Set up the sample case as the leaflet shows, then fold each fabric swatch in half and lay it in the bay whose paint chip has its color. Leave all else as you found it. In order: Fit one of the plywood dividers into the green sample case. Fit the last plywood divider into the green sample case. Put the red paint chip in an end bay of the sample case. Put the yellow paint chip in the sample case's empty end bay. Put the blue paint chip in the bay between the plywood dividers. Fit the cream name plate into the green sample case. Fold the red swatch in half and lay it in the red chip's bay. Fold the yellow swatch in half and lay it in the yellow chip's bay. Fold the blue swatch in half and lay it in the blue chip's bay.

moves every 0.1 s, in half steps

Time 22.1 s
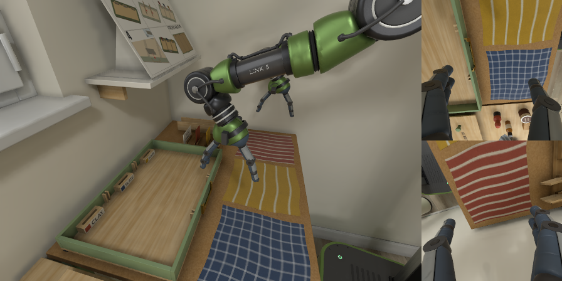C531 R570592468500600500410500544126t500425646i512574647m488574647e628506439 L510589360500600500590500456126t500575645i512426647m488426647e567493339

R502498499t500501500i500499500m500499500 L507496498t500499500i500501500m500501500
R492494498498494506500t500509500i500491500m500491500 L496490491510502501500t500491500i500509500m500509500
R476488497498484514500t500512500i500488500m500488500 L481482478524506503500t500488500i500512500m500512500
R455480496499468527500t500511500i500489500m500489500 L466472457545508504500t500489500i500511500m500511500
R438474493502452538500t500510499i500490499m500490499 L457468440565508506500t500489500i500511500m500511500
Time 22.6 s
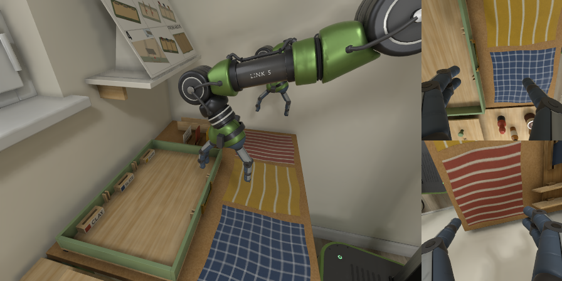C531 R566591467492600499407493535107t500437646i512561647m488561647e628507439 L507587357499599514588507454108t500563646i512438647m488438647e569498334

R429470488506440545500t500511500i500489500m500489500 L455462423577506505500t500489500i500511500m500511500
R429466486511432549500t500511500i500489500m500489500 L460458412583502507500t500489500i500511500m500511500
R433462485517428549500t500512500i500488500m500488500 L468452408582502513500t500489500i500511500m500511500
R442458484522426546500t500511500i500489500m500489500 L476448410574502519500t500489500i500511500m500511500
R453450483525426543500t500511500i500489500m500489500 L479442413565508527500t500489500i500511500m500511500
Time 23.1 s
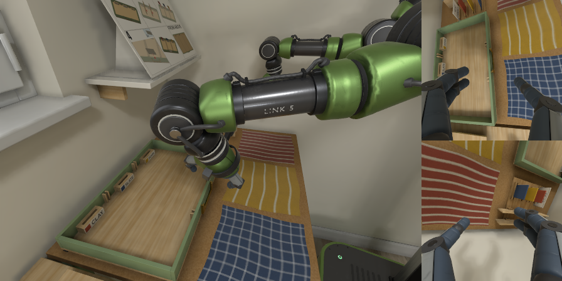C531 R551584465463593496408463489074t500454646i512545647m488545647e635514432 L499578342494578562586536463076t500547646i512454647m488454647e571505314

R460440478529424537500t500511500i500488500m500488500 L482434416557514535500t500489500i500511500m500511500
R467430478529422531500t500512500i500488500m500488500 L487428415548524545500t500489500i500512500m500512500
R471420477525422524500t500512500i500488500m500488500 L491422414539534555500t500488500i500512500m500512500
R473414478518424516500t500512500i500488500m500488500 L497420416524544561500t500488500i500512500m500512500
R476412481512428508500t500513500i500488500m500488500 L502420420511550565500t500487500i500513500m500513500
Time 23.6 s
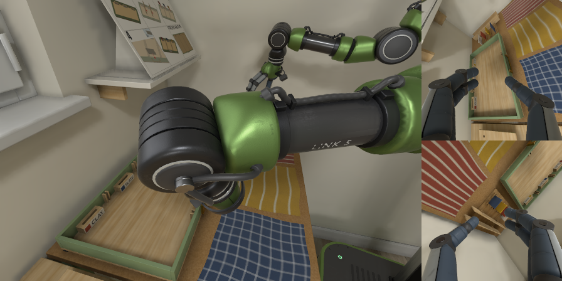C531 R544570460450586487435453440041t500470646i512529647m488529647e642520427 L496564325488554583561570463043t500530646i512471647m488471647e576509301

R478412483504434499500t500512500i500488500m500488500 L507422425496554565500t500487500i500513500m500513500
R479412486498438493500t500508497i500494498m500494498 L506422429483554566500t500495499i500504499m500504499
R483408485495436495500t500504500i500496500m500496500 L504414426473550565500t500486495i500511497m500511497
R491404479499432502500t500507498i500495499m500495499 L500402419465542565500t500495499i500504499m500504499
R503404476508428508500t500514496i500489497m500489497 L507400410466534561500t500488497i500509498m500509498
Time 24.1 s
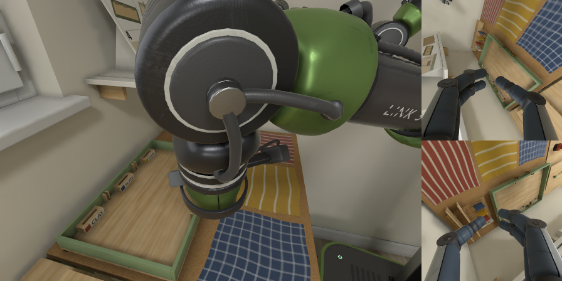C531 R540553456462586468466454418019t500482645i512518646m488518646e636515429 L496548310490561579511579440015t500515644i512483645m488483645e582514297

R513408475518426516500t500502500i500498500m500498500 L518404405470532556500t500504502i500499501m500499501
R521420479525432515500t500496502 L531420413477528545500
R523436486527444514500t500492503 L535442429484524533500
R518454495523460508500i500503501m500503501 L528464454490516520500t500503501i500498501m500498501
L517482476495510511500
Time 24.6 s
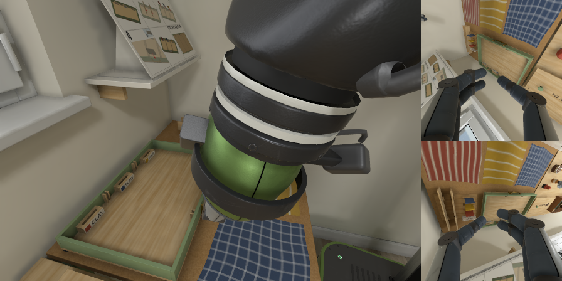C531 R543539452468589467505467406019t500481645i512517646m488517646e638517428 L500535295486568572480569431020t500519645i512482646m488482646e588517294

hold
hold
hold
hold
hold
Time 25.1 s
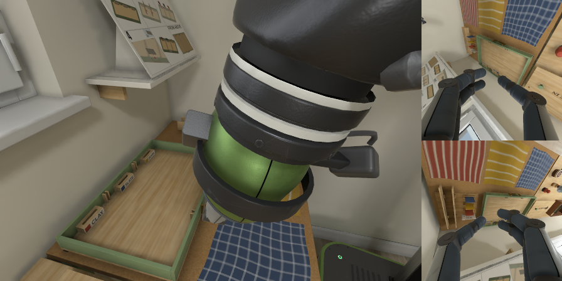C531 R543538453468589467507468406019t500481645i512518646m488518646e638517428 L501535295486568572478569431020t500519645i512482647m488482647e588517293

hold
hold
R504498501 L505496504
R506496502 L505494504
hold
hold
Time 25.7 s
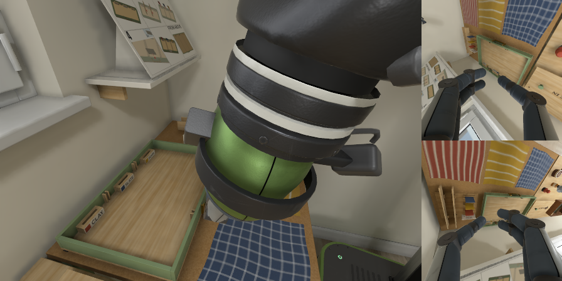C531 R544538453468589467507468406019t500481645i512518646m488518646e638517428 L501534295486568572478569431020t500519645i512482647m488482647e588517293

hold
hold
hold
R502500501 B502501499
B508505496
B517510491
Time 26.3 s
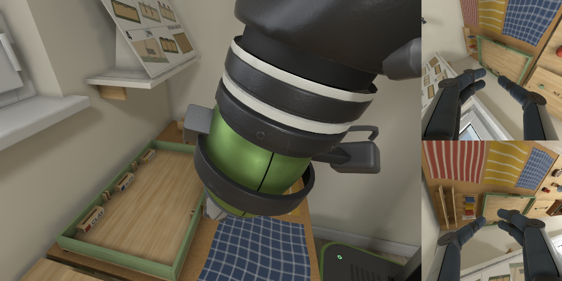C531 R544538453468589467507468406019t500481645i512518646m488518646e637517428 L501534295486568572478569431020t500519645i512482647m488482647e587517294

B526516486
R494502500500500500500 B535521482
B542526478
B548529475
B552531473
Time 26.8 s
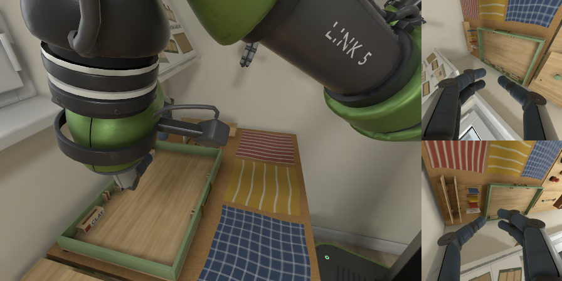C531 R529538461466589470500468405019t500481645i512518646m488518646e620517429 L474534306491568573473569432020t500519645i512482647m488482647e561517299

R504498499 B554532472
B554531472
B552530472
B549528474
B543526477
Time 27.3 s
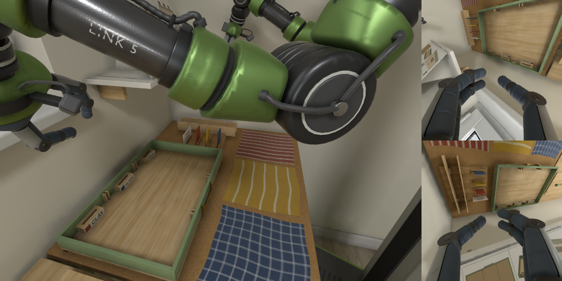C531 R508538474463589473491468406019t500481645i512518646m488518646e597518433 L439535326498568573467569435020t500519645i512482647m488482647e525517309

B536522481
B528517485
B519512490
B510506495
hold
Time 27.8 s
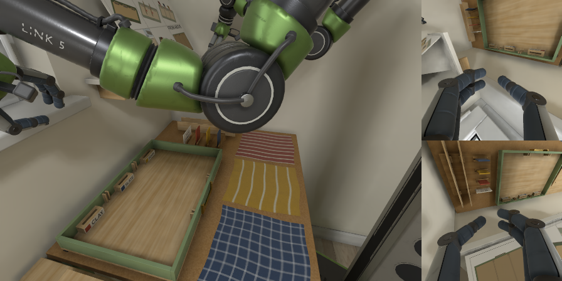C531 R499538481462589475486468406019t500481645i512518646m488518646e586518435 L422535336502568573464569437020t500519645i512482647m488482647e508517315

hold
hold
L500500500
hold
hold
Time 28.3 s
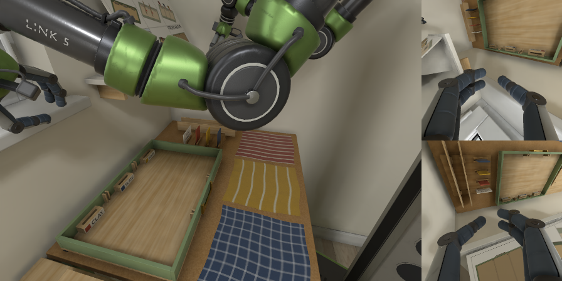C531 R500538481461589475486468406019t500481645i512518646m488518646e586517436 L424534336502568573464569437020t500519645i512482647m488482647e508517316

hold
hold
hold
R506498500
R504504501e498504501 L504504501e496504501
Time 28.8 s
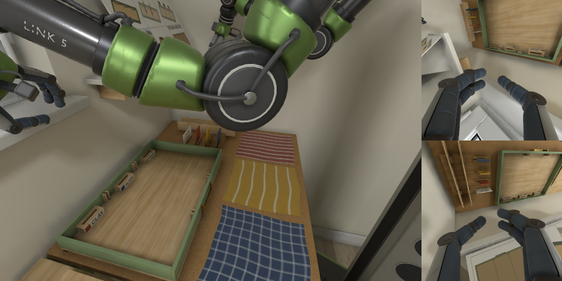C531 R500538481461589475486468406019t500481645i512518646m488518646e586518436 L423534336502568573464569437020t500519645i512482647m488482647e508517316

R502514501e496512501 L502514501e496514501
R500528500e498526501 L500526500e496526501
R502538501e498538501 L502538501e498538501
R502550501e498548501 L502548501e498548501
R504560501e500554500 L504560501e499556502
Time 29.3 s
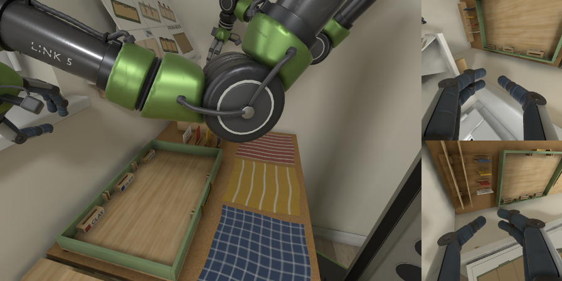C531 R499544481462589475486468406019t500481645i512518646m488518646e586523436 L423540336502568573464569437020t500519645i512482647m488482647e508522316

R504568499e500558500 L504566501e501558502
R504566499e500558500 L504564501e501558502
R504560499e500556500 L504560501e499558502
R504556501e498556501 L504556501e498556501
R504556501e498556501 L504556499e498556501
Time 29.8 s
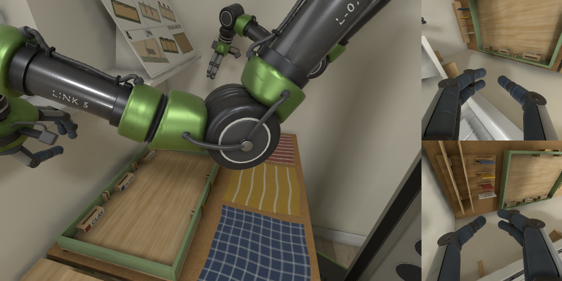C531 R499556481462589475486468406019t500481645i512518646m488518646e586534435 L423553336502568573464569437020t500519645i512482647m488482647e509534316

R504554501e498556501 L502554499e498556501
R502556501e498556501 L502554499e498556501
R502554501e498556501 L502552501e496556501
R502558499e498556501 L504556501e498556501
R502556499e498556501 L504554501e498556501
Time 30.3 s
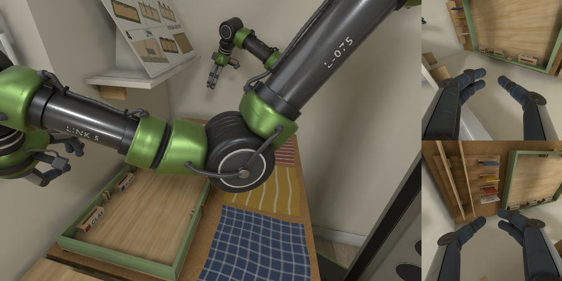C531 R499566481462589475486468406019t500481645i512518646m488518646e586545435 L423563336502568573464569437020t500519645i512482647m488482647e509545316

R504558499e498556501 L504556501e498556501
R504556501e498556501 L504554501e498556501
R504556501e498556501 L502556501e498556501
R504554501e498556501 L502554501e498556501
R502554501e498556501 L502554499e498556501
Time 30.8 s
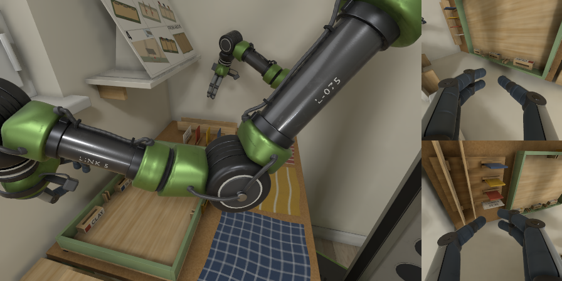C531 R499579481462589475486468406019t500481645i512518646m488518646e586557435 L423575336502568573464569437020t500519645i512482647m488482647e509556316

R502554501e498556501 L504552499e498556501
R502556501e498556501 L504556499e498556501
R504556499e498556501 L504554501e498556501
R504558499e498556501 L502556501e498556501
R504556499e498556501 L502556501e498556501
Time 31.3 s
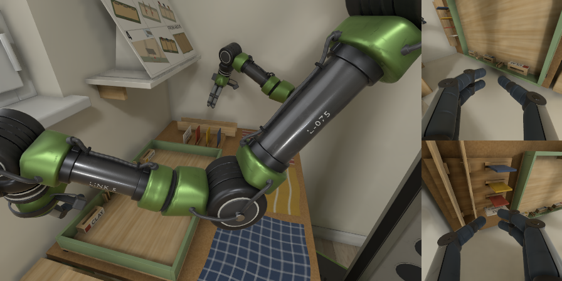C531 R499590481462589475486468406019t500481645i512518646m488518646e586568435 L423586336502568573464569437020t500519645i512482647m488482647e509567316

R502556501e498556501 L502556501e498556501
R502554501e498556501 L502552501e498556501
R502548501e495554503 L504546501e496556501
R502538501e495548505 L504536501e494550500
R502526501e495534503 L504526501e496536501
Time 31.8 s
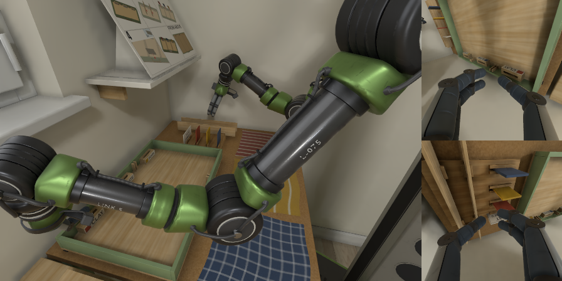C531 R499599481462589475486468406019t500481645i512518646m488518646e586579436 L423596336502568573464569437020t500519645i512482647m488482647e508578316

hold
hold
hold
L502500499
hold
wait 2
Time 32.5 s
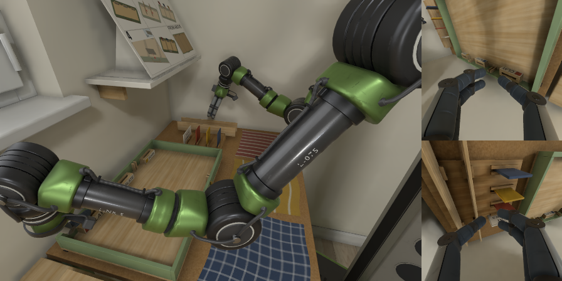C531 R499602481462589475486468406019t500481645i512518646m488518646e586581436 L423598336502568573464569437020t500519645i512482647m488482647e508581316

R497508524507502496500
R492520550515504490500
R483534582524508482500
R478544600529510479500
R480548594528510481500
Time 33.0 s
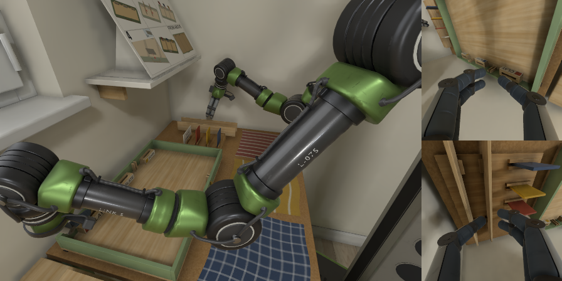C531 R497606491468593485481478404020t500481645i512518646m488518646e581578438 L423598336502568573464569437020t500519645i512482647m488482647e508581316

R486548573523506486500
R494536544515504490500
hold
hold
hold
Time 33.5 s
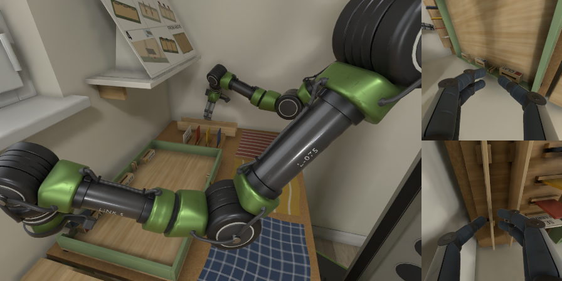C531 R495613501474597496477490403020t500481645i512518646m488518646e577574441 L423598336502568573464569437020t500519645i512482647m488482647e508581316

hold
hold
hold
R502500501
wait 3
R502508501
R502518501
R502526499
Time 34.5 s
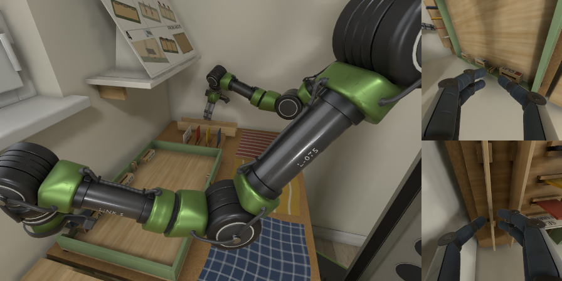C531 R495614501474597496477490403020t500481645i512518646m488518646e577574441 L423598336502568573464569437020t500519645i512482647m488482647e508581316

R502530499
R502530499499500502500
R502528501
hold
R504510501
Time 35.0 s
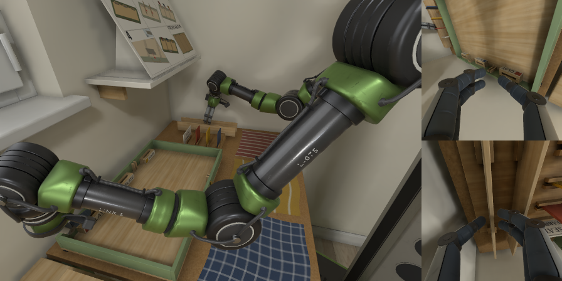C531 R495620501474596496477490403020t500481645i512518646m488518646e578575440 L423598336502568573464569437020t500519645i512482647m488482647e508581316

hold
hold
hold
Rt500504500i500496500m500496500
Rt500505500i500495500m500495500
Rt500505500
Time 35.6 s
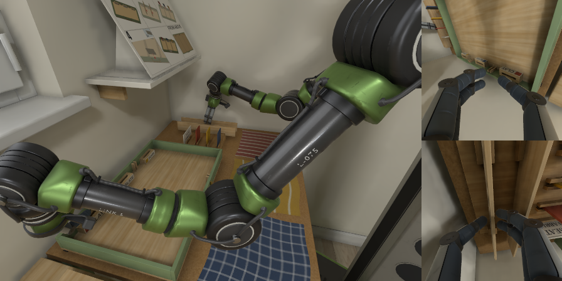C531 R495620501474596496477490403013t500485645i512515647m488515647e578575440 L423598336502568573464569437020t500519645i512482647m488482647e508581316

Rt500505500i500495500m500495500
Rt500505500i500495500m500495500
Rt500505500i500495500m500495500
Rt500505500i500495500m500495500
Rt500500499i500499500m500498500
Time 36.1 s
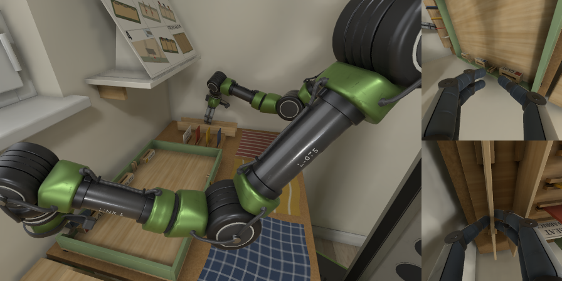C531 R495620501474596496477490403003t500490646i512510647m488510647e578575440 L423598336502568573464569437020t500519645i512482647m488482647e508581316

Rt500506497i500496498m500496498
Rt500512494i500491496m500491496
R502496501t500516492i500488494m500488494
R502482499
R502466499i500488495
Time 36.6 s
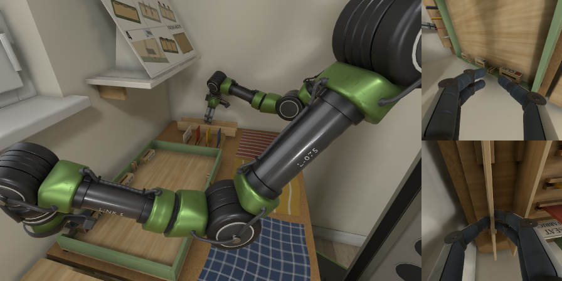C531 R495619501474596496477490403001t500491644i512509646m488509646e578575440 L423598336502568573464569437020t500519645i512482647m488482647e508581316

R502452492
R500442484502500499500t500514494
R497430458507500496500
R495420430512500493500
R487418399517504492500
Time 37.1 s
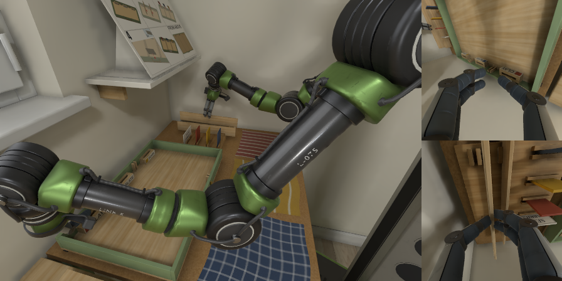C531 R494607494476597500477494403001t500492644i512509647m488509646e577575438 L423598336502568573464569437020t500519645i512482647m488482647e508581316

R478424378521508493500
R466440364526512497500
R454454360530514498500
R445470358529512500500
R441480357526510503500
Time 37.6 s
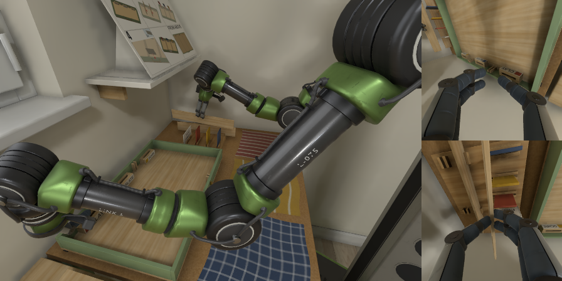C531 R486597468479596519470512405001t500492644i512509647m488509646e572576423 L423598336502568573464569437020t500519645i512482647m488482647e508581316

R443492355520504504500
R445502356510496503500
R451516355498488501500
R457524357486482498500
R461532358476478495500
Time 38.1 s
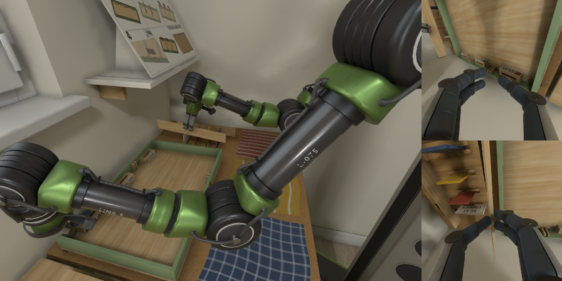C531 R475599440477595521474514405001t500492644i512509647m488509646e567573410 L423598336502568573464569437020t500519645i512482647m488482647e508581316

R461532358471478494500t500513494i500487494m500487494
R457530359468482495500
R450522359469488500500
R442516365474498503500
R440510375477508508500
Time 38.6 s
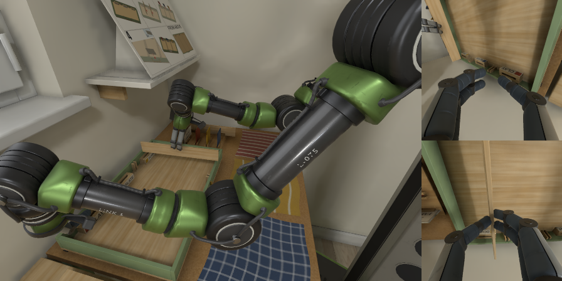C531 R466605413477597501483497402000t500492644i512509647m488509646e561567403 L423598336502568573464569437020t500519645i512482647m488482647e508581316

R449514402483512508500
R465520432490512507500
R482518462
hold
hold
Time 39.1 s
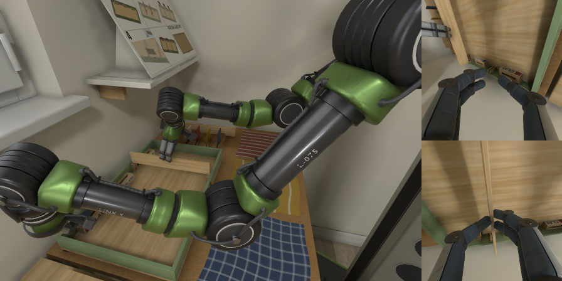C531 R459608401474597496477490403000t500492644i512509646m488509646e556560398 L423598336502568573464569437020t500519645i512482647m488482647e508581316

hold
hold
R502492501499500502500
R502486501499502504500
R501488502
R503496503
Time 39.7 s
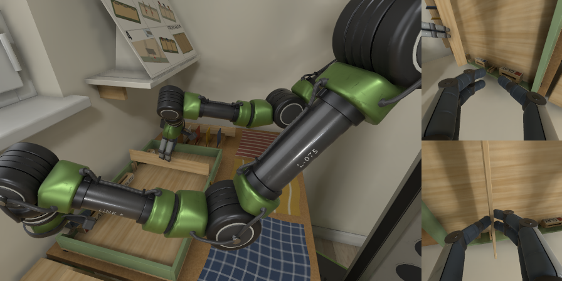C531 R459607401473596496477489403000t500492644i512509646m488509646e556560398 L423598336502568573464569437020t500519645i512482647m488482647e508581316

R504504501
R504506501
R502506501
R502506501
R502506501
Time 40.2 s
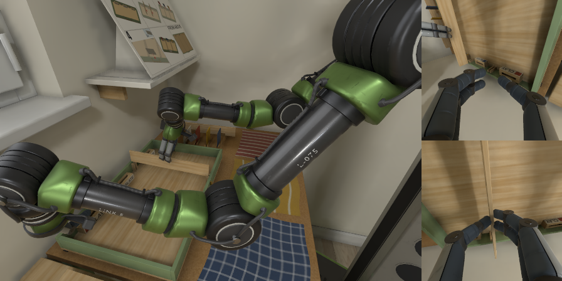C531 R459608401472596496476489403000t500492644i512509646m488509646e556560398 L423598336502568573464569437020t500519645i512482647m488482647e508581316

R504506499
R504508499
R504510499t500512495i500487494
R504514501
R504520501
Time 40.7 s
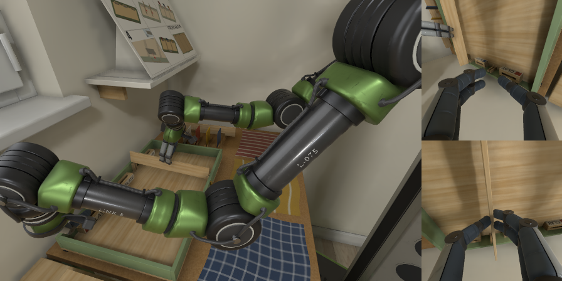C531 R459611401473596496476489403001t500491645i512509646m488509646e556561398 L423598336502568573464569437020t500519645i512482647m488482647e508581316

R502526501
R502528501
R502530501
R504532499
R504536501
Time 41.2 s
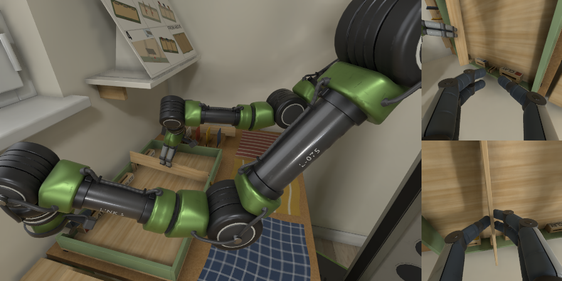C531 R459614401472596496477489403000t500491645i512509646m488509646e556561398 L423598336502568573464569437020t500519645i512482647m488482647e508581316

R504534501
R504526501
hold
hold
hold
hold
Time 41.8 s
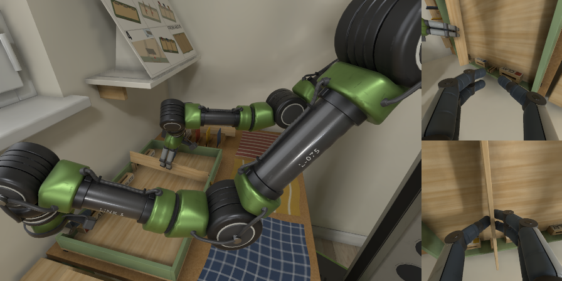C531 R459616401472596496476489403000t500491645i512509646m488509646e556560398 L423598336502568573464569437020t500519645i512482647m488482647e508581316

R506500500
R506482500
R504466501
R504450501
R502442501500500500500
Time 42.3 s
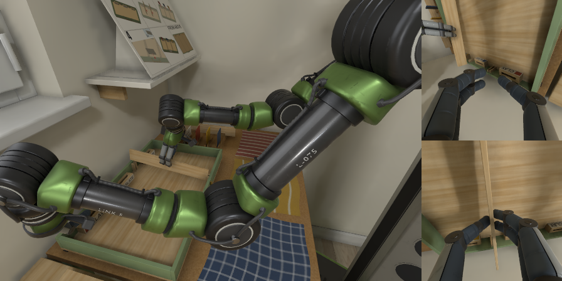C531 R459612401472596496476489403001t500491645i512509646m488509646e556561398 L423598336502568573464569437020t500519645i512482647m488482647e508581316

R504450499501500498500
R502470499498500493500
R504492501497500489500
R504508501496500484500
R504514501496500484500
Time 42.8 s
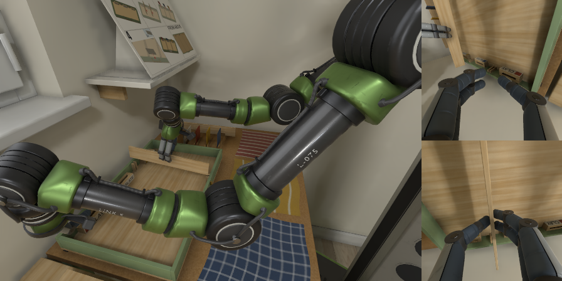C531 R459608401478598495476489404001t500491645i512509646m488509646e554557398 L423598336502568573464569437020t500519645i512482647m488482647e508581316

R504518501496500484500
R504518501496500486500
R504514501
hold
hold
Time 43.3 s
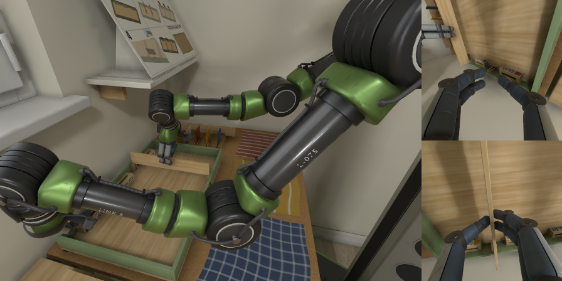C531 R459612401486599493475489404001t500491645i512509646m488509646e549551398 L423598336502568573464569437020t500519645i512482647m488482647e508581316

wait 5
R506496500
hold
hold
hold
hold
R504490501504500499500
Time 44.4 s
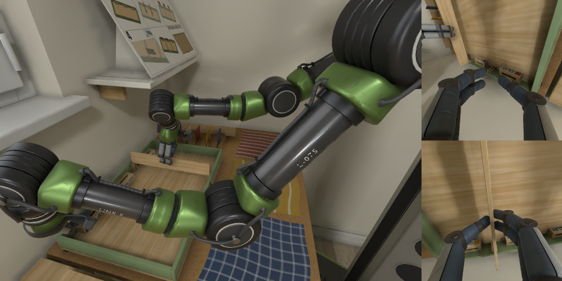C531 R459611401486599493475489404001t500491645i512509646m488509646e549551398 L423598336502568573464569437020t500519645i512482647m488482647e508581316

R502482501507500498500
R502484499
R502492499
R502502501
R502506501
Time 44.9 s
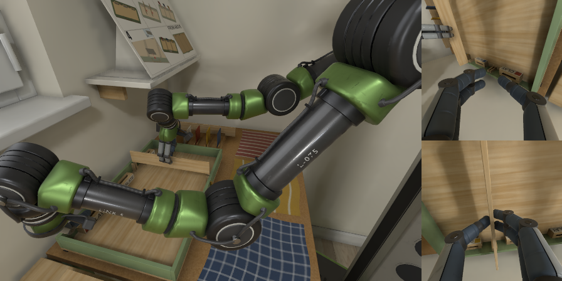C531 R459610401487599496475492404001t500491645i512509646m488509646e548549397 L423598336502568573464569437020t500519645i512482647m488482647e508581316

R504506501
R504506501
R504506499
R504506499
R504506499
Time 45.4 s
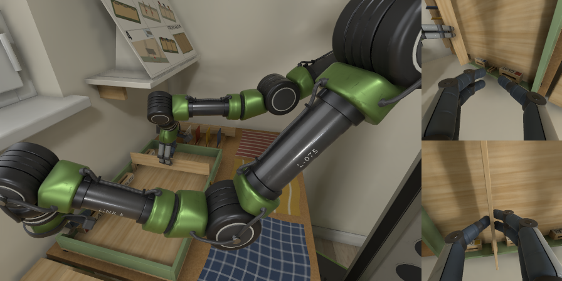C531 R459612401487599496475492404001t500491645i512509646m488509646e548549397 L423598336502568573464569437020t500519645i512482647m488482647e508581316

R504508501
R504514501
R504520501
R504526501
R506528502
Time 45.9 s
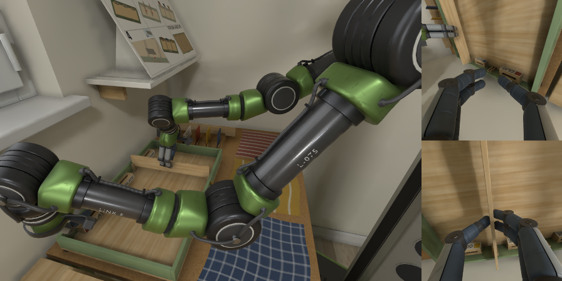C531 R459615401487599496475492404001t500491645i512509646m488509646e548548397 L423598336502568573464569437020t500519645i512482647m488482647e508581316

R504530501
R504528501
R504522499
R504516499
hold
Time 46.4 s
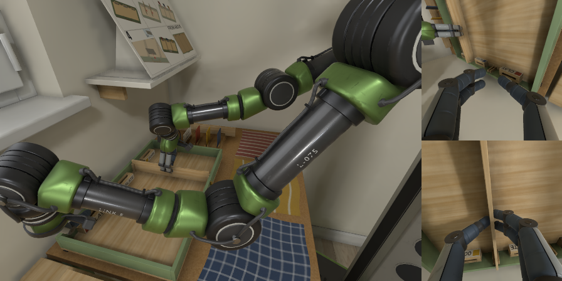C531 R459621401487599496475492404001t500491645i512509646m488509646e546544397 L423598336502568573464569437020t500519645i512482647m488482647e508581316

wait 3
R506500502
hold
Rt500510495i500491496m500491496
Rt500504499i500497499m500497499
Rt500499500i500501500m500501500
R506498502t500498500i500502500m500502500
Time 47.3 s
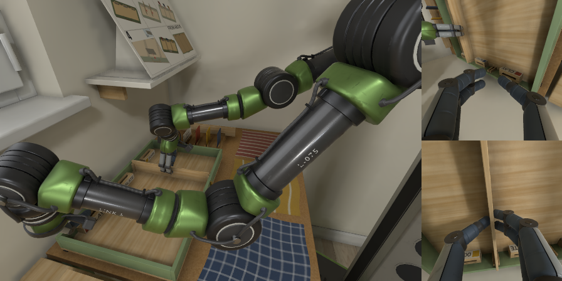C531 R459621401487599496475492403002t500490645i512509646m488510646e546544397 L423598336502568573464569437020t500519645i512482647m488482647e508581316

Rt500497500i500503500m500503500
Rt500496500i500504500m500504500
Rt500492500i500507500m500507500
hold
hold
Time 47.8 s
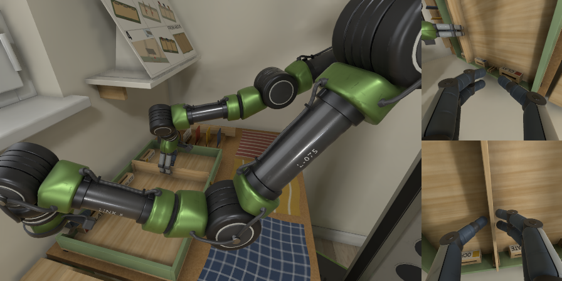C531 R459621401487599496475492404016t500483645i512516646m488516646e546544397 L423598336502568573464569437020t500519645i512482647m488482647e508581316

hold
hold
R506496500
hold
R506492500
R506488500
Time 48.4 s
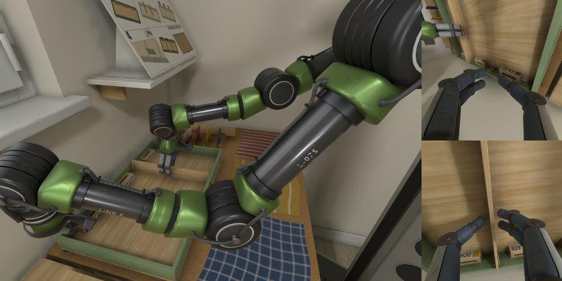C531 R459621401487599496475492404020t500481645i512518646m488518646e546544397 L423598336502568573464569437020t500519645i512482647m488482647e508581316

R506474502
R504462501499502502500
R499458502498506508500
R491460504497514518500
R477472508493526533500
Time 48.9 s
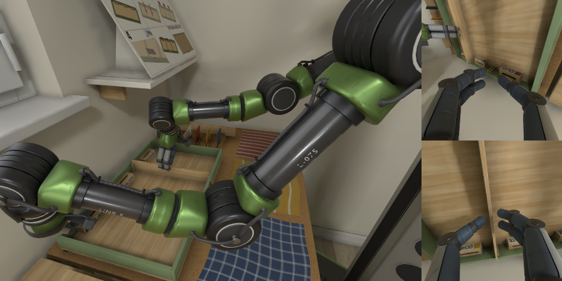C531 R458615401483598495473491404020t500481645i512518646m488518646e549549398 L423598336502568573464569437020t500519645i512482647m488482647e508581316

R465478513489540547500
R461480520484550558500
R465476528481558561500
R477472543475562559500
R494470559470566556500
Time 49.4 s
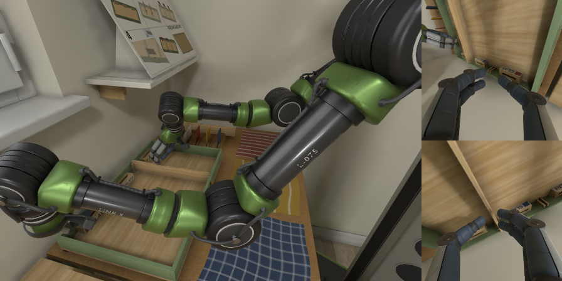C531 R450611405449586497451468419020t500481645i512518646m488518646e556561401 L423598336502568573464569437020t500519645i512482647m488482647e508581316

R513470579464568548500
R530472594459570542500
R549474607455572535500
R563478615453572528500
R578480620450572523500
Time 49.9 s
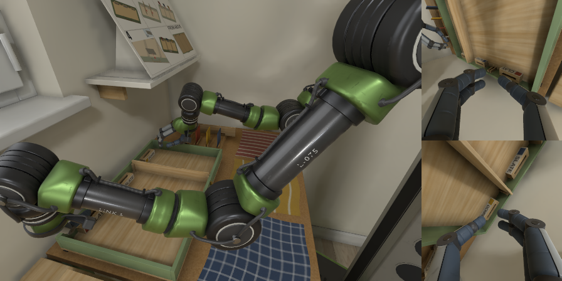C531 R455605423428569506435435461020t500481645i512518646m488518646e568574410 L423598336502568573464569437020t500519645i512482647m488482647e508581316

R587480620446570520500
R591480619445570518500
R592480617446572516500
R586482614446574514500
R579484610449574513500
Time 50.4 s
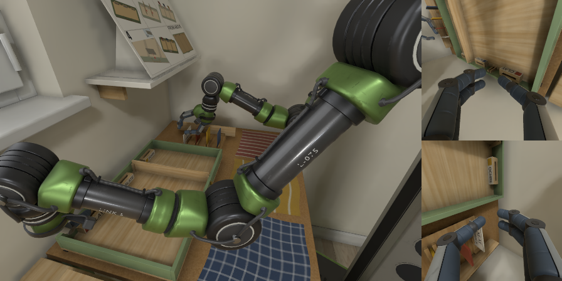C531 R471602447425564519439423519020t500481645i512518646m488518646e581582420 L423598336502568573464569437020t500519645i512482647m488482647e508581316

R567488608451576511500
R556492605452576507500
R546500600451578503500
R539506596452578501500
R537512591451578499500
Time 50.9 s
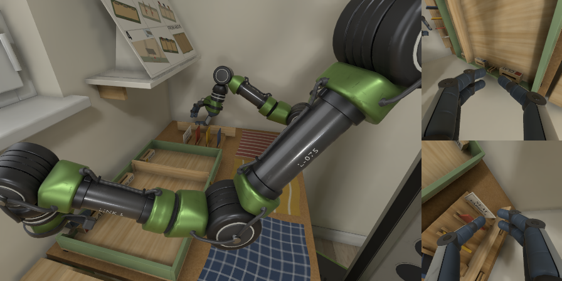C531 R482601467436569533465436568020t500481645i512518646m488518646e585583428 L423598336502568573464569437020t500519645i512482647m488482647e508581316

R534518585447576495500
R533524576443574494500
R533530567442570492500
R532530557443566490500
R530532548443562488500
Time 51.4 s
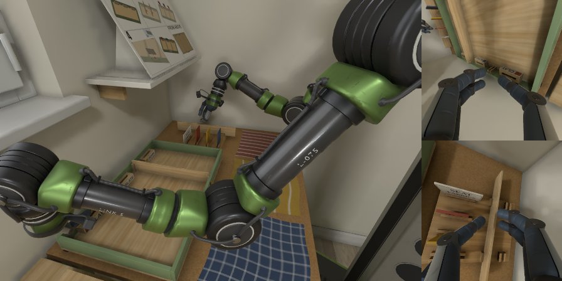C531 R487605481454583533501464593020t500481645i512518646m488518646e583579437 L423598336502568573464569437020t500519645i512482647m488482647e508581316

R525534536451552490500
R522536527463540492500
R514526516476524495500
hold
hold
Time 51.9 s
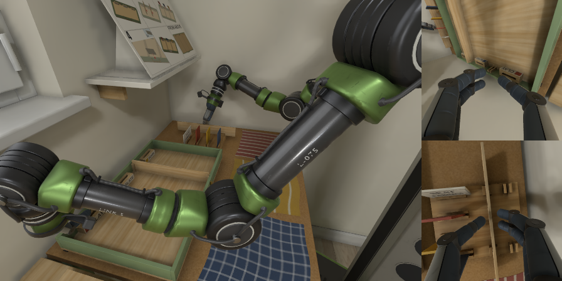C531 R492612487468593520528489595020t500481645i512518646m488518646e583577443 L423598336502568573464569437020t500519645i512482647m488482647e508581316

hold
hold
R504510499
R504520499
R502530499
R502534501
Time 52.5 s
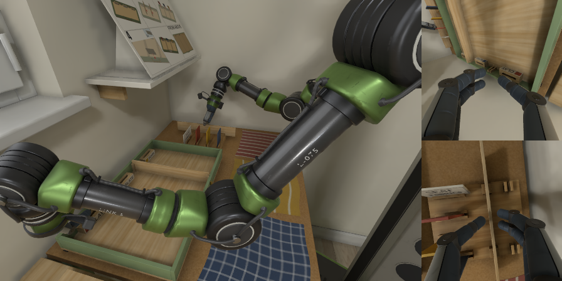C531 R492615487468593519529490595020t500481645i512518646m488518646e583577442 L423598336502568573464569437020t500519645i512482647m488482647e508581316

R502534501
R502530501
R502522501
hold
hold
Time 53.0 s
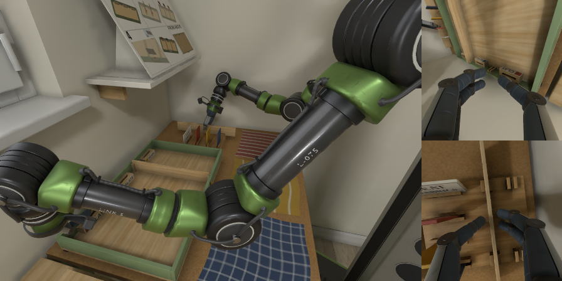C531 R492621487468593519529490595020t500481645i512518646m488518646e584578442 L423598336502568573464569437020t500519645i512482647m488482647e508581316

hold
hold
Rt500504500i500497500m500497500
Ri500496500m500496500
Rt500504500
Rt500504500i500496500m500496500
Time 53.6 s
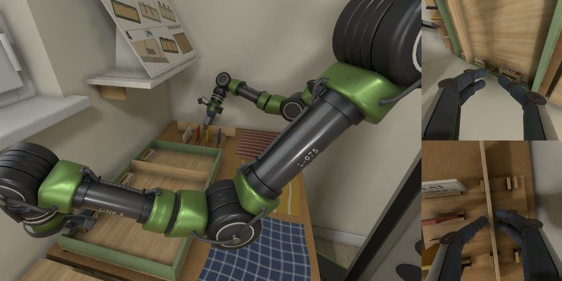C531 R492621487468593519529490595013t500484645i512514646m488515646e584578442 L423598336502568573464569437020t500519645i512482647m488482647e508581316

Rt500504500i500496500m500496500
Rt500504500i500496500m500496500
Rt500504500i500496500m500496500
Rt500504500i500496500m500496500
Rt500502500i500496500m500496500
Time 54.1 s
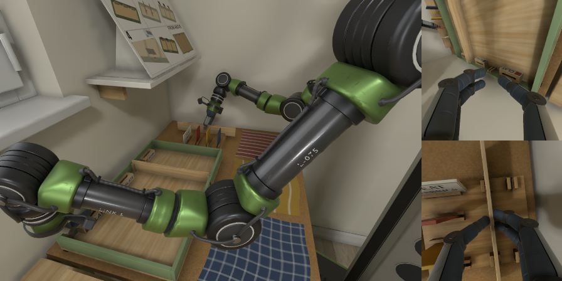C531 R492621487468593519529490595004t500489646i512510647m488510647e584578442 L423598336502568573464569437020t500519645i512482647m488482647e508581316

Rt500501500i500499500m500501500
Rt500506497i500496498m500496498
Rt500512494i500492496m500492496
R502496499t500516492i500488495m500488495
R502482499
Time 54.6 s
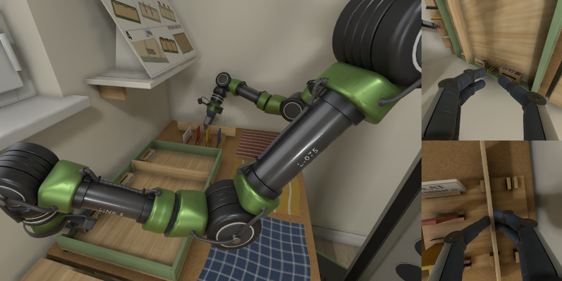C531 R492621487468593519529490595001t500491645i512509646m488509646e584578442 L423598336502568573464569437020t500519645i512482647m488482647e508581316

R502466499i500488495
R503452497504500499500
R503444488510496501500
R509432469523490500500
R511424447537484502500
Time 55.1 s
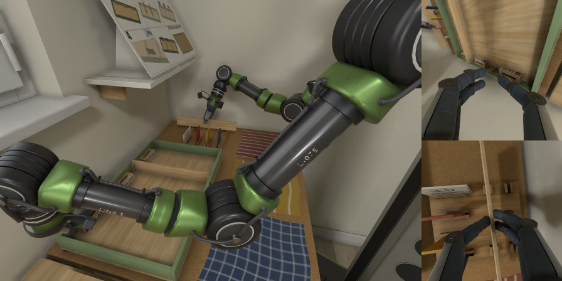C531 R492611485467591524526484595001t500491645i512509646m488509646e584578441 L423598336502568573464569437020t500519645i512482647m488482647e508581316

R510416420543480504500
R504416399542478508500
R489426383530480511500
R476442371515480513500
R463462365500482515500
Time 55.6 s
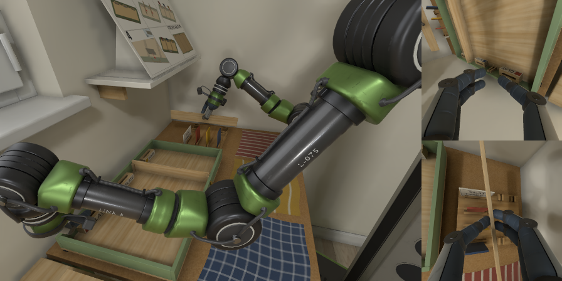C531 R490597464458582538515464592001t500491645i512509646m488509646e586584429 L423598336502568573464569437020t500519645i512482647m488482647e508581316

R456476363490482514500
R452484362484482512500
R450490359483482510500
R450496359481482507500
R450502359482482503500
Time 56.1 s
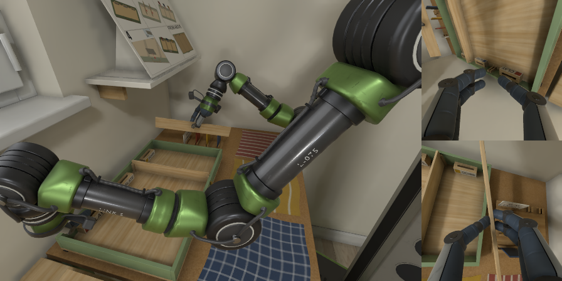C531 R480594437449582525506474596001t500491645i512509646m488509646e584584421 L423598336502568573464569437020t500519645i512482647m488482647e508581316

R450508361484482498500
R447512363487484494500
R443520363490488491500
R439522364493492490500
R436526366493500488500
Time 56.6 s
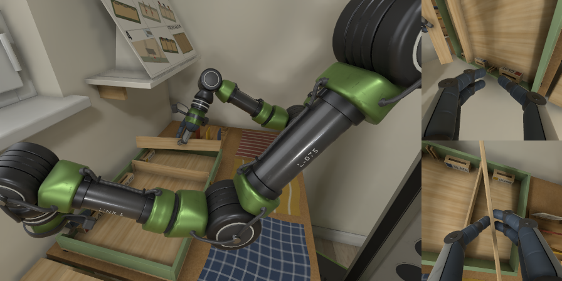C531 R469598410451586514496482598001t500491645i512509646m488509646e576580413 L423598336502568573464569437020t500519645i512482647m488482647e508581316

R432524366493510488500
R432524366493520488500
R432520364493528488500
R437518364493534490500
R444516361492536492500
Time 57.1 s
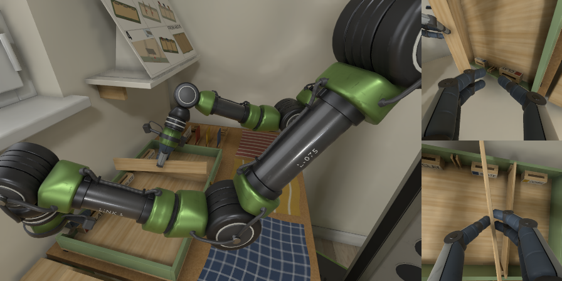C531 R455603384462591517510486598001t500491645i512509646m488509646e564570402 L423598336502568573464569437020t500519645i512482647m488482647e508581316

R454514362491536493500t500513494i500488494
R462514369491534495500
R476520395492526498500
R486524425494518498500
R495522459
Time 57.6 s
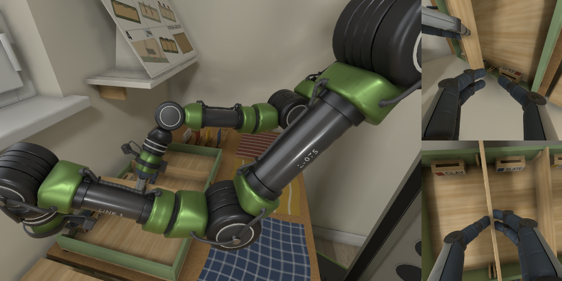C531 R449607362469593520528489595001t500491645i512508646m488509646e556558390 L423598336502568573464569437020t500519645i512482647m488482647e508581316

hold
hold
R504498499499500502500
hold
hold
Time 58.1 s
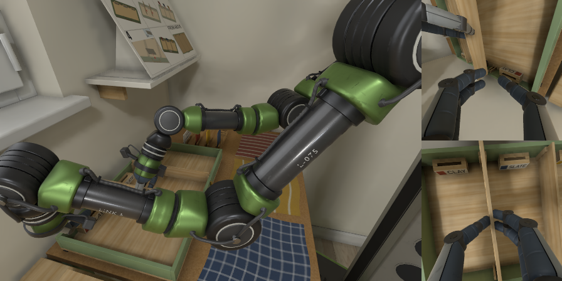C531 R449609361468593519529490595001t500491645i512508646m488509646e555557388 L423598336502568573464569437020t500519645i512482647m488482647e508581316

hold
R504500501500502500500
R504502499
R504506499
R504506499500502500500
R504506501
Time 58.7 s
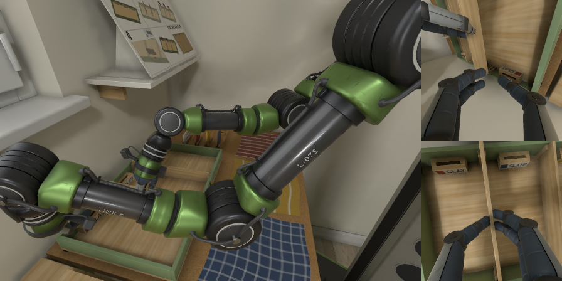C531 R449609361469593520530490595001t500491645i512508646m488509646e556557388 L423598336502568573464569437020t500519645i512482647m488482647e508581316

R504506501
R504506501
R504506499
R504506499
R504508499
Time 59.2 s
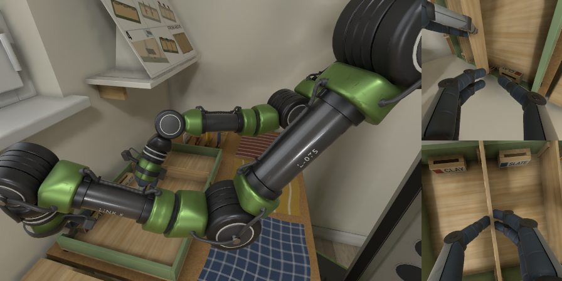C531 R449611361469593520530490595001t500491645i512508646m488509646e556557388 L423598336502568573464569437020t500519645i512482647m488482647e508581316

R504514501
R504522501
R504526501
R504528501
R504528501
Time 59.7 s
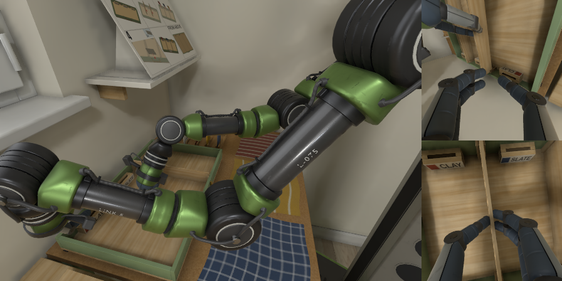C531 R449616361469593520530490595001t500491645i512508646m488509646e556557388 L423598336502568573464569437020t500519645i512482647m488482647e508581316

R502528501
R502524501
R502516501
hold
hold
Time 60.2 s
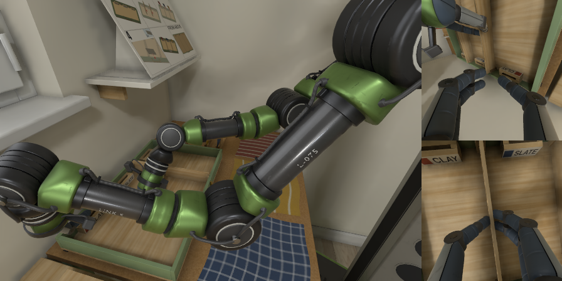C531 R449620361469593520530490595001t500491645i512508646m488509646e555557388 L423598336502568573464569437020t500519645i512482647m488482647e508581316

hold
Rt500510496i500491496m500491496
R504492501t500503499i500497499m500497499
R504476501t500499500i500501500m500501500
R504460501t500498500i500502500m500502500 L503498503
R504446507498506501500t500497500i500503500m500503500 L503498518499504502500
R504444516491514502500t500496500i500504500m500504500 L503498534498510506500
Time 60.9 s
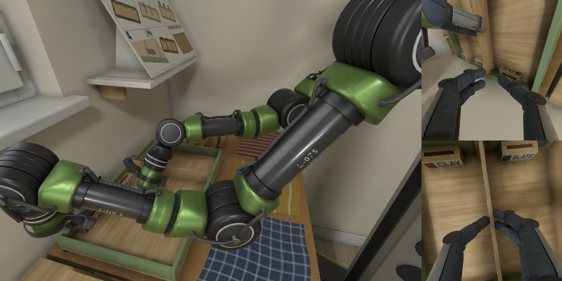C531 R449616361469593520531490595005t500488645i512511646m488511646e556558388 L423598336502568573464569437020t500519645i512482647m488482647e508581316

R504454538481532503500t500493500i500507500m500507500 L506500560497516510500
R505468562468548503500 L509502579499522512500
R507480579455562506500 L514502589498526514500
R512488589448568506500 L520502591500528515500
R515484600443568509500 L533500597502534515500
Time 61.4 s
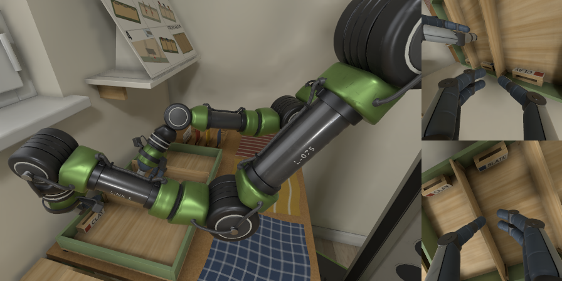C531 R449610371471595509558510581019t500481645i512517646m488517646e561566396 L424599350507569572450565442020t500519645i512482647m488482647e509582321

R520476612443562509500 L547500605503538518500
R525468625450550509500 L563498615507546521500
R528460635456538508500 L576498621511548522500
R529458641468522510500 L584500623515548521500
R528454643476512512500 L586502624521544521500
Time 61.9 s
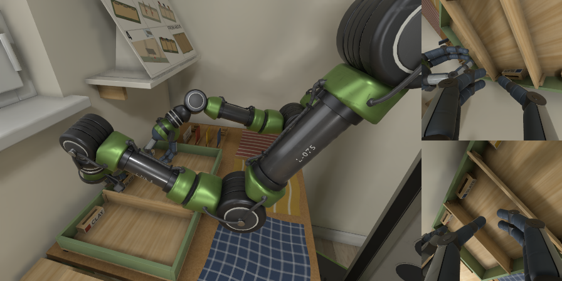C531 R453605392466593489578534552019t500481645i512517646m488518646e571577409 L434599370518568571430559460020t500519645i512482647m488482647e516586328

R526454643485502515500 L585504626531538517500
R524454642492498521500 L583506625538530513500
R516452642498498529500 L580504629544522506500
R510454642500500535500 L575502631545516502500
R499456643501508542500 L570502634544510500500
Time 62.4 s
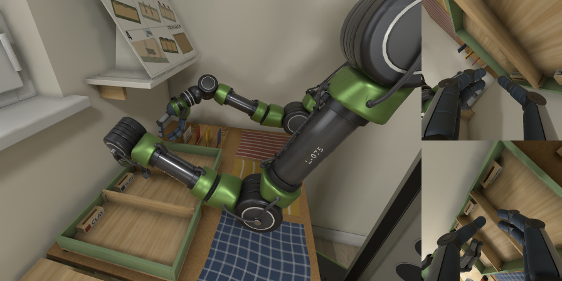C531 R456595422452586482573550547019t500481645i512517646m488518646e577580421 L451600398529552580418557492020t500519645i512482647m488482647e528591332

R493460643500518546500 L565504637537508500500
R491466641499528548500 L560508640526510505500
R495472636498534543500 L558510641513514512500
R504478626495538538500 L559512643499522525500
R513480616495536532500 L561510644486528535500
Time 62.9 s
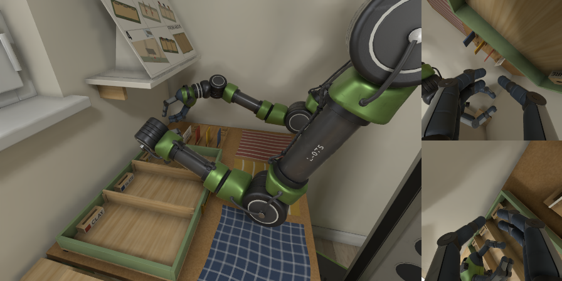C531 R454588449427568491562570535019t500481645i512517646m488518646e583582428 L463602425535541584416553509020t500519645i512482647m488482647e533591337

R521484602493534525500 L566506643474532547500
R528484593494530521500 L568502642468536555500
R535484589493528519500 L570496640466538563500
R541482589493526519500 L573494633467538565500
R544480581491524516500 L563502607472532556500
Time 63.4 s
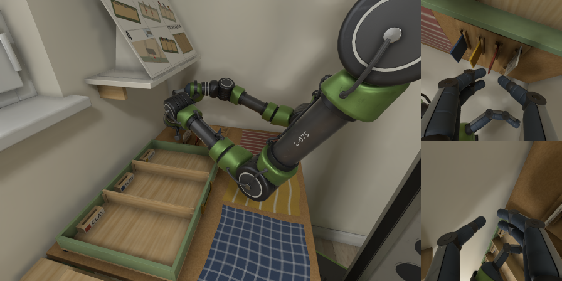C531 R459585469417556504556581519019t500481645i512517646m488518646e589585430 L475603452533568565406524523020t500519645i512482647m488482647e531587352

R541482568492520514500 L551512579480522542500
R531486546 L531514544489512526500
R516490523496508505500
hold
hold
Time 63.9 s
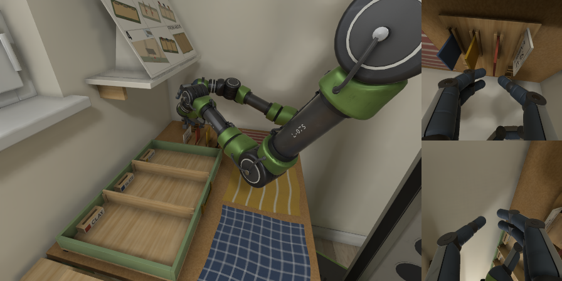C531 R464583478415551510552585511019t500481645i512517646m488518646e593587430 L482606462525580555405508531020t500519645i512482647m488482647e533585359

hold
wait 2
R501498496 L501500498
R499498496 L499500498
hold
hold
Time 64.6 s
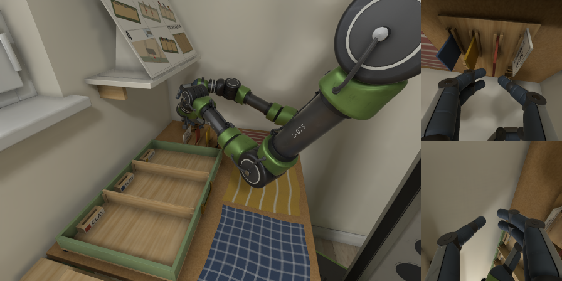C531 R464583478415551510552585511019t500481645i512517646m488518646e593587430 L481606462525580555405508531020t500519645i512482647m488482647e533585359

hold
hold
L501510498
L501522498501502498500
L501534498
L501538498
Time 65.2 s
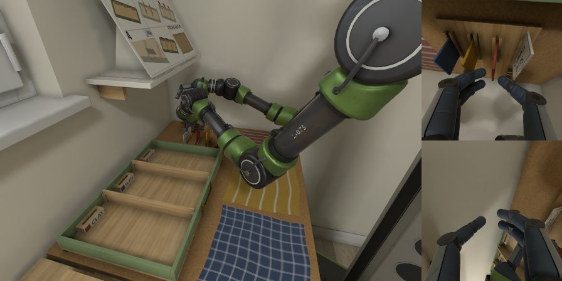C531 R463583478415551510552585511019t500481645i512517646m488518646e593587430 L481609462526579555406509532020t500519645i512482647m488482647e533585359

L501538498
L503534497
L502524499
hold
hold
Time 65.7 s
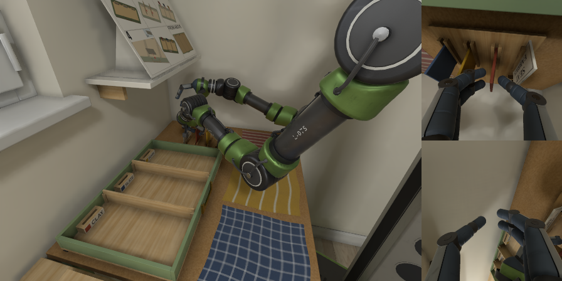C531 R463583478415551510552585511019t500481645i512517646m488518646e593587430 L481615462526579555406509532020t500519645i512482647m488482647e534586358

L501500498
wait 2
Lt500495500i500505500m500505500
hold
Lt500495500i500505500m500505500
Lt500495500i500505500m500505500
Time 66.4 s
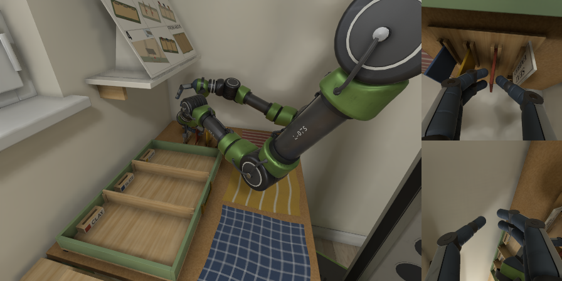C531 R463583478415551510552585511019t500481645i512517646m488518646e593587430 L481615462526579555406509532012t500515645i512486647m488486647e534586357

Lt500495500i500505500m500505500
Lt500495500i500505500m500505500
Lt500495500i500505500m500505500
Lt500497500i500506500m500506500
Lt500497499i500503499m500503499
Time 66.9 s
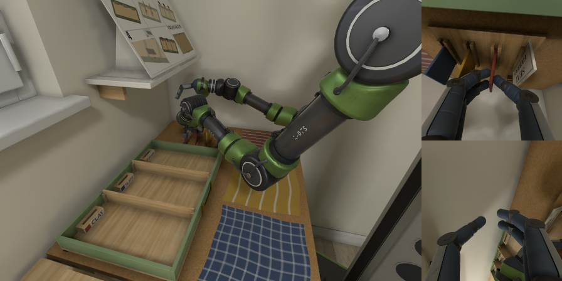C531 R463583478415551510552585511019t500481645i512517646m488518646e593587430 L481615462526579555406509532002t500510646i512491647m488491647e534586357

Lt500491495i500507496m500507496
Lt500485492i500511494m500510494
Lt500484491i500512494m500512494
L502490499
L502476499t500486493
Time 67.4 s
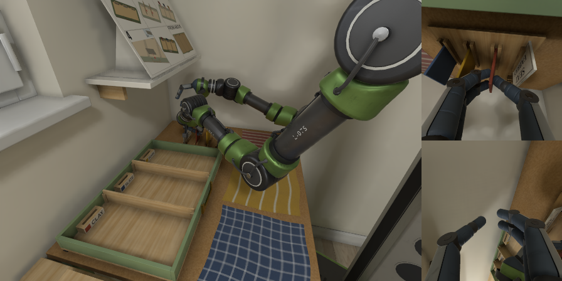C531 R463583478415551510552585511019t500481645i512517646m488518646e593587430 L481615462526579555406509532000t500508644i512492646m488492646e534586357

L501462496
L500454494504496501500
L499454481512488503500
L498458462523478507500
L497458439532468511500
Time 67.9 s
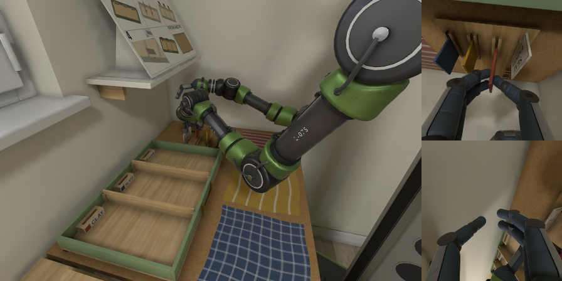C531 R463583478415551510552585511019t500481645i512517646m488518646e593587430 L481607460522577560404506527000t500508644i512492646m488492646e536587355

L492452417541462516500
L482446401543460523500
L462448392541462532500
L443454386536464541500
L427464384530468548500
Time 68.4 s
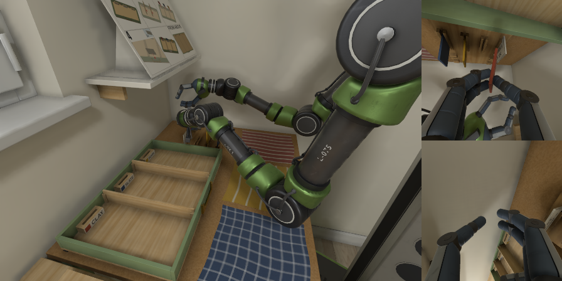C531 R464583478415551510552585511019t500481645i512517646m488518646e593586430 L475598443493559580401486501000t500508644i512492646m488492646e549595335

L421472382524472555500
L420480380516478561500
L431488377516484563500
L445492372522492562500
L463488375532500557500
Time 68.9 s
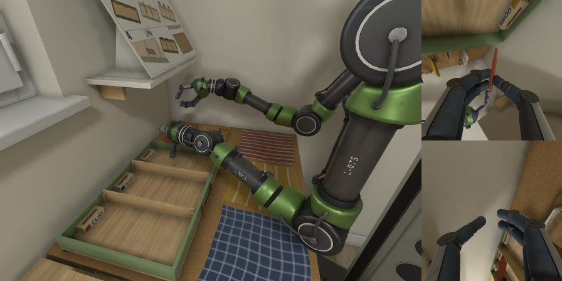C531 R463583478415551510552585511019t500481645i512517646m488518646e593586430 L460594422464541584412454485000t500508644i512492646m488492646e561597321

L478474379542506549500
L481458382548514545500
L481446384544522542500
L475444389538532536500
L471448398527540522500
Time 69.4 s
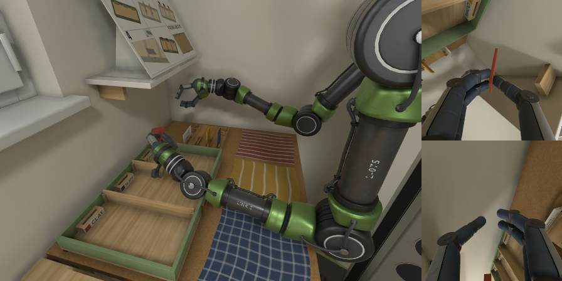C531 R463583478415551510552585511019t500481645i512517646m488518646e593586430 L454585397463501593431433474000t500508644i512492646m488492646e568597319

L461456404517546505500
L450466405508548488500
L436482403497544472500
L423502404484540460500
L414522407471532454500
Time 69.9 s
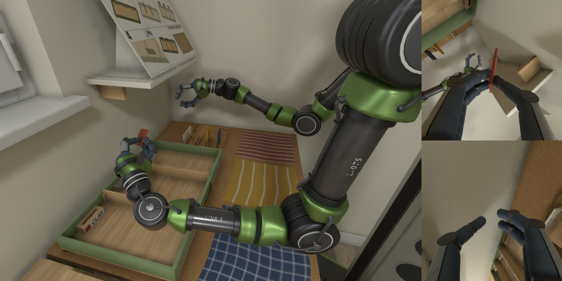C531 R463583478415551510552585511019t500481645i512517646m488518646e593586430 L444580378492497600421439492000t500508644i512492646m488492646e549596322

L408540414459524453500
L405554423450518455500
L407562432445512458500
L411564440440508462500
L414564444436506469500
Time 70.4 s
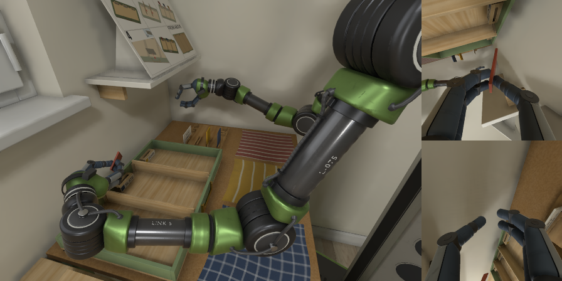C531 R463583478415551510552585511019t500481645i512517646m488518646e593586430 L426591364509527596408466518000t500508644i512492646m488492646e524589317

L419560448435508473500t500487494i500513494m500513494
L424552445434508475500
L431542441436508476500
L439530437438506476500
L450524440446506478500
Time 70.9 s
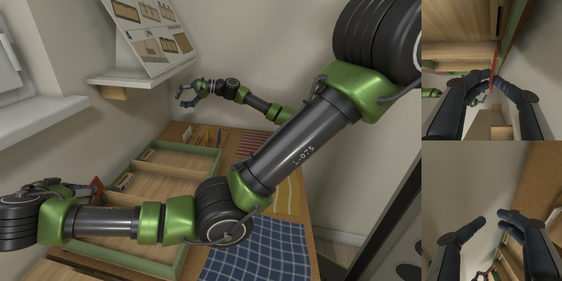C531 R463583478415551510552585511019t500481645i512517646m488518646e593586430 L412602352522561576405494531000t500509645i512492646m488492646e502576315

L466524453459504484500
L482522470472502490500
hold
L498506493
L501500498498500499500
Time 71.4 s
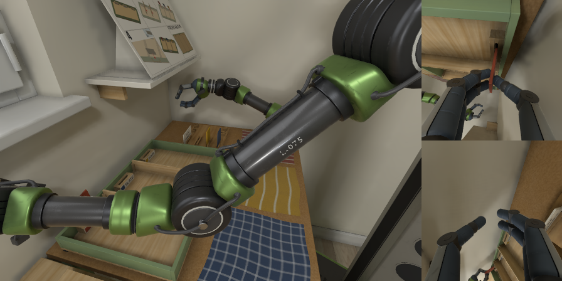C531 R463583478415551510552585511019t500481645i512517646m488518646e593587430 L407607345528572563406508533000t500509645i512492646m488492646e494569314

hold
hold
hold
L504502501
L506506502499502498500
L506510502
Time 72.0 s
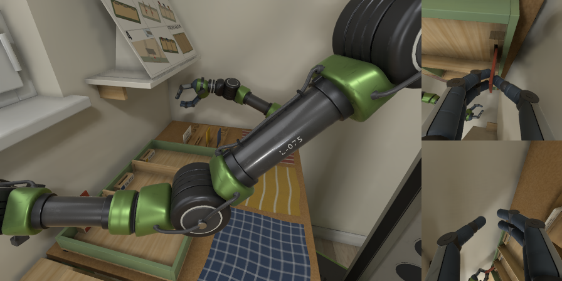C531 R463583478415551510552585511019t500481645i512517646m488518646e593587430 L407607345528572563406508533000t500509645i512492646m488492646e494569314

L504510501
L503508497
L502502494
L502500499493500504500
L505498505484500504500
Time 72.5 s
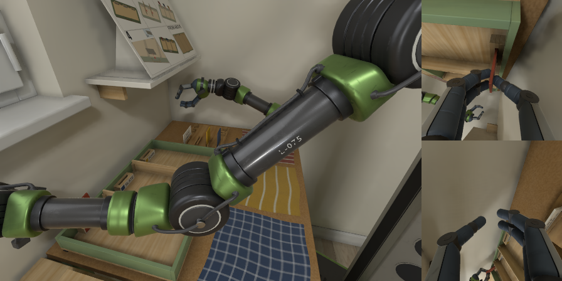C531 R463583478415551510552585511019t500481645i512517646m488518646e593587430 L407609345530573562406510534000t500509645i512492646m488492646e493568314

L506502510482500505500
L505504512484500504500
L504510507
L505516505
L503518503498500501500
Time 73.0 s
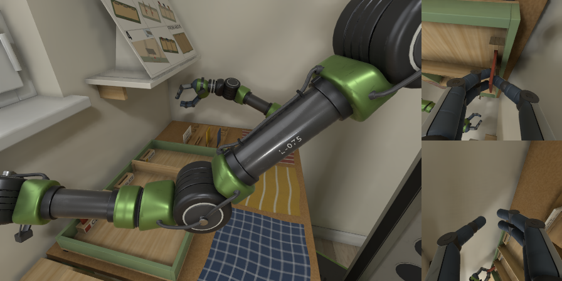C531 R463583478415551510552585511019t500481645i512517646m488518646e593587430 L407611346528579555406510533000t500509645i512492646m488492646e495570317

L504520501
L504518501
L504514501
L504508501
hold
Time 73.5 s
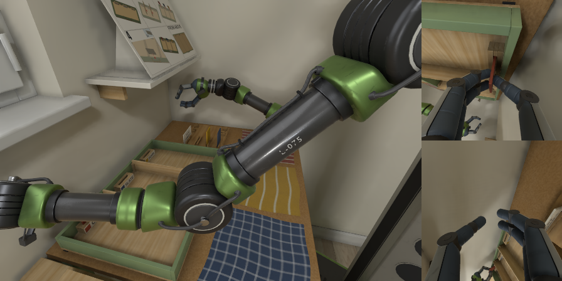C531 R463583478415551510552585511019t500481645i512517646m488518646e593587430 L407615347528579555406510533000t500509645i512492646m488492646e495570317

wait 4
L504498501
hold
hold
L504496501t500490496i500510496m500510496
L506494502t500497499i500503499m500503499
L506488500t500501500i500499500m500499500
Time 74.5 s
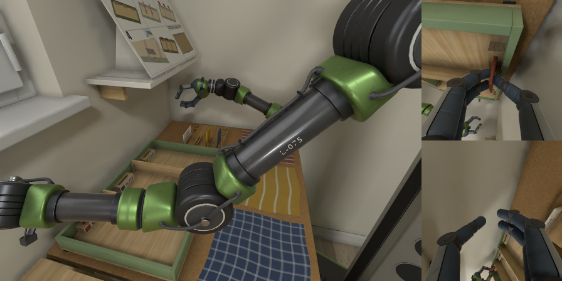C531 R463583478415551510552585511019t500481645i512517646m488518646e593587430 L408615347528579555406510533000t500509645i512492646m488492646e496571317

L506480500t500502500i500498500m500498500
L506464500t500503500i500497500m500497500
L506452500501500502500t500504500i500496500m500496500
L508458502506498514500t500508500i500492500m500493500
L512474503513496529500t500506500
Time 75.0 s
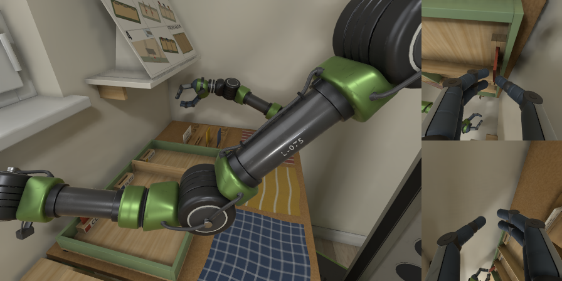C531 R463583478415551510552585511019t500481645i512517646m488518646e593586430 L408608347525579556406507532013t500516645i512486647m488486647e497572317

L521486508522494546500m500495500
L530486511531492561500t500502500
L545470511536486570500
L557448512541482574500
L569420520546480573500
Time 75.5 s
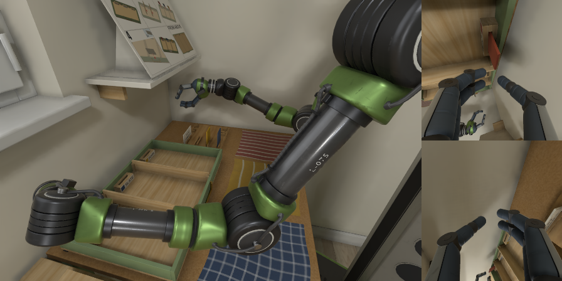C531 R463583478415551510552585511019t500481645i512517646m488518646e593587430 L414603349488569572410462522020t500519645i512482647m488482647e518587316

L575398529549480570500
L576384538549478564500
L576378546551480556500
L575376552551480548500
L575378557553480542500
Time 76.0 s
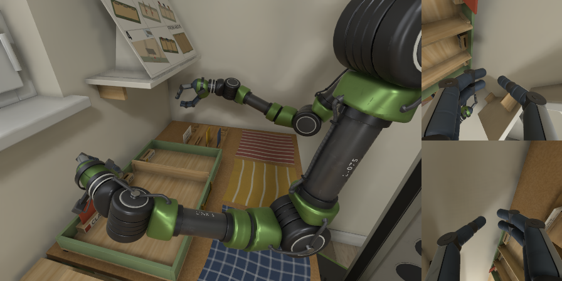C531 R463583478415551510552585511019t500481645i512517646m488518646e593586430 L427580358456533584432427493020t500519645i512482647m488482647e545596320

L578382562556478530500
L580394564557476520500
L574432569542474508500
L567474573521470498500
L562516576499466487500
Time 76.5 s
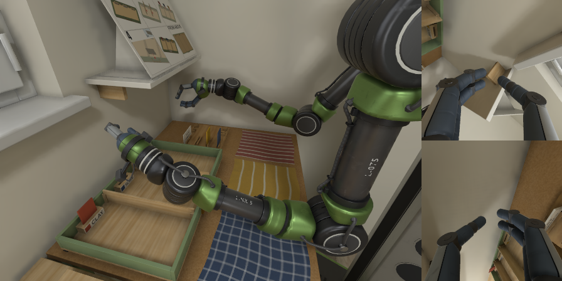C531 R463583478415551510552585511019t500481645i512517646m488518646e593586430 L439565369441505581444426463020t500519645i512482647m488482647e565597321

L565554581477464479500
L566580581462464473500
L570596582458472465500
L570600584464484457500
L568602592477498450500
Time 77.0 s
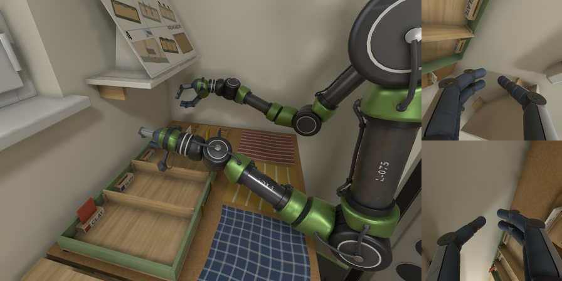C531 R463583478415551510552585511019t500481645i512517646m488518646e593586430 L452581387430534562436431465020t500519645i512482647m488482647e574596314

L567596600487508444500
L568590606492516446500
L567582610494520446500
R502498499 L566574612494524448500
L564564618491528450500
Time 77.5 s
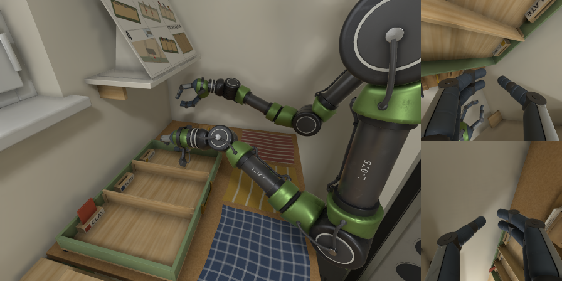C531 R463583478415551510552585511019t500481645i512517646m488518646e593586430 L465599408453559566413457477020t500519645i512482647m488482647e567597316

L563554624491530452500
L561544629490532454500
L558530633489534457500
L559518637489536459500
L563506636486538463500
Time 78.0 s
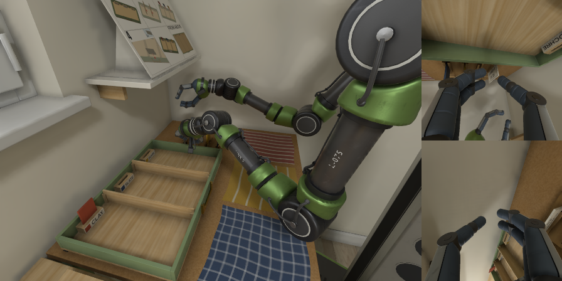C531 R463583478415551510552585511019t500481645i512517646m488518646e593586430 L477607433487572568401484499020t500519645i512482647m488482647e554596330

L568496634483542464500
L575486625482544468500
L576480615483544470500
L568488590486536477500
L552496565490528485500
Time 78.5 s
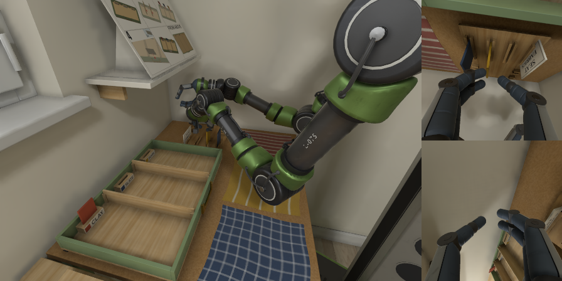C531 R463583478415551510552585511019t500481645i512517646m488518646e593587430 L491605456520579558404505526020t500519645i512482647m488482647e542591350

L534502535
L517502515497508495500
hold
hold
hold
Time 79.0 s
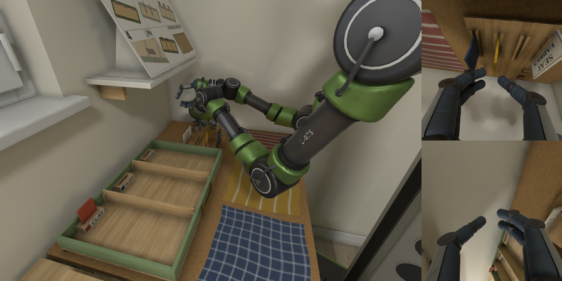C531 R464583478415551510552585511019t500481645i512517646m488518646e593587430 L494606459526579555405509531020t500519645i512482647m488482647e540589354

hold
hold
L499498498
L499500498
hold
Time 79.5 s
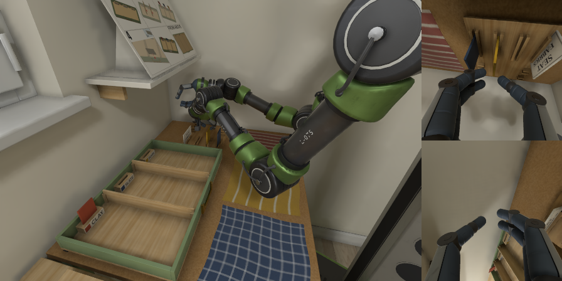C531 R464583478415551510552585511019t500481645i512517646m488518646e593587430 L494606459526579555405509531020t500519645i512482647m488482647e540589354

hold
hold
L501510498
L501522496
L501532496
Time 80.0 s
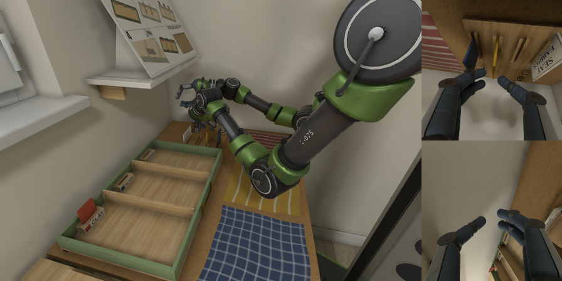C531 R464583478415551510552585511019t500481645i512517646m488518646e593587430 L494608459526579555405509531020t500519645i512482647m488482647e541589354

L499536498
L499536498500502500500
L499534498
L501524498
hold
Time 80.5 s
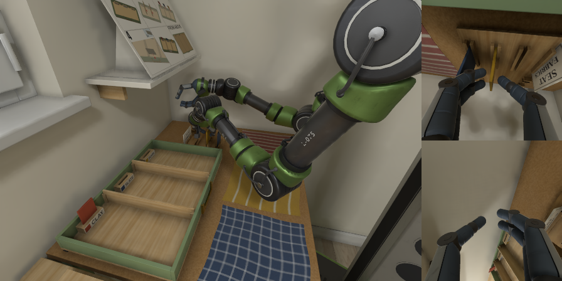C531 R463583478415551510552585511019t500481645i512517646m488518646e593587430 L494615459526579555406509532020t500519645i512482647m488482647e541590352

hold
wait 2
Lt500497500i500504500m500504500
Lt500496500i500505500m500505500
Lt500496500i500505500m500505500
Lt500496500i500505500m500505500
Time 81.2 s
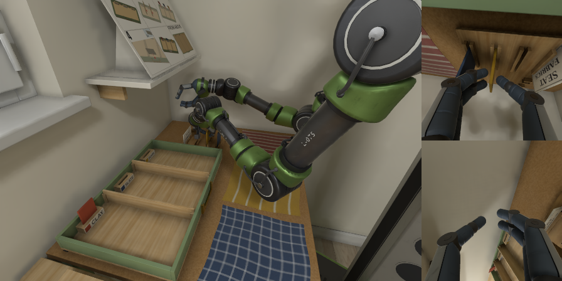C531 R463583478415551510552585511019t500481645i512517646m488518646e593587430 L494615459526579555406509532013t500516645i512486647m488486647e541590352

Lt500496500i500505500m500505500
Lt500496500i500505500m500505500
Lt500496500i500505500m500505500
Lt500496500i500505500m500506500
Lt500499500i500501500m500501500
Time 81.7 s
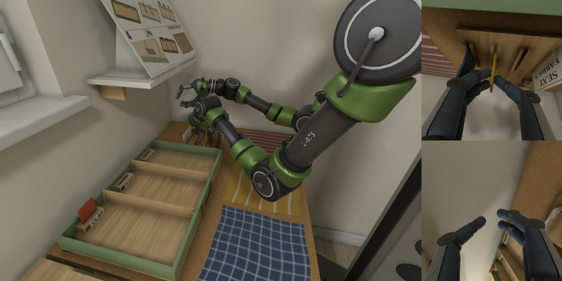C531 R463583478415551510552585511019t500481645i512517646m488518646e593587430 L494615459526579555406509532003t500511646i512492647m488492647e541590352

Lt500494497i500505497m500505497
Lt500488494i500509495m500509495
Lt500485492i500512494m500512494
L501496498
L501484498
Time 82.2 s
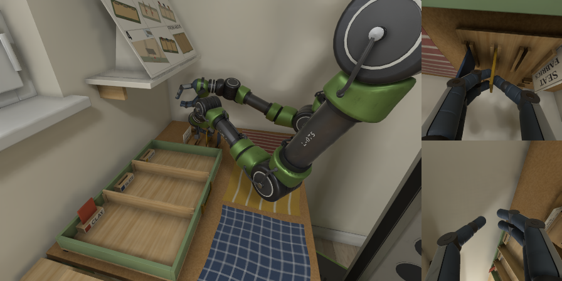C531 R463583478415551510552585511019t500481645i512517646m488518646e593587430 L494615459526579555406509532000t500509644i512493646m488493646e541590352

L501468498t500487494i500512495
L497456495501500502500
L489452488
L469452469503498505500
L447452445506496508500
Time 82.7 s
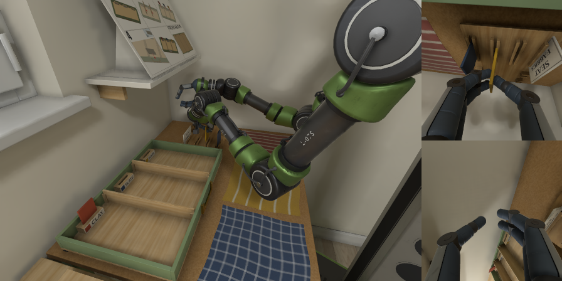C531 R464583478415551510552585511019t500481645i512517646m488518646e593587430 L492608457525579555406507532000t500509644i512493646m488493646e540590352

L425454427509496511500
L409456418516494511500
L396466433530490504500
L386474453543486494500
L379486466549484483500
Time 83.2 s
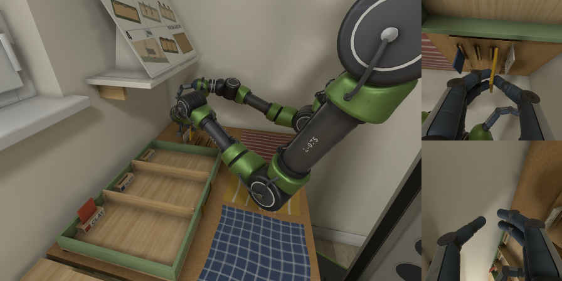C531 R464583478415551510552585511019t500481645i512517646m488518646e593587430 L475600445519572567404500528000t500509644i512493646m488493646e538591345

L372494466545484473500
L375504450524492465500
L381508435505504462500
L384510424487514471500
L384508424476520489500
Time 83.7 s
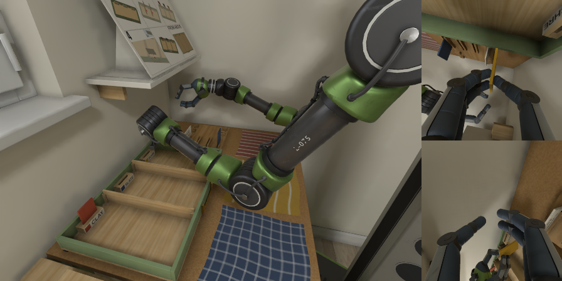C531 R463583478415551510552585511019t500481645i512517646m488518646e593587430 L451601436530556577405516525000t500509644i512493646m488493646e523586345

L383508436472518511500
L387512451472516527500
L410520466477510531500
L438526478485506525500
L466522488491502516500
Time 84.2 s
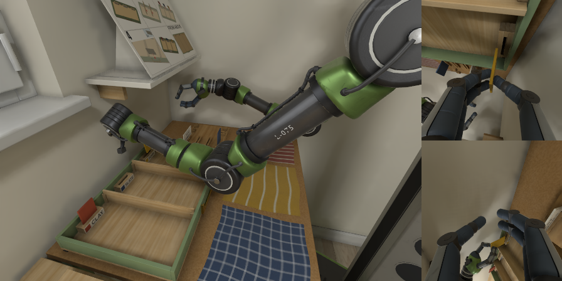C531 R463583478415551510552585511019t500481645i512517646m488518646e593587430 L431605426530571564406510532000t500509644i512493646m488493646e508577347

hold
L496504499
L500500500499500502500
hold
hold
L504500501501502498500
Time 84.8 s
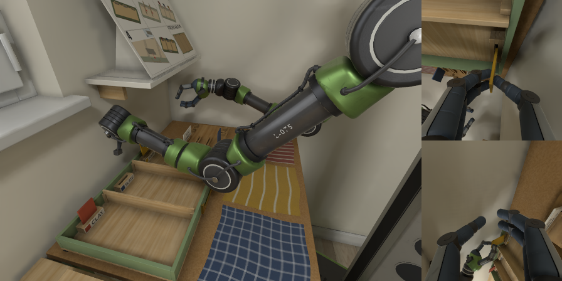C531 R463583478415551510552585511019t500481645i512517646m488518646e593587430 L428607425527573563406507533000t500509644i512493646m488493646e507576347

L505502504499502496500
L505506504
L503508503
L504510501
L502510499
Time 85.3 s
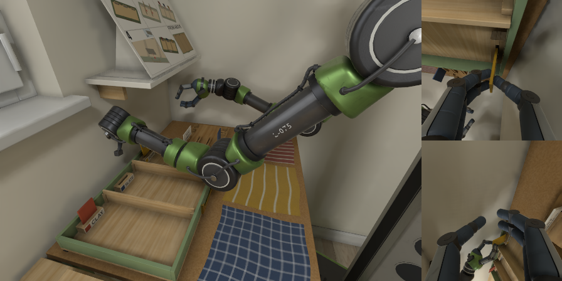C531 R463583478415551510552585511019t500481645i512517646m488518646e593587430 L429608426529573562406509533000t500509644i512493646m488493646e507575348

L502506494
L500504492
L501500496493500502500
L503500505484500504500
L506500510482502505500
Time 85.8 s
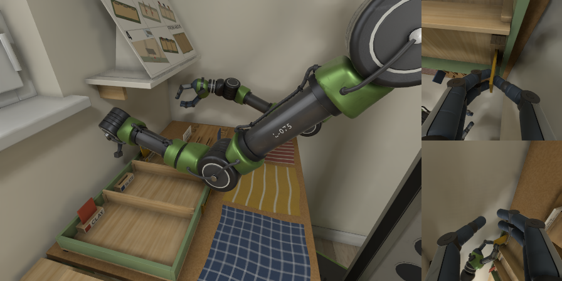C531 R463583478415551510552585511019t500481645i512517646m488518646e593587430 L428609425529574560406510533000t500509644i512493646m488493646e507575348

L505504512484500506500
L506512508
L505516505
L504520501
L502520501
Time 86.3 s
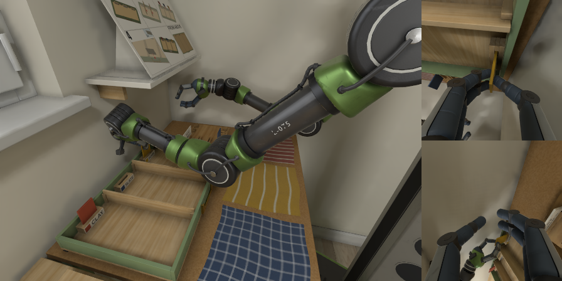C531 R463583478415551510552585511019t500481645i512517646m488518646e593587430 L429612427527579555406510532000t500509644i512493646m488493646e507575350

L502520499
L502516499
hold
hold
hold
hold
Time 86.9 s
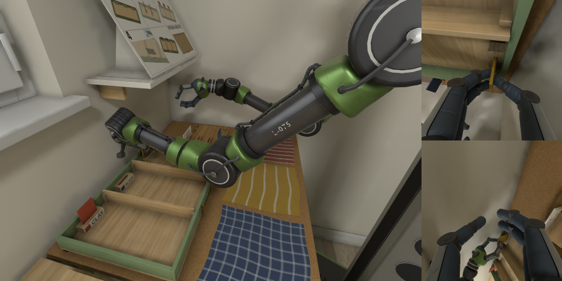C531 R463583478415551510552585511019t500481645i512517646m488518646e593587430 L429615427527579555406510532000t500509644i512493646m488493646e507575350

hold
L504498499t500494497i500506497m500506497
L504496499t500501500i500501500m500501500
L506490500t500501500i500498500m500498500
L506480500t500502500i500497500m500497500
L504462499t500503500i500496500m500496500
L509448498t500507500i500491500m500491500
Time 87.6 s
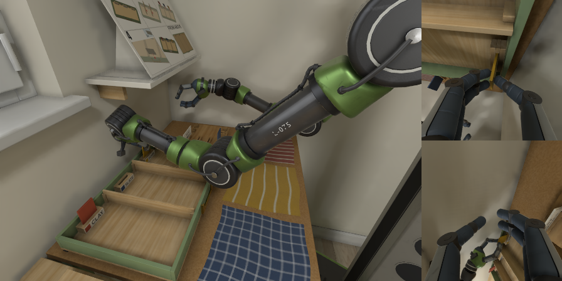C531 R463583478415551510552585511019t500481645i512517646m488518646e593587430 L430612427527579555406510532007t500513645i512489646m488489646e507575350

L527450487t500507500m500492500
L551462475t500505501
L585478456
L611486444
L632490444
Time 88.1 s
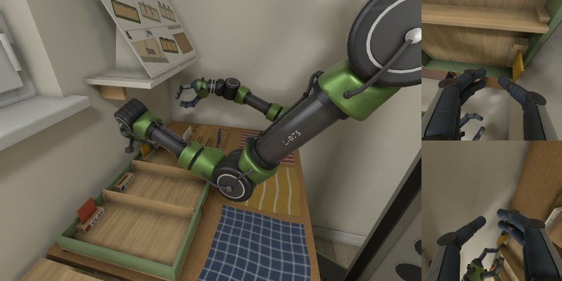C531 R463583478415551510552585511019t500481645i512517646m488518646e593587430 L442606420526579555406509532020t500519645i512482647m488482646e516582346

L643492457
L647494486
L647494517498500499500
L643494547
L636492570
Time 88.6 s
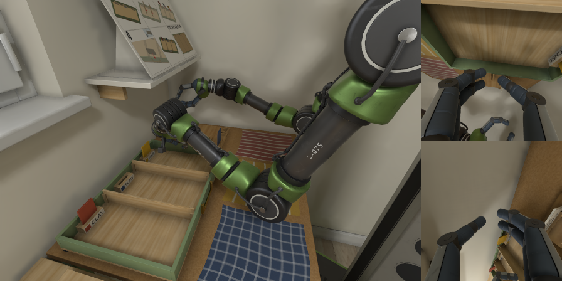C531 R463583478415551510552585511019t500481645i512517646m488518646e593587430 L467605420526580554406509532020t500519646i512482647m488482646e536592339

L629492586
L623492595502500501500
L616492603
L611492608
L606494611
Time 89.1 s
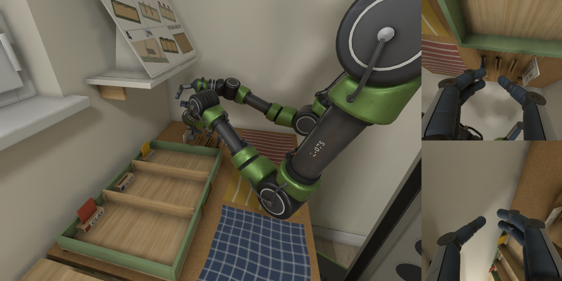C531 R463583478415551510552585511019t500481645i512517646m488518646e593586430 L493604440526580555406509532020t500519646i512482647m488482646e544593342

L601498607
L583508588
L564516566
L539516538
L520510518
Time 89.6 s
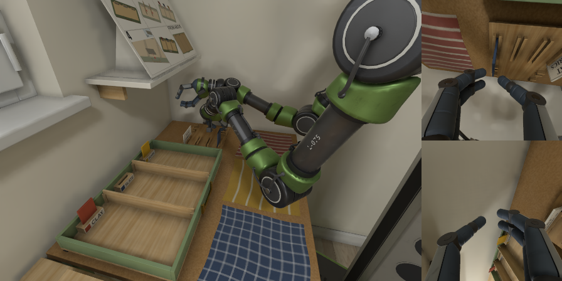C531 R464583478415551510552585511019t500481645i512517646m488518646e593586430 L506606455526580555406509532020t500519646i512482647m488482646e546592348

hold
hold
hold
hold
L502500499
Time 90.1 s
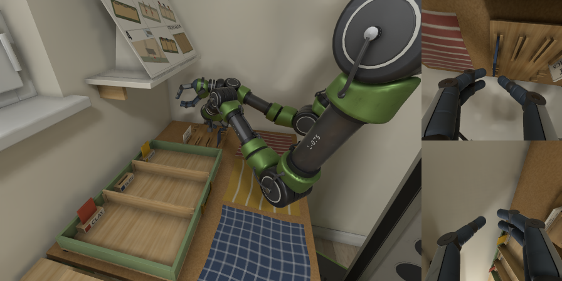C531 R464583478415551510552585511019t500481645i512517646m488518646e593587430 L507606456526580555406509532020t500519646i512482647m488482646e547592349

L501510498
L501524498
L501534498
L501538498
L501536498502500501500
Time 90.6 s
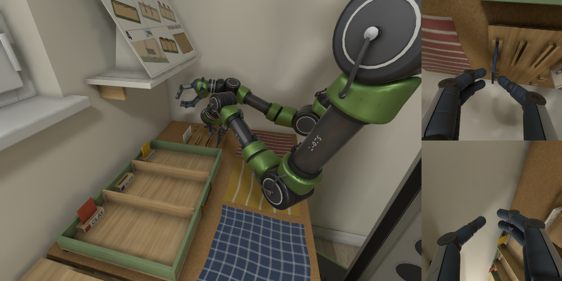C531 R464583478415551510552585511019t500481645i512517646m488518646e593587430 L507611456526580555406509532020t500519646i512482647m488482646e547593347

L501534498
L501524498
hold
hold
hold
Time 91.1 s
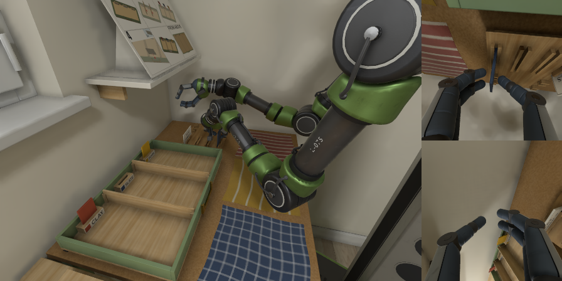C531 R463583478415551510552585511019t500481645i512517646m488518646e593586430 L506615456526579555406509532020t500519646i512482647m488482646e548593346

hold
Lt500496500i500504500m500504500
Lt500495500i500505500m500505500
Lt500495500
Lt500495500i500505500m500505500
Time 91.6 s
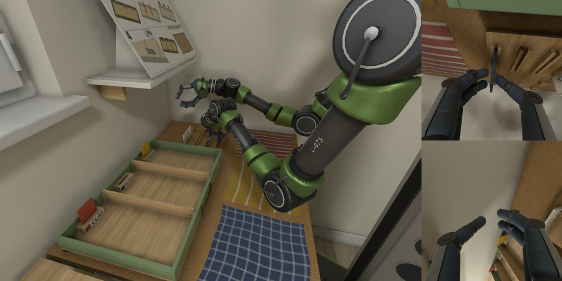C531 R463583478415551510552585511019t500481645i512517646m488518646e593586430 L506615456526579555406509532011t500514646i512486647m488486646e548593346

Lt500495500i500505500m500505500
Lt500495500i500505500m500505500
Lt500495500i500505500m500505500
Lt500495500i500505500m500505500
Lt500497499i500502499m500502499
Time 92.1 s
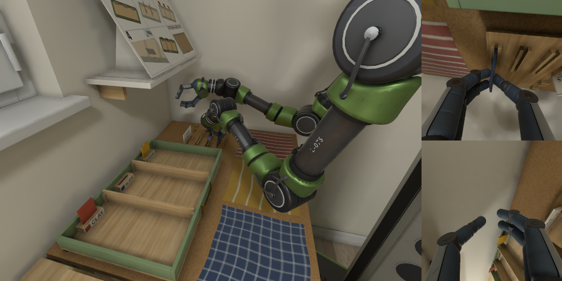C531 R464583478415551510552585511019t500481645i512517646m488518646e593586430 L506615456526579555406509532002t500510646i512491647m488491647e548593346

Lt500491496i500507497m500506497
Lt500486492i500511494m500511494
Lt500484491i500512494m500512494
L500496500t500484492i500513494m500513494
L501484498
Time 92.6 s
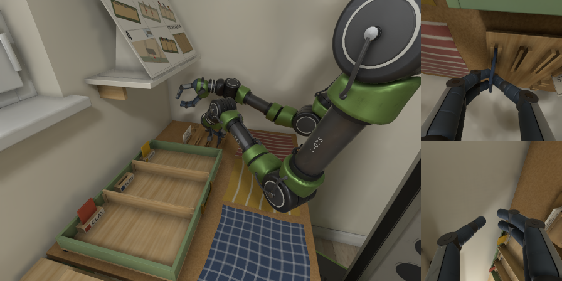C531 R463583478415551510552585511019t500481645i512517646m488518646e593586430 L506615456526579555406509532000t500508645i512492646m488492646e548593346

L500468500t500485493
L496460499501498504500
L488460499504496509500
L471468494509492521500
L453478491515488533500
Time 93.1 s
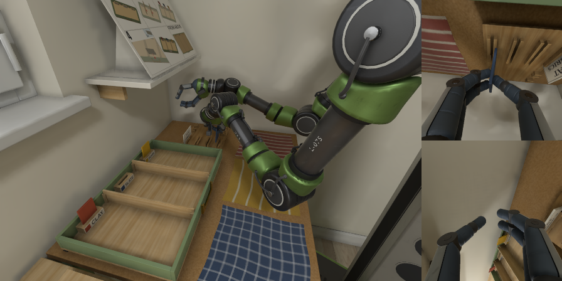C531 R464583478415551510552585511019t500481645i512517646m488518646e593586430 L503609456520579558404502530000t500508645i512492646m488492646e548593346

L438484483520486545500
L432484477524484557500
L429476472524486563500
L426468467523488565500
L418464460523490567500
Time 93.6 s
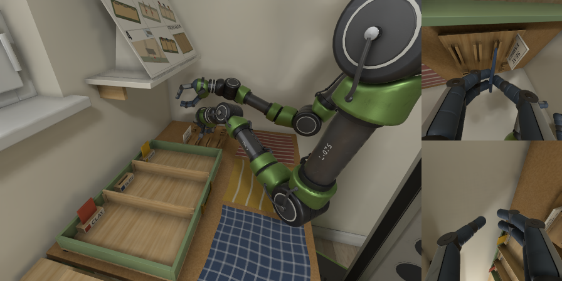C531 R464583478415551510552585511019t500481645i512517646m488518646e593587430 L490605452488572568408467519000t500508645i512492646m488492646e552595337

L409462454525492565500
L405468446531498559500
L406476442539504546500
L423492441547514524500
L440502441553520503500
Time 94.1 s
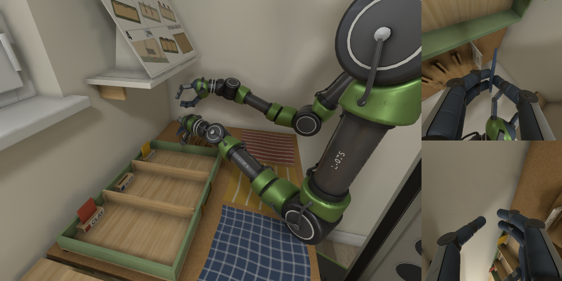C531 R463583478415551510552585511019t500481645i512517646m488518646e593586430 L470599442466544583426433505000t500508645i512492646m488492646e556597328

L454498441558526487500
L460488437557530481500
L458472428550536483500
L451464417538540490500
L437462416513544497500
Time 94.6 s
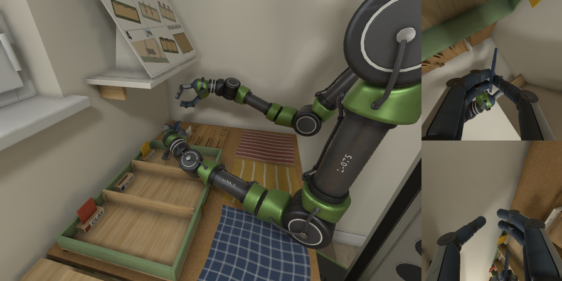C531 R463583478415551510552585511019t500481645i512517646m488518646e593586430 L462595429489515598420440501000t500508645i512492646m488492646e555597326

L420466417489544503500
L402470420466538503500
L390478419452528495500
L385496415442516484500
L386512412439506474500
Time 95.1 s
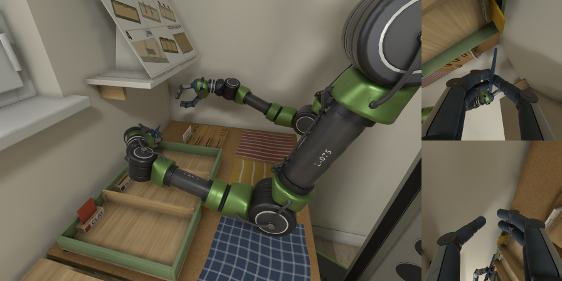C531 R463583478415551510552585511019t500481645i512517646m488518646e593586430 L443592413511537592422446532000t500508645i512492646m488492646e535593331

L393528409439498466500
L402538412442492463500
L414542413443486459500
L424542416448484456500
L435536421452482455500
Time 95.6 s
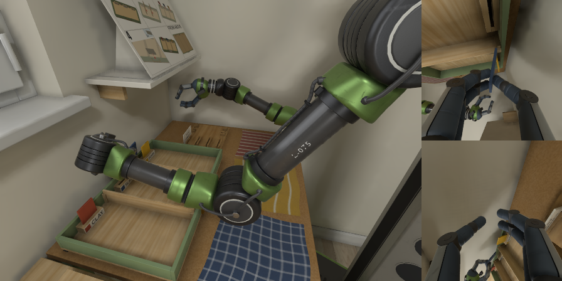C531 R463583478415551510552585511019t500481645i512517646m488518646e593587430 L426599398520563575411478541000t500508645i512492646m488492646e514584331

L446532427458480459500
L461530441467484468500
L475530457477486477500
L488522476
L497514489493496494500
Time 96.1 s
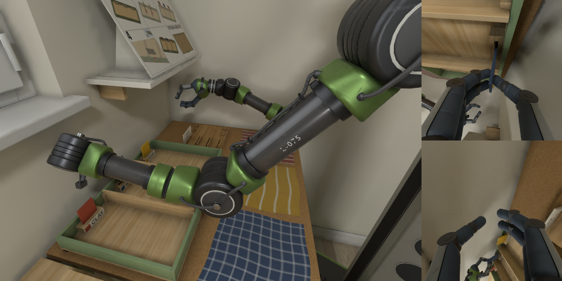C531 R463583478415551510552585511019t500481645i512517646m488518646e593587430 L418606386528572564406507533000t500508645i512492646m488492646e504578331

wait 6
L504496501
hold
L503496503
L504496501
hold
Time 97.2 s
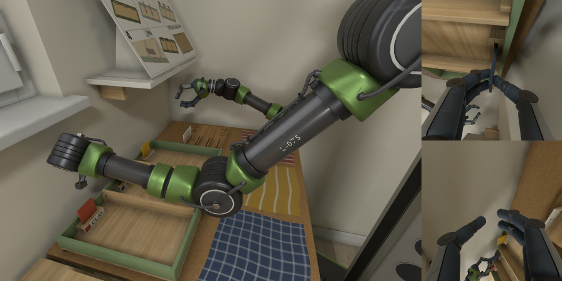C531 R463583478415551510552585511019t500481645i512517646m488518646e593587430 L418607386528572563406507533000t500508645i512492646m488492646e504577331

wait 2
L502502501
L502508501499500498500
L502512501
L502510499
L501506496
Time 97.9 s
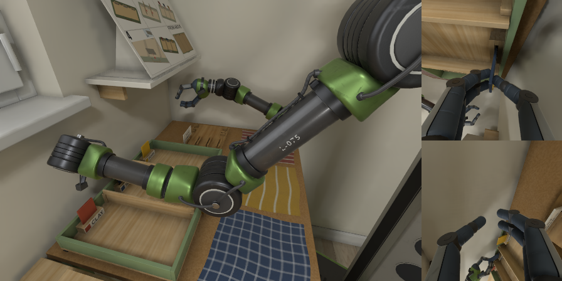C531 R463583478415551510552585511019t500481645i512517646m488518646e593587430 L418608386528572563406509533000t500508645i512492646m488492646e503577331

L502504492498500501500
L503502497491500502500
L505500504484500504500
L506502510482500505500
L505504512484500506500
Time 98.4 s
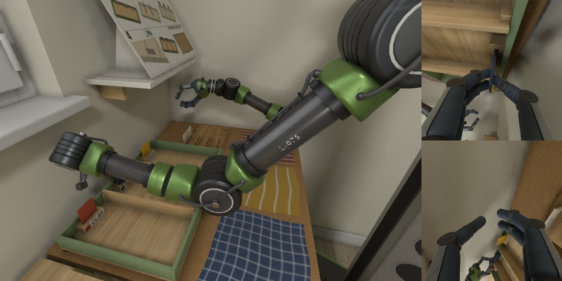C531 R463583478415551510552585511019t500481645i512517646m488518646e593587430 L418609386527576558406509532000t500508645i512492646m488492646e504577332

L504510509
L503514505
L503520503
L504520501
L504518501
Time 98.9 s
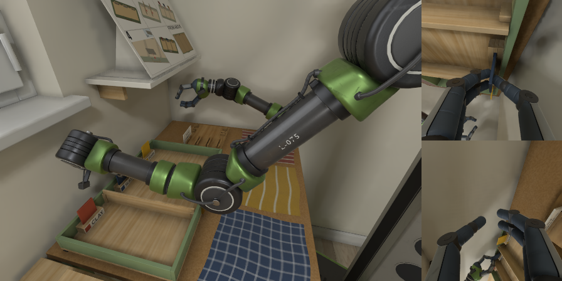C531 R463583478415551510552585511019t500481645i512517646m488518646e593587430 L418613387526579555406509532000t500508645i512492646m488492646e504578333

L502514501
hold
hold
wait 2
L504496499t500493497i500507497m500507497
L506494500t500499500i500501500m500501500
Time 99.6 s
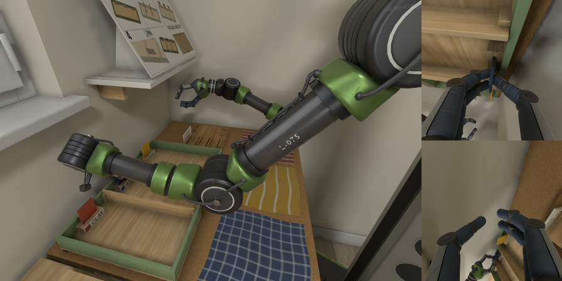C531 R463583478415551510552585511019t500481645i512517646m488518646e593587430 L418615387526579555406509532000t500509645i512492646m488491646e505578333

L506482500t500501500i500498500m500498500
L506470500t500502500i500497500m500497500
R502496501 L506454500t500503499i500496499m500496499
R499492504501504504500 L506446500t500509500i500492500m500492500
R486474519503516513500 L507448496503498497500i500493500m500493500
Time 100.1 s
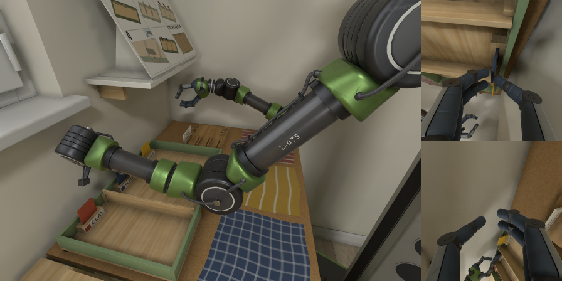C531 R463582478414550511551585510019t500481645i512517646m488518646e593586430 L419608387526579555406509532012t500515645i512486646m488485646e505578333

R479462529504530522500 L511456491508496492500
R500476521506540523500 L523468471525492478500m500498500
R531506500510544515500 L537474450541488464500
R560540478523548500500 L545478430553486461500
R572552466534552489500 L545476421553486465500
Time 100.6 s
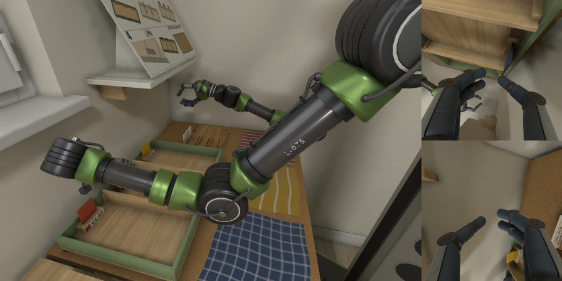C531 R466582480416540537545589505019t500481645i512517646m488518646e596589425 L424602380534561572406519528020t500519646i512482646m488482646e506579328

R564546470538548484500 L536478431541490480500
R551534481532540482500 L525482449527496493500
R538522490524530482500 L516486465516498502500
R532520497519526483500 L513488475511500505500
R530518496518526482500 L511488474508500508500
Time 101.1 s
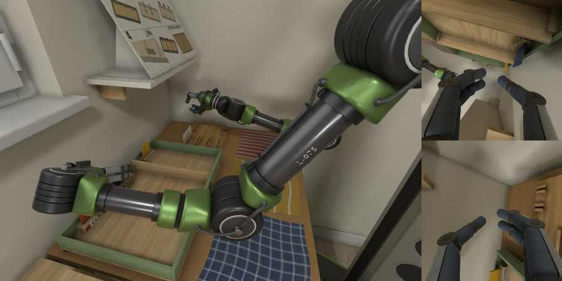C531 R475589478433539563556582509019t500481645i512517646m488518646e603593417 L428599371534546582406518528020t500519645i512482646m488482646e511583321

R537524494522534475500 L514484465505500518500
R546536492522544465500 L517480453502502530500
R540556492512552451500 L517476447499502541500
R525574493496552441500 L513474446495502546500
R496582491477546435500 L508476450491500547500
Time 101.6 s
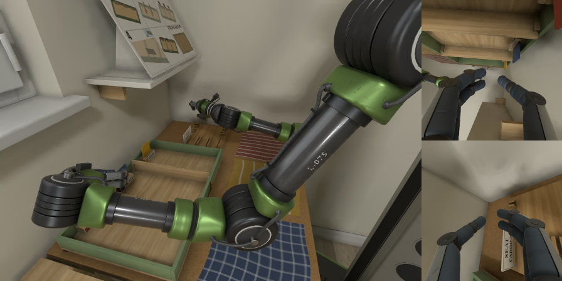C531 R482598477467547582577563495019t500481645i512517646m488518646e600592414 L430595361523553582404497529020t500519646i512482646m488482646e517586318

R472582488459536430500 L504478457490498543500
R453564483449526431500 L499484466491494533500
R442542477440518433500 L495490474496490522500
R440518469437508436500 L488498482507484504500
R446500464436500438500 L481508486518478486500
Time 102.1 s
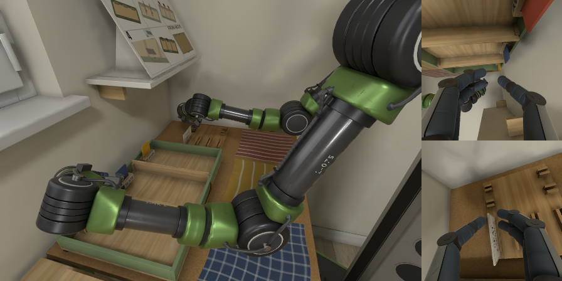C531 R473610473508578562593517468019t500481645i512517646m488518646e573578417 L429593356509558581405482524020t500519646i512482646m488482646e523589317

R460496466448494450500 L483510481529474477500
R476500475462494464500 L492504471533474478500
R490506483 L500498471527480487500
R498504491490498493500 L504494478
L505494491507496498500
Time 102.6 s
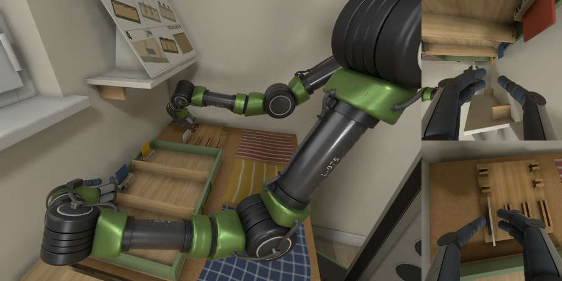C531 R469611468523586546595491470019t500481645i512517646m488518646e558563421 L427594351503543590401490508020t500519646i512482646m488482646e526590315

L503496497
hold
hold
hold
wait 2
R506498502
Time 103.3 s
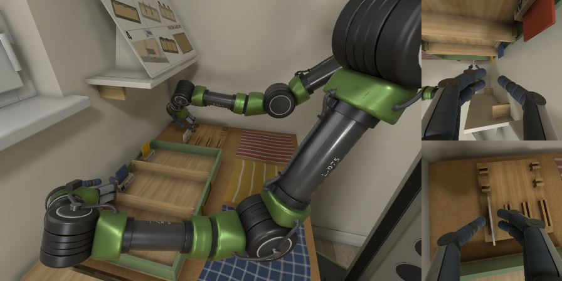C531 R469611468523586546595491470019t500481645i512517646m488518646e558563421 L427594351503542591401490508020t500519646i512482646m488482646e526590315

hold
hold
hold
R504510501
R502522501
R502532501
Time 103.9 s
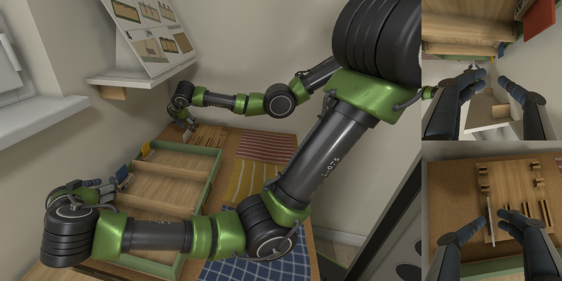C531 R469612468523586546595491470019t500481645i512517646m488518646e559563421 L427594351503542591401490508020t500519646i512482646m488482646e526590315

R502534501500500500500
R502534499
R502532499498500499500
R502522499
hold
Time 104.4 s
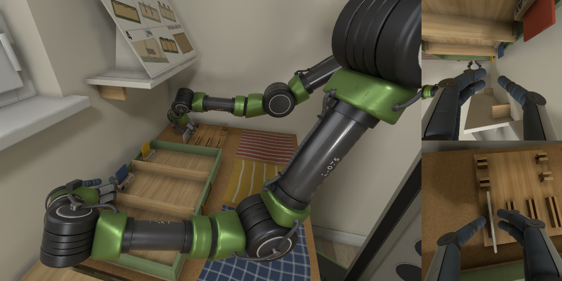C531 R469619468523586545595490470019t500481645i512517646m488518646e558562422 L427594351503542591401490508020t500519646i512482646m488482646e526590315

R502502501500500500500
hold
hold
hold
Rt500503500i500497500m500497500
Rt500504500i500496500m500496500
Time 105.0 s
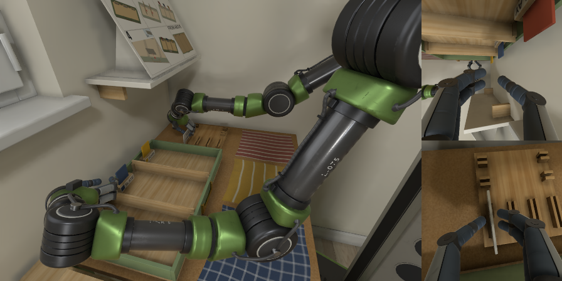C531 R469620468523586545595490470019t500481645i512517646m488517646e557561422 L427594351503542591401490508020t500519646i512482646m488482646e526590315

hold
Rt500504500i500496500m500496500
Rt500504500i500496500m500496500
Rt500504500i500496500m500496500
Rt500504500i500496500m500496500
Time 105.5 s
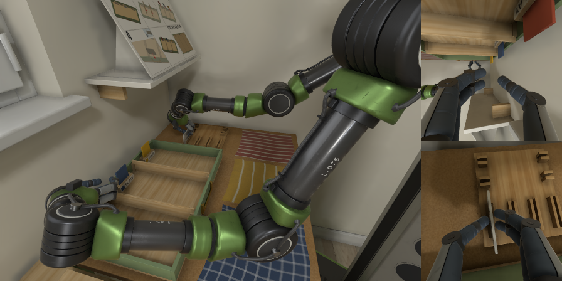C531 R469619468523586545595490470007t500488645i512511646m488512646e557561422 L427594351503542591401490508020t500519646i512482646m488482646e526590315

Rt500504500i500496500m500496500
Rt500504500i500496500m500496500
Rt500499500i500495500m500496500
Rt500502499i500498499m500498499
Rt500508496i500494497m500494497
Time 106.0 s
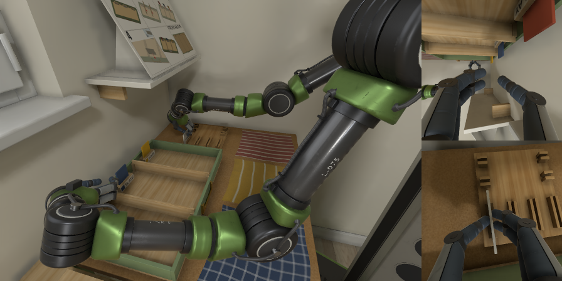C531 R469619468523586545595490470002t500489646i512507647m488508647e557561422 L427594351503542591401490508020t500519646i512482646m488482646e526590315

Rt500515492i500492495m500491495
Rt500516492i500490495m500490495
R504496499
R504482499
R504468499t500513494
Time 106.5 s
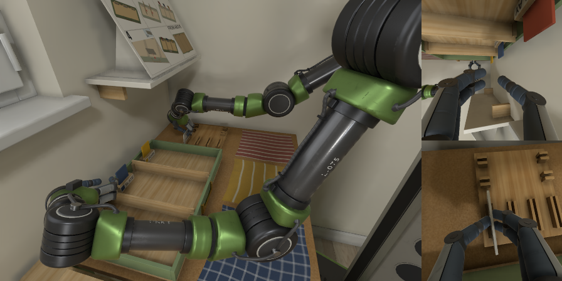C531 R469619468523586545595490470000t500492644i512508646m488508646e558562422 L427594351503542591401490508020t500519646i512482646m488482646e526590315

R504454495501502502500i500489495
R504444487501502504500
R509434461503506513500
R519424433504508522500
R534416410506512529500
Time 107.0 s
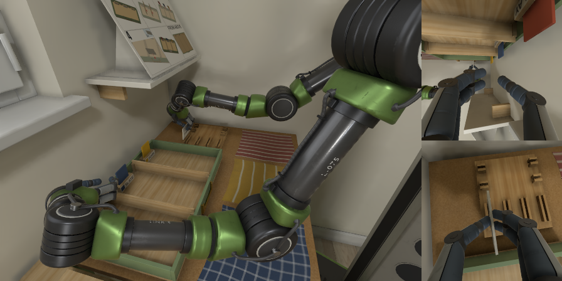C531 R469609464519587546594496468000t500492644i512507646m488508646e561566419 L427594351503542591401490508020t500519646i512482646m488482646e526590315

R548414397505512533500
R555422385502512530500
R558436375500510523500
R552458367498508514500
R544476359496504505500
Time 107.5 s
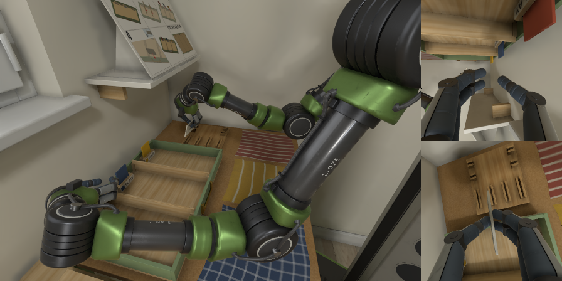C531 R478595442506588546591514461000t500492644i512507646m488508646e572577408 L427594351503542591401490508020t500519646i512482646m488482646e526590315

R535494354497502497500
R527506352498500491500
R522516350500498485500 L502498501
R520522350501494482500
R522526350502494480500
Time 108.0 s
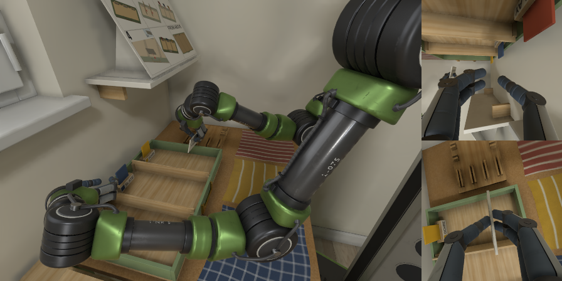C531 R483596413511588546592509462000t500492644i512507646m488508646e574578397 L427594351503542591401490508020t500519646i512482646m488482646e526590315

R525528351504492478500
R531526353507492477500
R535524354508492477500
R542522360510494480500
R545522369509494482500
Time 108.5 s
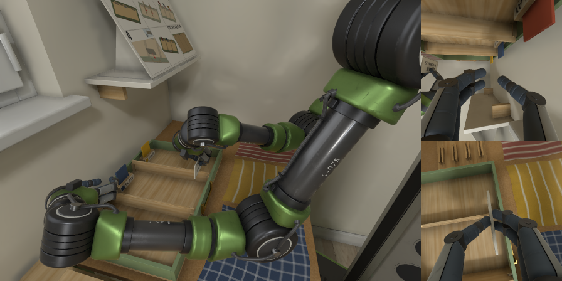C531 R489601384521584551594497466000t500492644i512507646m488508646e572573383 L426594351503542591401490508020t500519646i512482646m488482646e526590315

R541526397508496486500
R530530430505496489500
R519526464
hold
R505504495500500500500
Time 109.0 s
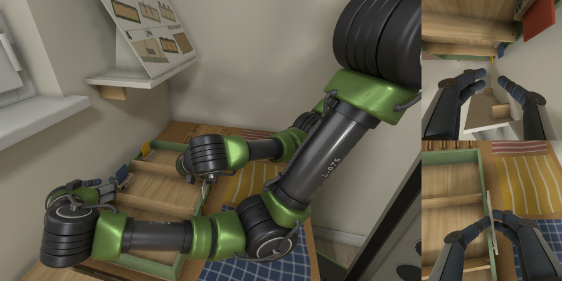C531 R495606370526580554594491468000t500492644i512507646m488508646e572570376 L426594351503542591401490508020t500519646i512482646m488482646e526590315

hold
hold
hold
R502510501
R502518501500502500500
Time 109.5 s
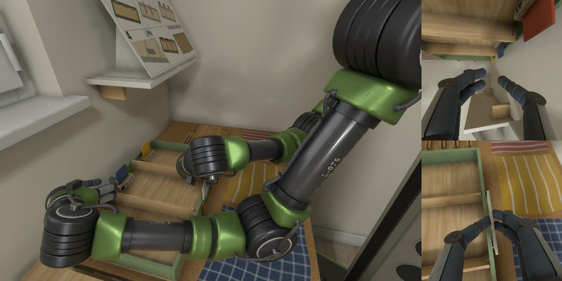C531 R495607370526580554594491468000t500492644i512507646m488508646e572570376 L427594351503542591401490508020t500519646i512482646m488482646e526590315

R501522502
R499516502
R498510499
R497504495
R496500491
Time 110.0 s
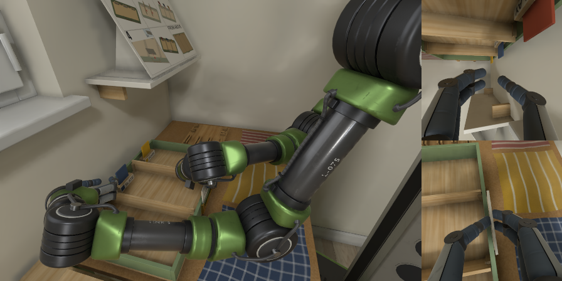C531 R494610370527580554594491467000t500492644i512507646m488508646e572570376 L426594351503542591401490508020t500519646i512482646m488482646e526590315

R497498489m500489495
R499498489498500501500
R500500492495500503500
R503502497491500504500
R503504503486500504500
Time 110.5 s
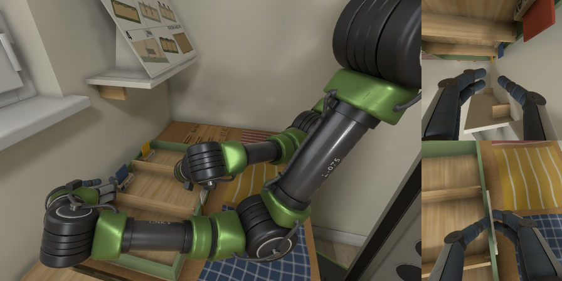C531 R493610368526581552594491468000t500492644i512507646m488508646e571569375 L426594351503542591401490508020t500519646i512482646m488482646e526590315

R504506507484500504500
R504506507484500504500
R504508507489500503500
R507514506
R505522504
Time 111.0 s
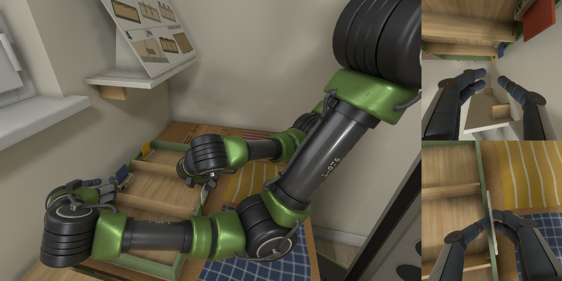C531 R494612369524586545594490468000t500492644i512507646m488508646e573572378 L426594351503542591401490508020t500519646i512482646m488482646e526590315

R506528502
R504528501
R504522501
hold
hold
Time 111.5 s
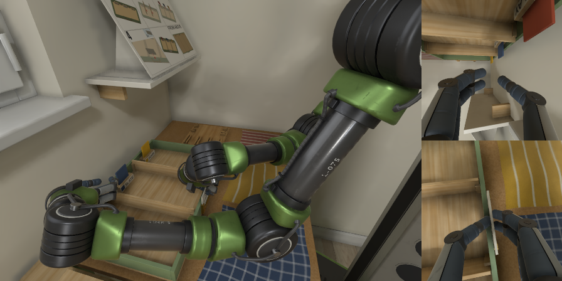C531 R494616370524586545594490468000t500492644i512507646m488508646e574573379 L426594351503542591401490508020t500519646i512482646m488482646e526590315

hold
R504498501t500509496i500492496m500491496 Lt500504500i500496500m500496500
R504494501t500503499i500497499m500497499 Lt500513500i500487500m500487500
R504478501t500499500i500501500m500501500 Lt500518500i500482500m500481500
R501462502t500498500i500502500m500502500 L503496503502500501500t500515500
R501452513504496499500t500497500i500503500m500503500 L499482518509498498500
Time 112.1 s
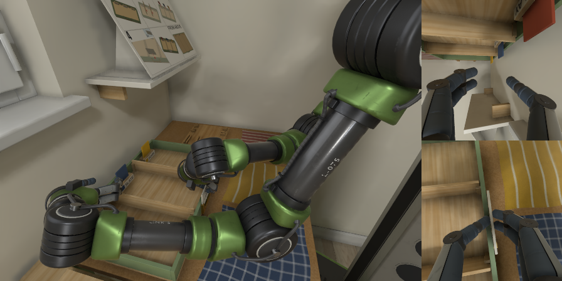C531 R494613370524586545594490469003t500489644i512509646m488509646e574573379 L426594351503542591401490508053t500536646i512466647m488465646e526590315

R500450529511492497500t500496500i500504500m500504500 L495468538518498497500i500496500m500496500
R499454562527484491500t500487500i500513500m500513500 L493448562530498496500
R499456598544476485500t500479501i500521501m500521501 L494434581540498492500
R499456622558470479500t500477501i500524501m500524501 L496428588544500490500
R498452632568468473500 L501430585545500488500
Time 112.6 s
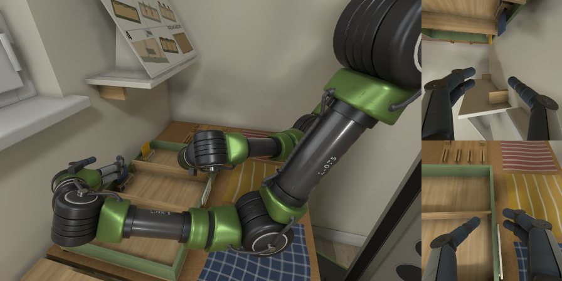C531 R493604385523571567597489479045t500468646i512530647m488530647e575574381 L425583364504521598400493505057t500538646i512464647m488463647e525590318

R498444632573468469500i500510500m500510500 L505436578543502487500
R500438627576470465500 L508442573542502485500
R502430617577472464500 L512446568538504484500
R504426609577474462500t500499500 L513450564536506483500
R506424597578478458500 L516454563536506481500
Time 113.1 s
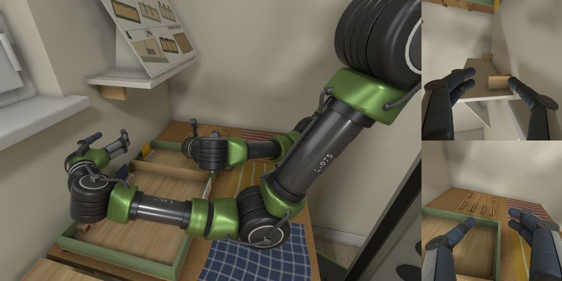C531 R493591410518524595596473489057t500462646i512537647m488537647e579579387 L426572378507494600400502507057t500538646i512464647m488463647e525590321

R510426590579482456500 L518456561537508479500
R515428579579486456500 L520458562538508477500
R519430572579490456500 L522460562540510476500
R526436563580492454500 L524462563541510472500
R530444556580496454500 L526464563542512468500
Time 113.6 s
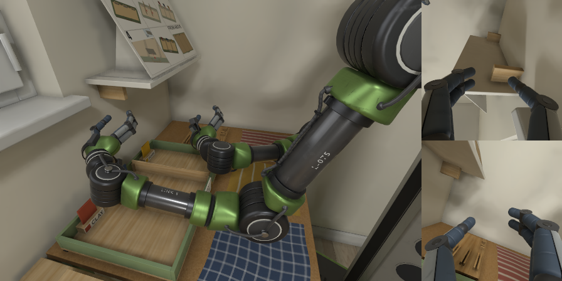C531 R495576425508469595586454477057t500462646i512537647m488537647e587585394 L429564390509467594402515515057t500538646i512464647m488463647e527591325

R536454550578498451500 L528468562543514464500
R544464544576500451500 L530472563544516461500
R552474537575502448500 L532478563548520455500
R559484533575504448500 L532484563549520451500
R567496529573504446500 L533490561551522446500
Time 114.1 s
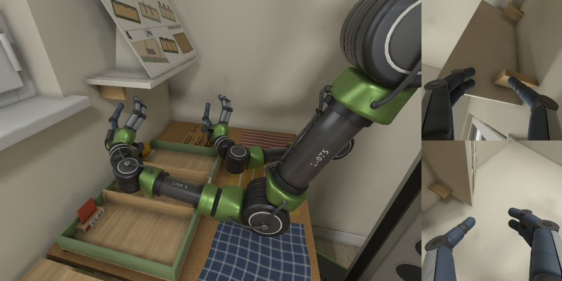C531 R503569433490426567568446451057t500462646i512537647m488537647e603593402 L435558402506438578412534534057t500538646i512464647m488463647e530592330

R575504523573504446500 L533494561550522441500
R577510513572504445500 L529498560551524437500
R576514503572504445500 L525502557551522436500
R571518491570502445500 L522506556550520433500
R566520481568502444500 L518510555549520431500
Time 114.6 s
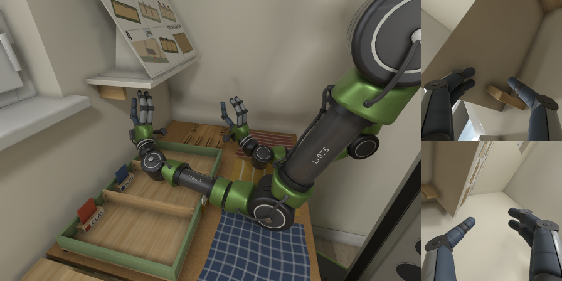C531 R515570434463412531550453427057t500462646i512537647m488537647e629597408 L439558412487418555435549558057t500538646i512464647m488463647e535593334

R560526471568500444500 L515516556547518428500
R556530464566498442500 L517522557544518425500
R552540456565496439500 L521530564539516428500
R550546454565494437500 L530534571532514430500
R549556451564492437500 L538536577525510434500
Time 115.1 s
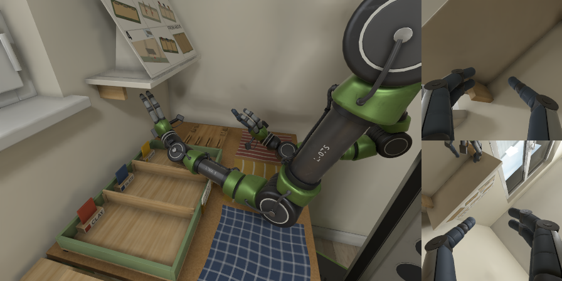C531 R526578425428432490536476410057t500462646i512537647m488537647e654594406 L441563425448421533471552580057t500538646i512464647m488463647e541594337

R548562453560492434500 L550534581518508436500
R547572459553490430500 L562532582514506437500
R547578466544488425500 L573530581514504435500
R545582473530484423500 L587534574516500430500
R542582477516482421500 L597538567518496422500
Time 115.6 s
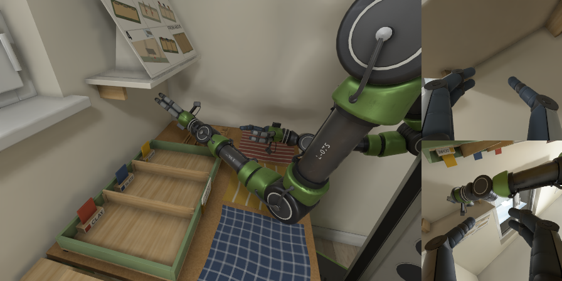C531 R534594418408479468535488407057t500462646i512537647m488537647e672586397 L453570440419448527497550586057t500538646i512464647m488463647e548595339

R537576479507480423500 L601548555521494417500
R532572482504480426500 L598554544522496415500
R532576490512482427500 L596562535522496415500
R534582503523484425500 L598564530519498418500
R542586527534488422500 L603564527516498421500
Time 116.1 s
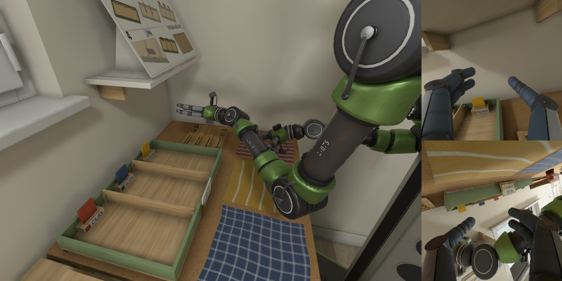C531 R540610416414528458537478410057t500462646i512537647m488537647e674584389 L472582449402496520518533593057t500538646i512464647m488463647e553595341

R551586548539494420500 L609564525512498422500
R563578570540500418500 L614562522509498424500
R572566585538508417500 L619560519505498424500
R584550594534516418500 L624562518502498426500
R589534596528522423500 L628560517498500427500
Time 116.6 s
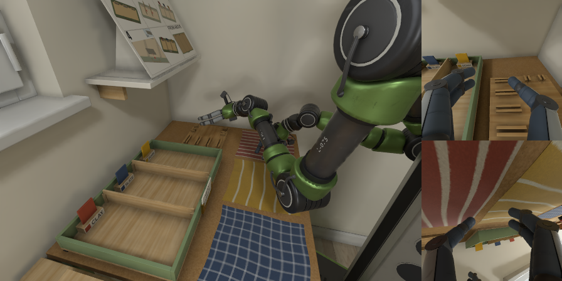C531 R554625430443577473524484404057t500462646i512537647m488537647e667587389 L494596453412543520529515594057t500538646i512464647m488463647e555594344

R597520592525528428500 L630562518495500428500
R596506585521532433500 L632562519492500427500
R598498573517534440500 L631562520488500424500
R595490562514538444500 L628562524486498423500
R590486550510538451500 L620562530484496418500
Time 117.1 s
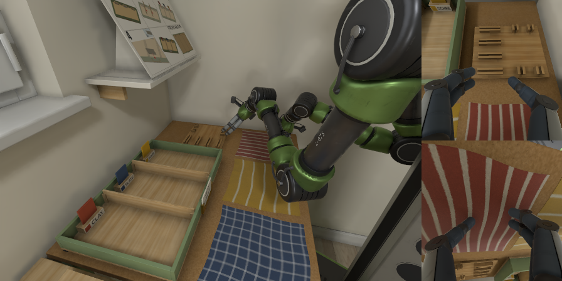C531 R573627447476597492497491400057t500462646i512537647m488537647e659591391 L520610458443581516534505594057t500538646i512464647m488463647e557592351

R584486540507538454500 L611562535480494415500
R575492529505536462500 L599560540478490415500
R563498520505532468500 L584560540477488419500
R545506511504524478500 L564562532481488434500
R527512506502514486500 L542560520486492453500
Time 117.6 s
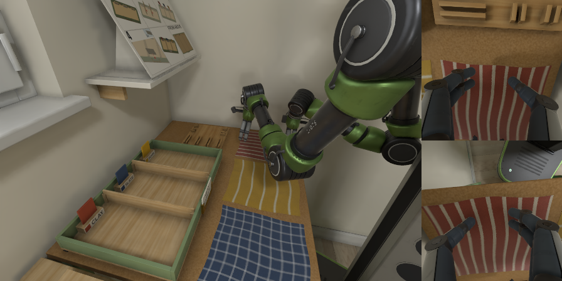C531 R586626452497600498475498403057t500462646i512537647m488537647e655592393 L539623465491600501529502596057t500538646i512464647m488463647e553587364

L523546508493494473500
R506506500
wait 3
L501498498
hold
R499500496
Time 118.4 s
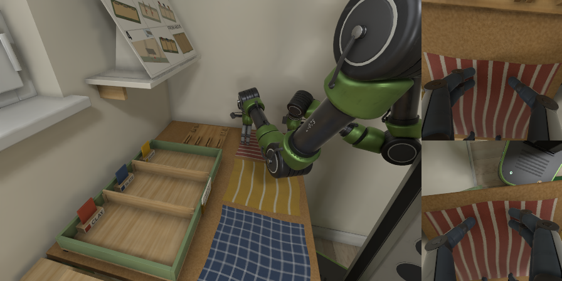C531 R588628453500600498473498404057t500462646i512537647m488537647e655592393 L541627466499600498527502596057t500538646i512464647m488463647e552586366

R497500495 L499498496
hold
hold
hold
R499506496t500503500i500496500m500496500 L499510496t500497500i500503500m500503500
R498512493502502501500t500505500i500495500m500495500 L498518491501500498500t500495500i500505500m500505500
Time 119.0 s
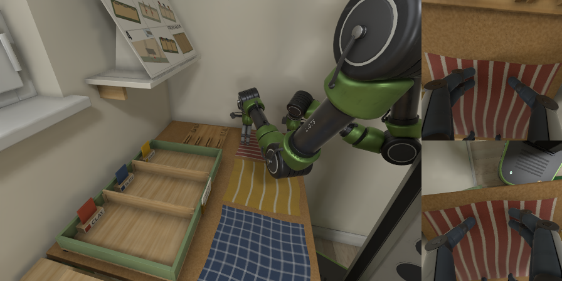C531 R587628452500600498473498404057t500462646i512537647m488537647e655592393 L541627466499600499527502596057t500537646i512464647m488463647e552586366

R498512491i500495500m500495500 L497518489
R497508489t500505500i500495500m500495500 L497510489t500495500i500505500m500505500
R497502489t500505500i500495500m500494500 L497504489t500495500i500505500m500505500
R497502489i500495500m500494500 L497504487i500505500m500505500
R497502489t500505500i500495500m500494500 L497504487t500495500i500505500m500505500
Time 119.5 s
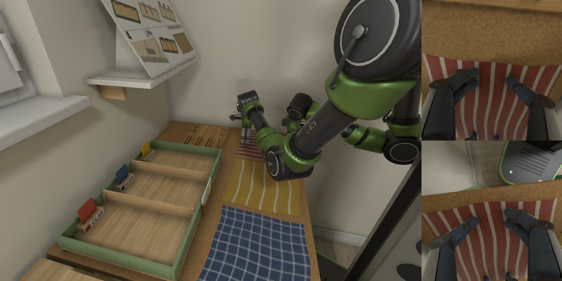C531 R587629451499600499472499404044t500468646i512529647m488529647e656592394 L540629464500600499527501596045t500533646i512471647m488470647e552587364

R497502489t500505500i500495500m500494500 L498504485t500494500i500505500m500505500
R497502489t500505500i500495500m500494500 L498504485t500499500i500505500m500505500
R497502489t500506500i500495500m500494500 L496504484i500505500m500505500
R497502487i500495500m500494500 L496504484i500505500m500505500
R497502487t500506500i500495500m500494500 L497504487i500505500m500505500
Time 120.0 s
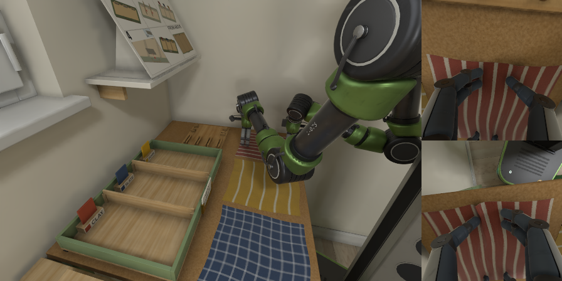C531 R586629449499600499472499404034t500471646i512523647m488523647e657592394 L540629463500600500527500596039t500534646i512478647m488477647e552587362

R497502487t500506500i500495500m500494500 L497504487t500499499i500505500m500505500
R497502487t500507500i500495500m500494500 L497504487i500505500m500505500
R497502487t500507499i500495500m500494499 L498502485i500505500m500505500
R497502487t500507499i500494500m500493499 L498502485t500499500i500505500m500505500
R497502487t500507499i500494500m500494500 L497502487t500500501i500504500m500505500
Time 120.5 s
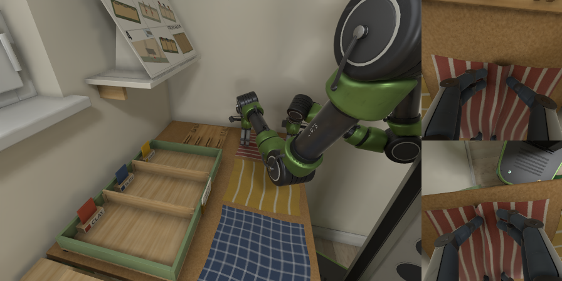C531 R586629448500600500472500404022t500476646i512516647m488514647e657592395 L539629461500600499527501596032t500534645i512485646m488485646e552588361

R497502487t500506500i500494500m500495500 L497502487i500504500m500505500
R497502487t500506500i500494500m500495500 L497502487i500504500m500505500
R499502489t500506500i500494500m500494500 L497502487t500499499i500504500m500505500
R497502487t500507499i500494500 L497504487t500499499i500504500m500505500
R497504487t500508499i500494500m500495500 L497504487i500504500m500505500
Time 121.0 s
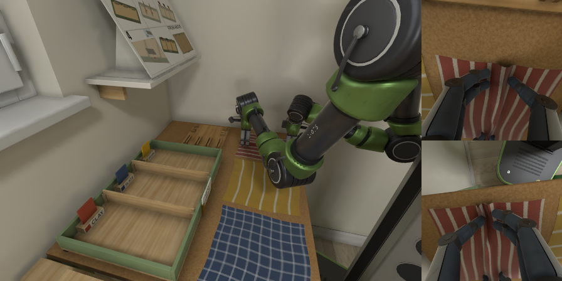C531 R585629446499600500472500404010t500480647i512508647m488507647e658592396 L539629459500600499527501596029t500537646i512490646m488491647e552589360

Rt500508499i500494500m500494500 L497502487i500504500m500505500
R499504489t500503499i500494500m500494500 L497502489t500499500i500504500m500505500
Rt500511496i500494497m500493497 L499502489i500504500m500505500
R500504492t500520491i500488493m500488493 L498502491i500504500m500504500
Rt500526488i500485491m500484491 Lt500499500i500504500
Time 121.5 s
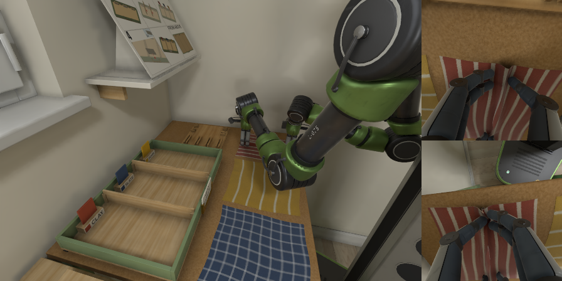C531 R585629445499600499472499404000t500486645i512500645m488500645e659592396 L538629458500600499527501596023t500538645i512496646m488498647e552589358

Rm500487493 Lt500496500i500501500m500502499
Lt500487498i500507497m500508496
R501502496 Lt500479495i500512493m500513493
Rt500519491 Lt500477494i500514492m500515492
Lt500483495i500512494
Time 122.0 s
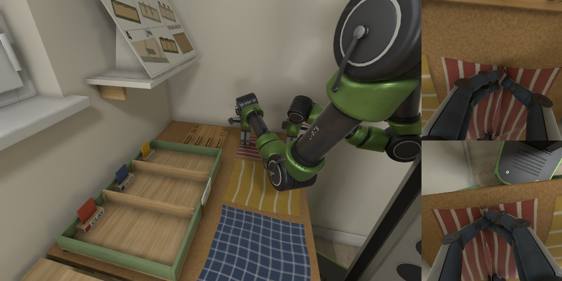C531 R585629444499600499472499404000t500488644i512499645m488499645e659592396 L538630457500600499527501596000t500521642i512507641m488509641e552589358

Lt500489497i500508497m500506497
Lt500489497
R501498496 L501494498t500488497
R501492496 L501488498t500488496i500508496
R501478496 L501476498
R501464498 L501464498m500507496
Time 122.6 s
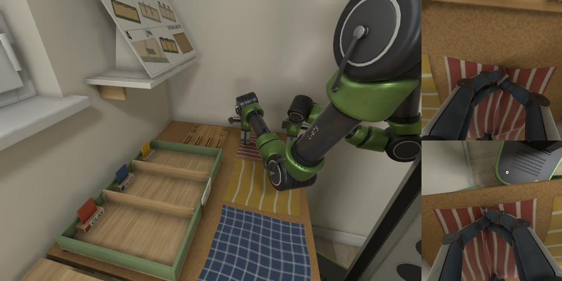C531 R585628444499600499472499404000t500488644i512500645m488499645e659592397 L538629457500600499527501596000t500520643i512507643m488508642e552589358

R501454498 L501452498
R501448498 L501448498
R501456498 L501456498
R501470498
L499486498
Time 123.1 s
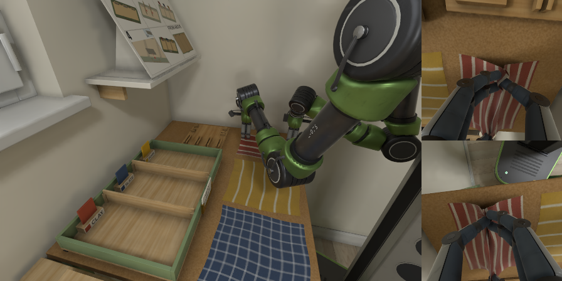C531 R585620444499600499472499404000t500489644i512500645m488499645e656593398 L538620457500600499527501596000t500520643i512507643m488508642e552588360

hold
hold
L501498498
hold
R499488498507494498500 L499488498504500499500
R497470495519488493500 L497470497513502497500
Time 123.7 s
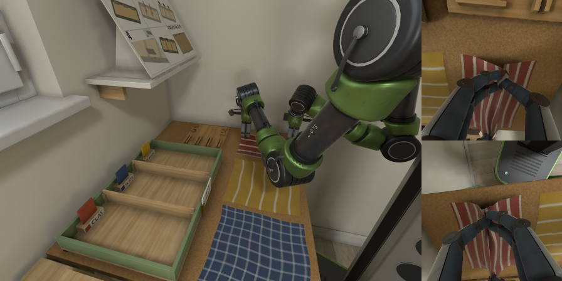C531 R585619444500600499473499404000t500489644i512500645m488499645e656593398 L538620457500600499527501596000t500520643i512507643m488508642e552588360

R493450494530480488500 L493450496521502493500
R492436492540474484500 L491436493527502491500
R488430492547468482500 L487430494530502490500
R486426492549466481500 L485428494534504489500
R484428491552464479500 L483428495534504489500
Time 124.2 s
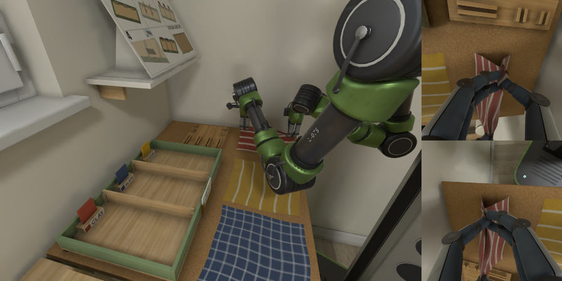C531 R583608444507597525491526404000t500489644i512500645m488499645e656593406 L536608457505599516528483594000t500520643i512507643m488508642e551590356

R484428491554464480500 L481430493534504489500
R473430484553464482500 L470430487536502489500
R459428476551462487500 L455430477538500490500
R439434464544464498500 L436434463537498494500
R422440451531466509500 L417440449532494499500
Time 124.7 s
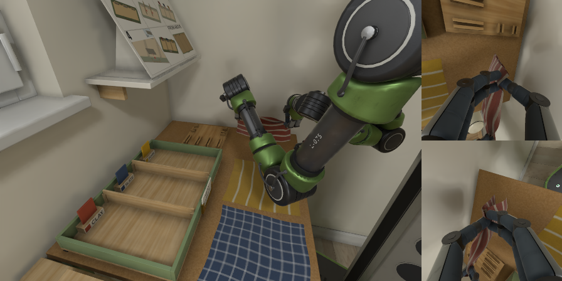C531 R577594442506581558517557419000t500489644i512500645m488499645e653594414 L530595455512591539527459587000t500520643i512507643m488508642e549592349

R409450439515472521500 L405452438524490505500
R401460431500478529500 L395462429516488509500
R396470427488482536500 L391472421511486512500
R391478423480484542500 L388478417506484514500t500488496
R390484419472486546500 L387486414504482516500
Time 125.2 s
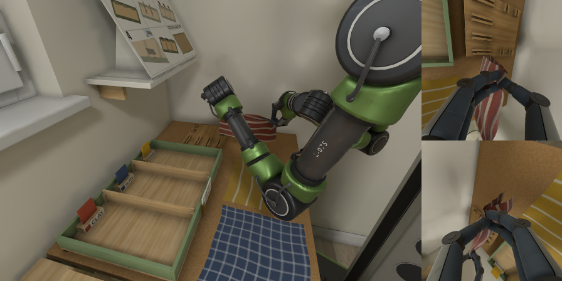C531 R557586429482579559518562423000t500489644i512500645m488499645e639596412 L510587442504586551523450583000t500520643i512507643m488508642e547594340

R387488416467488549500 L386490412501480517500
R386492412464490548500 L383492407501480517500
R386494410462490545500 L384496403501482517500
R387494406460490539500 L385496399501484517500
R390494403459490534500 L388498396503486518500
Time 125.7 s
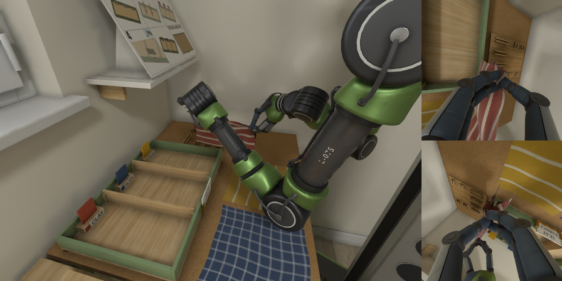C531 R534585412454580539507546412000t500489644i512500645m488499645e625597406 L487586424489585552518450585000t500520643i512507643m488508642e545595335

R393494399456492529500 L391498392503486518500
R396496396454492522500 L394500389506488516500
R399496393452492516500 L397500386506490516500
R402496389451492511500 L400502382508492515500
R405496386451492505500 L403502379510494515500
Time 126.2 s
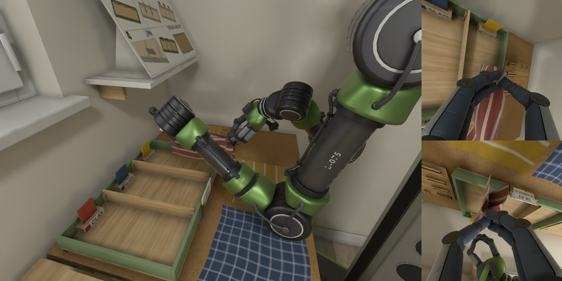C531 R513584391441580511507519402000t500489644i512500645m488499645e610594398 L465586403476581554517449584000t500520643i512507643m488508642e543595329

R408498385450490500500 L406502376510496515500
R410498383450490494500 L409502374511496513500
R415498382449488490500 L411502373513498514500
R418498379446488485500 L416504372513500514500
R420498378445488482500 L419504369515502513500
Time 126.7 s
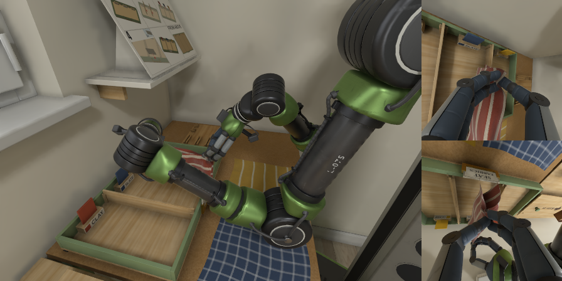C531 R495584367444581481513485402000t500489644i512500645m488498645e592587390 L447587378468573560521444580000t500520643i512507643m488508642e538594324

R421500376446486478500 L419506367515502513500
R423502376446486478500 L421506368515502513500
R423504376446484477500 L421508368515502513500
R423508376446484477500 L422510366513502512500
R425512377448482477500 L423514366511504512500
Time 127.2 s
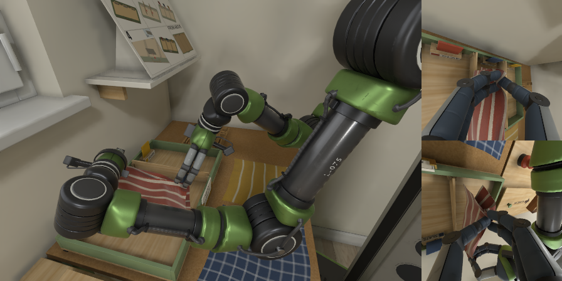C531 R479585342459575448516450415000t500489644i512500645m488498645e575576385 L431588352464564568527437573000t500520643i512507643m488508642e527591316

R425518375450482478500 L423518368509504511500
R435532386462480481500 L432532379
R449552400480478484500 L448550398497502503500
R470568436501476490500 L468564435488500497500
R493576473520474495500 L489572478479498492500
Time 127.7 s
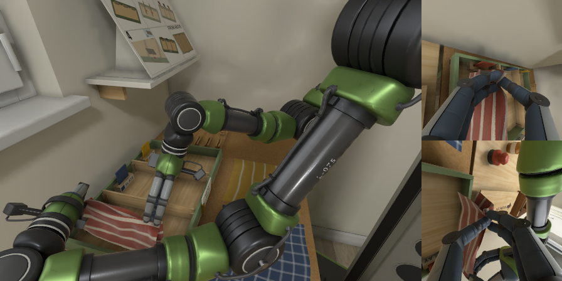C531 R466592320476566429519431430000t500489644i512500645m488498645e562561380 L418596330463560571532437571000t500520643i512507643m488508642e515584306

R511574512533474501500 L505568518474498489500
R519568535539474503500 L515564544470498487500
R522562548541474503500 L517556557470498487500
R521558552541476503500 L517552559472498488500
R521556552538476505500 L517550559474498489500
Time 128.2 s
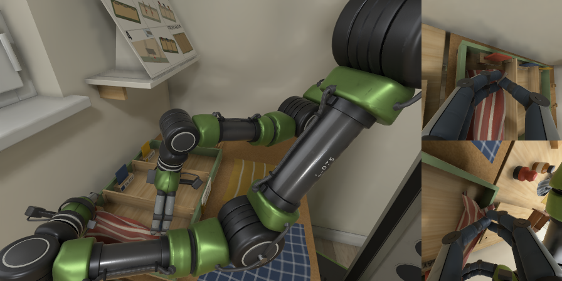C531 R468605325486581442532448420000t500489644i512500645m488498645e561559378 L420608335467574559526448581000t500520643i512507643m488508642e517585310

R521554552538476505500 L517546559474498489500
R519552549536478504500 L515544556476498491500
R520552547534478503500 L516544552476498491500
R519548545532480503500 L514542547477498492500
R517546542531480502500 L513538543479498492500
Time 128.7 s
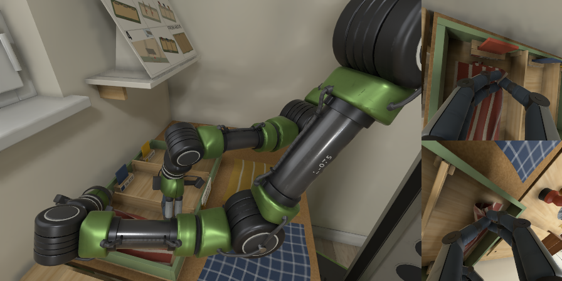C531 R471615334491591460545468416000t500489644i512500645m488498645e563562377 L423618345472585545522460589000t500520643i512507643m488508642e520587316

R515536533524484503500 L509528534485500494500
L507518521
hold
L503500503
R505502504
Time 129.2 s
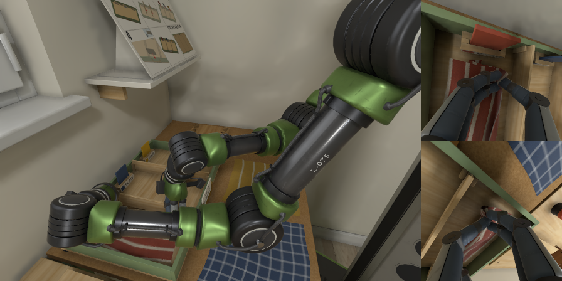C531 R472620338492595469550477417000t500489644i512500645m488498645e564563377 L424622349475588539521465591000t500520643i512507643m488508642e520588318

hold
hold
R503490497496502499500 L500490494504500501500
R499476483486508498500 L495476480511500505500
R494458469476516497500 L491460464517500507500
R491448460468522495500 L489450451522500510500
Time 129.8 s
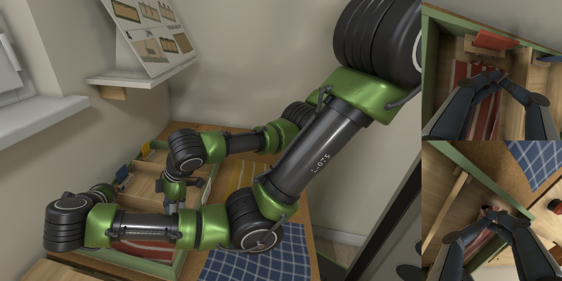C531 R472617337492593464548472416000t500489644i512500645m488498645e564563377 L423619347474586543522462590000t500520643i512508643m488508642e520588317

R490444454464524496500 L489444445526500511500
R489442451462524495500 L488444440528500512500
R489442449460524495500 L486442438527500514500
R490440447460524495500 L486442438527500514500
R489440449460524495500 L487442442527500514500
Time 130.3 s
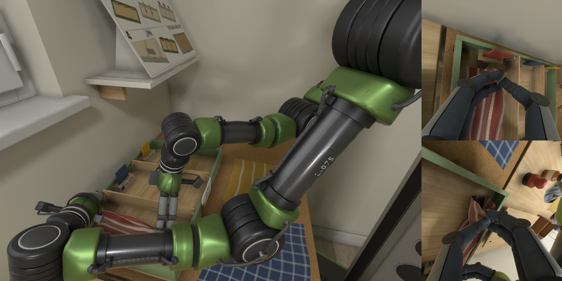C531 R469606327487582444533450420000t500489644i512500645m488498645e561560378 L420609336467575557525449582000t500520643i512508643m488508642e518586311

R490440454461522497500 L488440447528502512500
R491442464464520496500 L487442457524502511500
R494446476469518498500 L490446470520502510500
R498460485478512498500 L492460483514500508500
L496474491
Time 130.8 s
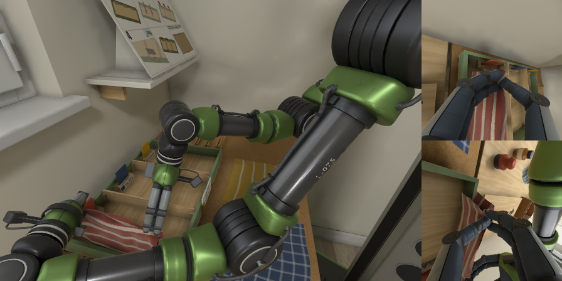C531 R466596319480568430521433429000t500489644i512500645m488498644e561560379 L418599328463563568530439573000t500520643i512508643m488508642e514583306

R503488497
hold
L502496501
R504500501500500500500
R504500501
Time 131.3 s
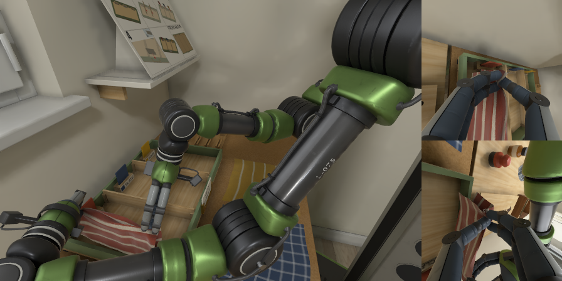C531 R466594319479566428520431431000t500489644i512500645m488498644e560560379 L418597328463562569531438572000t500520643i512508643m488508642e514583305

hold
hold
hold
hold
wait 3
R504502499494506492500 L502498501492496506500
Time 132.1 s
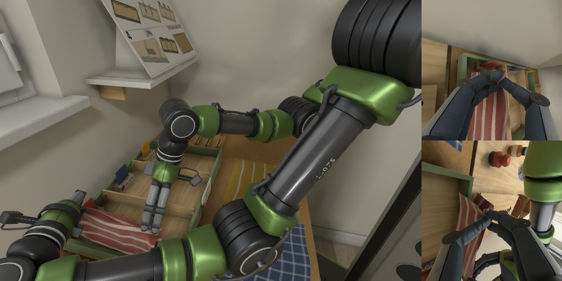C531 R466594319479566428520431431000t500489644i512500645m488498644e560560379 L418597328463562569531438572000t500520643i512508643m488508642e514583306

R502504499486514484500 L502498499482492514500
R501506498478520473500 L502500499469488520500
R501510498476524468500 L502502499462484525500
R501510498474526466500 L502502499458482523500
R502514499476526466500 L504504499456480523500
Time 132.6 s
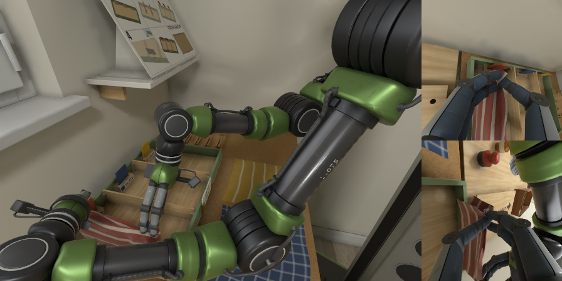C531 R465595318479560423500421439000t500489644i512500645m488497644e558557381 L418598327451568554531456584000t500520643i512508643m488509642e520587309

R502516499478522469500 L505504497455478519500
R502516499481520472500 L504506499456474515500
R504516499 L504506501460474508500
R504514501496508486500 L503506503468476501500
R506510500 L503504503480482498500
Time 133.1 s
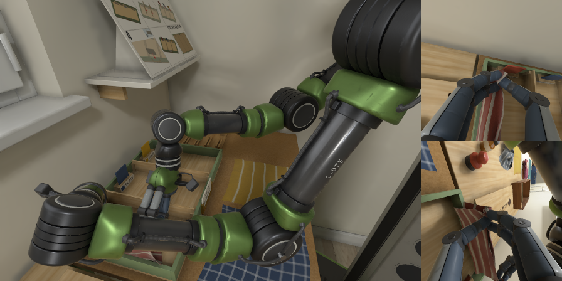C531 R465598318479554419479416449000t500489644i512500645m488498644e555554382 L418600326439575526520483597000t500520643i512508643m488509642e528591314

L502500501
hold
hold
hold
hold
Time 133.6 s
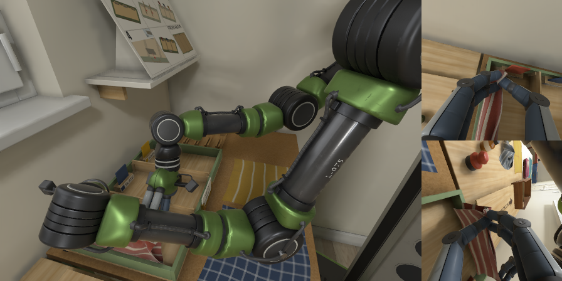C531 R465599318479555419478417449000t500489644i512500645m488498644e555553382 L418600326439577519515487598000t500520643i512508643m488509642e528591315

hold
hold
R506508502506494502500 L501504504492498500500
R505514504513490504500 L500512506484498500500
R506520508520486504500 L503518513477498500500
R509522513522484502500 L503520518475500499500
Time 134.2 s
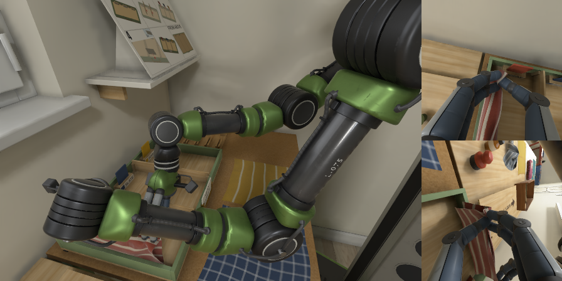C531 R465601318481558421481419445000t500489644i512500645m488498644e554552381 L418602327439578514515494599000t500520643i512508643m488509642e529591316

R511520522523486500500 L505516526478504498500
R515516529522488496500 L507512533482506497500
R515512535523490494500 L509508540486508498500
R516510540521490493500 L511508543490508497500
R516510540521492493500 L511508543492508498500
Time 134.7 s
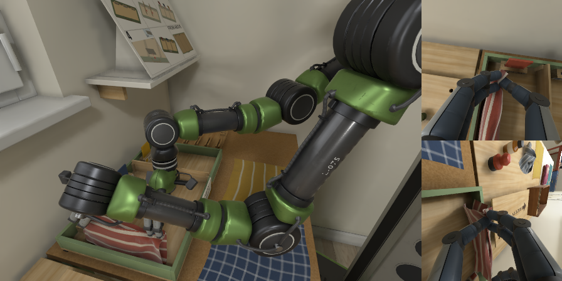C531 R466604323488569429484428433000t500489644i512500645m488498644e552548380 L419605333441581507519505598000t500520643i512508643m488509642e529592319

R517512542520494495500 L511508543495508496500
R519520545521498493500 L512518547493508494500
R517532549520500495500 L513528549494510492500
R518542547525498499500 L511538549497510495500
R518544540532494505500 L511544543506510502500
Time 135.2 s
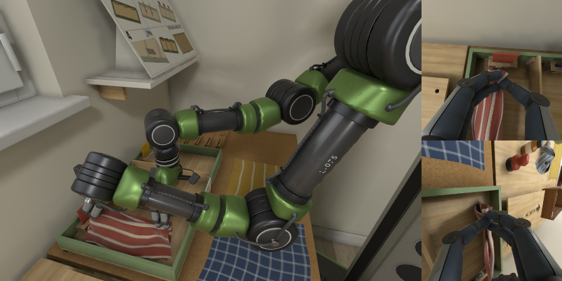C531 R468608331492577437483437424000t500489644i512500645m488498644e552549381 L421609340444583507524508597000t500520643i512508643m488509642e529592322

R517540530537488508500 L509542534514508508500
R515534521540482513500 L510538524521508512500
R514530516542478514500 L510532517523506513500
R513528514543476516500 L506530514525506515500
R511524513543476516500 L506526514527506516500
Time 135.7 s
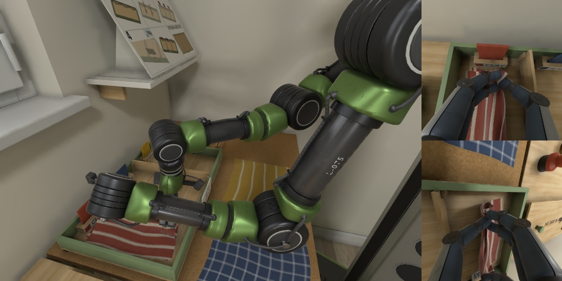C531 R470616337491591459496458409000t500490644i512500645m488498644e555551377 L423617347440578520530499596000t500520643i512508643m488509642e535594321

R511522512543476516500 L504526514527506516500
R509520511540478513500 L504522514525506515500
R510516507534480512500 L503520511521504514500
R509512507524486509500 L502512507516502511500
hold
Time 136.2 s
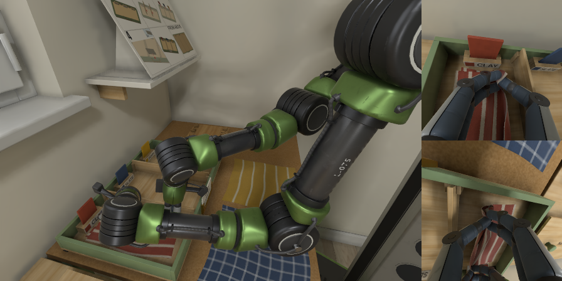C531 R471620339486597480512481402000t500490644i512500645m488498644e558552372 L423621350435568533534487593000t500520643i512508643m488509642e540595321

hold
hold
hold
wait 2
R506496502t500513494i500491495m500493496 L501496502t500490496i500503497m500502498
R505496504t500497499i500509500m500512501 L503494505t500501500i500484503m500483504
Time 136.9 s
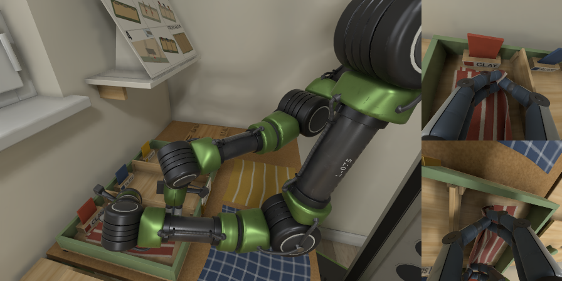C531 R471620340485597482513484402000t500490644i512500645m488498644e558552371 L423622350434567535534485593000t500520643i512508643m488509642e540595320

R507494506t500479502i500526502m500530503 L502492507t500513502i500469504m500469505
R506494508t500477503i500532502m500536503 L502490507t500519503i500464504m500457505
R506486510t500475502i500527501 L504484507m500466502
R506474510i500519500m500518500 L506474508i500479500
R505456512 L506456508
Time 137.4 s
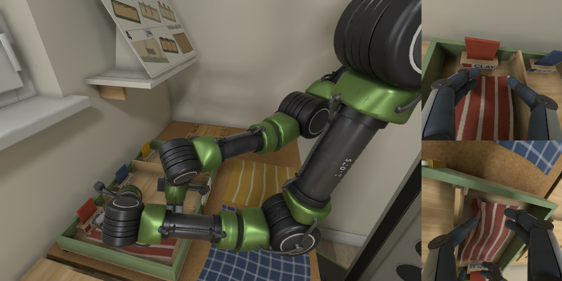C531 R472619341486597483513484402050t500465646i512532647m488533647e559554372 L424620351434567534534486593051t500537645i512471647m488467647e541595321

R504440514503504505500 L509440507502500499500i500492500
R503436526507518519500 L524426496510500494500
R505442541511532534500 L542420485520498489500
R508460558513546551500 L561432476529498485500
R516476569514552562500 L573446471535496485500
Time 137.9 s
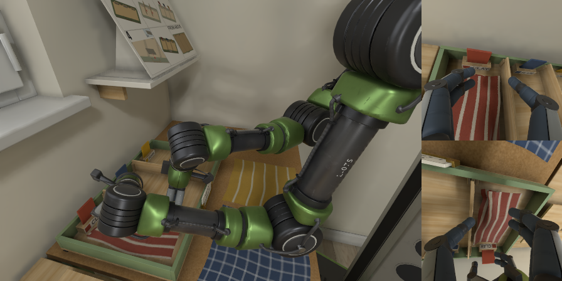C531 R471608346470595490502490401058t500462645i512537647m488537647e565563374 L428607350436567539532477592058t500538645i512463647m488463647e542595320

R526484576510556567500 L579464470538498484500
R535486581505556570500 L582474475536498481500
R546482580494556571500 L585480487533500478500
R557478576484554570500 L587484502527500472500
R570476570469554564500 L586490518516502467500
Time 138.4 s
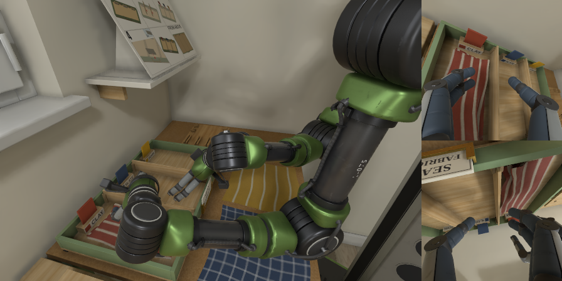C531 R477605362431572509471484406058t500462645i512537647m488537647e584581382 L444602346445564554526452584058t500538645i512463647m488463647e552597320

R578476562456552558500 L586498535505502460500
R583480552443548548500 L583504546494502457500
R587482543434544542500 L580508556484502452500
R589486538428542534500 L576510561476500452500
R591488532424542526500 L574508562470496452500
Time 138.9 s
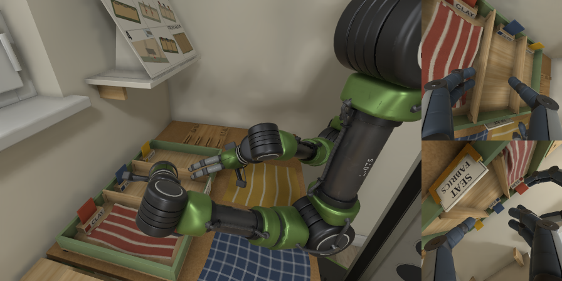C531 R492600372414550513455441433058t500462645i512537647m488537647e603592393 L460603355466579551512449585058t500538645i512463647m488463647e558597322

R592490528422542519500 L572504562467492455500
R593490524419542515500 L572500562466488459500
R593492522421542509500 L570498561466486465500
R595494518420542502500 L570494561469484470500
R596494515420542496500 L569490563470480475500
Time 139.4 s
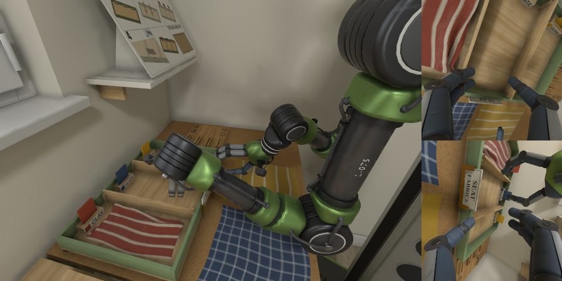C531 R509599377413548512451414486058t500462645i512537647m488537647e618596402 L474604366487595530494469595058t500538645i512463647m488463647e558597322

R599496511419544492500 L569486563472480480500
R599500511423546487500 L569486565475480485500
R599504511426550481500 L569486565478482490500
R598512515432554475500 L569490565481488493500
R594518520436558469500 L569496563485494496500
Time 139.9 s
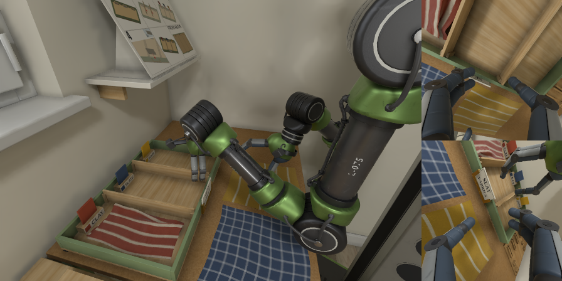C531 R526599379420559510449424540058t500462645i512537647m488537647e632597409 L486602377494599513480486597058t500538645i512463647m488463647e558597323

R591526524441562467500 L571504559488502499500
R586532526446564464500 L570512553490510499500
R584538528453568462500 L570520547492518500500
R582544527458568459500 L569528542492524498500
R578546524463570456500 L570536539492530498500
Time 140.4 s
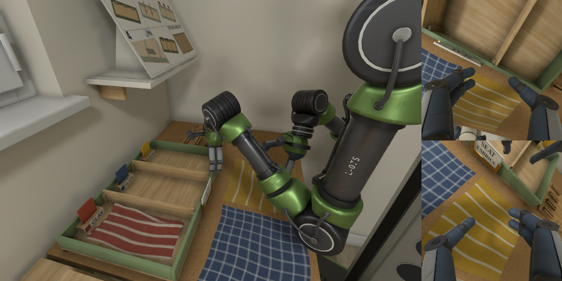C531 R544605384442580513462458583058t500462645i512537647m488537647e643596411 L499604388495600505484495599058t500538645i512463647m488463647e560597322

R576550524465572455500 L571542537492536498500
R576550517467572453500 L572550533495540496500
R578552512468572451500 L573556529495542496500
R577554505468570451500 L576566526495542496500
R575558500469566454500 L575576521495542496500
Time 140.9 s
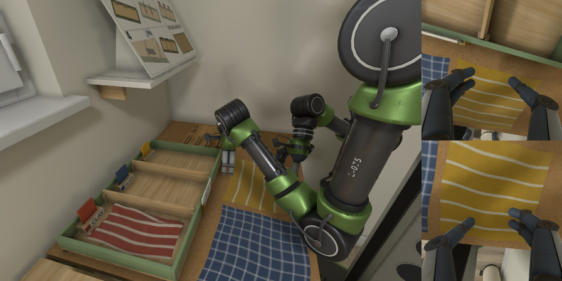C531 R561617388480597511503489599058t500462645i512537647m488537647e651595411 L514615396498600500511500599058t500538645i512463647m488463647e563597319

R561560497475554462500 L562578517497534497500
R545558494483538472500 L545574509499524498500
R526542495490522485500 L526552503501514498500
L515530500
L506512500
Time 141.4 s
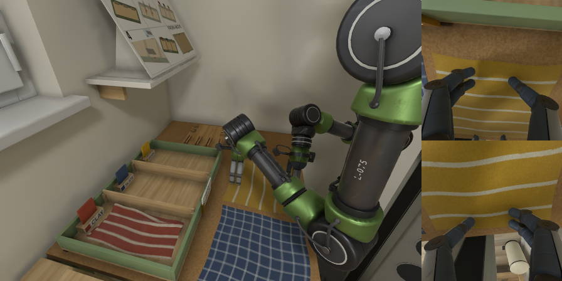C531 R570627387500600502527498596058t500462645i512537647m488537647e658593410 L523627398499600499528502596058t500538645i512463647m488463647e566597314

hold
L500500500500500500500
hold
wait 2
R498510499t500505500i500495499m500495499 L504506501t500495500i500505500m500505500
R496520501 L506514502
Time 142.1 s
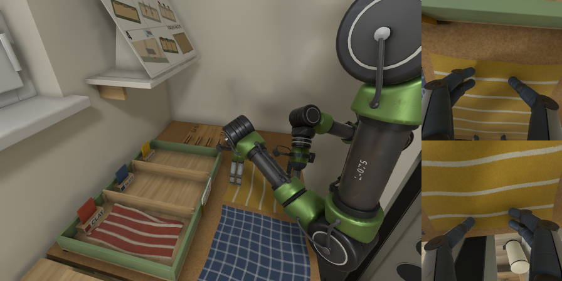C531 R570627387500600502527498596057t500462645i512537647m488536647e658593410 L523628398499600499528502596057t500538645i512464647m488464647e566597314

R495520503i500495500m500495500 L507514504t500495500i500505500m500505500
R498512506t500505500i500495500m500495500 L507510506t500495500i500505500m500505500
R502504507t500505500i500496500m500495500 L504504507t500495500i500505500m500505500
R504502507i500495500m500495500 L504502507t500495500i500505500m500505500
R504502509t500505500i500495500m500495500 L504502507t500495500i500506500m500505500
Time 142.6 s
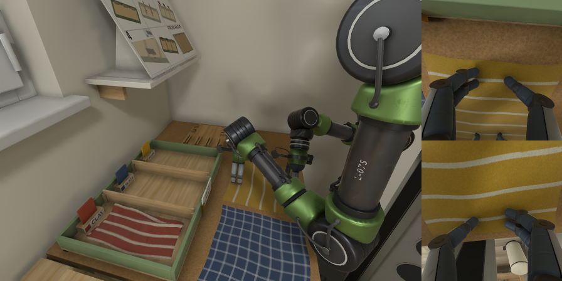C531 R569629388500600501527499596044t500468645i512529646m488529647e658593410 L524629399499600499528501596042t500530645i512471647m488471647e566596314

R504502509t500505500m500495500 L504502507t500495500i500505500m500505500
R506502510i500495500m500495500 L504502507t500495500i500505500m500505500
R506502510t500505500i500495500m500495500 L504502507t500495500i500506500m500505500
R506502510t500505500m500495500 L504502507t500495500i500506500m500505500
R504502509t500505500i500496500m500495500 L504502507t500495500i500506500m500505500
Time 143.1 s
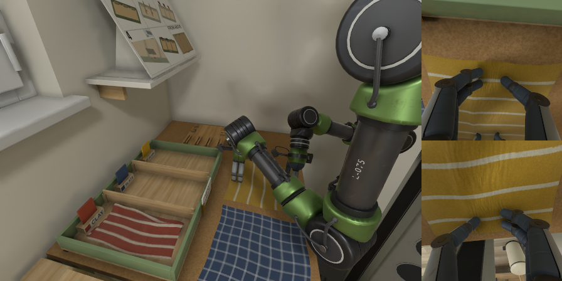C531 R570629390500600501527499596033t500472646i512523646m488522647e659592409 L524629401499600499528501596029t500523645i512477647m488478647e565597315

R504502509t500505500i500496500m500495500 L504502507t500495500i500506499m500505500
R503502511t500506500i500496500m500495500 L504502507t500495500i500507499m500505500
R505502512i500496500m500495500 L504504509t500495500i500502499m500505500
R505502512t500506500i500496500m500495500 L506502510t500495500m500505500
R506502510t500506499i500496500m500495500 L504502509t500496500m500505500
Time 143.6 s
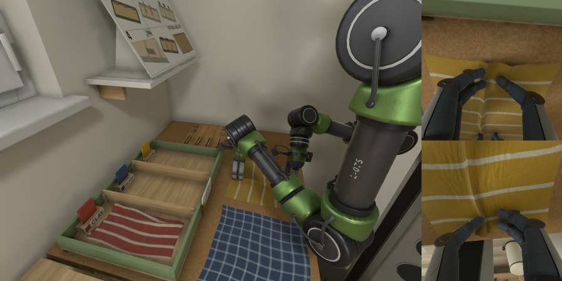C531 R570629392500600501527499596023t500476646i512517646m488516647e659592408 L525629403499600499528502596017t500516645i512480647m488484647e564597316

R506502510t500506499i500496500m500495500 L504502509t500496500m500501500
R506502510t500506499i500496500m500495500 L504504509t500495500
R504502509t500505500i500496500m500495500 L505504512
R504502509t500505500i500495500m500495500 L505504512t500495500
R504502509t500505500m500495500 L505504512t500495500m500503499
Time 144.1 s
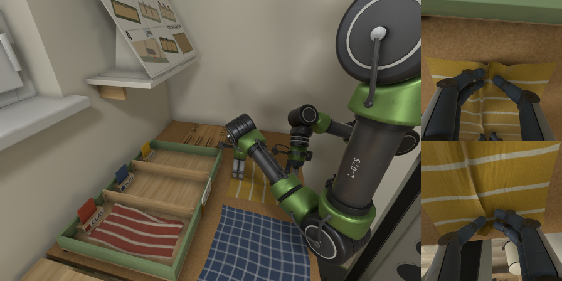C531 R571629393500600501527499596012t500481646i512512646m488509647e660592407 L525629404499600498528502596013t500510645i512480646m488480648e563597317

R504502509t500506500i500495500m500495500 Lt500495500
R504502509t500506500i500495500m500494500 L504504507t500495500
Rt500507499i500495500m500494499 L502504507t500495500m500504499
R502504507t500507499i500495500m500495499 Lt500495500m500504499
Rt500507499i500495500 Lt500494497i500506499m500510497
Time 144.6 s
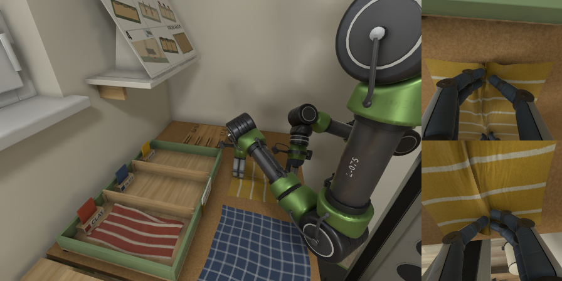C531 R571629395500600501528499596000t500487646i512505647m488502647e660592406 L526629406499600498528502596008t500503645i512480646m488477648e563597318

Rt500506499i500495500m500498500 L501504502t500487492i500512496m500517494
Rt500507499 Lt500482488i500517494m500523492
Rt500504498i500498499m500499499 Lt500485491m500516494
R503504503t500512495i500492496m500493496 Lt500488493
Rt500520491i500486493m500487493
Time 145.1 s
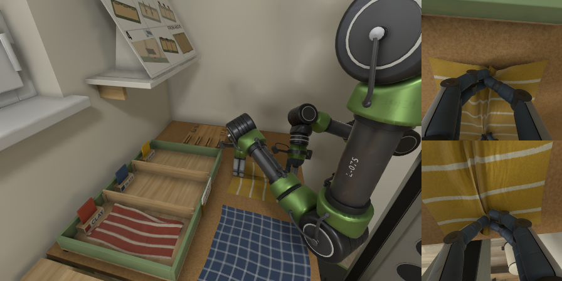C531 R571629395500600501527499596000t500487646i512503647m488502647e660592406 L526630406499600498528502596000t500496641i512488644m488485645e563597318

Rt500525487i500482490m500483491
Ri500483491
R502498501t500523488 L502498501
R502492501 L502492501
R502480501 L502478501
R502466501 L500464500t500489493i500509497
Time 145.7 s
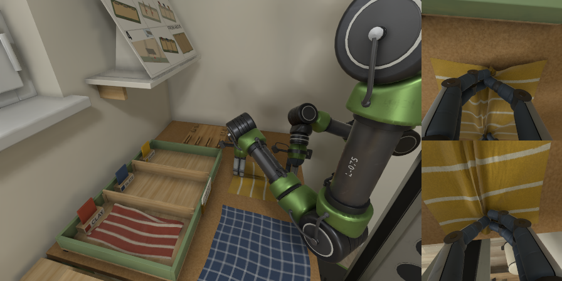C531 R571628395500600502528498596000t500489646i512502646m488501646e660592406 L526629406499600498528502596000t500496641i512489644m488485645e563597318

R501454498 L501452498
R501448498 L501448498
R501456498 L501456498
R502472499
L500486500
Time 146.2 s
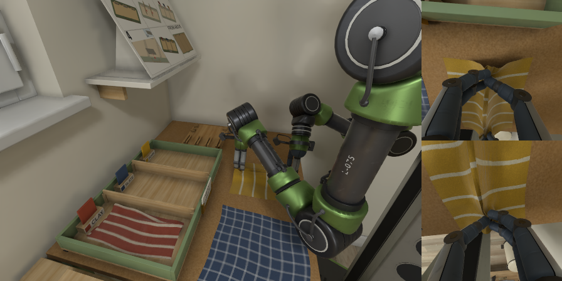C531 R571620395500600502528498596000t500489646i512502646m488501646e657593406 L526620406499600499528501596000t500495641i512490644m488485645e561597321

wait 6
L500500500
R502500501
hold
hold
hold
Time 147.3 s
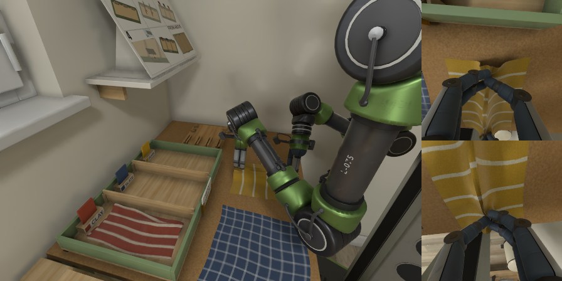C531 R571620395500600502527498596000t500489646i512502646m488501646e657593406 L526620406499600499528502596000t500495641i512490644m488485645e561597321

R500478500487504501500 L499476498502498499500
R498456501476510504500 L495452496506498500500
R493432504461516506500 L490424497511496499500
R490420506452520507500 L485410496513496497500
R486414506445522510500 L481404495515494498500
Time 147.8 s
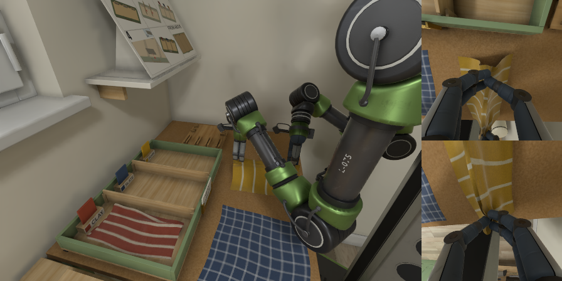C531 R570610396497598482535518592000t500489646i512502646m488501646e655594402 L524609406500600504526496596000t500495641i512490644m488485645e560597323

R482416505442522508500 L477404493515494498500m500515494
R471418508441524510500 L466406495517494499500
R457420511445522511500 L454408500519496499500
R439428518457518511500 L433416510519496499500
R418436527475510514500 L415428520520498502500
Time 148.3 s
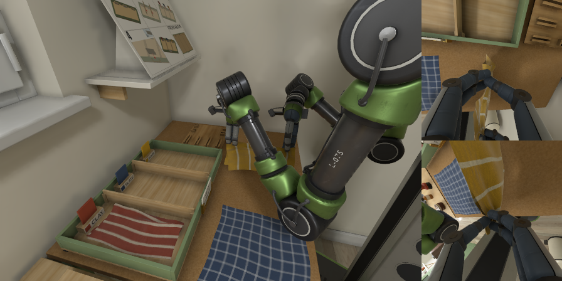C531 R562594397485585450545551573000t500489646i512501646m488501646e646595399 L516591407501599516523484596000t500496641i512490644m488486645e554596330

R397450533500502515500 L396446531518502501500
R383464540520496516500 L383464540517504505500
R373476545537492515500 L374478550519506507500
R367484550548490516500 L370488555520504512500
R368488556553490517500 L371492559522502519500
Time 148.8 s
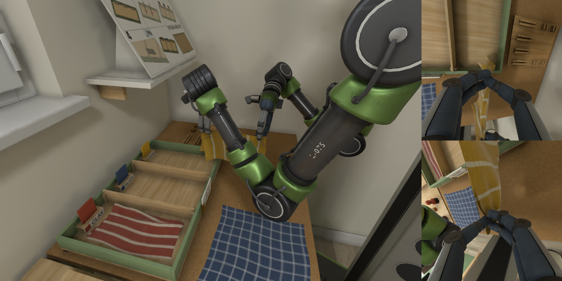C531 R541589405479589460538545581000t500489646i512502646m488501646e623597411 L495585415499596527525474593000t500495641i512490644m488486645e540593340

R367492560557492518500 L372494564526500526500
R371492566557494518500 L377496569530496533500
R372494570557498518500 L381498575534492541500
R377496575557500518500 L386502580538490548500t500489493
R380502580558502516500 L391508584541486555500
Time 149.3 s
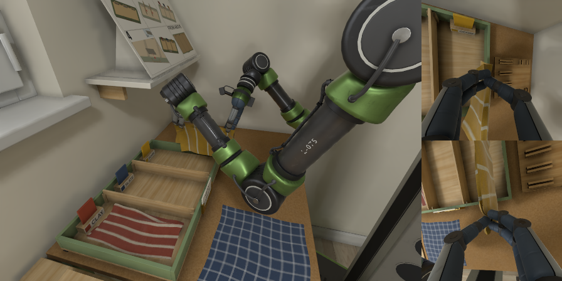C531 R513588420468595497532514594000t500489646i512502646m488501646e601592417 L468585430475585547531461587000t500495641i512490644m488486645e533590343

R387520578554504515500 L398526581537486554500
R397542569547504511500 L408548574530484548500
R425566545530502504500 L431568547513488529500
R453580518513500497500 L457580521497490510500
R475578487500500492500 L476576491483494493500
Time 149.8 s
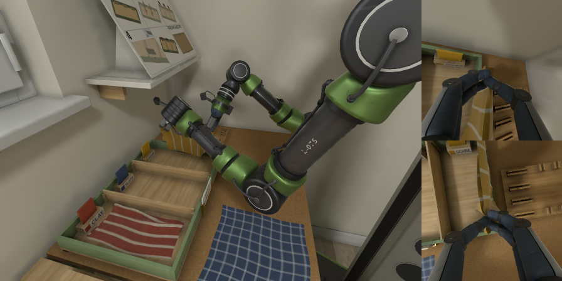C531 R496597430465592518533494594000t500489646i512501646m488501646e593589418 L452595441454571553533458585000t500495641i512490644m488486645e535591344

R485566465493500488500 L483562470475494485500
R486550448491500487500 L484544454472494480500
R483538441490498485500 L483534443472494480500
R484534439489498487500 L481532441472496480500
R484534439489498487500 L480534445472496480500
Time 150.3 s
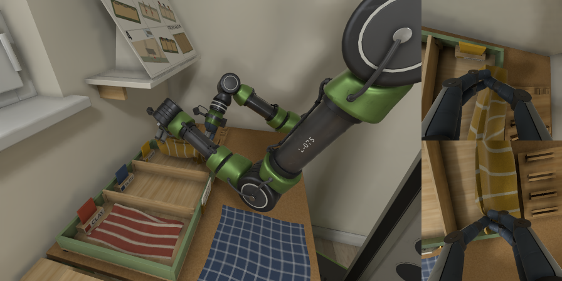C531 R492607420474596512532496595000t500489646i512502646m488501646e591588416 L448605432462584538526470592000t500495641i512490644m488486645e531589345

R485540444489500487500 L483538450472496480500
R487546449489500487500 L486544454474496482500
R490552456491500489500 L488550461476496483500
R490554462491500489500 L487552465477496485500
R493552467492498492500 L490552470479496486500
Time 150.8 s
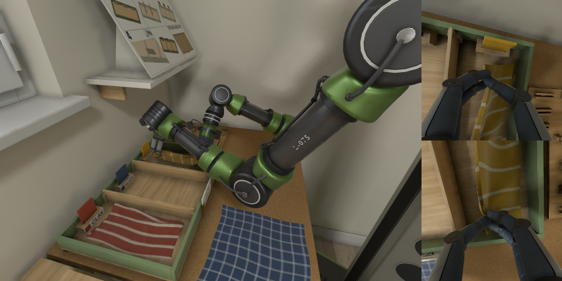C531 R490617411482598506532500595000t500489646i512502646m488501646e588587413 L445614423472593523520483596000t500495641i512490644m488486645e526587346

R493548473494500492500 L493546475482496489500
R497534482495500495500 L496532484488498492500
L498518491
hold
hold
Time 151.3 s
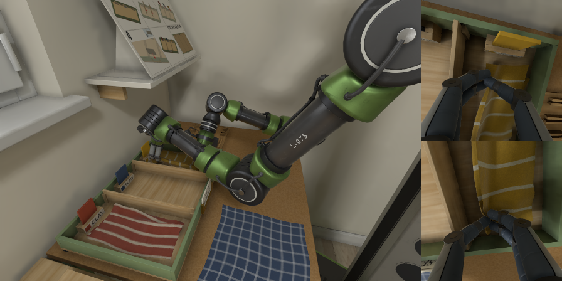C531 R489622408485599504532501595000t500489646i512502646m488501646e587586413 L444620421476596516519488598000t500495641i512490644m488486645e524586347

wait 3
R504498499
L504496501
hold
R504498501
hold
hold
R502496499t500518490i500488493m500488493 L501496498t500493496i500505498m500511496
R502494494t500501497i500507499m500507499 L501494496t500513503i500493501m500498500
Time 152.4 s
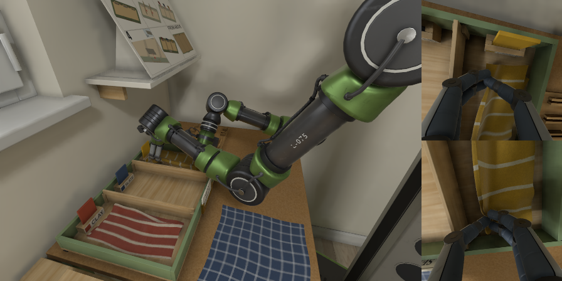C531 R489622408485599504532501595000t500489645i512502646m488501646e587586413 L444620421476596516519488598000t500496641i512490644m488486645e524586347

R500492492t500480500i500524501m500523501 L500492494t500529505i500480503m500483501
R500490492t500473500i500529501m500529501 L500488492t500540504i500475502m500480501
R498476491t500472501i500526501m500526501 L501478490i500478501m500479501
R498460491t500485500i500520500m500521500 L499462487t500520500i500487500
R499438496t500495500i500511500m500512500 L501444482506500502500
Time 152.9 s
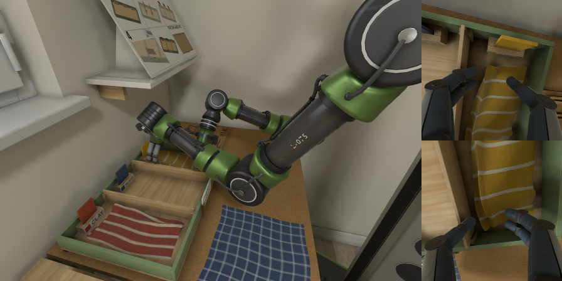C531 R489619407485599504531501595051t500463645i512531647m488530647e586586412 L444617419476596516519488598052t500535645i512465646m488466646e524586346

R503424505500498500500 L505434468513498504500
R509414526498496499500 L518450435533492509500
R518414547 L536474402551488519500
R525426565498494501500 L558494377559484527500
R529440573498494501500 L579500375554484538500
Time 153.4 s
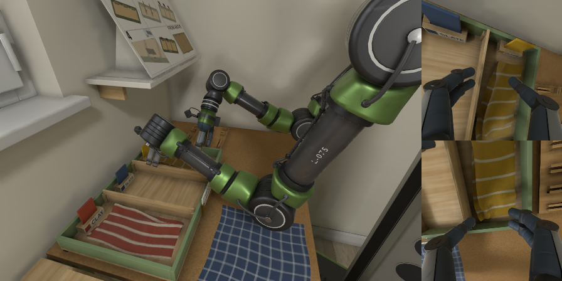C531 R490604412485599502530502595057t500462645i512537647m488537647e582584415 L447609407468588535516469594058t500538645i512463646m488463646e536593334

R531458575497492503500 L604498398532496549500
R530470571495492505500 L621498430508512558500
R524478561494492507500 L628496466486528565500
R518484547496492507500 L625498492471540565500
R512490532496494507500 L616498510464548562500
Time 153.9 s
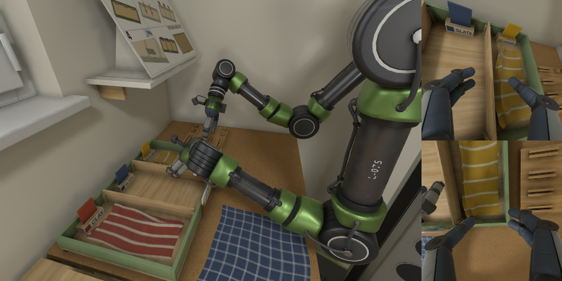C531 R495598425481598498524506597057t500462645i512537647m488537647e583584421 L471608394441567545540475588058t500538645i512463646m488463646e570596318

R508492523496494507500 L609500518460552559500
R506494516495496509500 L604500523459554557500
R505496512495496509500 L600500522460556555500
R504496509495496511500 L598500521460558555500
R502496509497496512500 L594498520460560553500
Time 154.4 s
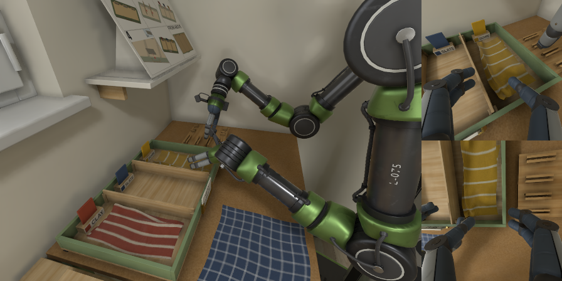C531 R496597428475597494520511597057t500462645i512537647m488537647e585584423 L490608398435556551570519568058t500538645i512463646m488463646e580594307

R500496506497496512500 L591498517460560553500
R501498504495496511500 L589500515461562551500
R499498504495496511500 L588502510461562551500
R499498502494496513500 L585502507461564551500
R499498502496498513500 L584502503463564550500
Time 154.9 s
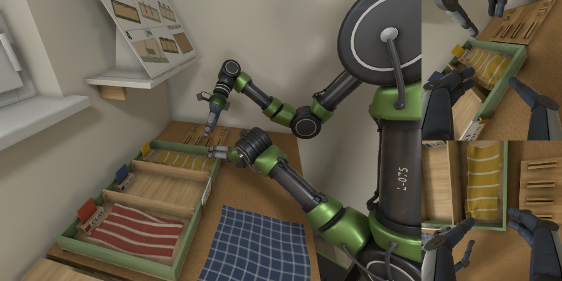C531 R495596429468594491517515597057t500462645i512537647m488537647e587585424 L507608401440549564576559526058t500538645i512463646m488463646e581592298

R500498500497498512500 L581504500463564550500
R499498498497498512500 L578506495464564548500
R499500498497498512500 L575508492461564549500
R497500497497498512500 L570510489462564547500
R497500497497498512500 L566510486459564549500
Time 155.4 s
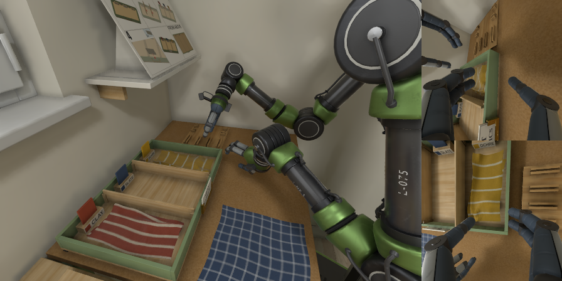C531 R494596429462592488514519597057t500462645i512537647m488537647e590587424 L521610401453549574557581483058t500538645i512463646m488463646e579590290

R497502495497498510500 L561510482460564547500
R497502495497500510500 L558512479457562548500
R496504491497500510500 L548514476457562548500
R495504488497500512500 L541514474455560548500
R494508484499500510500 L524516474455558550500
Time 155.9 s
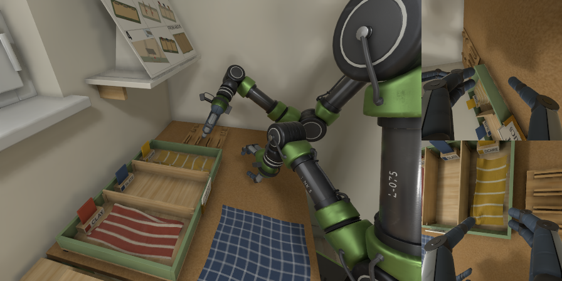C531 R493597427455588486512522597057t500462645i512537647m488537647e593588423 L532613397469559575508580441058t500538645i512463646m488463646e572589286

R493512481502502509500 L507518477453554549500
R495524474508504502500 L472524490455544550500
R496536463516506496500 L435528502457530548500
R500548454525508486500 L399532511464518546500
R505552452533512478500 L383534509468512541500
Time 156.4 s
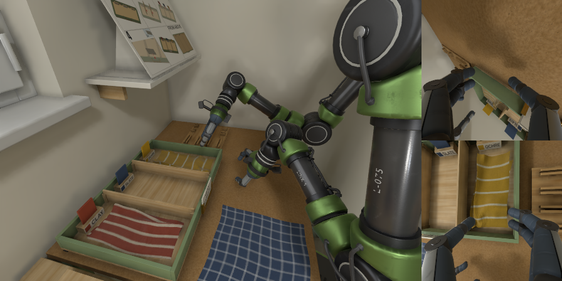C531 R492603422456590495516513598057t500462645i512537647m488537647e595590419 L523618395467569564469556424058t500538645i512463646m488463646e568592291

R511546460533512478500 L404530485462518537500
R514536471530510482500 L438526462453528533500
R513522485522506489500 L476516445453534526500
R510512493514504496500 L498510448458532517500
L506504462472522511500
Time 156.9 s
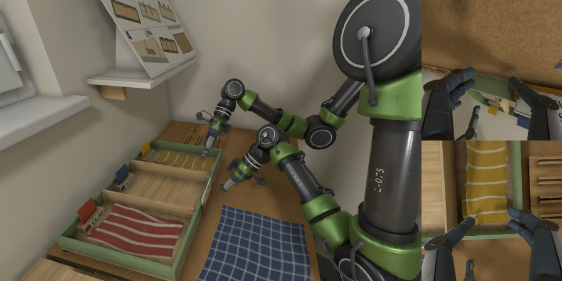C531 R494610417465593513522495598057t500462645i512537647m488537647e595590414 L513623388464578551446527420058t500538645i512463646m488463646e570592295

R504502501504500501500 L508502479
R504500501
hold
hold
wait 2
R502490501e498492501 L502490501e499494502
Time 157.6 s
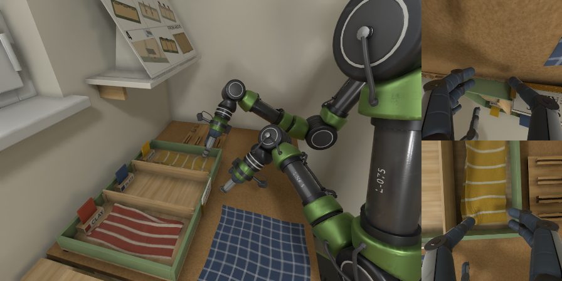C531 R494610418465593514521494597057t500462645i512537647m488537647e596591414 L513623386464580548443522421058t500538645i512463646m488463646e570592293

R500476500e498476501 L502476501e499478502
R500456500e496458501 L502456501e499460502
R502438501e496446501 L502438499e499448502
R502430499e496440501 L502430499e499444504
R502430499e496440501 L502430499e499444504
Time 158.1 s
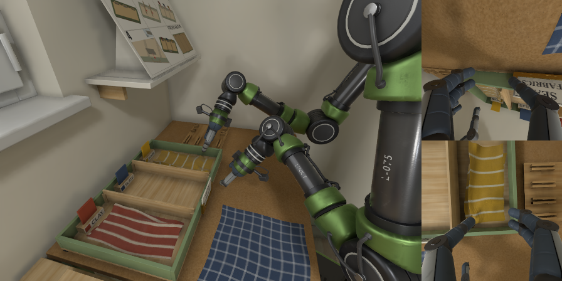C531 R494602418465593514521494597057t500462645i512537647m488537647e596583414 L513615386464580548443522421058t500538645i512463646m488463646e570585293

R502438499e498442501 L502436501e499444504
R502442501e498442499 L500440500e499444502
R502444501e500442500 L502444501e499444502
R502444501e500442500 L502444501e500442500
R502446499e502442501 L502448501e500442500
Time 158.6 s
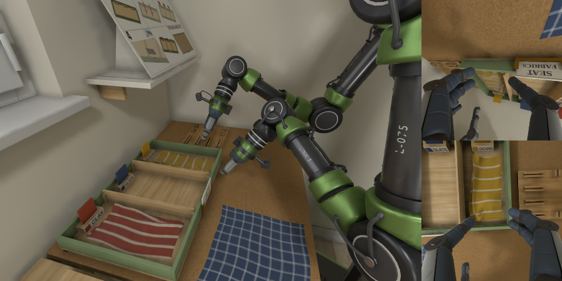C531 R494590418465593514521494597057t500462645i512537647m488537647e595572414 L513603386464580548443522421058t500538645i512463646m488463646e570574294

R502458499e504446499 L502458501e502444499
R502474499 L502474499
hold
L502496499
R502496501
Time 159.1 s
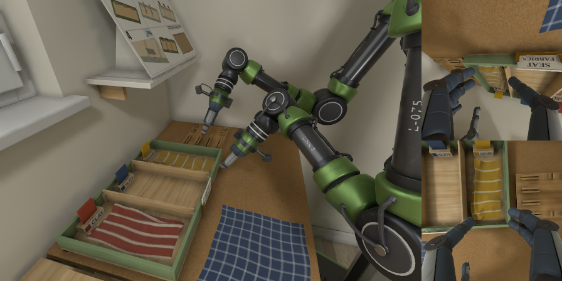C531 R494585418465593514521494597057t500462645i512537647m488537647e596566414 L513598386464580548443522421058t500538645i512463646m488463646e570567293

hold
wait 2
B500500501
B499499506
B497497516
B496494529
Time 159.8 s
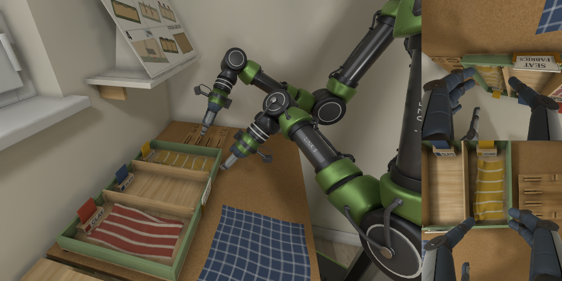C531 R493585414465593512518494598057t500462645i512537647m488537647e595566413 L513598384463580547445523419058t500538645i512463646m488463646e572567292

B494491540
B492489550
B491488559
B490486567
B489485573
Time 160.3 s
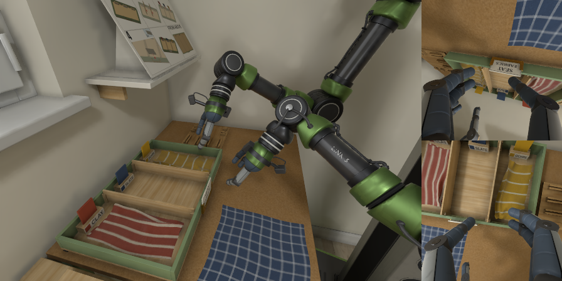C531 R491585395463593506501494600057t500462645i512537647m488537647e591566412 L516598368455580540461522411058t500538645i512463646m488463646e590567288

B489484578
B489483581
B488482582
B488483582
B488483581
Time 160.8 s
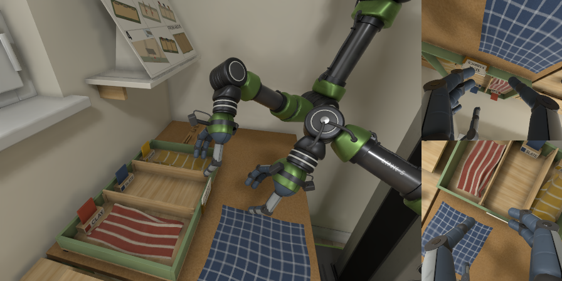C531 R494585359463593494470494595057t500462645i512537647m488537647e585566407 L526598341445580524491522403058t500538645i512463646m488463646e619567289

B489484577
B489485571
B491487564
B492488557
B493490548
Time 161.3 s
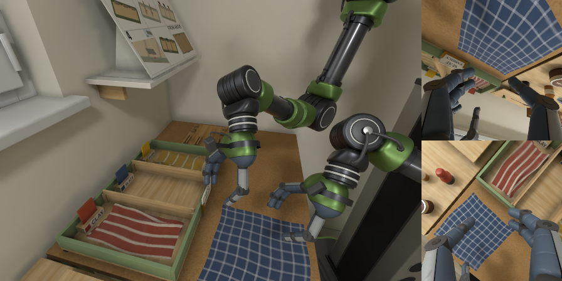C531 R503585336465593486450494586057t500462645i512537647m488537647e580566402 L538598326441580511512523403058t500538645i512463646m488463646e643567296

B494493537
B496495525
B498497514
hold
hold
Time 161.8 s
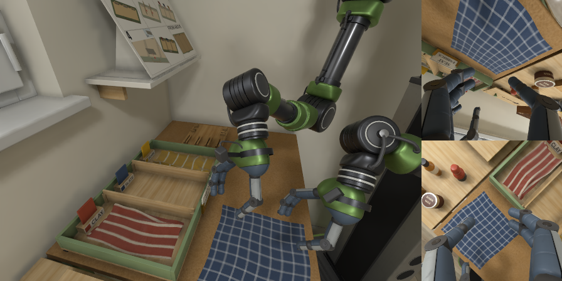C531 R508585328466593483443494582057t500462645i512537647m488537647e579566400 L544598321440580506520522405058t500538645i512463646m488463646e651567300

hold
hold
hold
R499516504502514494500 L506512502496508493500
R496536507503532488500 L506528500494520486500
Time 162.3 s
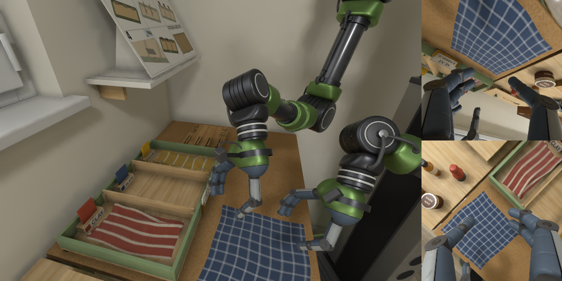C531 R507586328467593485445494583057t500462645i512537647m488537647e579566400 L544599321442581507519521404058t500538645i512463646m488463646e651567300

R493562510502552484500 L512548493489534478500
R495580511503568482500 L518562488489546474500
R497594512506578479500 L526572482485554471500
R499598510507580477500 L528578483483558466500
R499596510508574471500 L523572486477554458500
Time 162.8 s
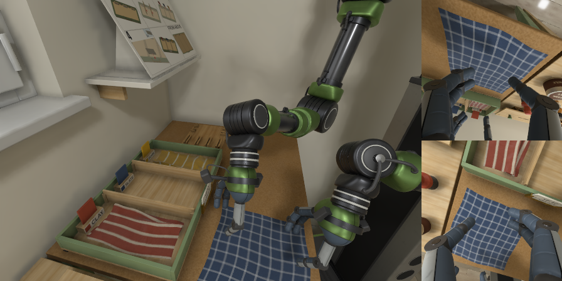C531 R507602330478597502487495599057t500462645i512537647m488537647e582566401 L548612318462591515490512401058t500538645i512463646m488463646e653567303

R497592510505568466500 L517562492470546450500
R494596513495566465500 L513550497470538446500
R494600513487564471500 L514544502472530444500
R499598512486550482500 L514548502479520457500
R502586509491532489500 L512552501487512471500
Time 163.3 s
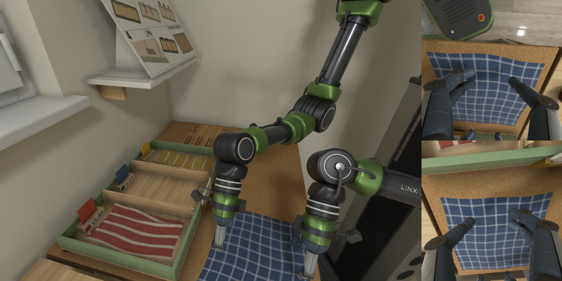C531 R506622332499600503528497596057t500462645i512537647m488537647e580566400 L551623317497600503470502405058t500538645i512463646m488463646e642570306

R503558505 L508542500
R501530502496506499500 L504526501
L502510501
hold
hold
hold
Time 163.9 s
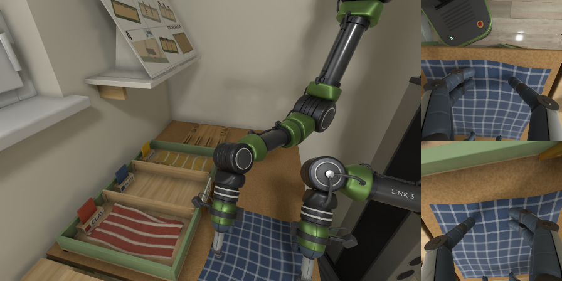C531 R506627333500600501532499595057t500462645i512537647m488537647e580566401 L552627317501600501468502405058t500538645i512463646m488463646e639570307

R503510505t500505500i500495500m500495500 L503508505t500495500i500505500m500505500
R504518507 L504516507499500502500
R504518509t500505500i500495500m500495500 L504518509t500495500
R503510511t500505500i500494500m500495500 L504512509t500495500i500505500m500505500
R503504511t500505500i500494500m500495500 L504504509t500495500i500505500m500505500
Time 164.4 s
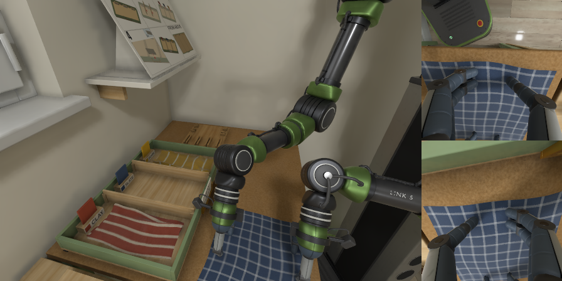C531 R506629334500600501532499595046t500468645i512531647m488531647e580566402 L552629318500600501468501405048t500534645i512468646m488469646e640570306

R503504511t500505500m500495500 L506502510i500505500m500505500
R503504511t500505500i500495500m500495500 L505502512t500501500i500505500m500505500
R503504511t500505500i500495500m500495500 L505502512t500501500i500505500m500505500
R505504512t500505500i500495500m500495500 L505502512i500505500m500505500
R505504512t500505500i500495500m500495500 L506502510i500505500m500505500
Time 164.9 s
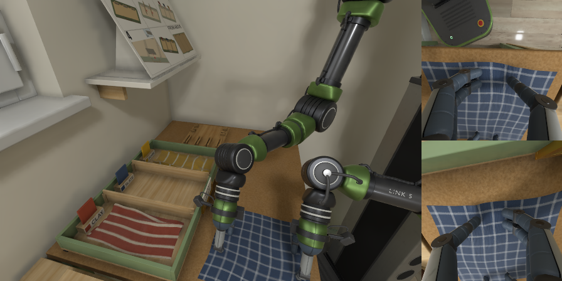C531 R507629335500600501532499595035t500472646i512525647m488525647e581567403 L553629320500600501468501405043t500536646i512475646m488476646e639570306

R505504512t500505500i500495500m500495500 L506502510t500499500i500504500m500505500
R504504514t500506500i500495500m500495500 L506502510t500499500i500505500m500505500
R504504514i500495500m500494500 L505502512m500505500
R506504514t500506500i500495500m500494500 L505502512t500499500i500504500m500505500
R506504514t500507499i500495500m500494500 L505502512t500499500i500504500m500505500
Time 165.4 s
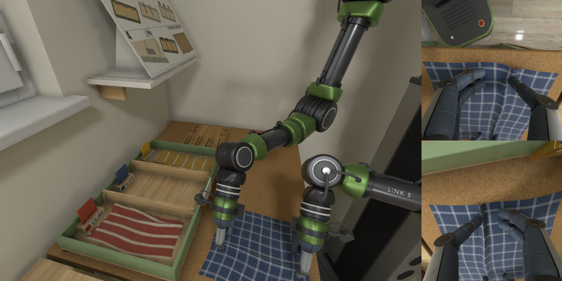C531 R507629337500600500532500595025t500475646i512518647m488518647e582567404 L553629322499600501468500405039t500538646i512481646m488483646e639570306

R506504514t500507499i500495500m500494500 L505502512t500499500i500504500m500505500
R506504514t500507499i500495500m500494500 L505502512t500499500i500504500m500505500
R506504514t500506500i500495500m500494500 L505502512t500499500i500504500m500505500
R507504512t500506500i500495500m500495500 L505502512t500499500i500504500m500505500
R507504512t500506500i500495500m500495500 L506502510t500499500i500504500m500505500
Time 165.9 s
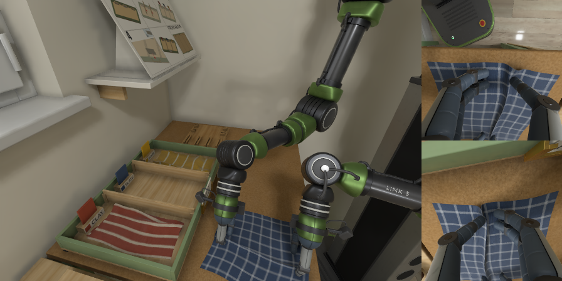C531 R508629338500600500532500595013t500480646i512511647m488510647e584568405 L554629323499600501468500405035t500541646i512487646m488490646e639571305

R506504514t500507499i500495500m500494500 L506502510t500499500i500504500m500505500
R506504514t500508499i500495500m500494500 L506502510t500499500i500504500m500505500
R504504514t500507499i500495500m500494500 L506502510t500499500i500504501m500505500
R505504512t500507500i500494500m500494500 L506502510t500499500i500504501m500505500
Rt500507500i500494500 Lt500499500i500504500m500505500
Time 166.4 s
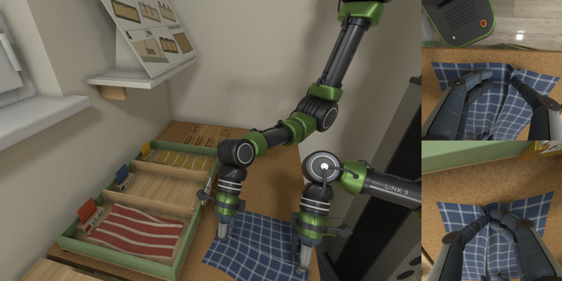C531 R508629340500600500532500595001t500486647i512505647m488503647e584568406 L555629325500600501468501405030t500542646i512494646m488497647e638571305

Rt500503499i500498499m500498499 L505502505i500505500
R504506507t500513495i500491496m500491496 Li500505500
Rt500521490i500485492m500485492
Rt500525487i500481490m500482490 L502502501t500495500i500503499m500503499
Rt500523488i500484492 Lt500486498i500508496m500509496
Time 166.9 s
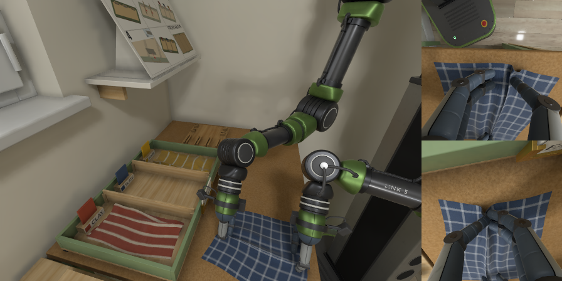C531 R508629341500600500532500595000t500489646i512501646m488500647e585568406 L555629326500600501468501405025t500541646i512498646m488500646e638571305

Lt500478495i500514492m500515492
Lt500477494i500515492m500514492
Lt500482495i500512494
Lt500489498i500507498m500503498
hold
Lt500492498
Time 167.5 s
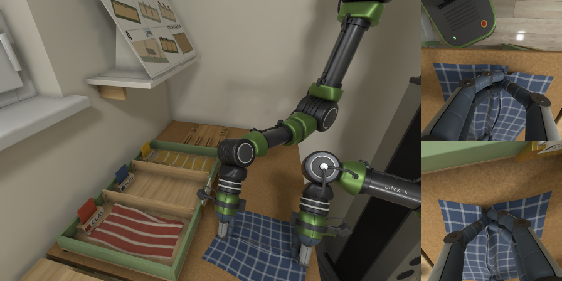C531 R508629341500600501532499595000t500489646i512501646m488500647e585568406 L555630325500600501468501405000t500519641i512511640m488512640e638571305

hold
Lt500492497
Lm500504498
R503500503 L501496502
R503494503 L501490502
R503484503 L501482502
R501470502 L502468501
R502456501 L502458501
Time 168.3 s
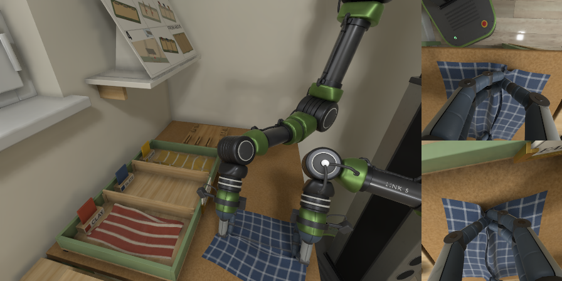C531 R509628341500600501532499595000t500489646i512501646m488500647e585568406 L555628326500600501468501405000t500518642i512511641m488511641e638571305

R502450501 L502448501
R502452501 L502452501t500503504i500489506m500489506
R502466501 L502466501
Lt500502503i500486505m500486505
Lt500498501
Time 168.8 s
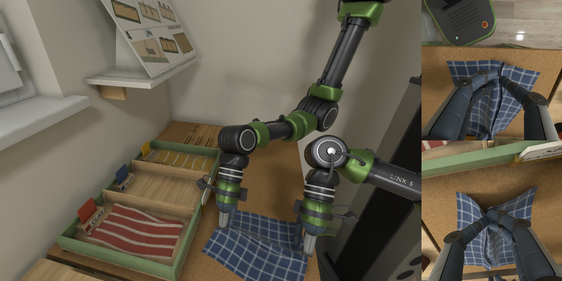C531 R509620341500600501532499595000t500489646i512501646m488500647e585568406 L555620326500600501468501405004t500521645i512500646m488500646e638571305

Lt500496500
Lt500496500
Lt500496500
Lt500496500
Lt500498500i500490500m500490500
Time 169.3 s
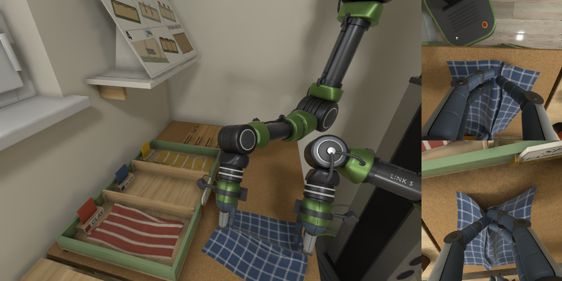C531 R509620341500600501532499595000t500489646i512501646m488500647e585568406 L555620326500600501468501405002t500515645i512496647m488496647e638571305

Lt500507500i500482500m500482500
L500500500t500515500i500477500m500477500
L499500498
L497500497
L495502495t500503500
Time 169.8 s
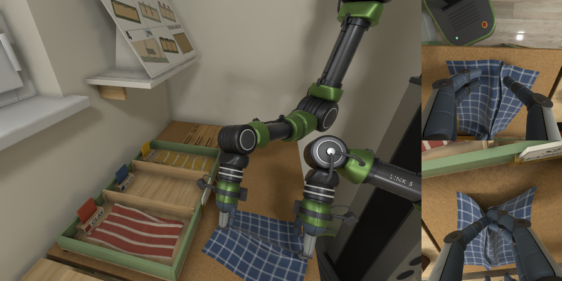C531 R509620341500600501532499595000t500489646i512501646m488500647e585568406 L554620325500600501468501405038t500529645i512473647m488473647e638571305

L493502494
L492504492
L492504492
L492508492
L491510493
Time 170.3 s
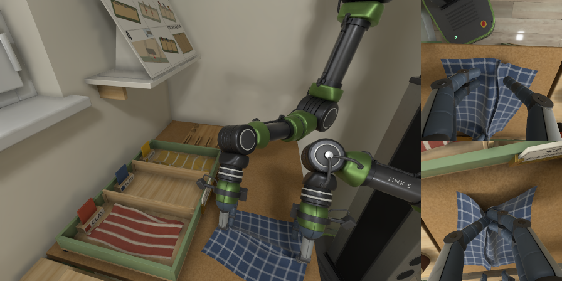C531 R509620341500600501532499595000t500489646i512501646m488500647e585568406 L553621323500600501468501405040t500529645i512472647m488472647e638571306

L493514494
L493516494
L495520496
L497524497
L498518499500500500500
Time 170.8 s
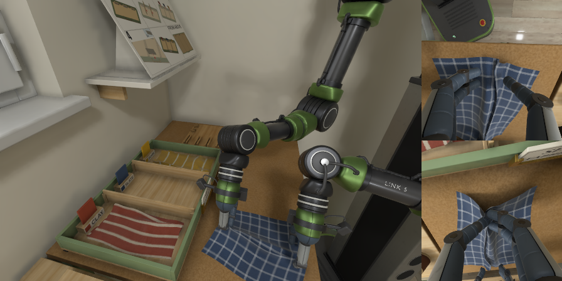C531 R509620341500600501532499595000t500489646i512501646m488500647e585568406 L551624323500600501468501405040t500529645i512472647m488472647e637571307

hold
L502504501
hold
hold
hold
L501514502t500497500i500504500m500503500
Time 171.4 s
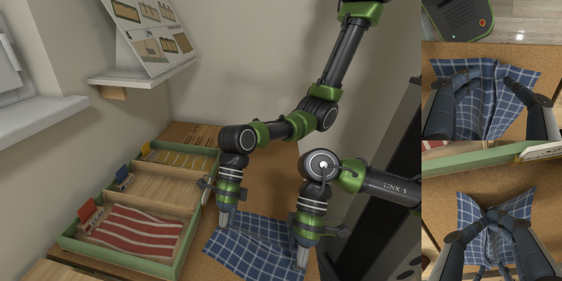C531 R509620341500600501532499595000t500489646i512501646m488500647e585568406 L551626322500600501468501405039t500529645i512472647m488472647e637571307

L501526502t500495500i500505500m500505500
L503528505i500505500
L504518507t500495500i500505500m500505500
L504506509t500495500i500505500m500505500
L506502510t500500501i500505500m500505500
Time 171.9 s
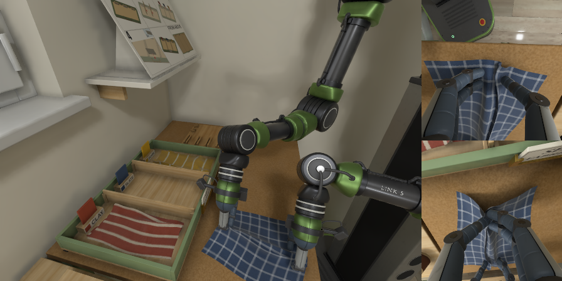C531 R509620341500600501532499595000t500489646i512501646m488500647e585568406 L551629323500600501468501405028t500524646i512480647m488479647e637571306

L506502510i500505500m500505500
L506504510501500498500i500505500m500505500
L505504512t500499499i500505500m500505500
L505504512i500505500m500505500
L507504512i500505500m500505500
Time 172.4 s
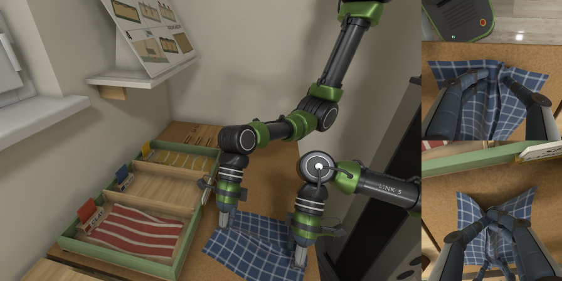C531 R509620341500600501532499595000t500489646i512501646m488500647e585568406 L552629325500600500469501405025t500528646i512486647m488486647e636571306

L507504512t500498499i500505500m500505500
L507502510t500499500i500505500m500505500
L507502510i500505500m500505500
L506502510t500499500i500505500m500505500
Li500505500m500505500
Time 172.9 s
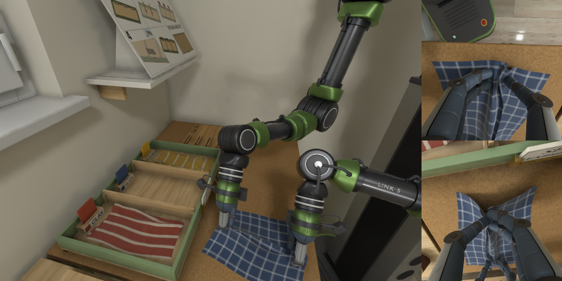C531 R509620341500600501532499595000t500489646i512501646m488500647e585568406 L552629326500600501469501405020t500530646i512493647m488493647e636571306

L504502507i500506500m500505500
L505502505t500499500i500506500m500505500
L505502505i500502500m500503500
Lt500490497i500506497m500506497
Lt500481494i500512493m500511494
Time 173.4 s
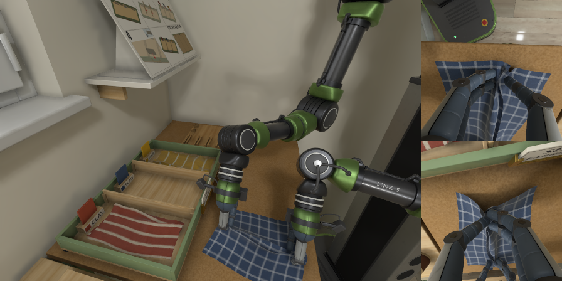C531 R509620341500600501532499595000t500489646i512501646m488500647e585568406 L553629327500600501468501405011t500527645i512500646m488499646e636571306

Lt500475491i500515491m500515491
Li500513493
Lt500486495m500510495
hold
hold
L502502499
Lt500486495i500511494
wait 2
L504496499i500512494m500510495
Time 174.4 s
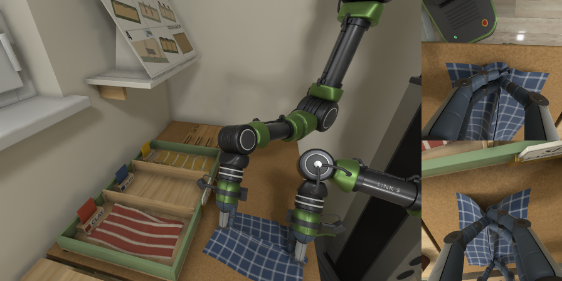C531 R509620341500600501532499595000t500489646i512501646m488500647e585568406 L553630327501600501468501405000t500518643i512504644m488505643e636571306

L504492499
L504482499t500486495
L504472499
L506464500m500510495
L508458500t500485494
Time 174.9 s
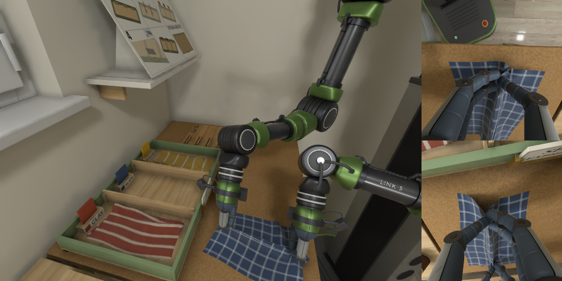C531 R509620341500600501532499595000t500489646i512501646m488500647e585568406 L553626327501600501468501405000t500518643i512505644m488506643e636571306

L511460499
L509464498
L509476498
hold
L504494499m500510494
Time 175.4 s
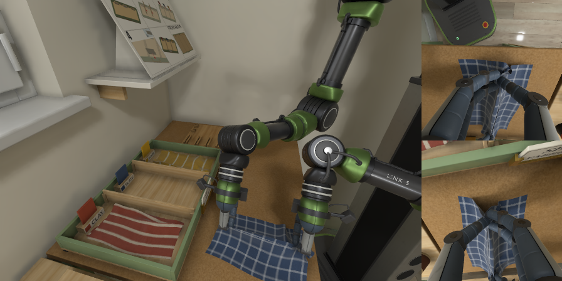C531 R509620341500600501532499595000t500489646i512501646m488500647e585568406 L554620327501600501468501405000t500518643i512505644m488505644e637571305

hold
hold
hold
R499474502499498502500 L502476501501502504500
R497450503498496501500 L502452501502504509500
R495422505497494503500 L501424502503508513500
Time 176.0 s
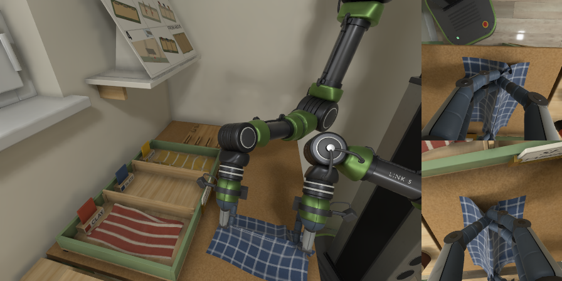C531 R509617341500600501531499595000t500489646i512501646m488500646e585568406 L554617327499600502467501405000t500518643i512505644m488505644e638571305

R495404505497492503500 L501408502504510516500
R492392506495488503500 L499398504503512518500
R490388507495488503500 L496394507505514520500
R478388512495488505500 L484392512503516519500
R462392516494490507500 L468396518499516518500
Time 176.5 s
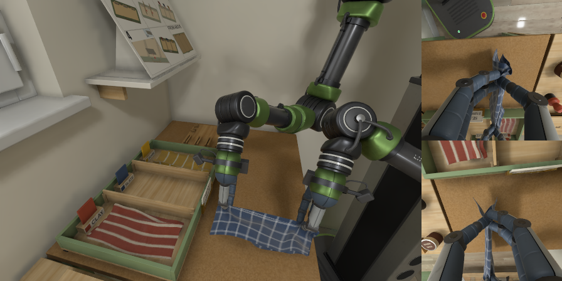C531 R507598342498600497524503597000t500489646i512501646m488500646e582567405 L553599328488599505460499408000t500518643i512505644m488505644e640570303

R435404525493496509500 L442410527495516511500
R410422533493502510500 L416426539490516506500
R387446541491508516500 L391450548489514501500
R372466547488512520500 L375468554488510499500
R366480554486514527500 L367480558491506504500
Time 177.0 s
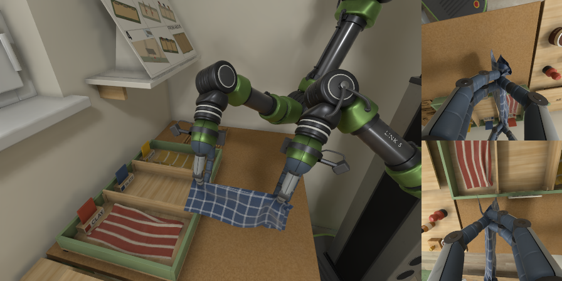C531 R490584347490599492525510596000t500489646i512501646m488500647e571564404 L537585334484599501451493413000t500518643i512505644m488506644e621572313

R366488556484514533500 L367486560495504509500
R367492558483514539500 L366490562501502517500
R369494561483514545500 L366494562506500523500
R369498561483516547500 L367498560509498527500
R368502562481516551500 L367500560512498530500
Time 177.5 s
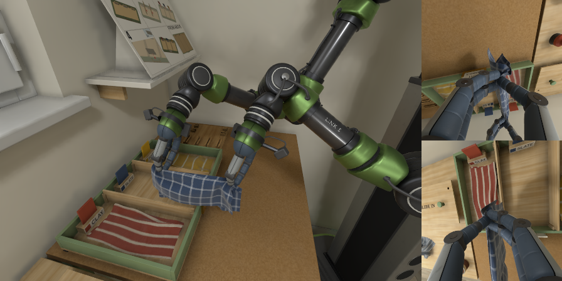C531 R463583358466592483528527592000t500489646i512501646m488500646e566562408 L510584346475597501451488414000t500518643i512505644m488506644e602569324

R369508561480514550500 L369506561514498533500
R371518561481514551500 L371514561515498533500
R377536559486516544500 L378534557516498532500
R390556552490516535500 L390554550515500527500
R418576539500514516500 L421576536514502516500
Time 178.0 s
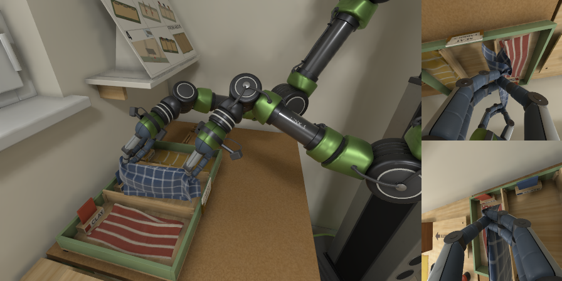C531 R438587369439576478526546585000t500489646i512501646m488500646e561560413 L484588358456589509454486412000t500518643i512505644m488505644e590564329

R451588528506512500500 L456588525514506508500
R479582523512512487500 L485588523513508499500
R499572527517510478500 L504578528512510495500
R508552538520510474500 L516560540512512493500
R513540549521510471500 L521544552513512491500
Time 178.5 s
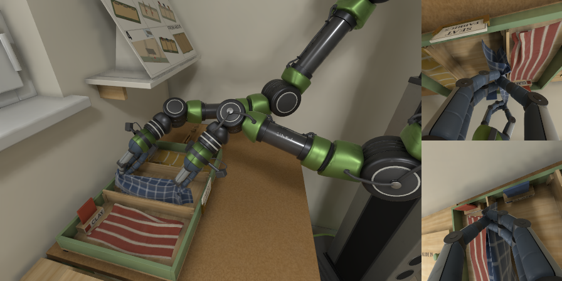C531 R432602375443581488535538586000t500489646i512501646m488500646e555557412 L478603364456588519450493414000t500518643i512505644m488505644e589564330

R513532558521512469500 L523538558513512489500
R515530558521512469500 L522536560512512489500
R513534556521512469500 L522540556512512489500
R513540549519510470500 L521544552511512491500
R511546543518510472500 L520552545511512491500
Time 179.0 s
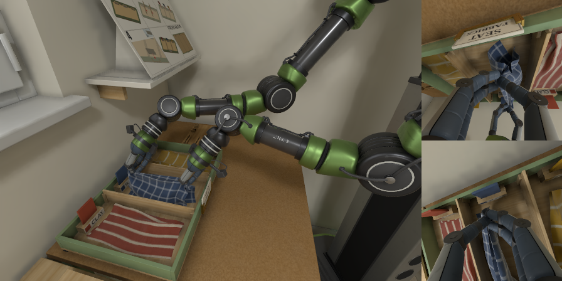C531 R435610387460591503546518587000t500489646i512501646m488500646e551553413 L481610375464589529443503418000t500518643i512505644m488506644e588563332

R510550538518510474500 L518556540510512493500
R508550531517510478500 L515556533510510493500
R507546525514508479500 L515550527508508494500
R506530516 L512536518
hold
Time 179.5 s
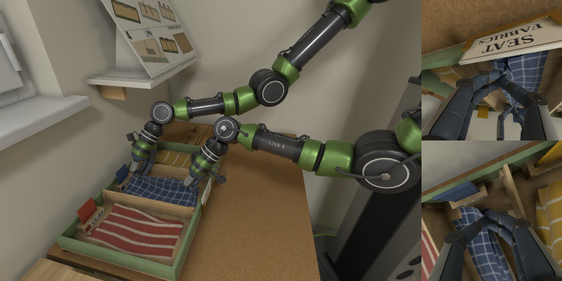C531 R436619394474596514552502585000t500489646i512501646m488500646e544548413 L483620382470588536438510422000t500518643i512505644m488506644e586562333

L508510502502500499500
R502498499
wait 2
R502496499t500521489i500486493m500484492 L506500500i500510494
R502494501t500511494i500497497m500496497 L508498502t500493498i500498499m500497499
R503492503t500489499i500519501m500514500 L509496507t500509501i500476503m500476503
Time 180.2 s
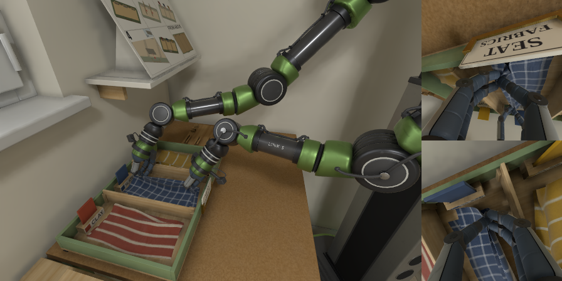C531 R437620395476596515553500585000t500489645i512501646m488501646e544547413 L483621383470588537438511423000t500517643i512505644m488505644e586562333

R503490505t500480500i500531501m500534500 L509494507t500519503i500462503m500462503
R507484506t500470501i500531501m500534500 L508488508t500522503i500465502
R508478508t500478501i500525500m500527500 L506478510t500515502i500475501m500475501
R509462511t500488500 L505460512i500487499m500485499
R512452516498500501500t500497500i500511500m500510500 L511442513502500499500i500488500m500487500
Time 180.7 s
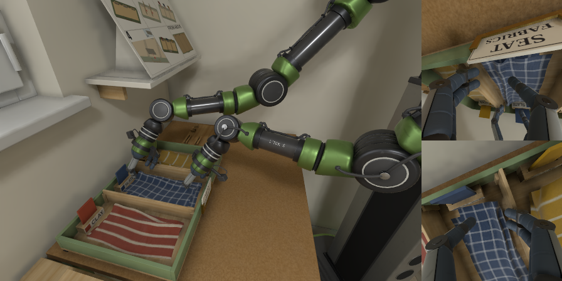C531 R436617396475596515553501585053t500462645i512532646m488534646e545549413 L484618384470588537438511422051t500538646i512469647m488471646e587562334

R533454524488500511500i500510500 L528420504507494496500i500490500m500488500
R558466531475502522500i500504500m500505500 L551410489513486489500i500491500m500496500
R594490541465506536500i500499500m500500501 L574420473521480483500i500499500m500501500
R623504549458510546500m500498500 L591442465524476480500i500502500
R642504555457516550500 L593462464524478480500
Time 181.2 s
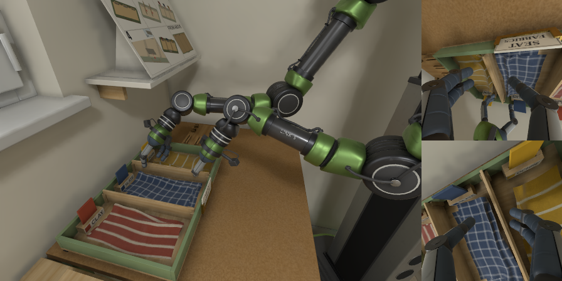C531 R447612402461592501553522582059t500462646i512539646m488539647e565563420 L493603383473586542446522419060t500538646i512461646m488462646e592565330

R651492555457522548500 L586474468519484483500
R650470549461522541500i500499500 L575480471514490487500
R644450534462518531500 L563482474510496493500i500501500
R629430501465502513500 L546486476502506501500
R609418466469482493500 L529492477493514510500
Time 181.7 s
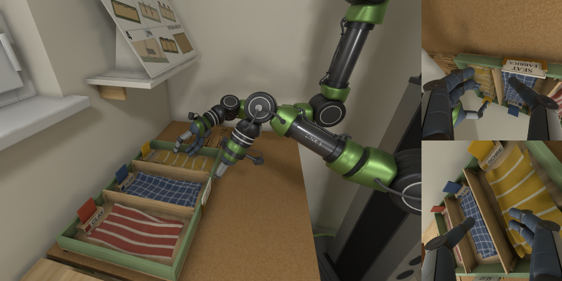C531 R474606410439577484552555565058t500462646i512537646m488537646e604572422 L508599377476584549454534418058t500538646i512462647m488463646e602569324

R587422441480466469500 L507498481486522521500
R569434439492460448500 L493506488482526528500
R559444454507470431500 L489514495484524533500
R560444473518488428500 L499520498490518537500
R574432481519508449500 L526520497505508535500
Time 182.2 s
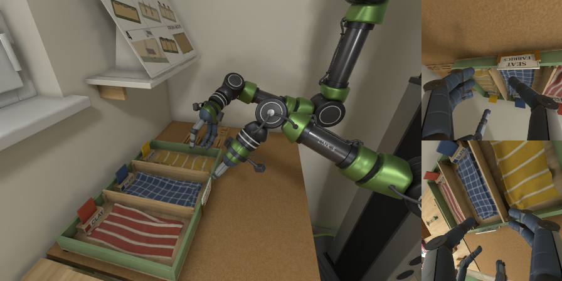C531 R489594401469590470554542573058t500462646i512537646m488537646e599572422 L507601375469584545438517424058t500538646i512462647m488463646e609571321

R590420482513524477500 L554516494516500532500
R596424483505524497500 L561506490521496522500
R587436487499518504500 L551498489517496515500
R558460492 L529496492
hold
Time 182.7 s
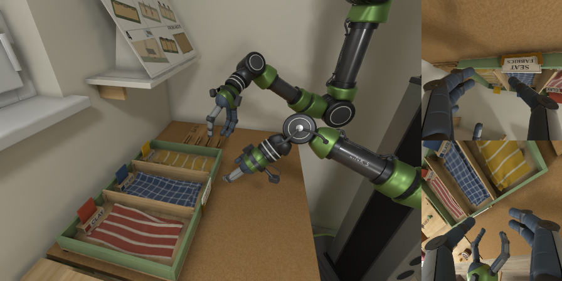C531 R505581398474594478566534567058t500462646i512537646m488537646e609572421 L516602374456574552436514425058t500538646i512462647m488463646e623572312

R509494498498500499500
L500500500
hold
hold
hold
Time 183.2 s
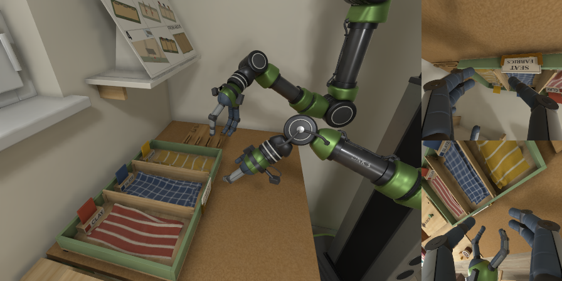C531 R506580398474594477566534567058t500462646i512537646m488537646e610572421 L516602374456573552436515425058t500538646i512462647m488463646e624572312

hold
R501500498
hold
hold
hold
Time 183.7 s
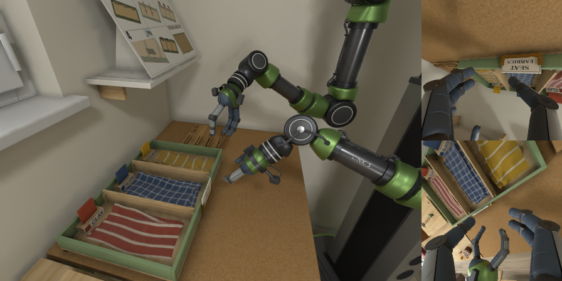C531 R506580398474594477566534567058t500462646i512537646m488537646e610572421 L516602374456573552436515425058t500538646i512462647m488463646e624572312

hold
hold
hold
hold
hold
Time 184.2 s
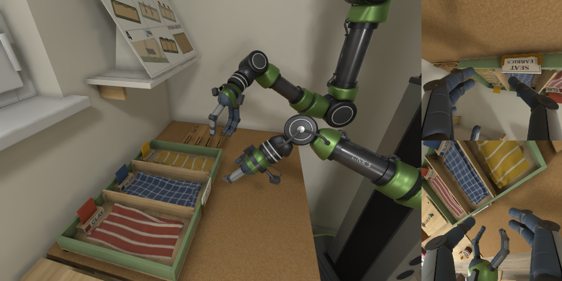C531 R506580398474594477566534567058t500462646i512537646m488537646e610572421 L516602374456573552436515425058t500538646i512462647m488463646e624572312

hold
hold
hold
hold
hold
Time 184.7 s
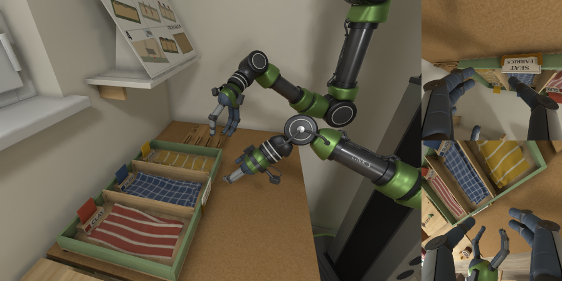C531 R506580398474594477566534567058t500462646i512537646m488537646e610572421 L516602374456573552436515425058t500538646i512462647m488463646e624572312

done
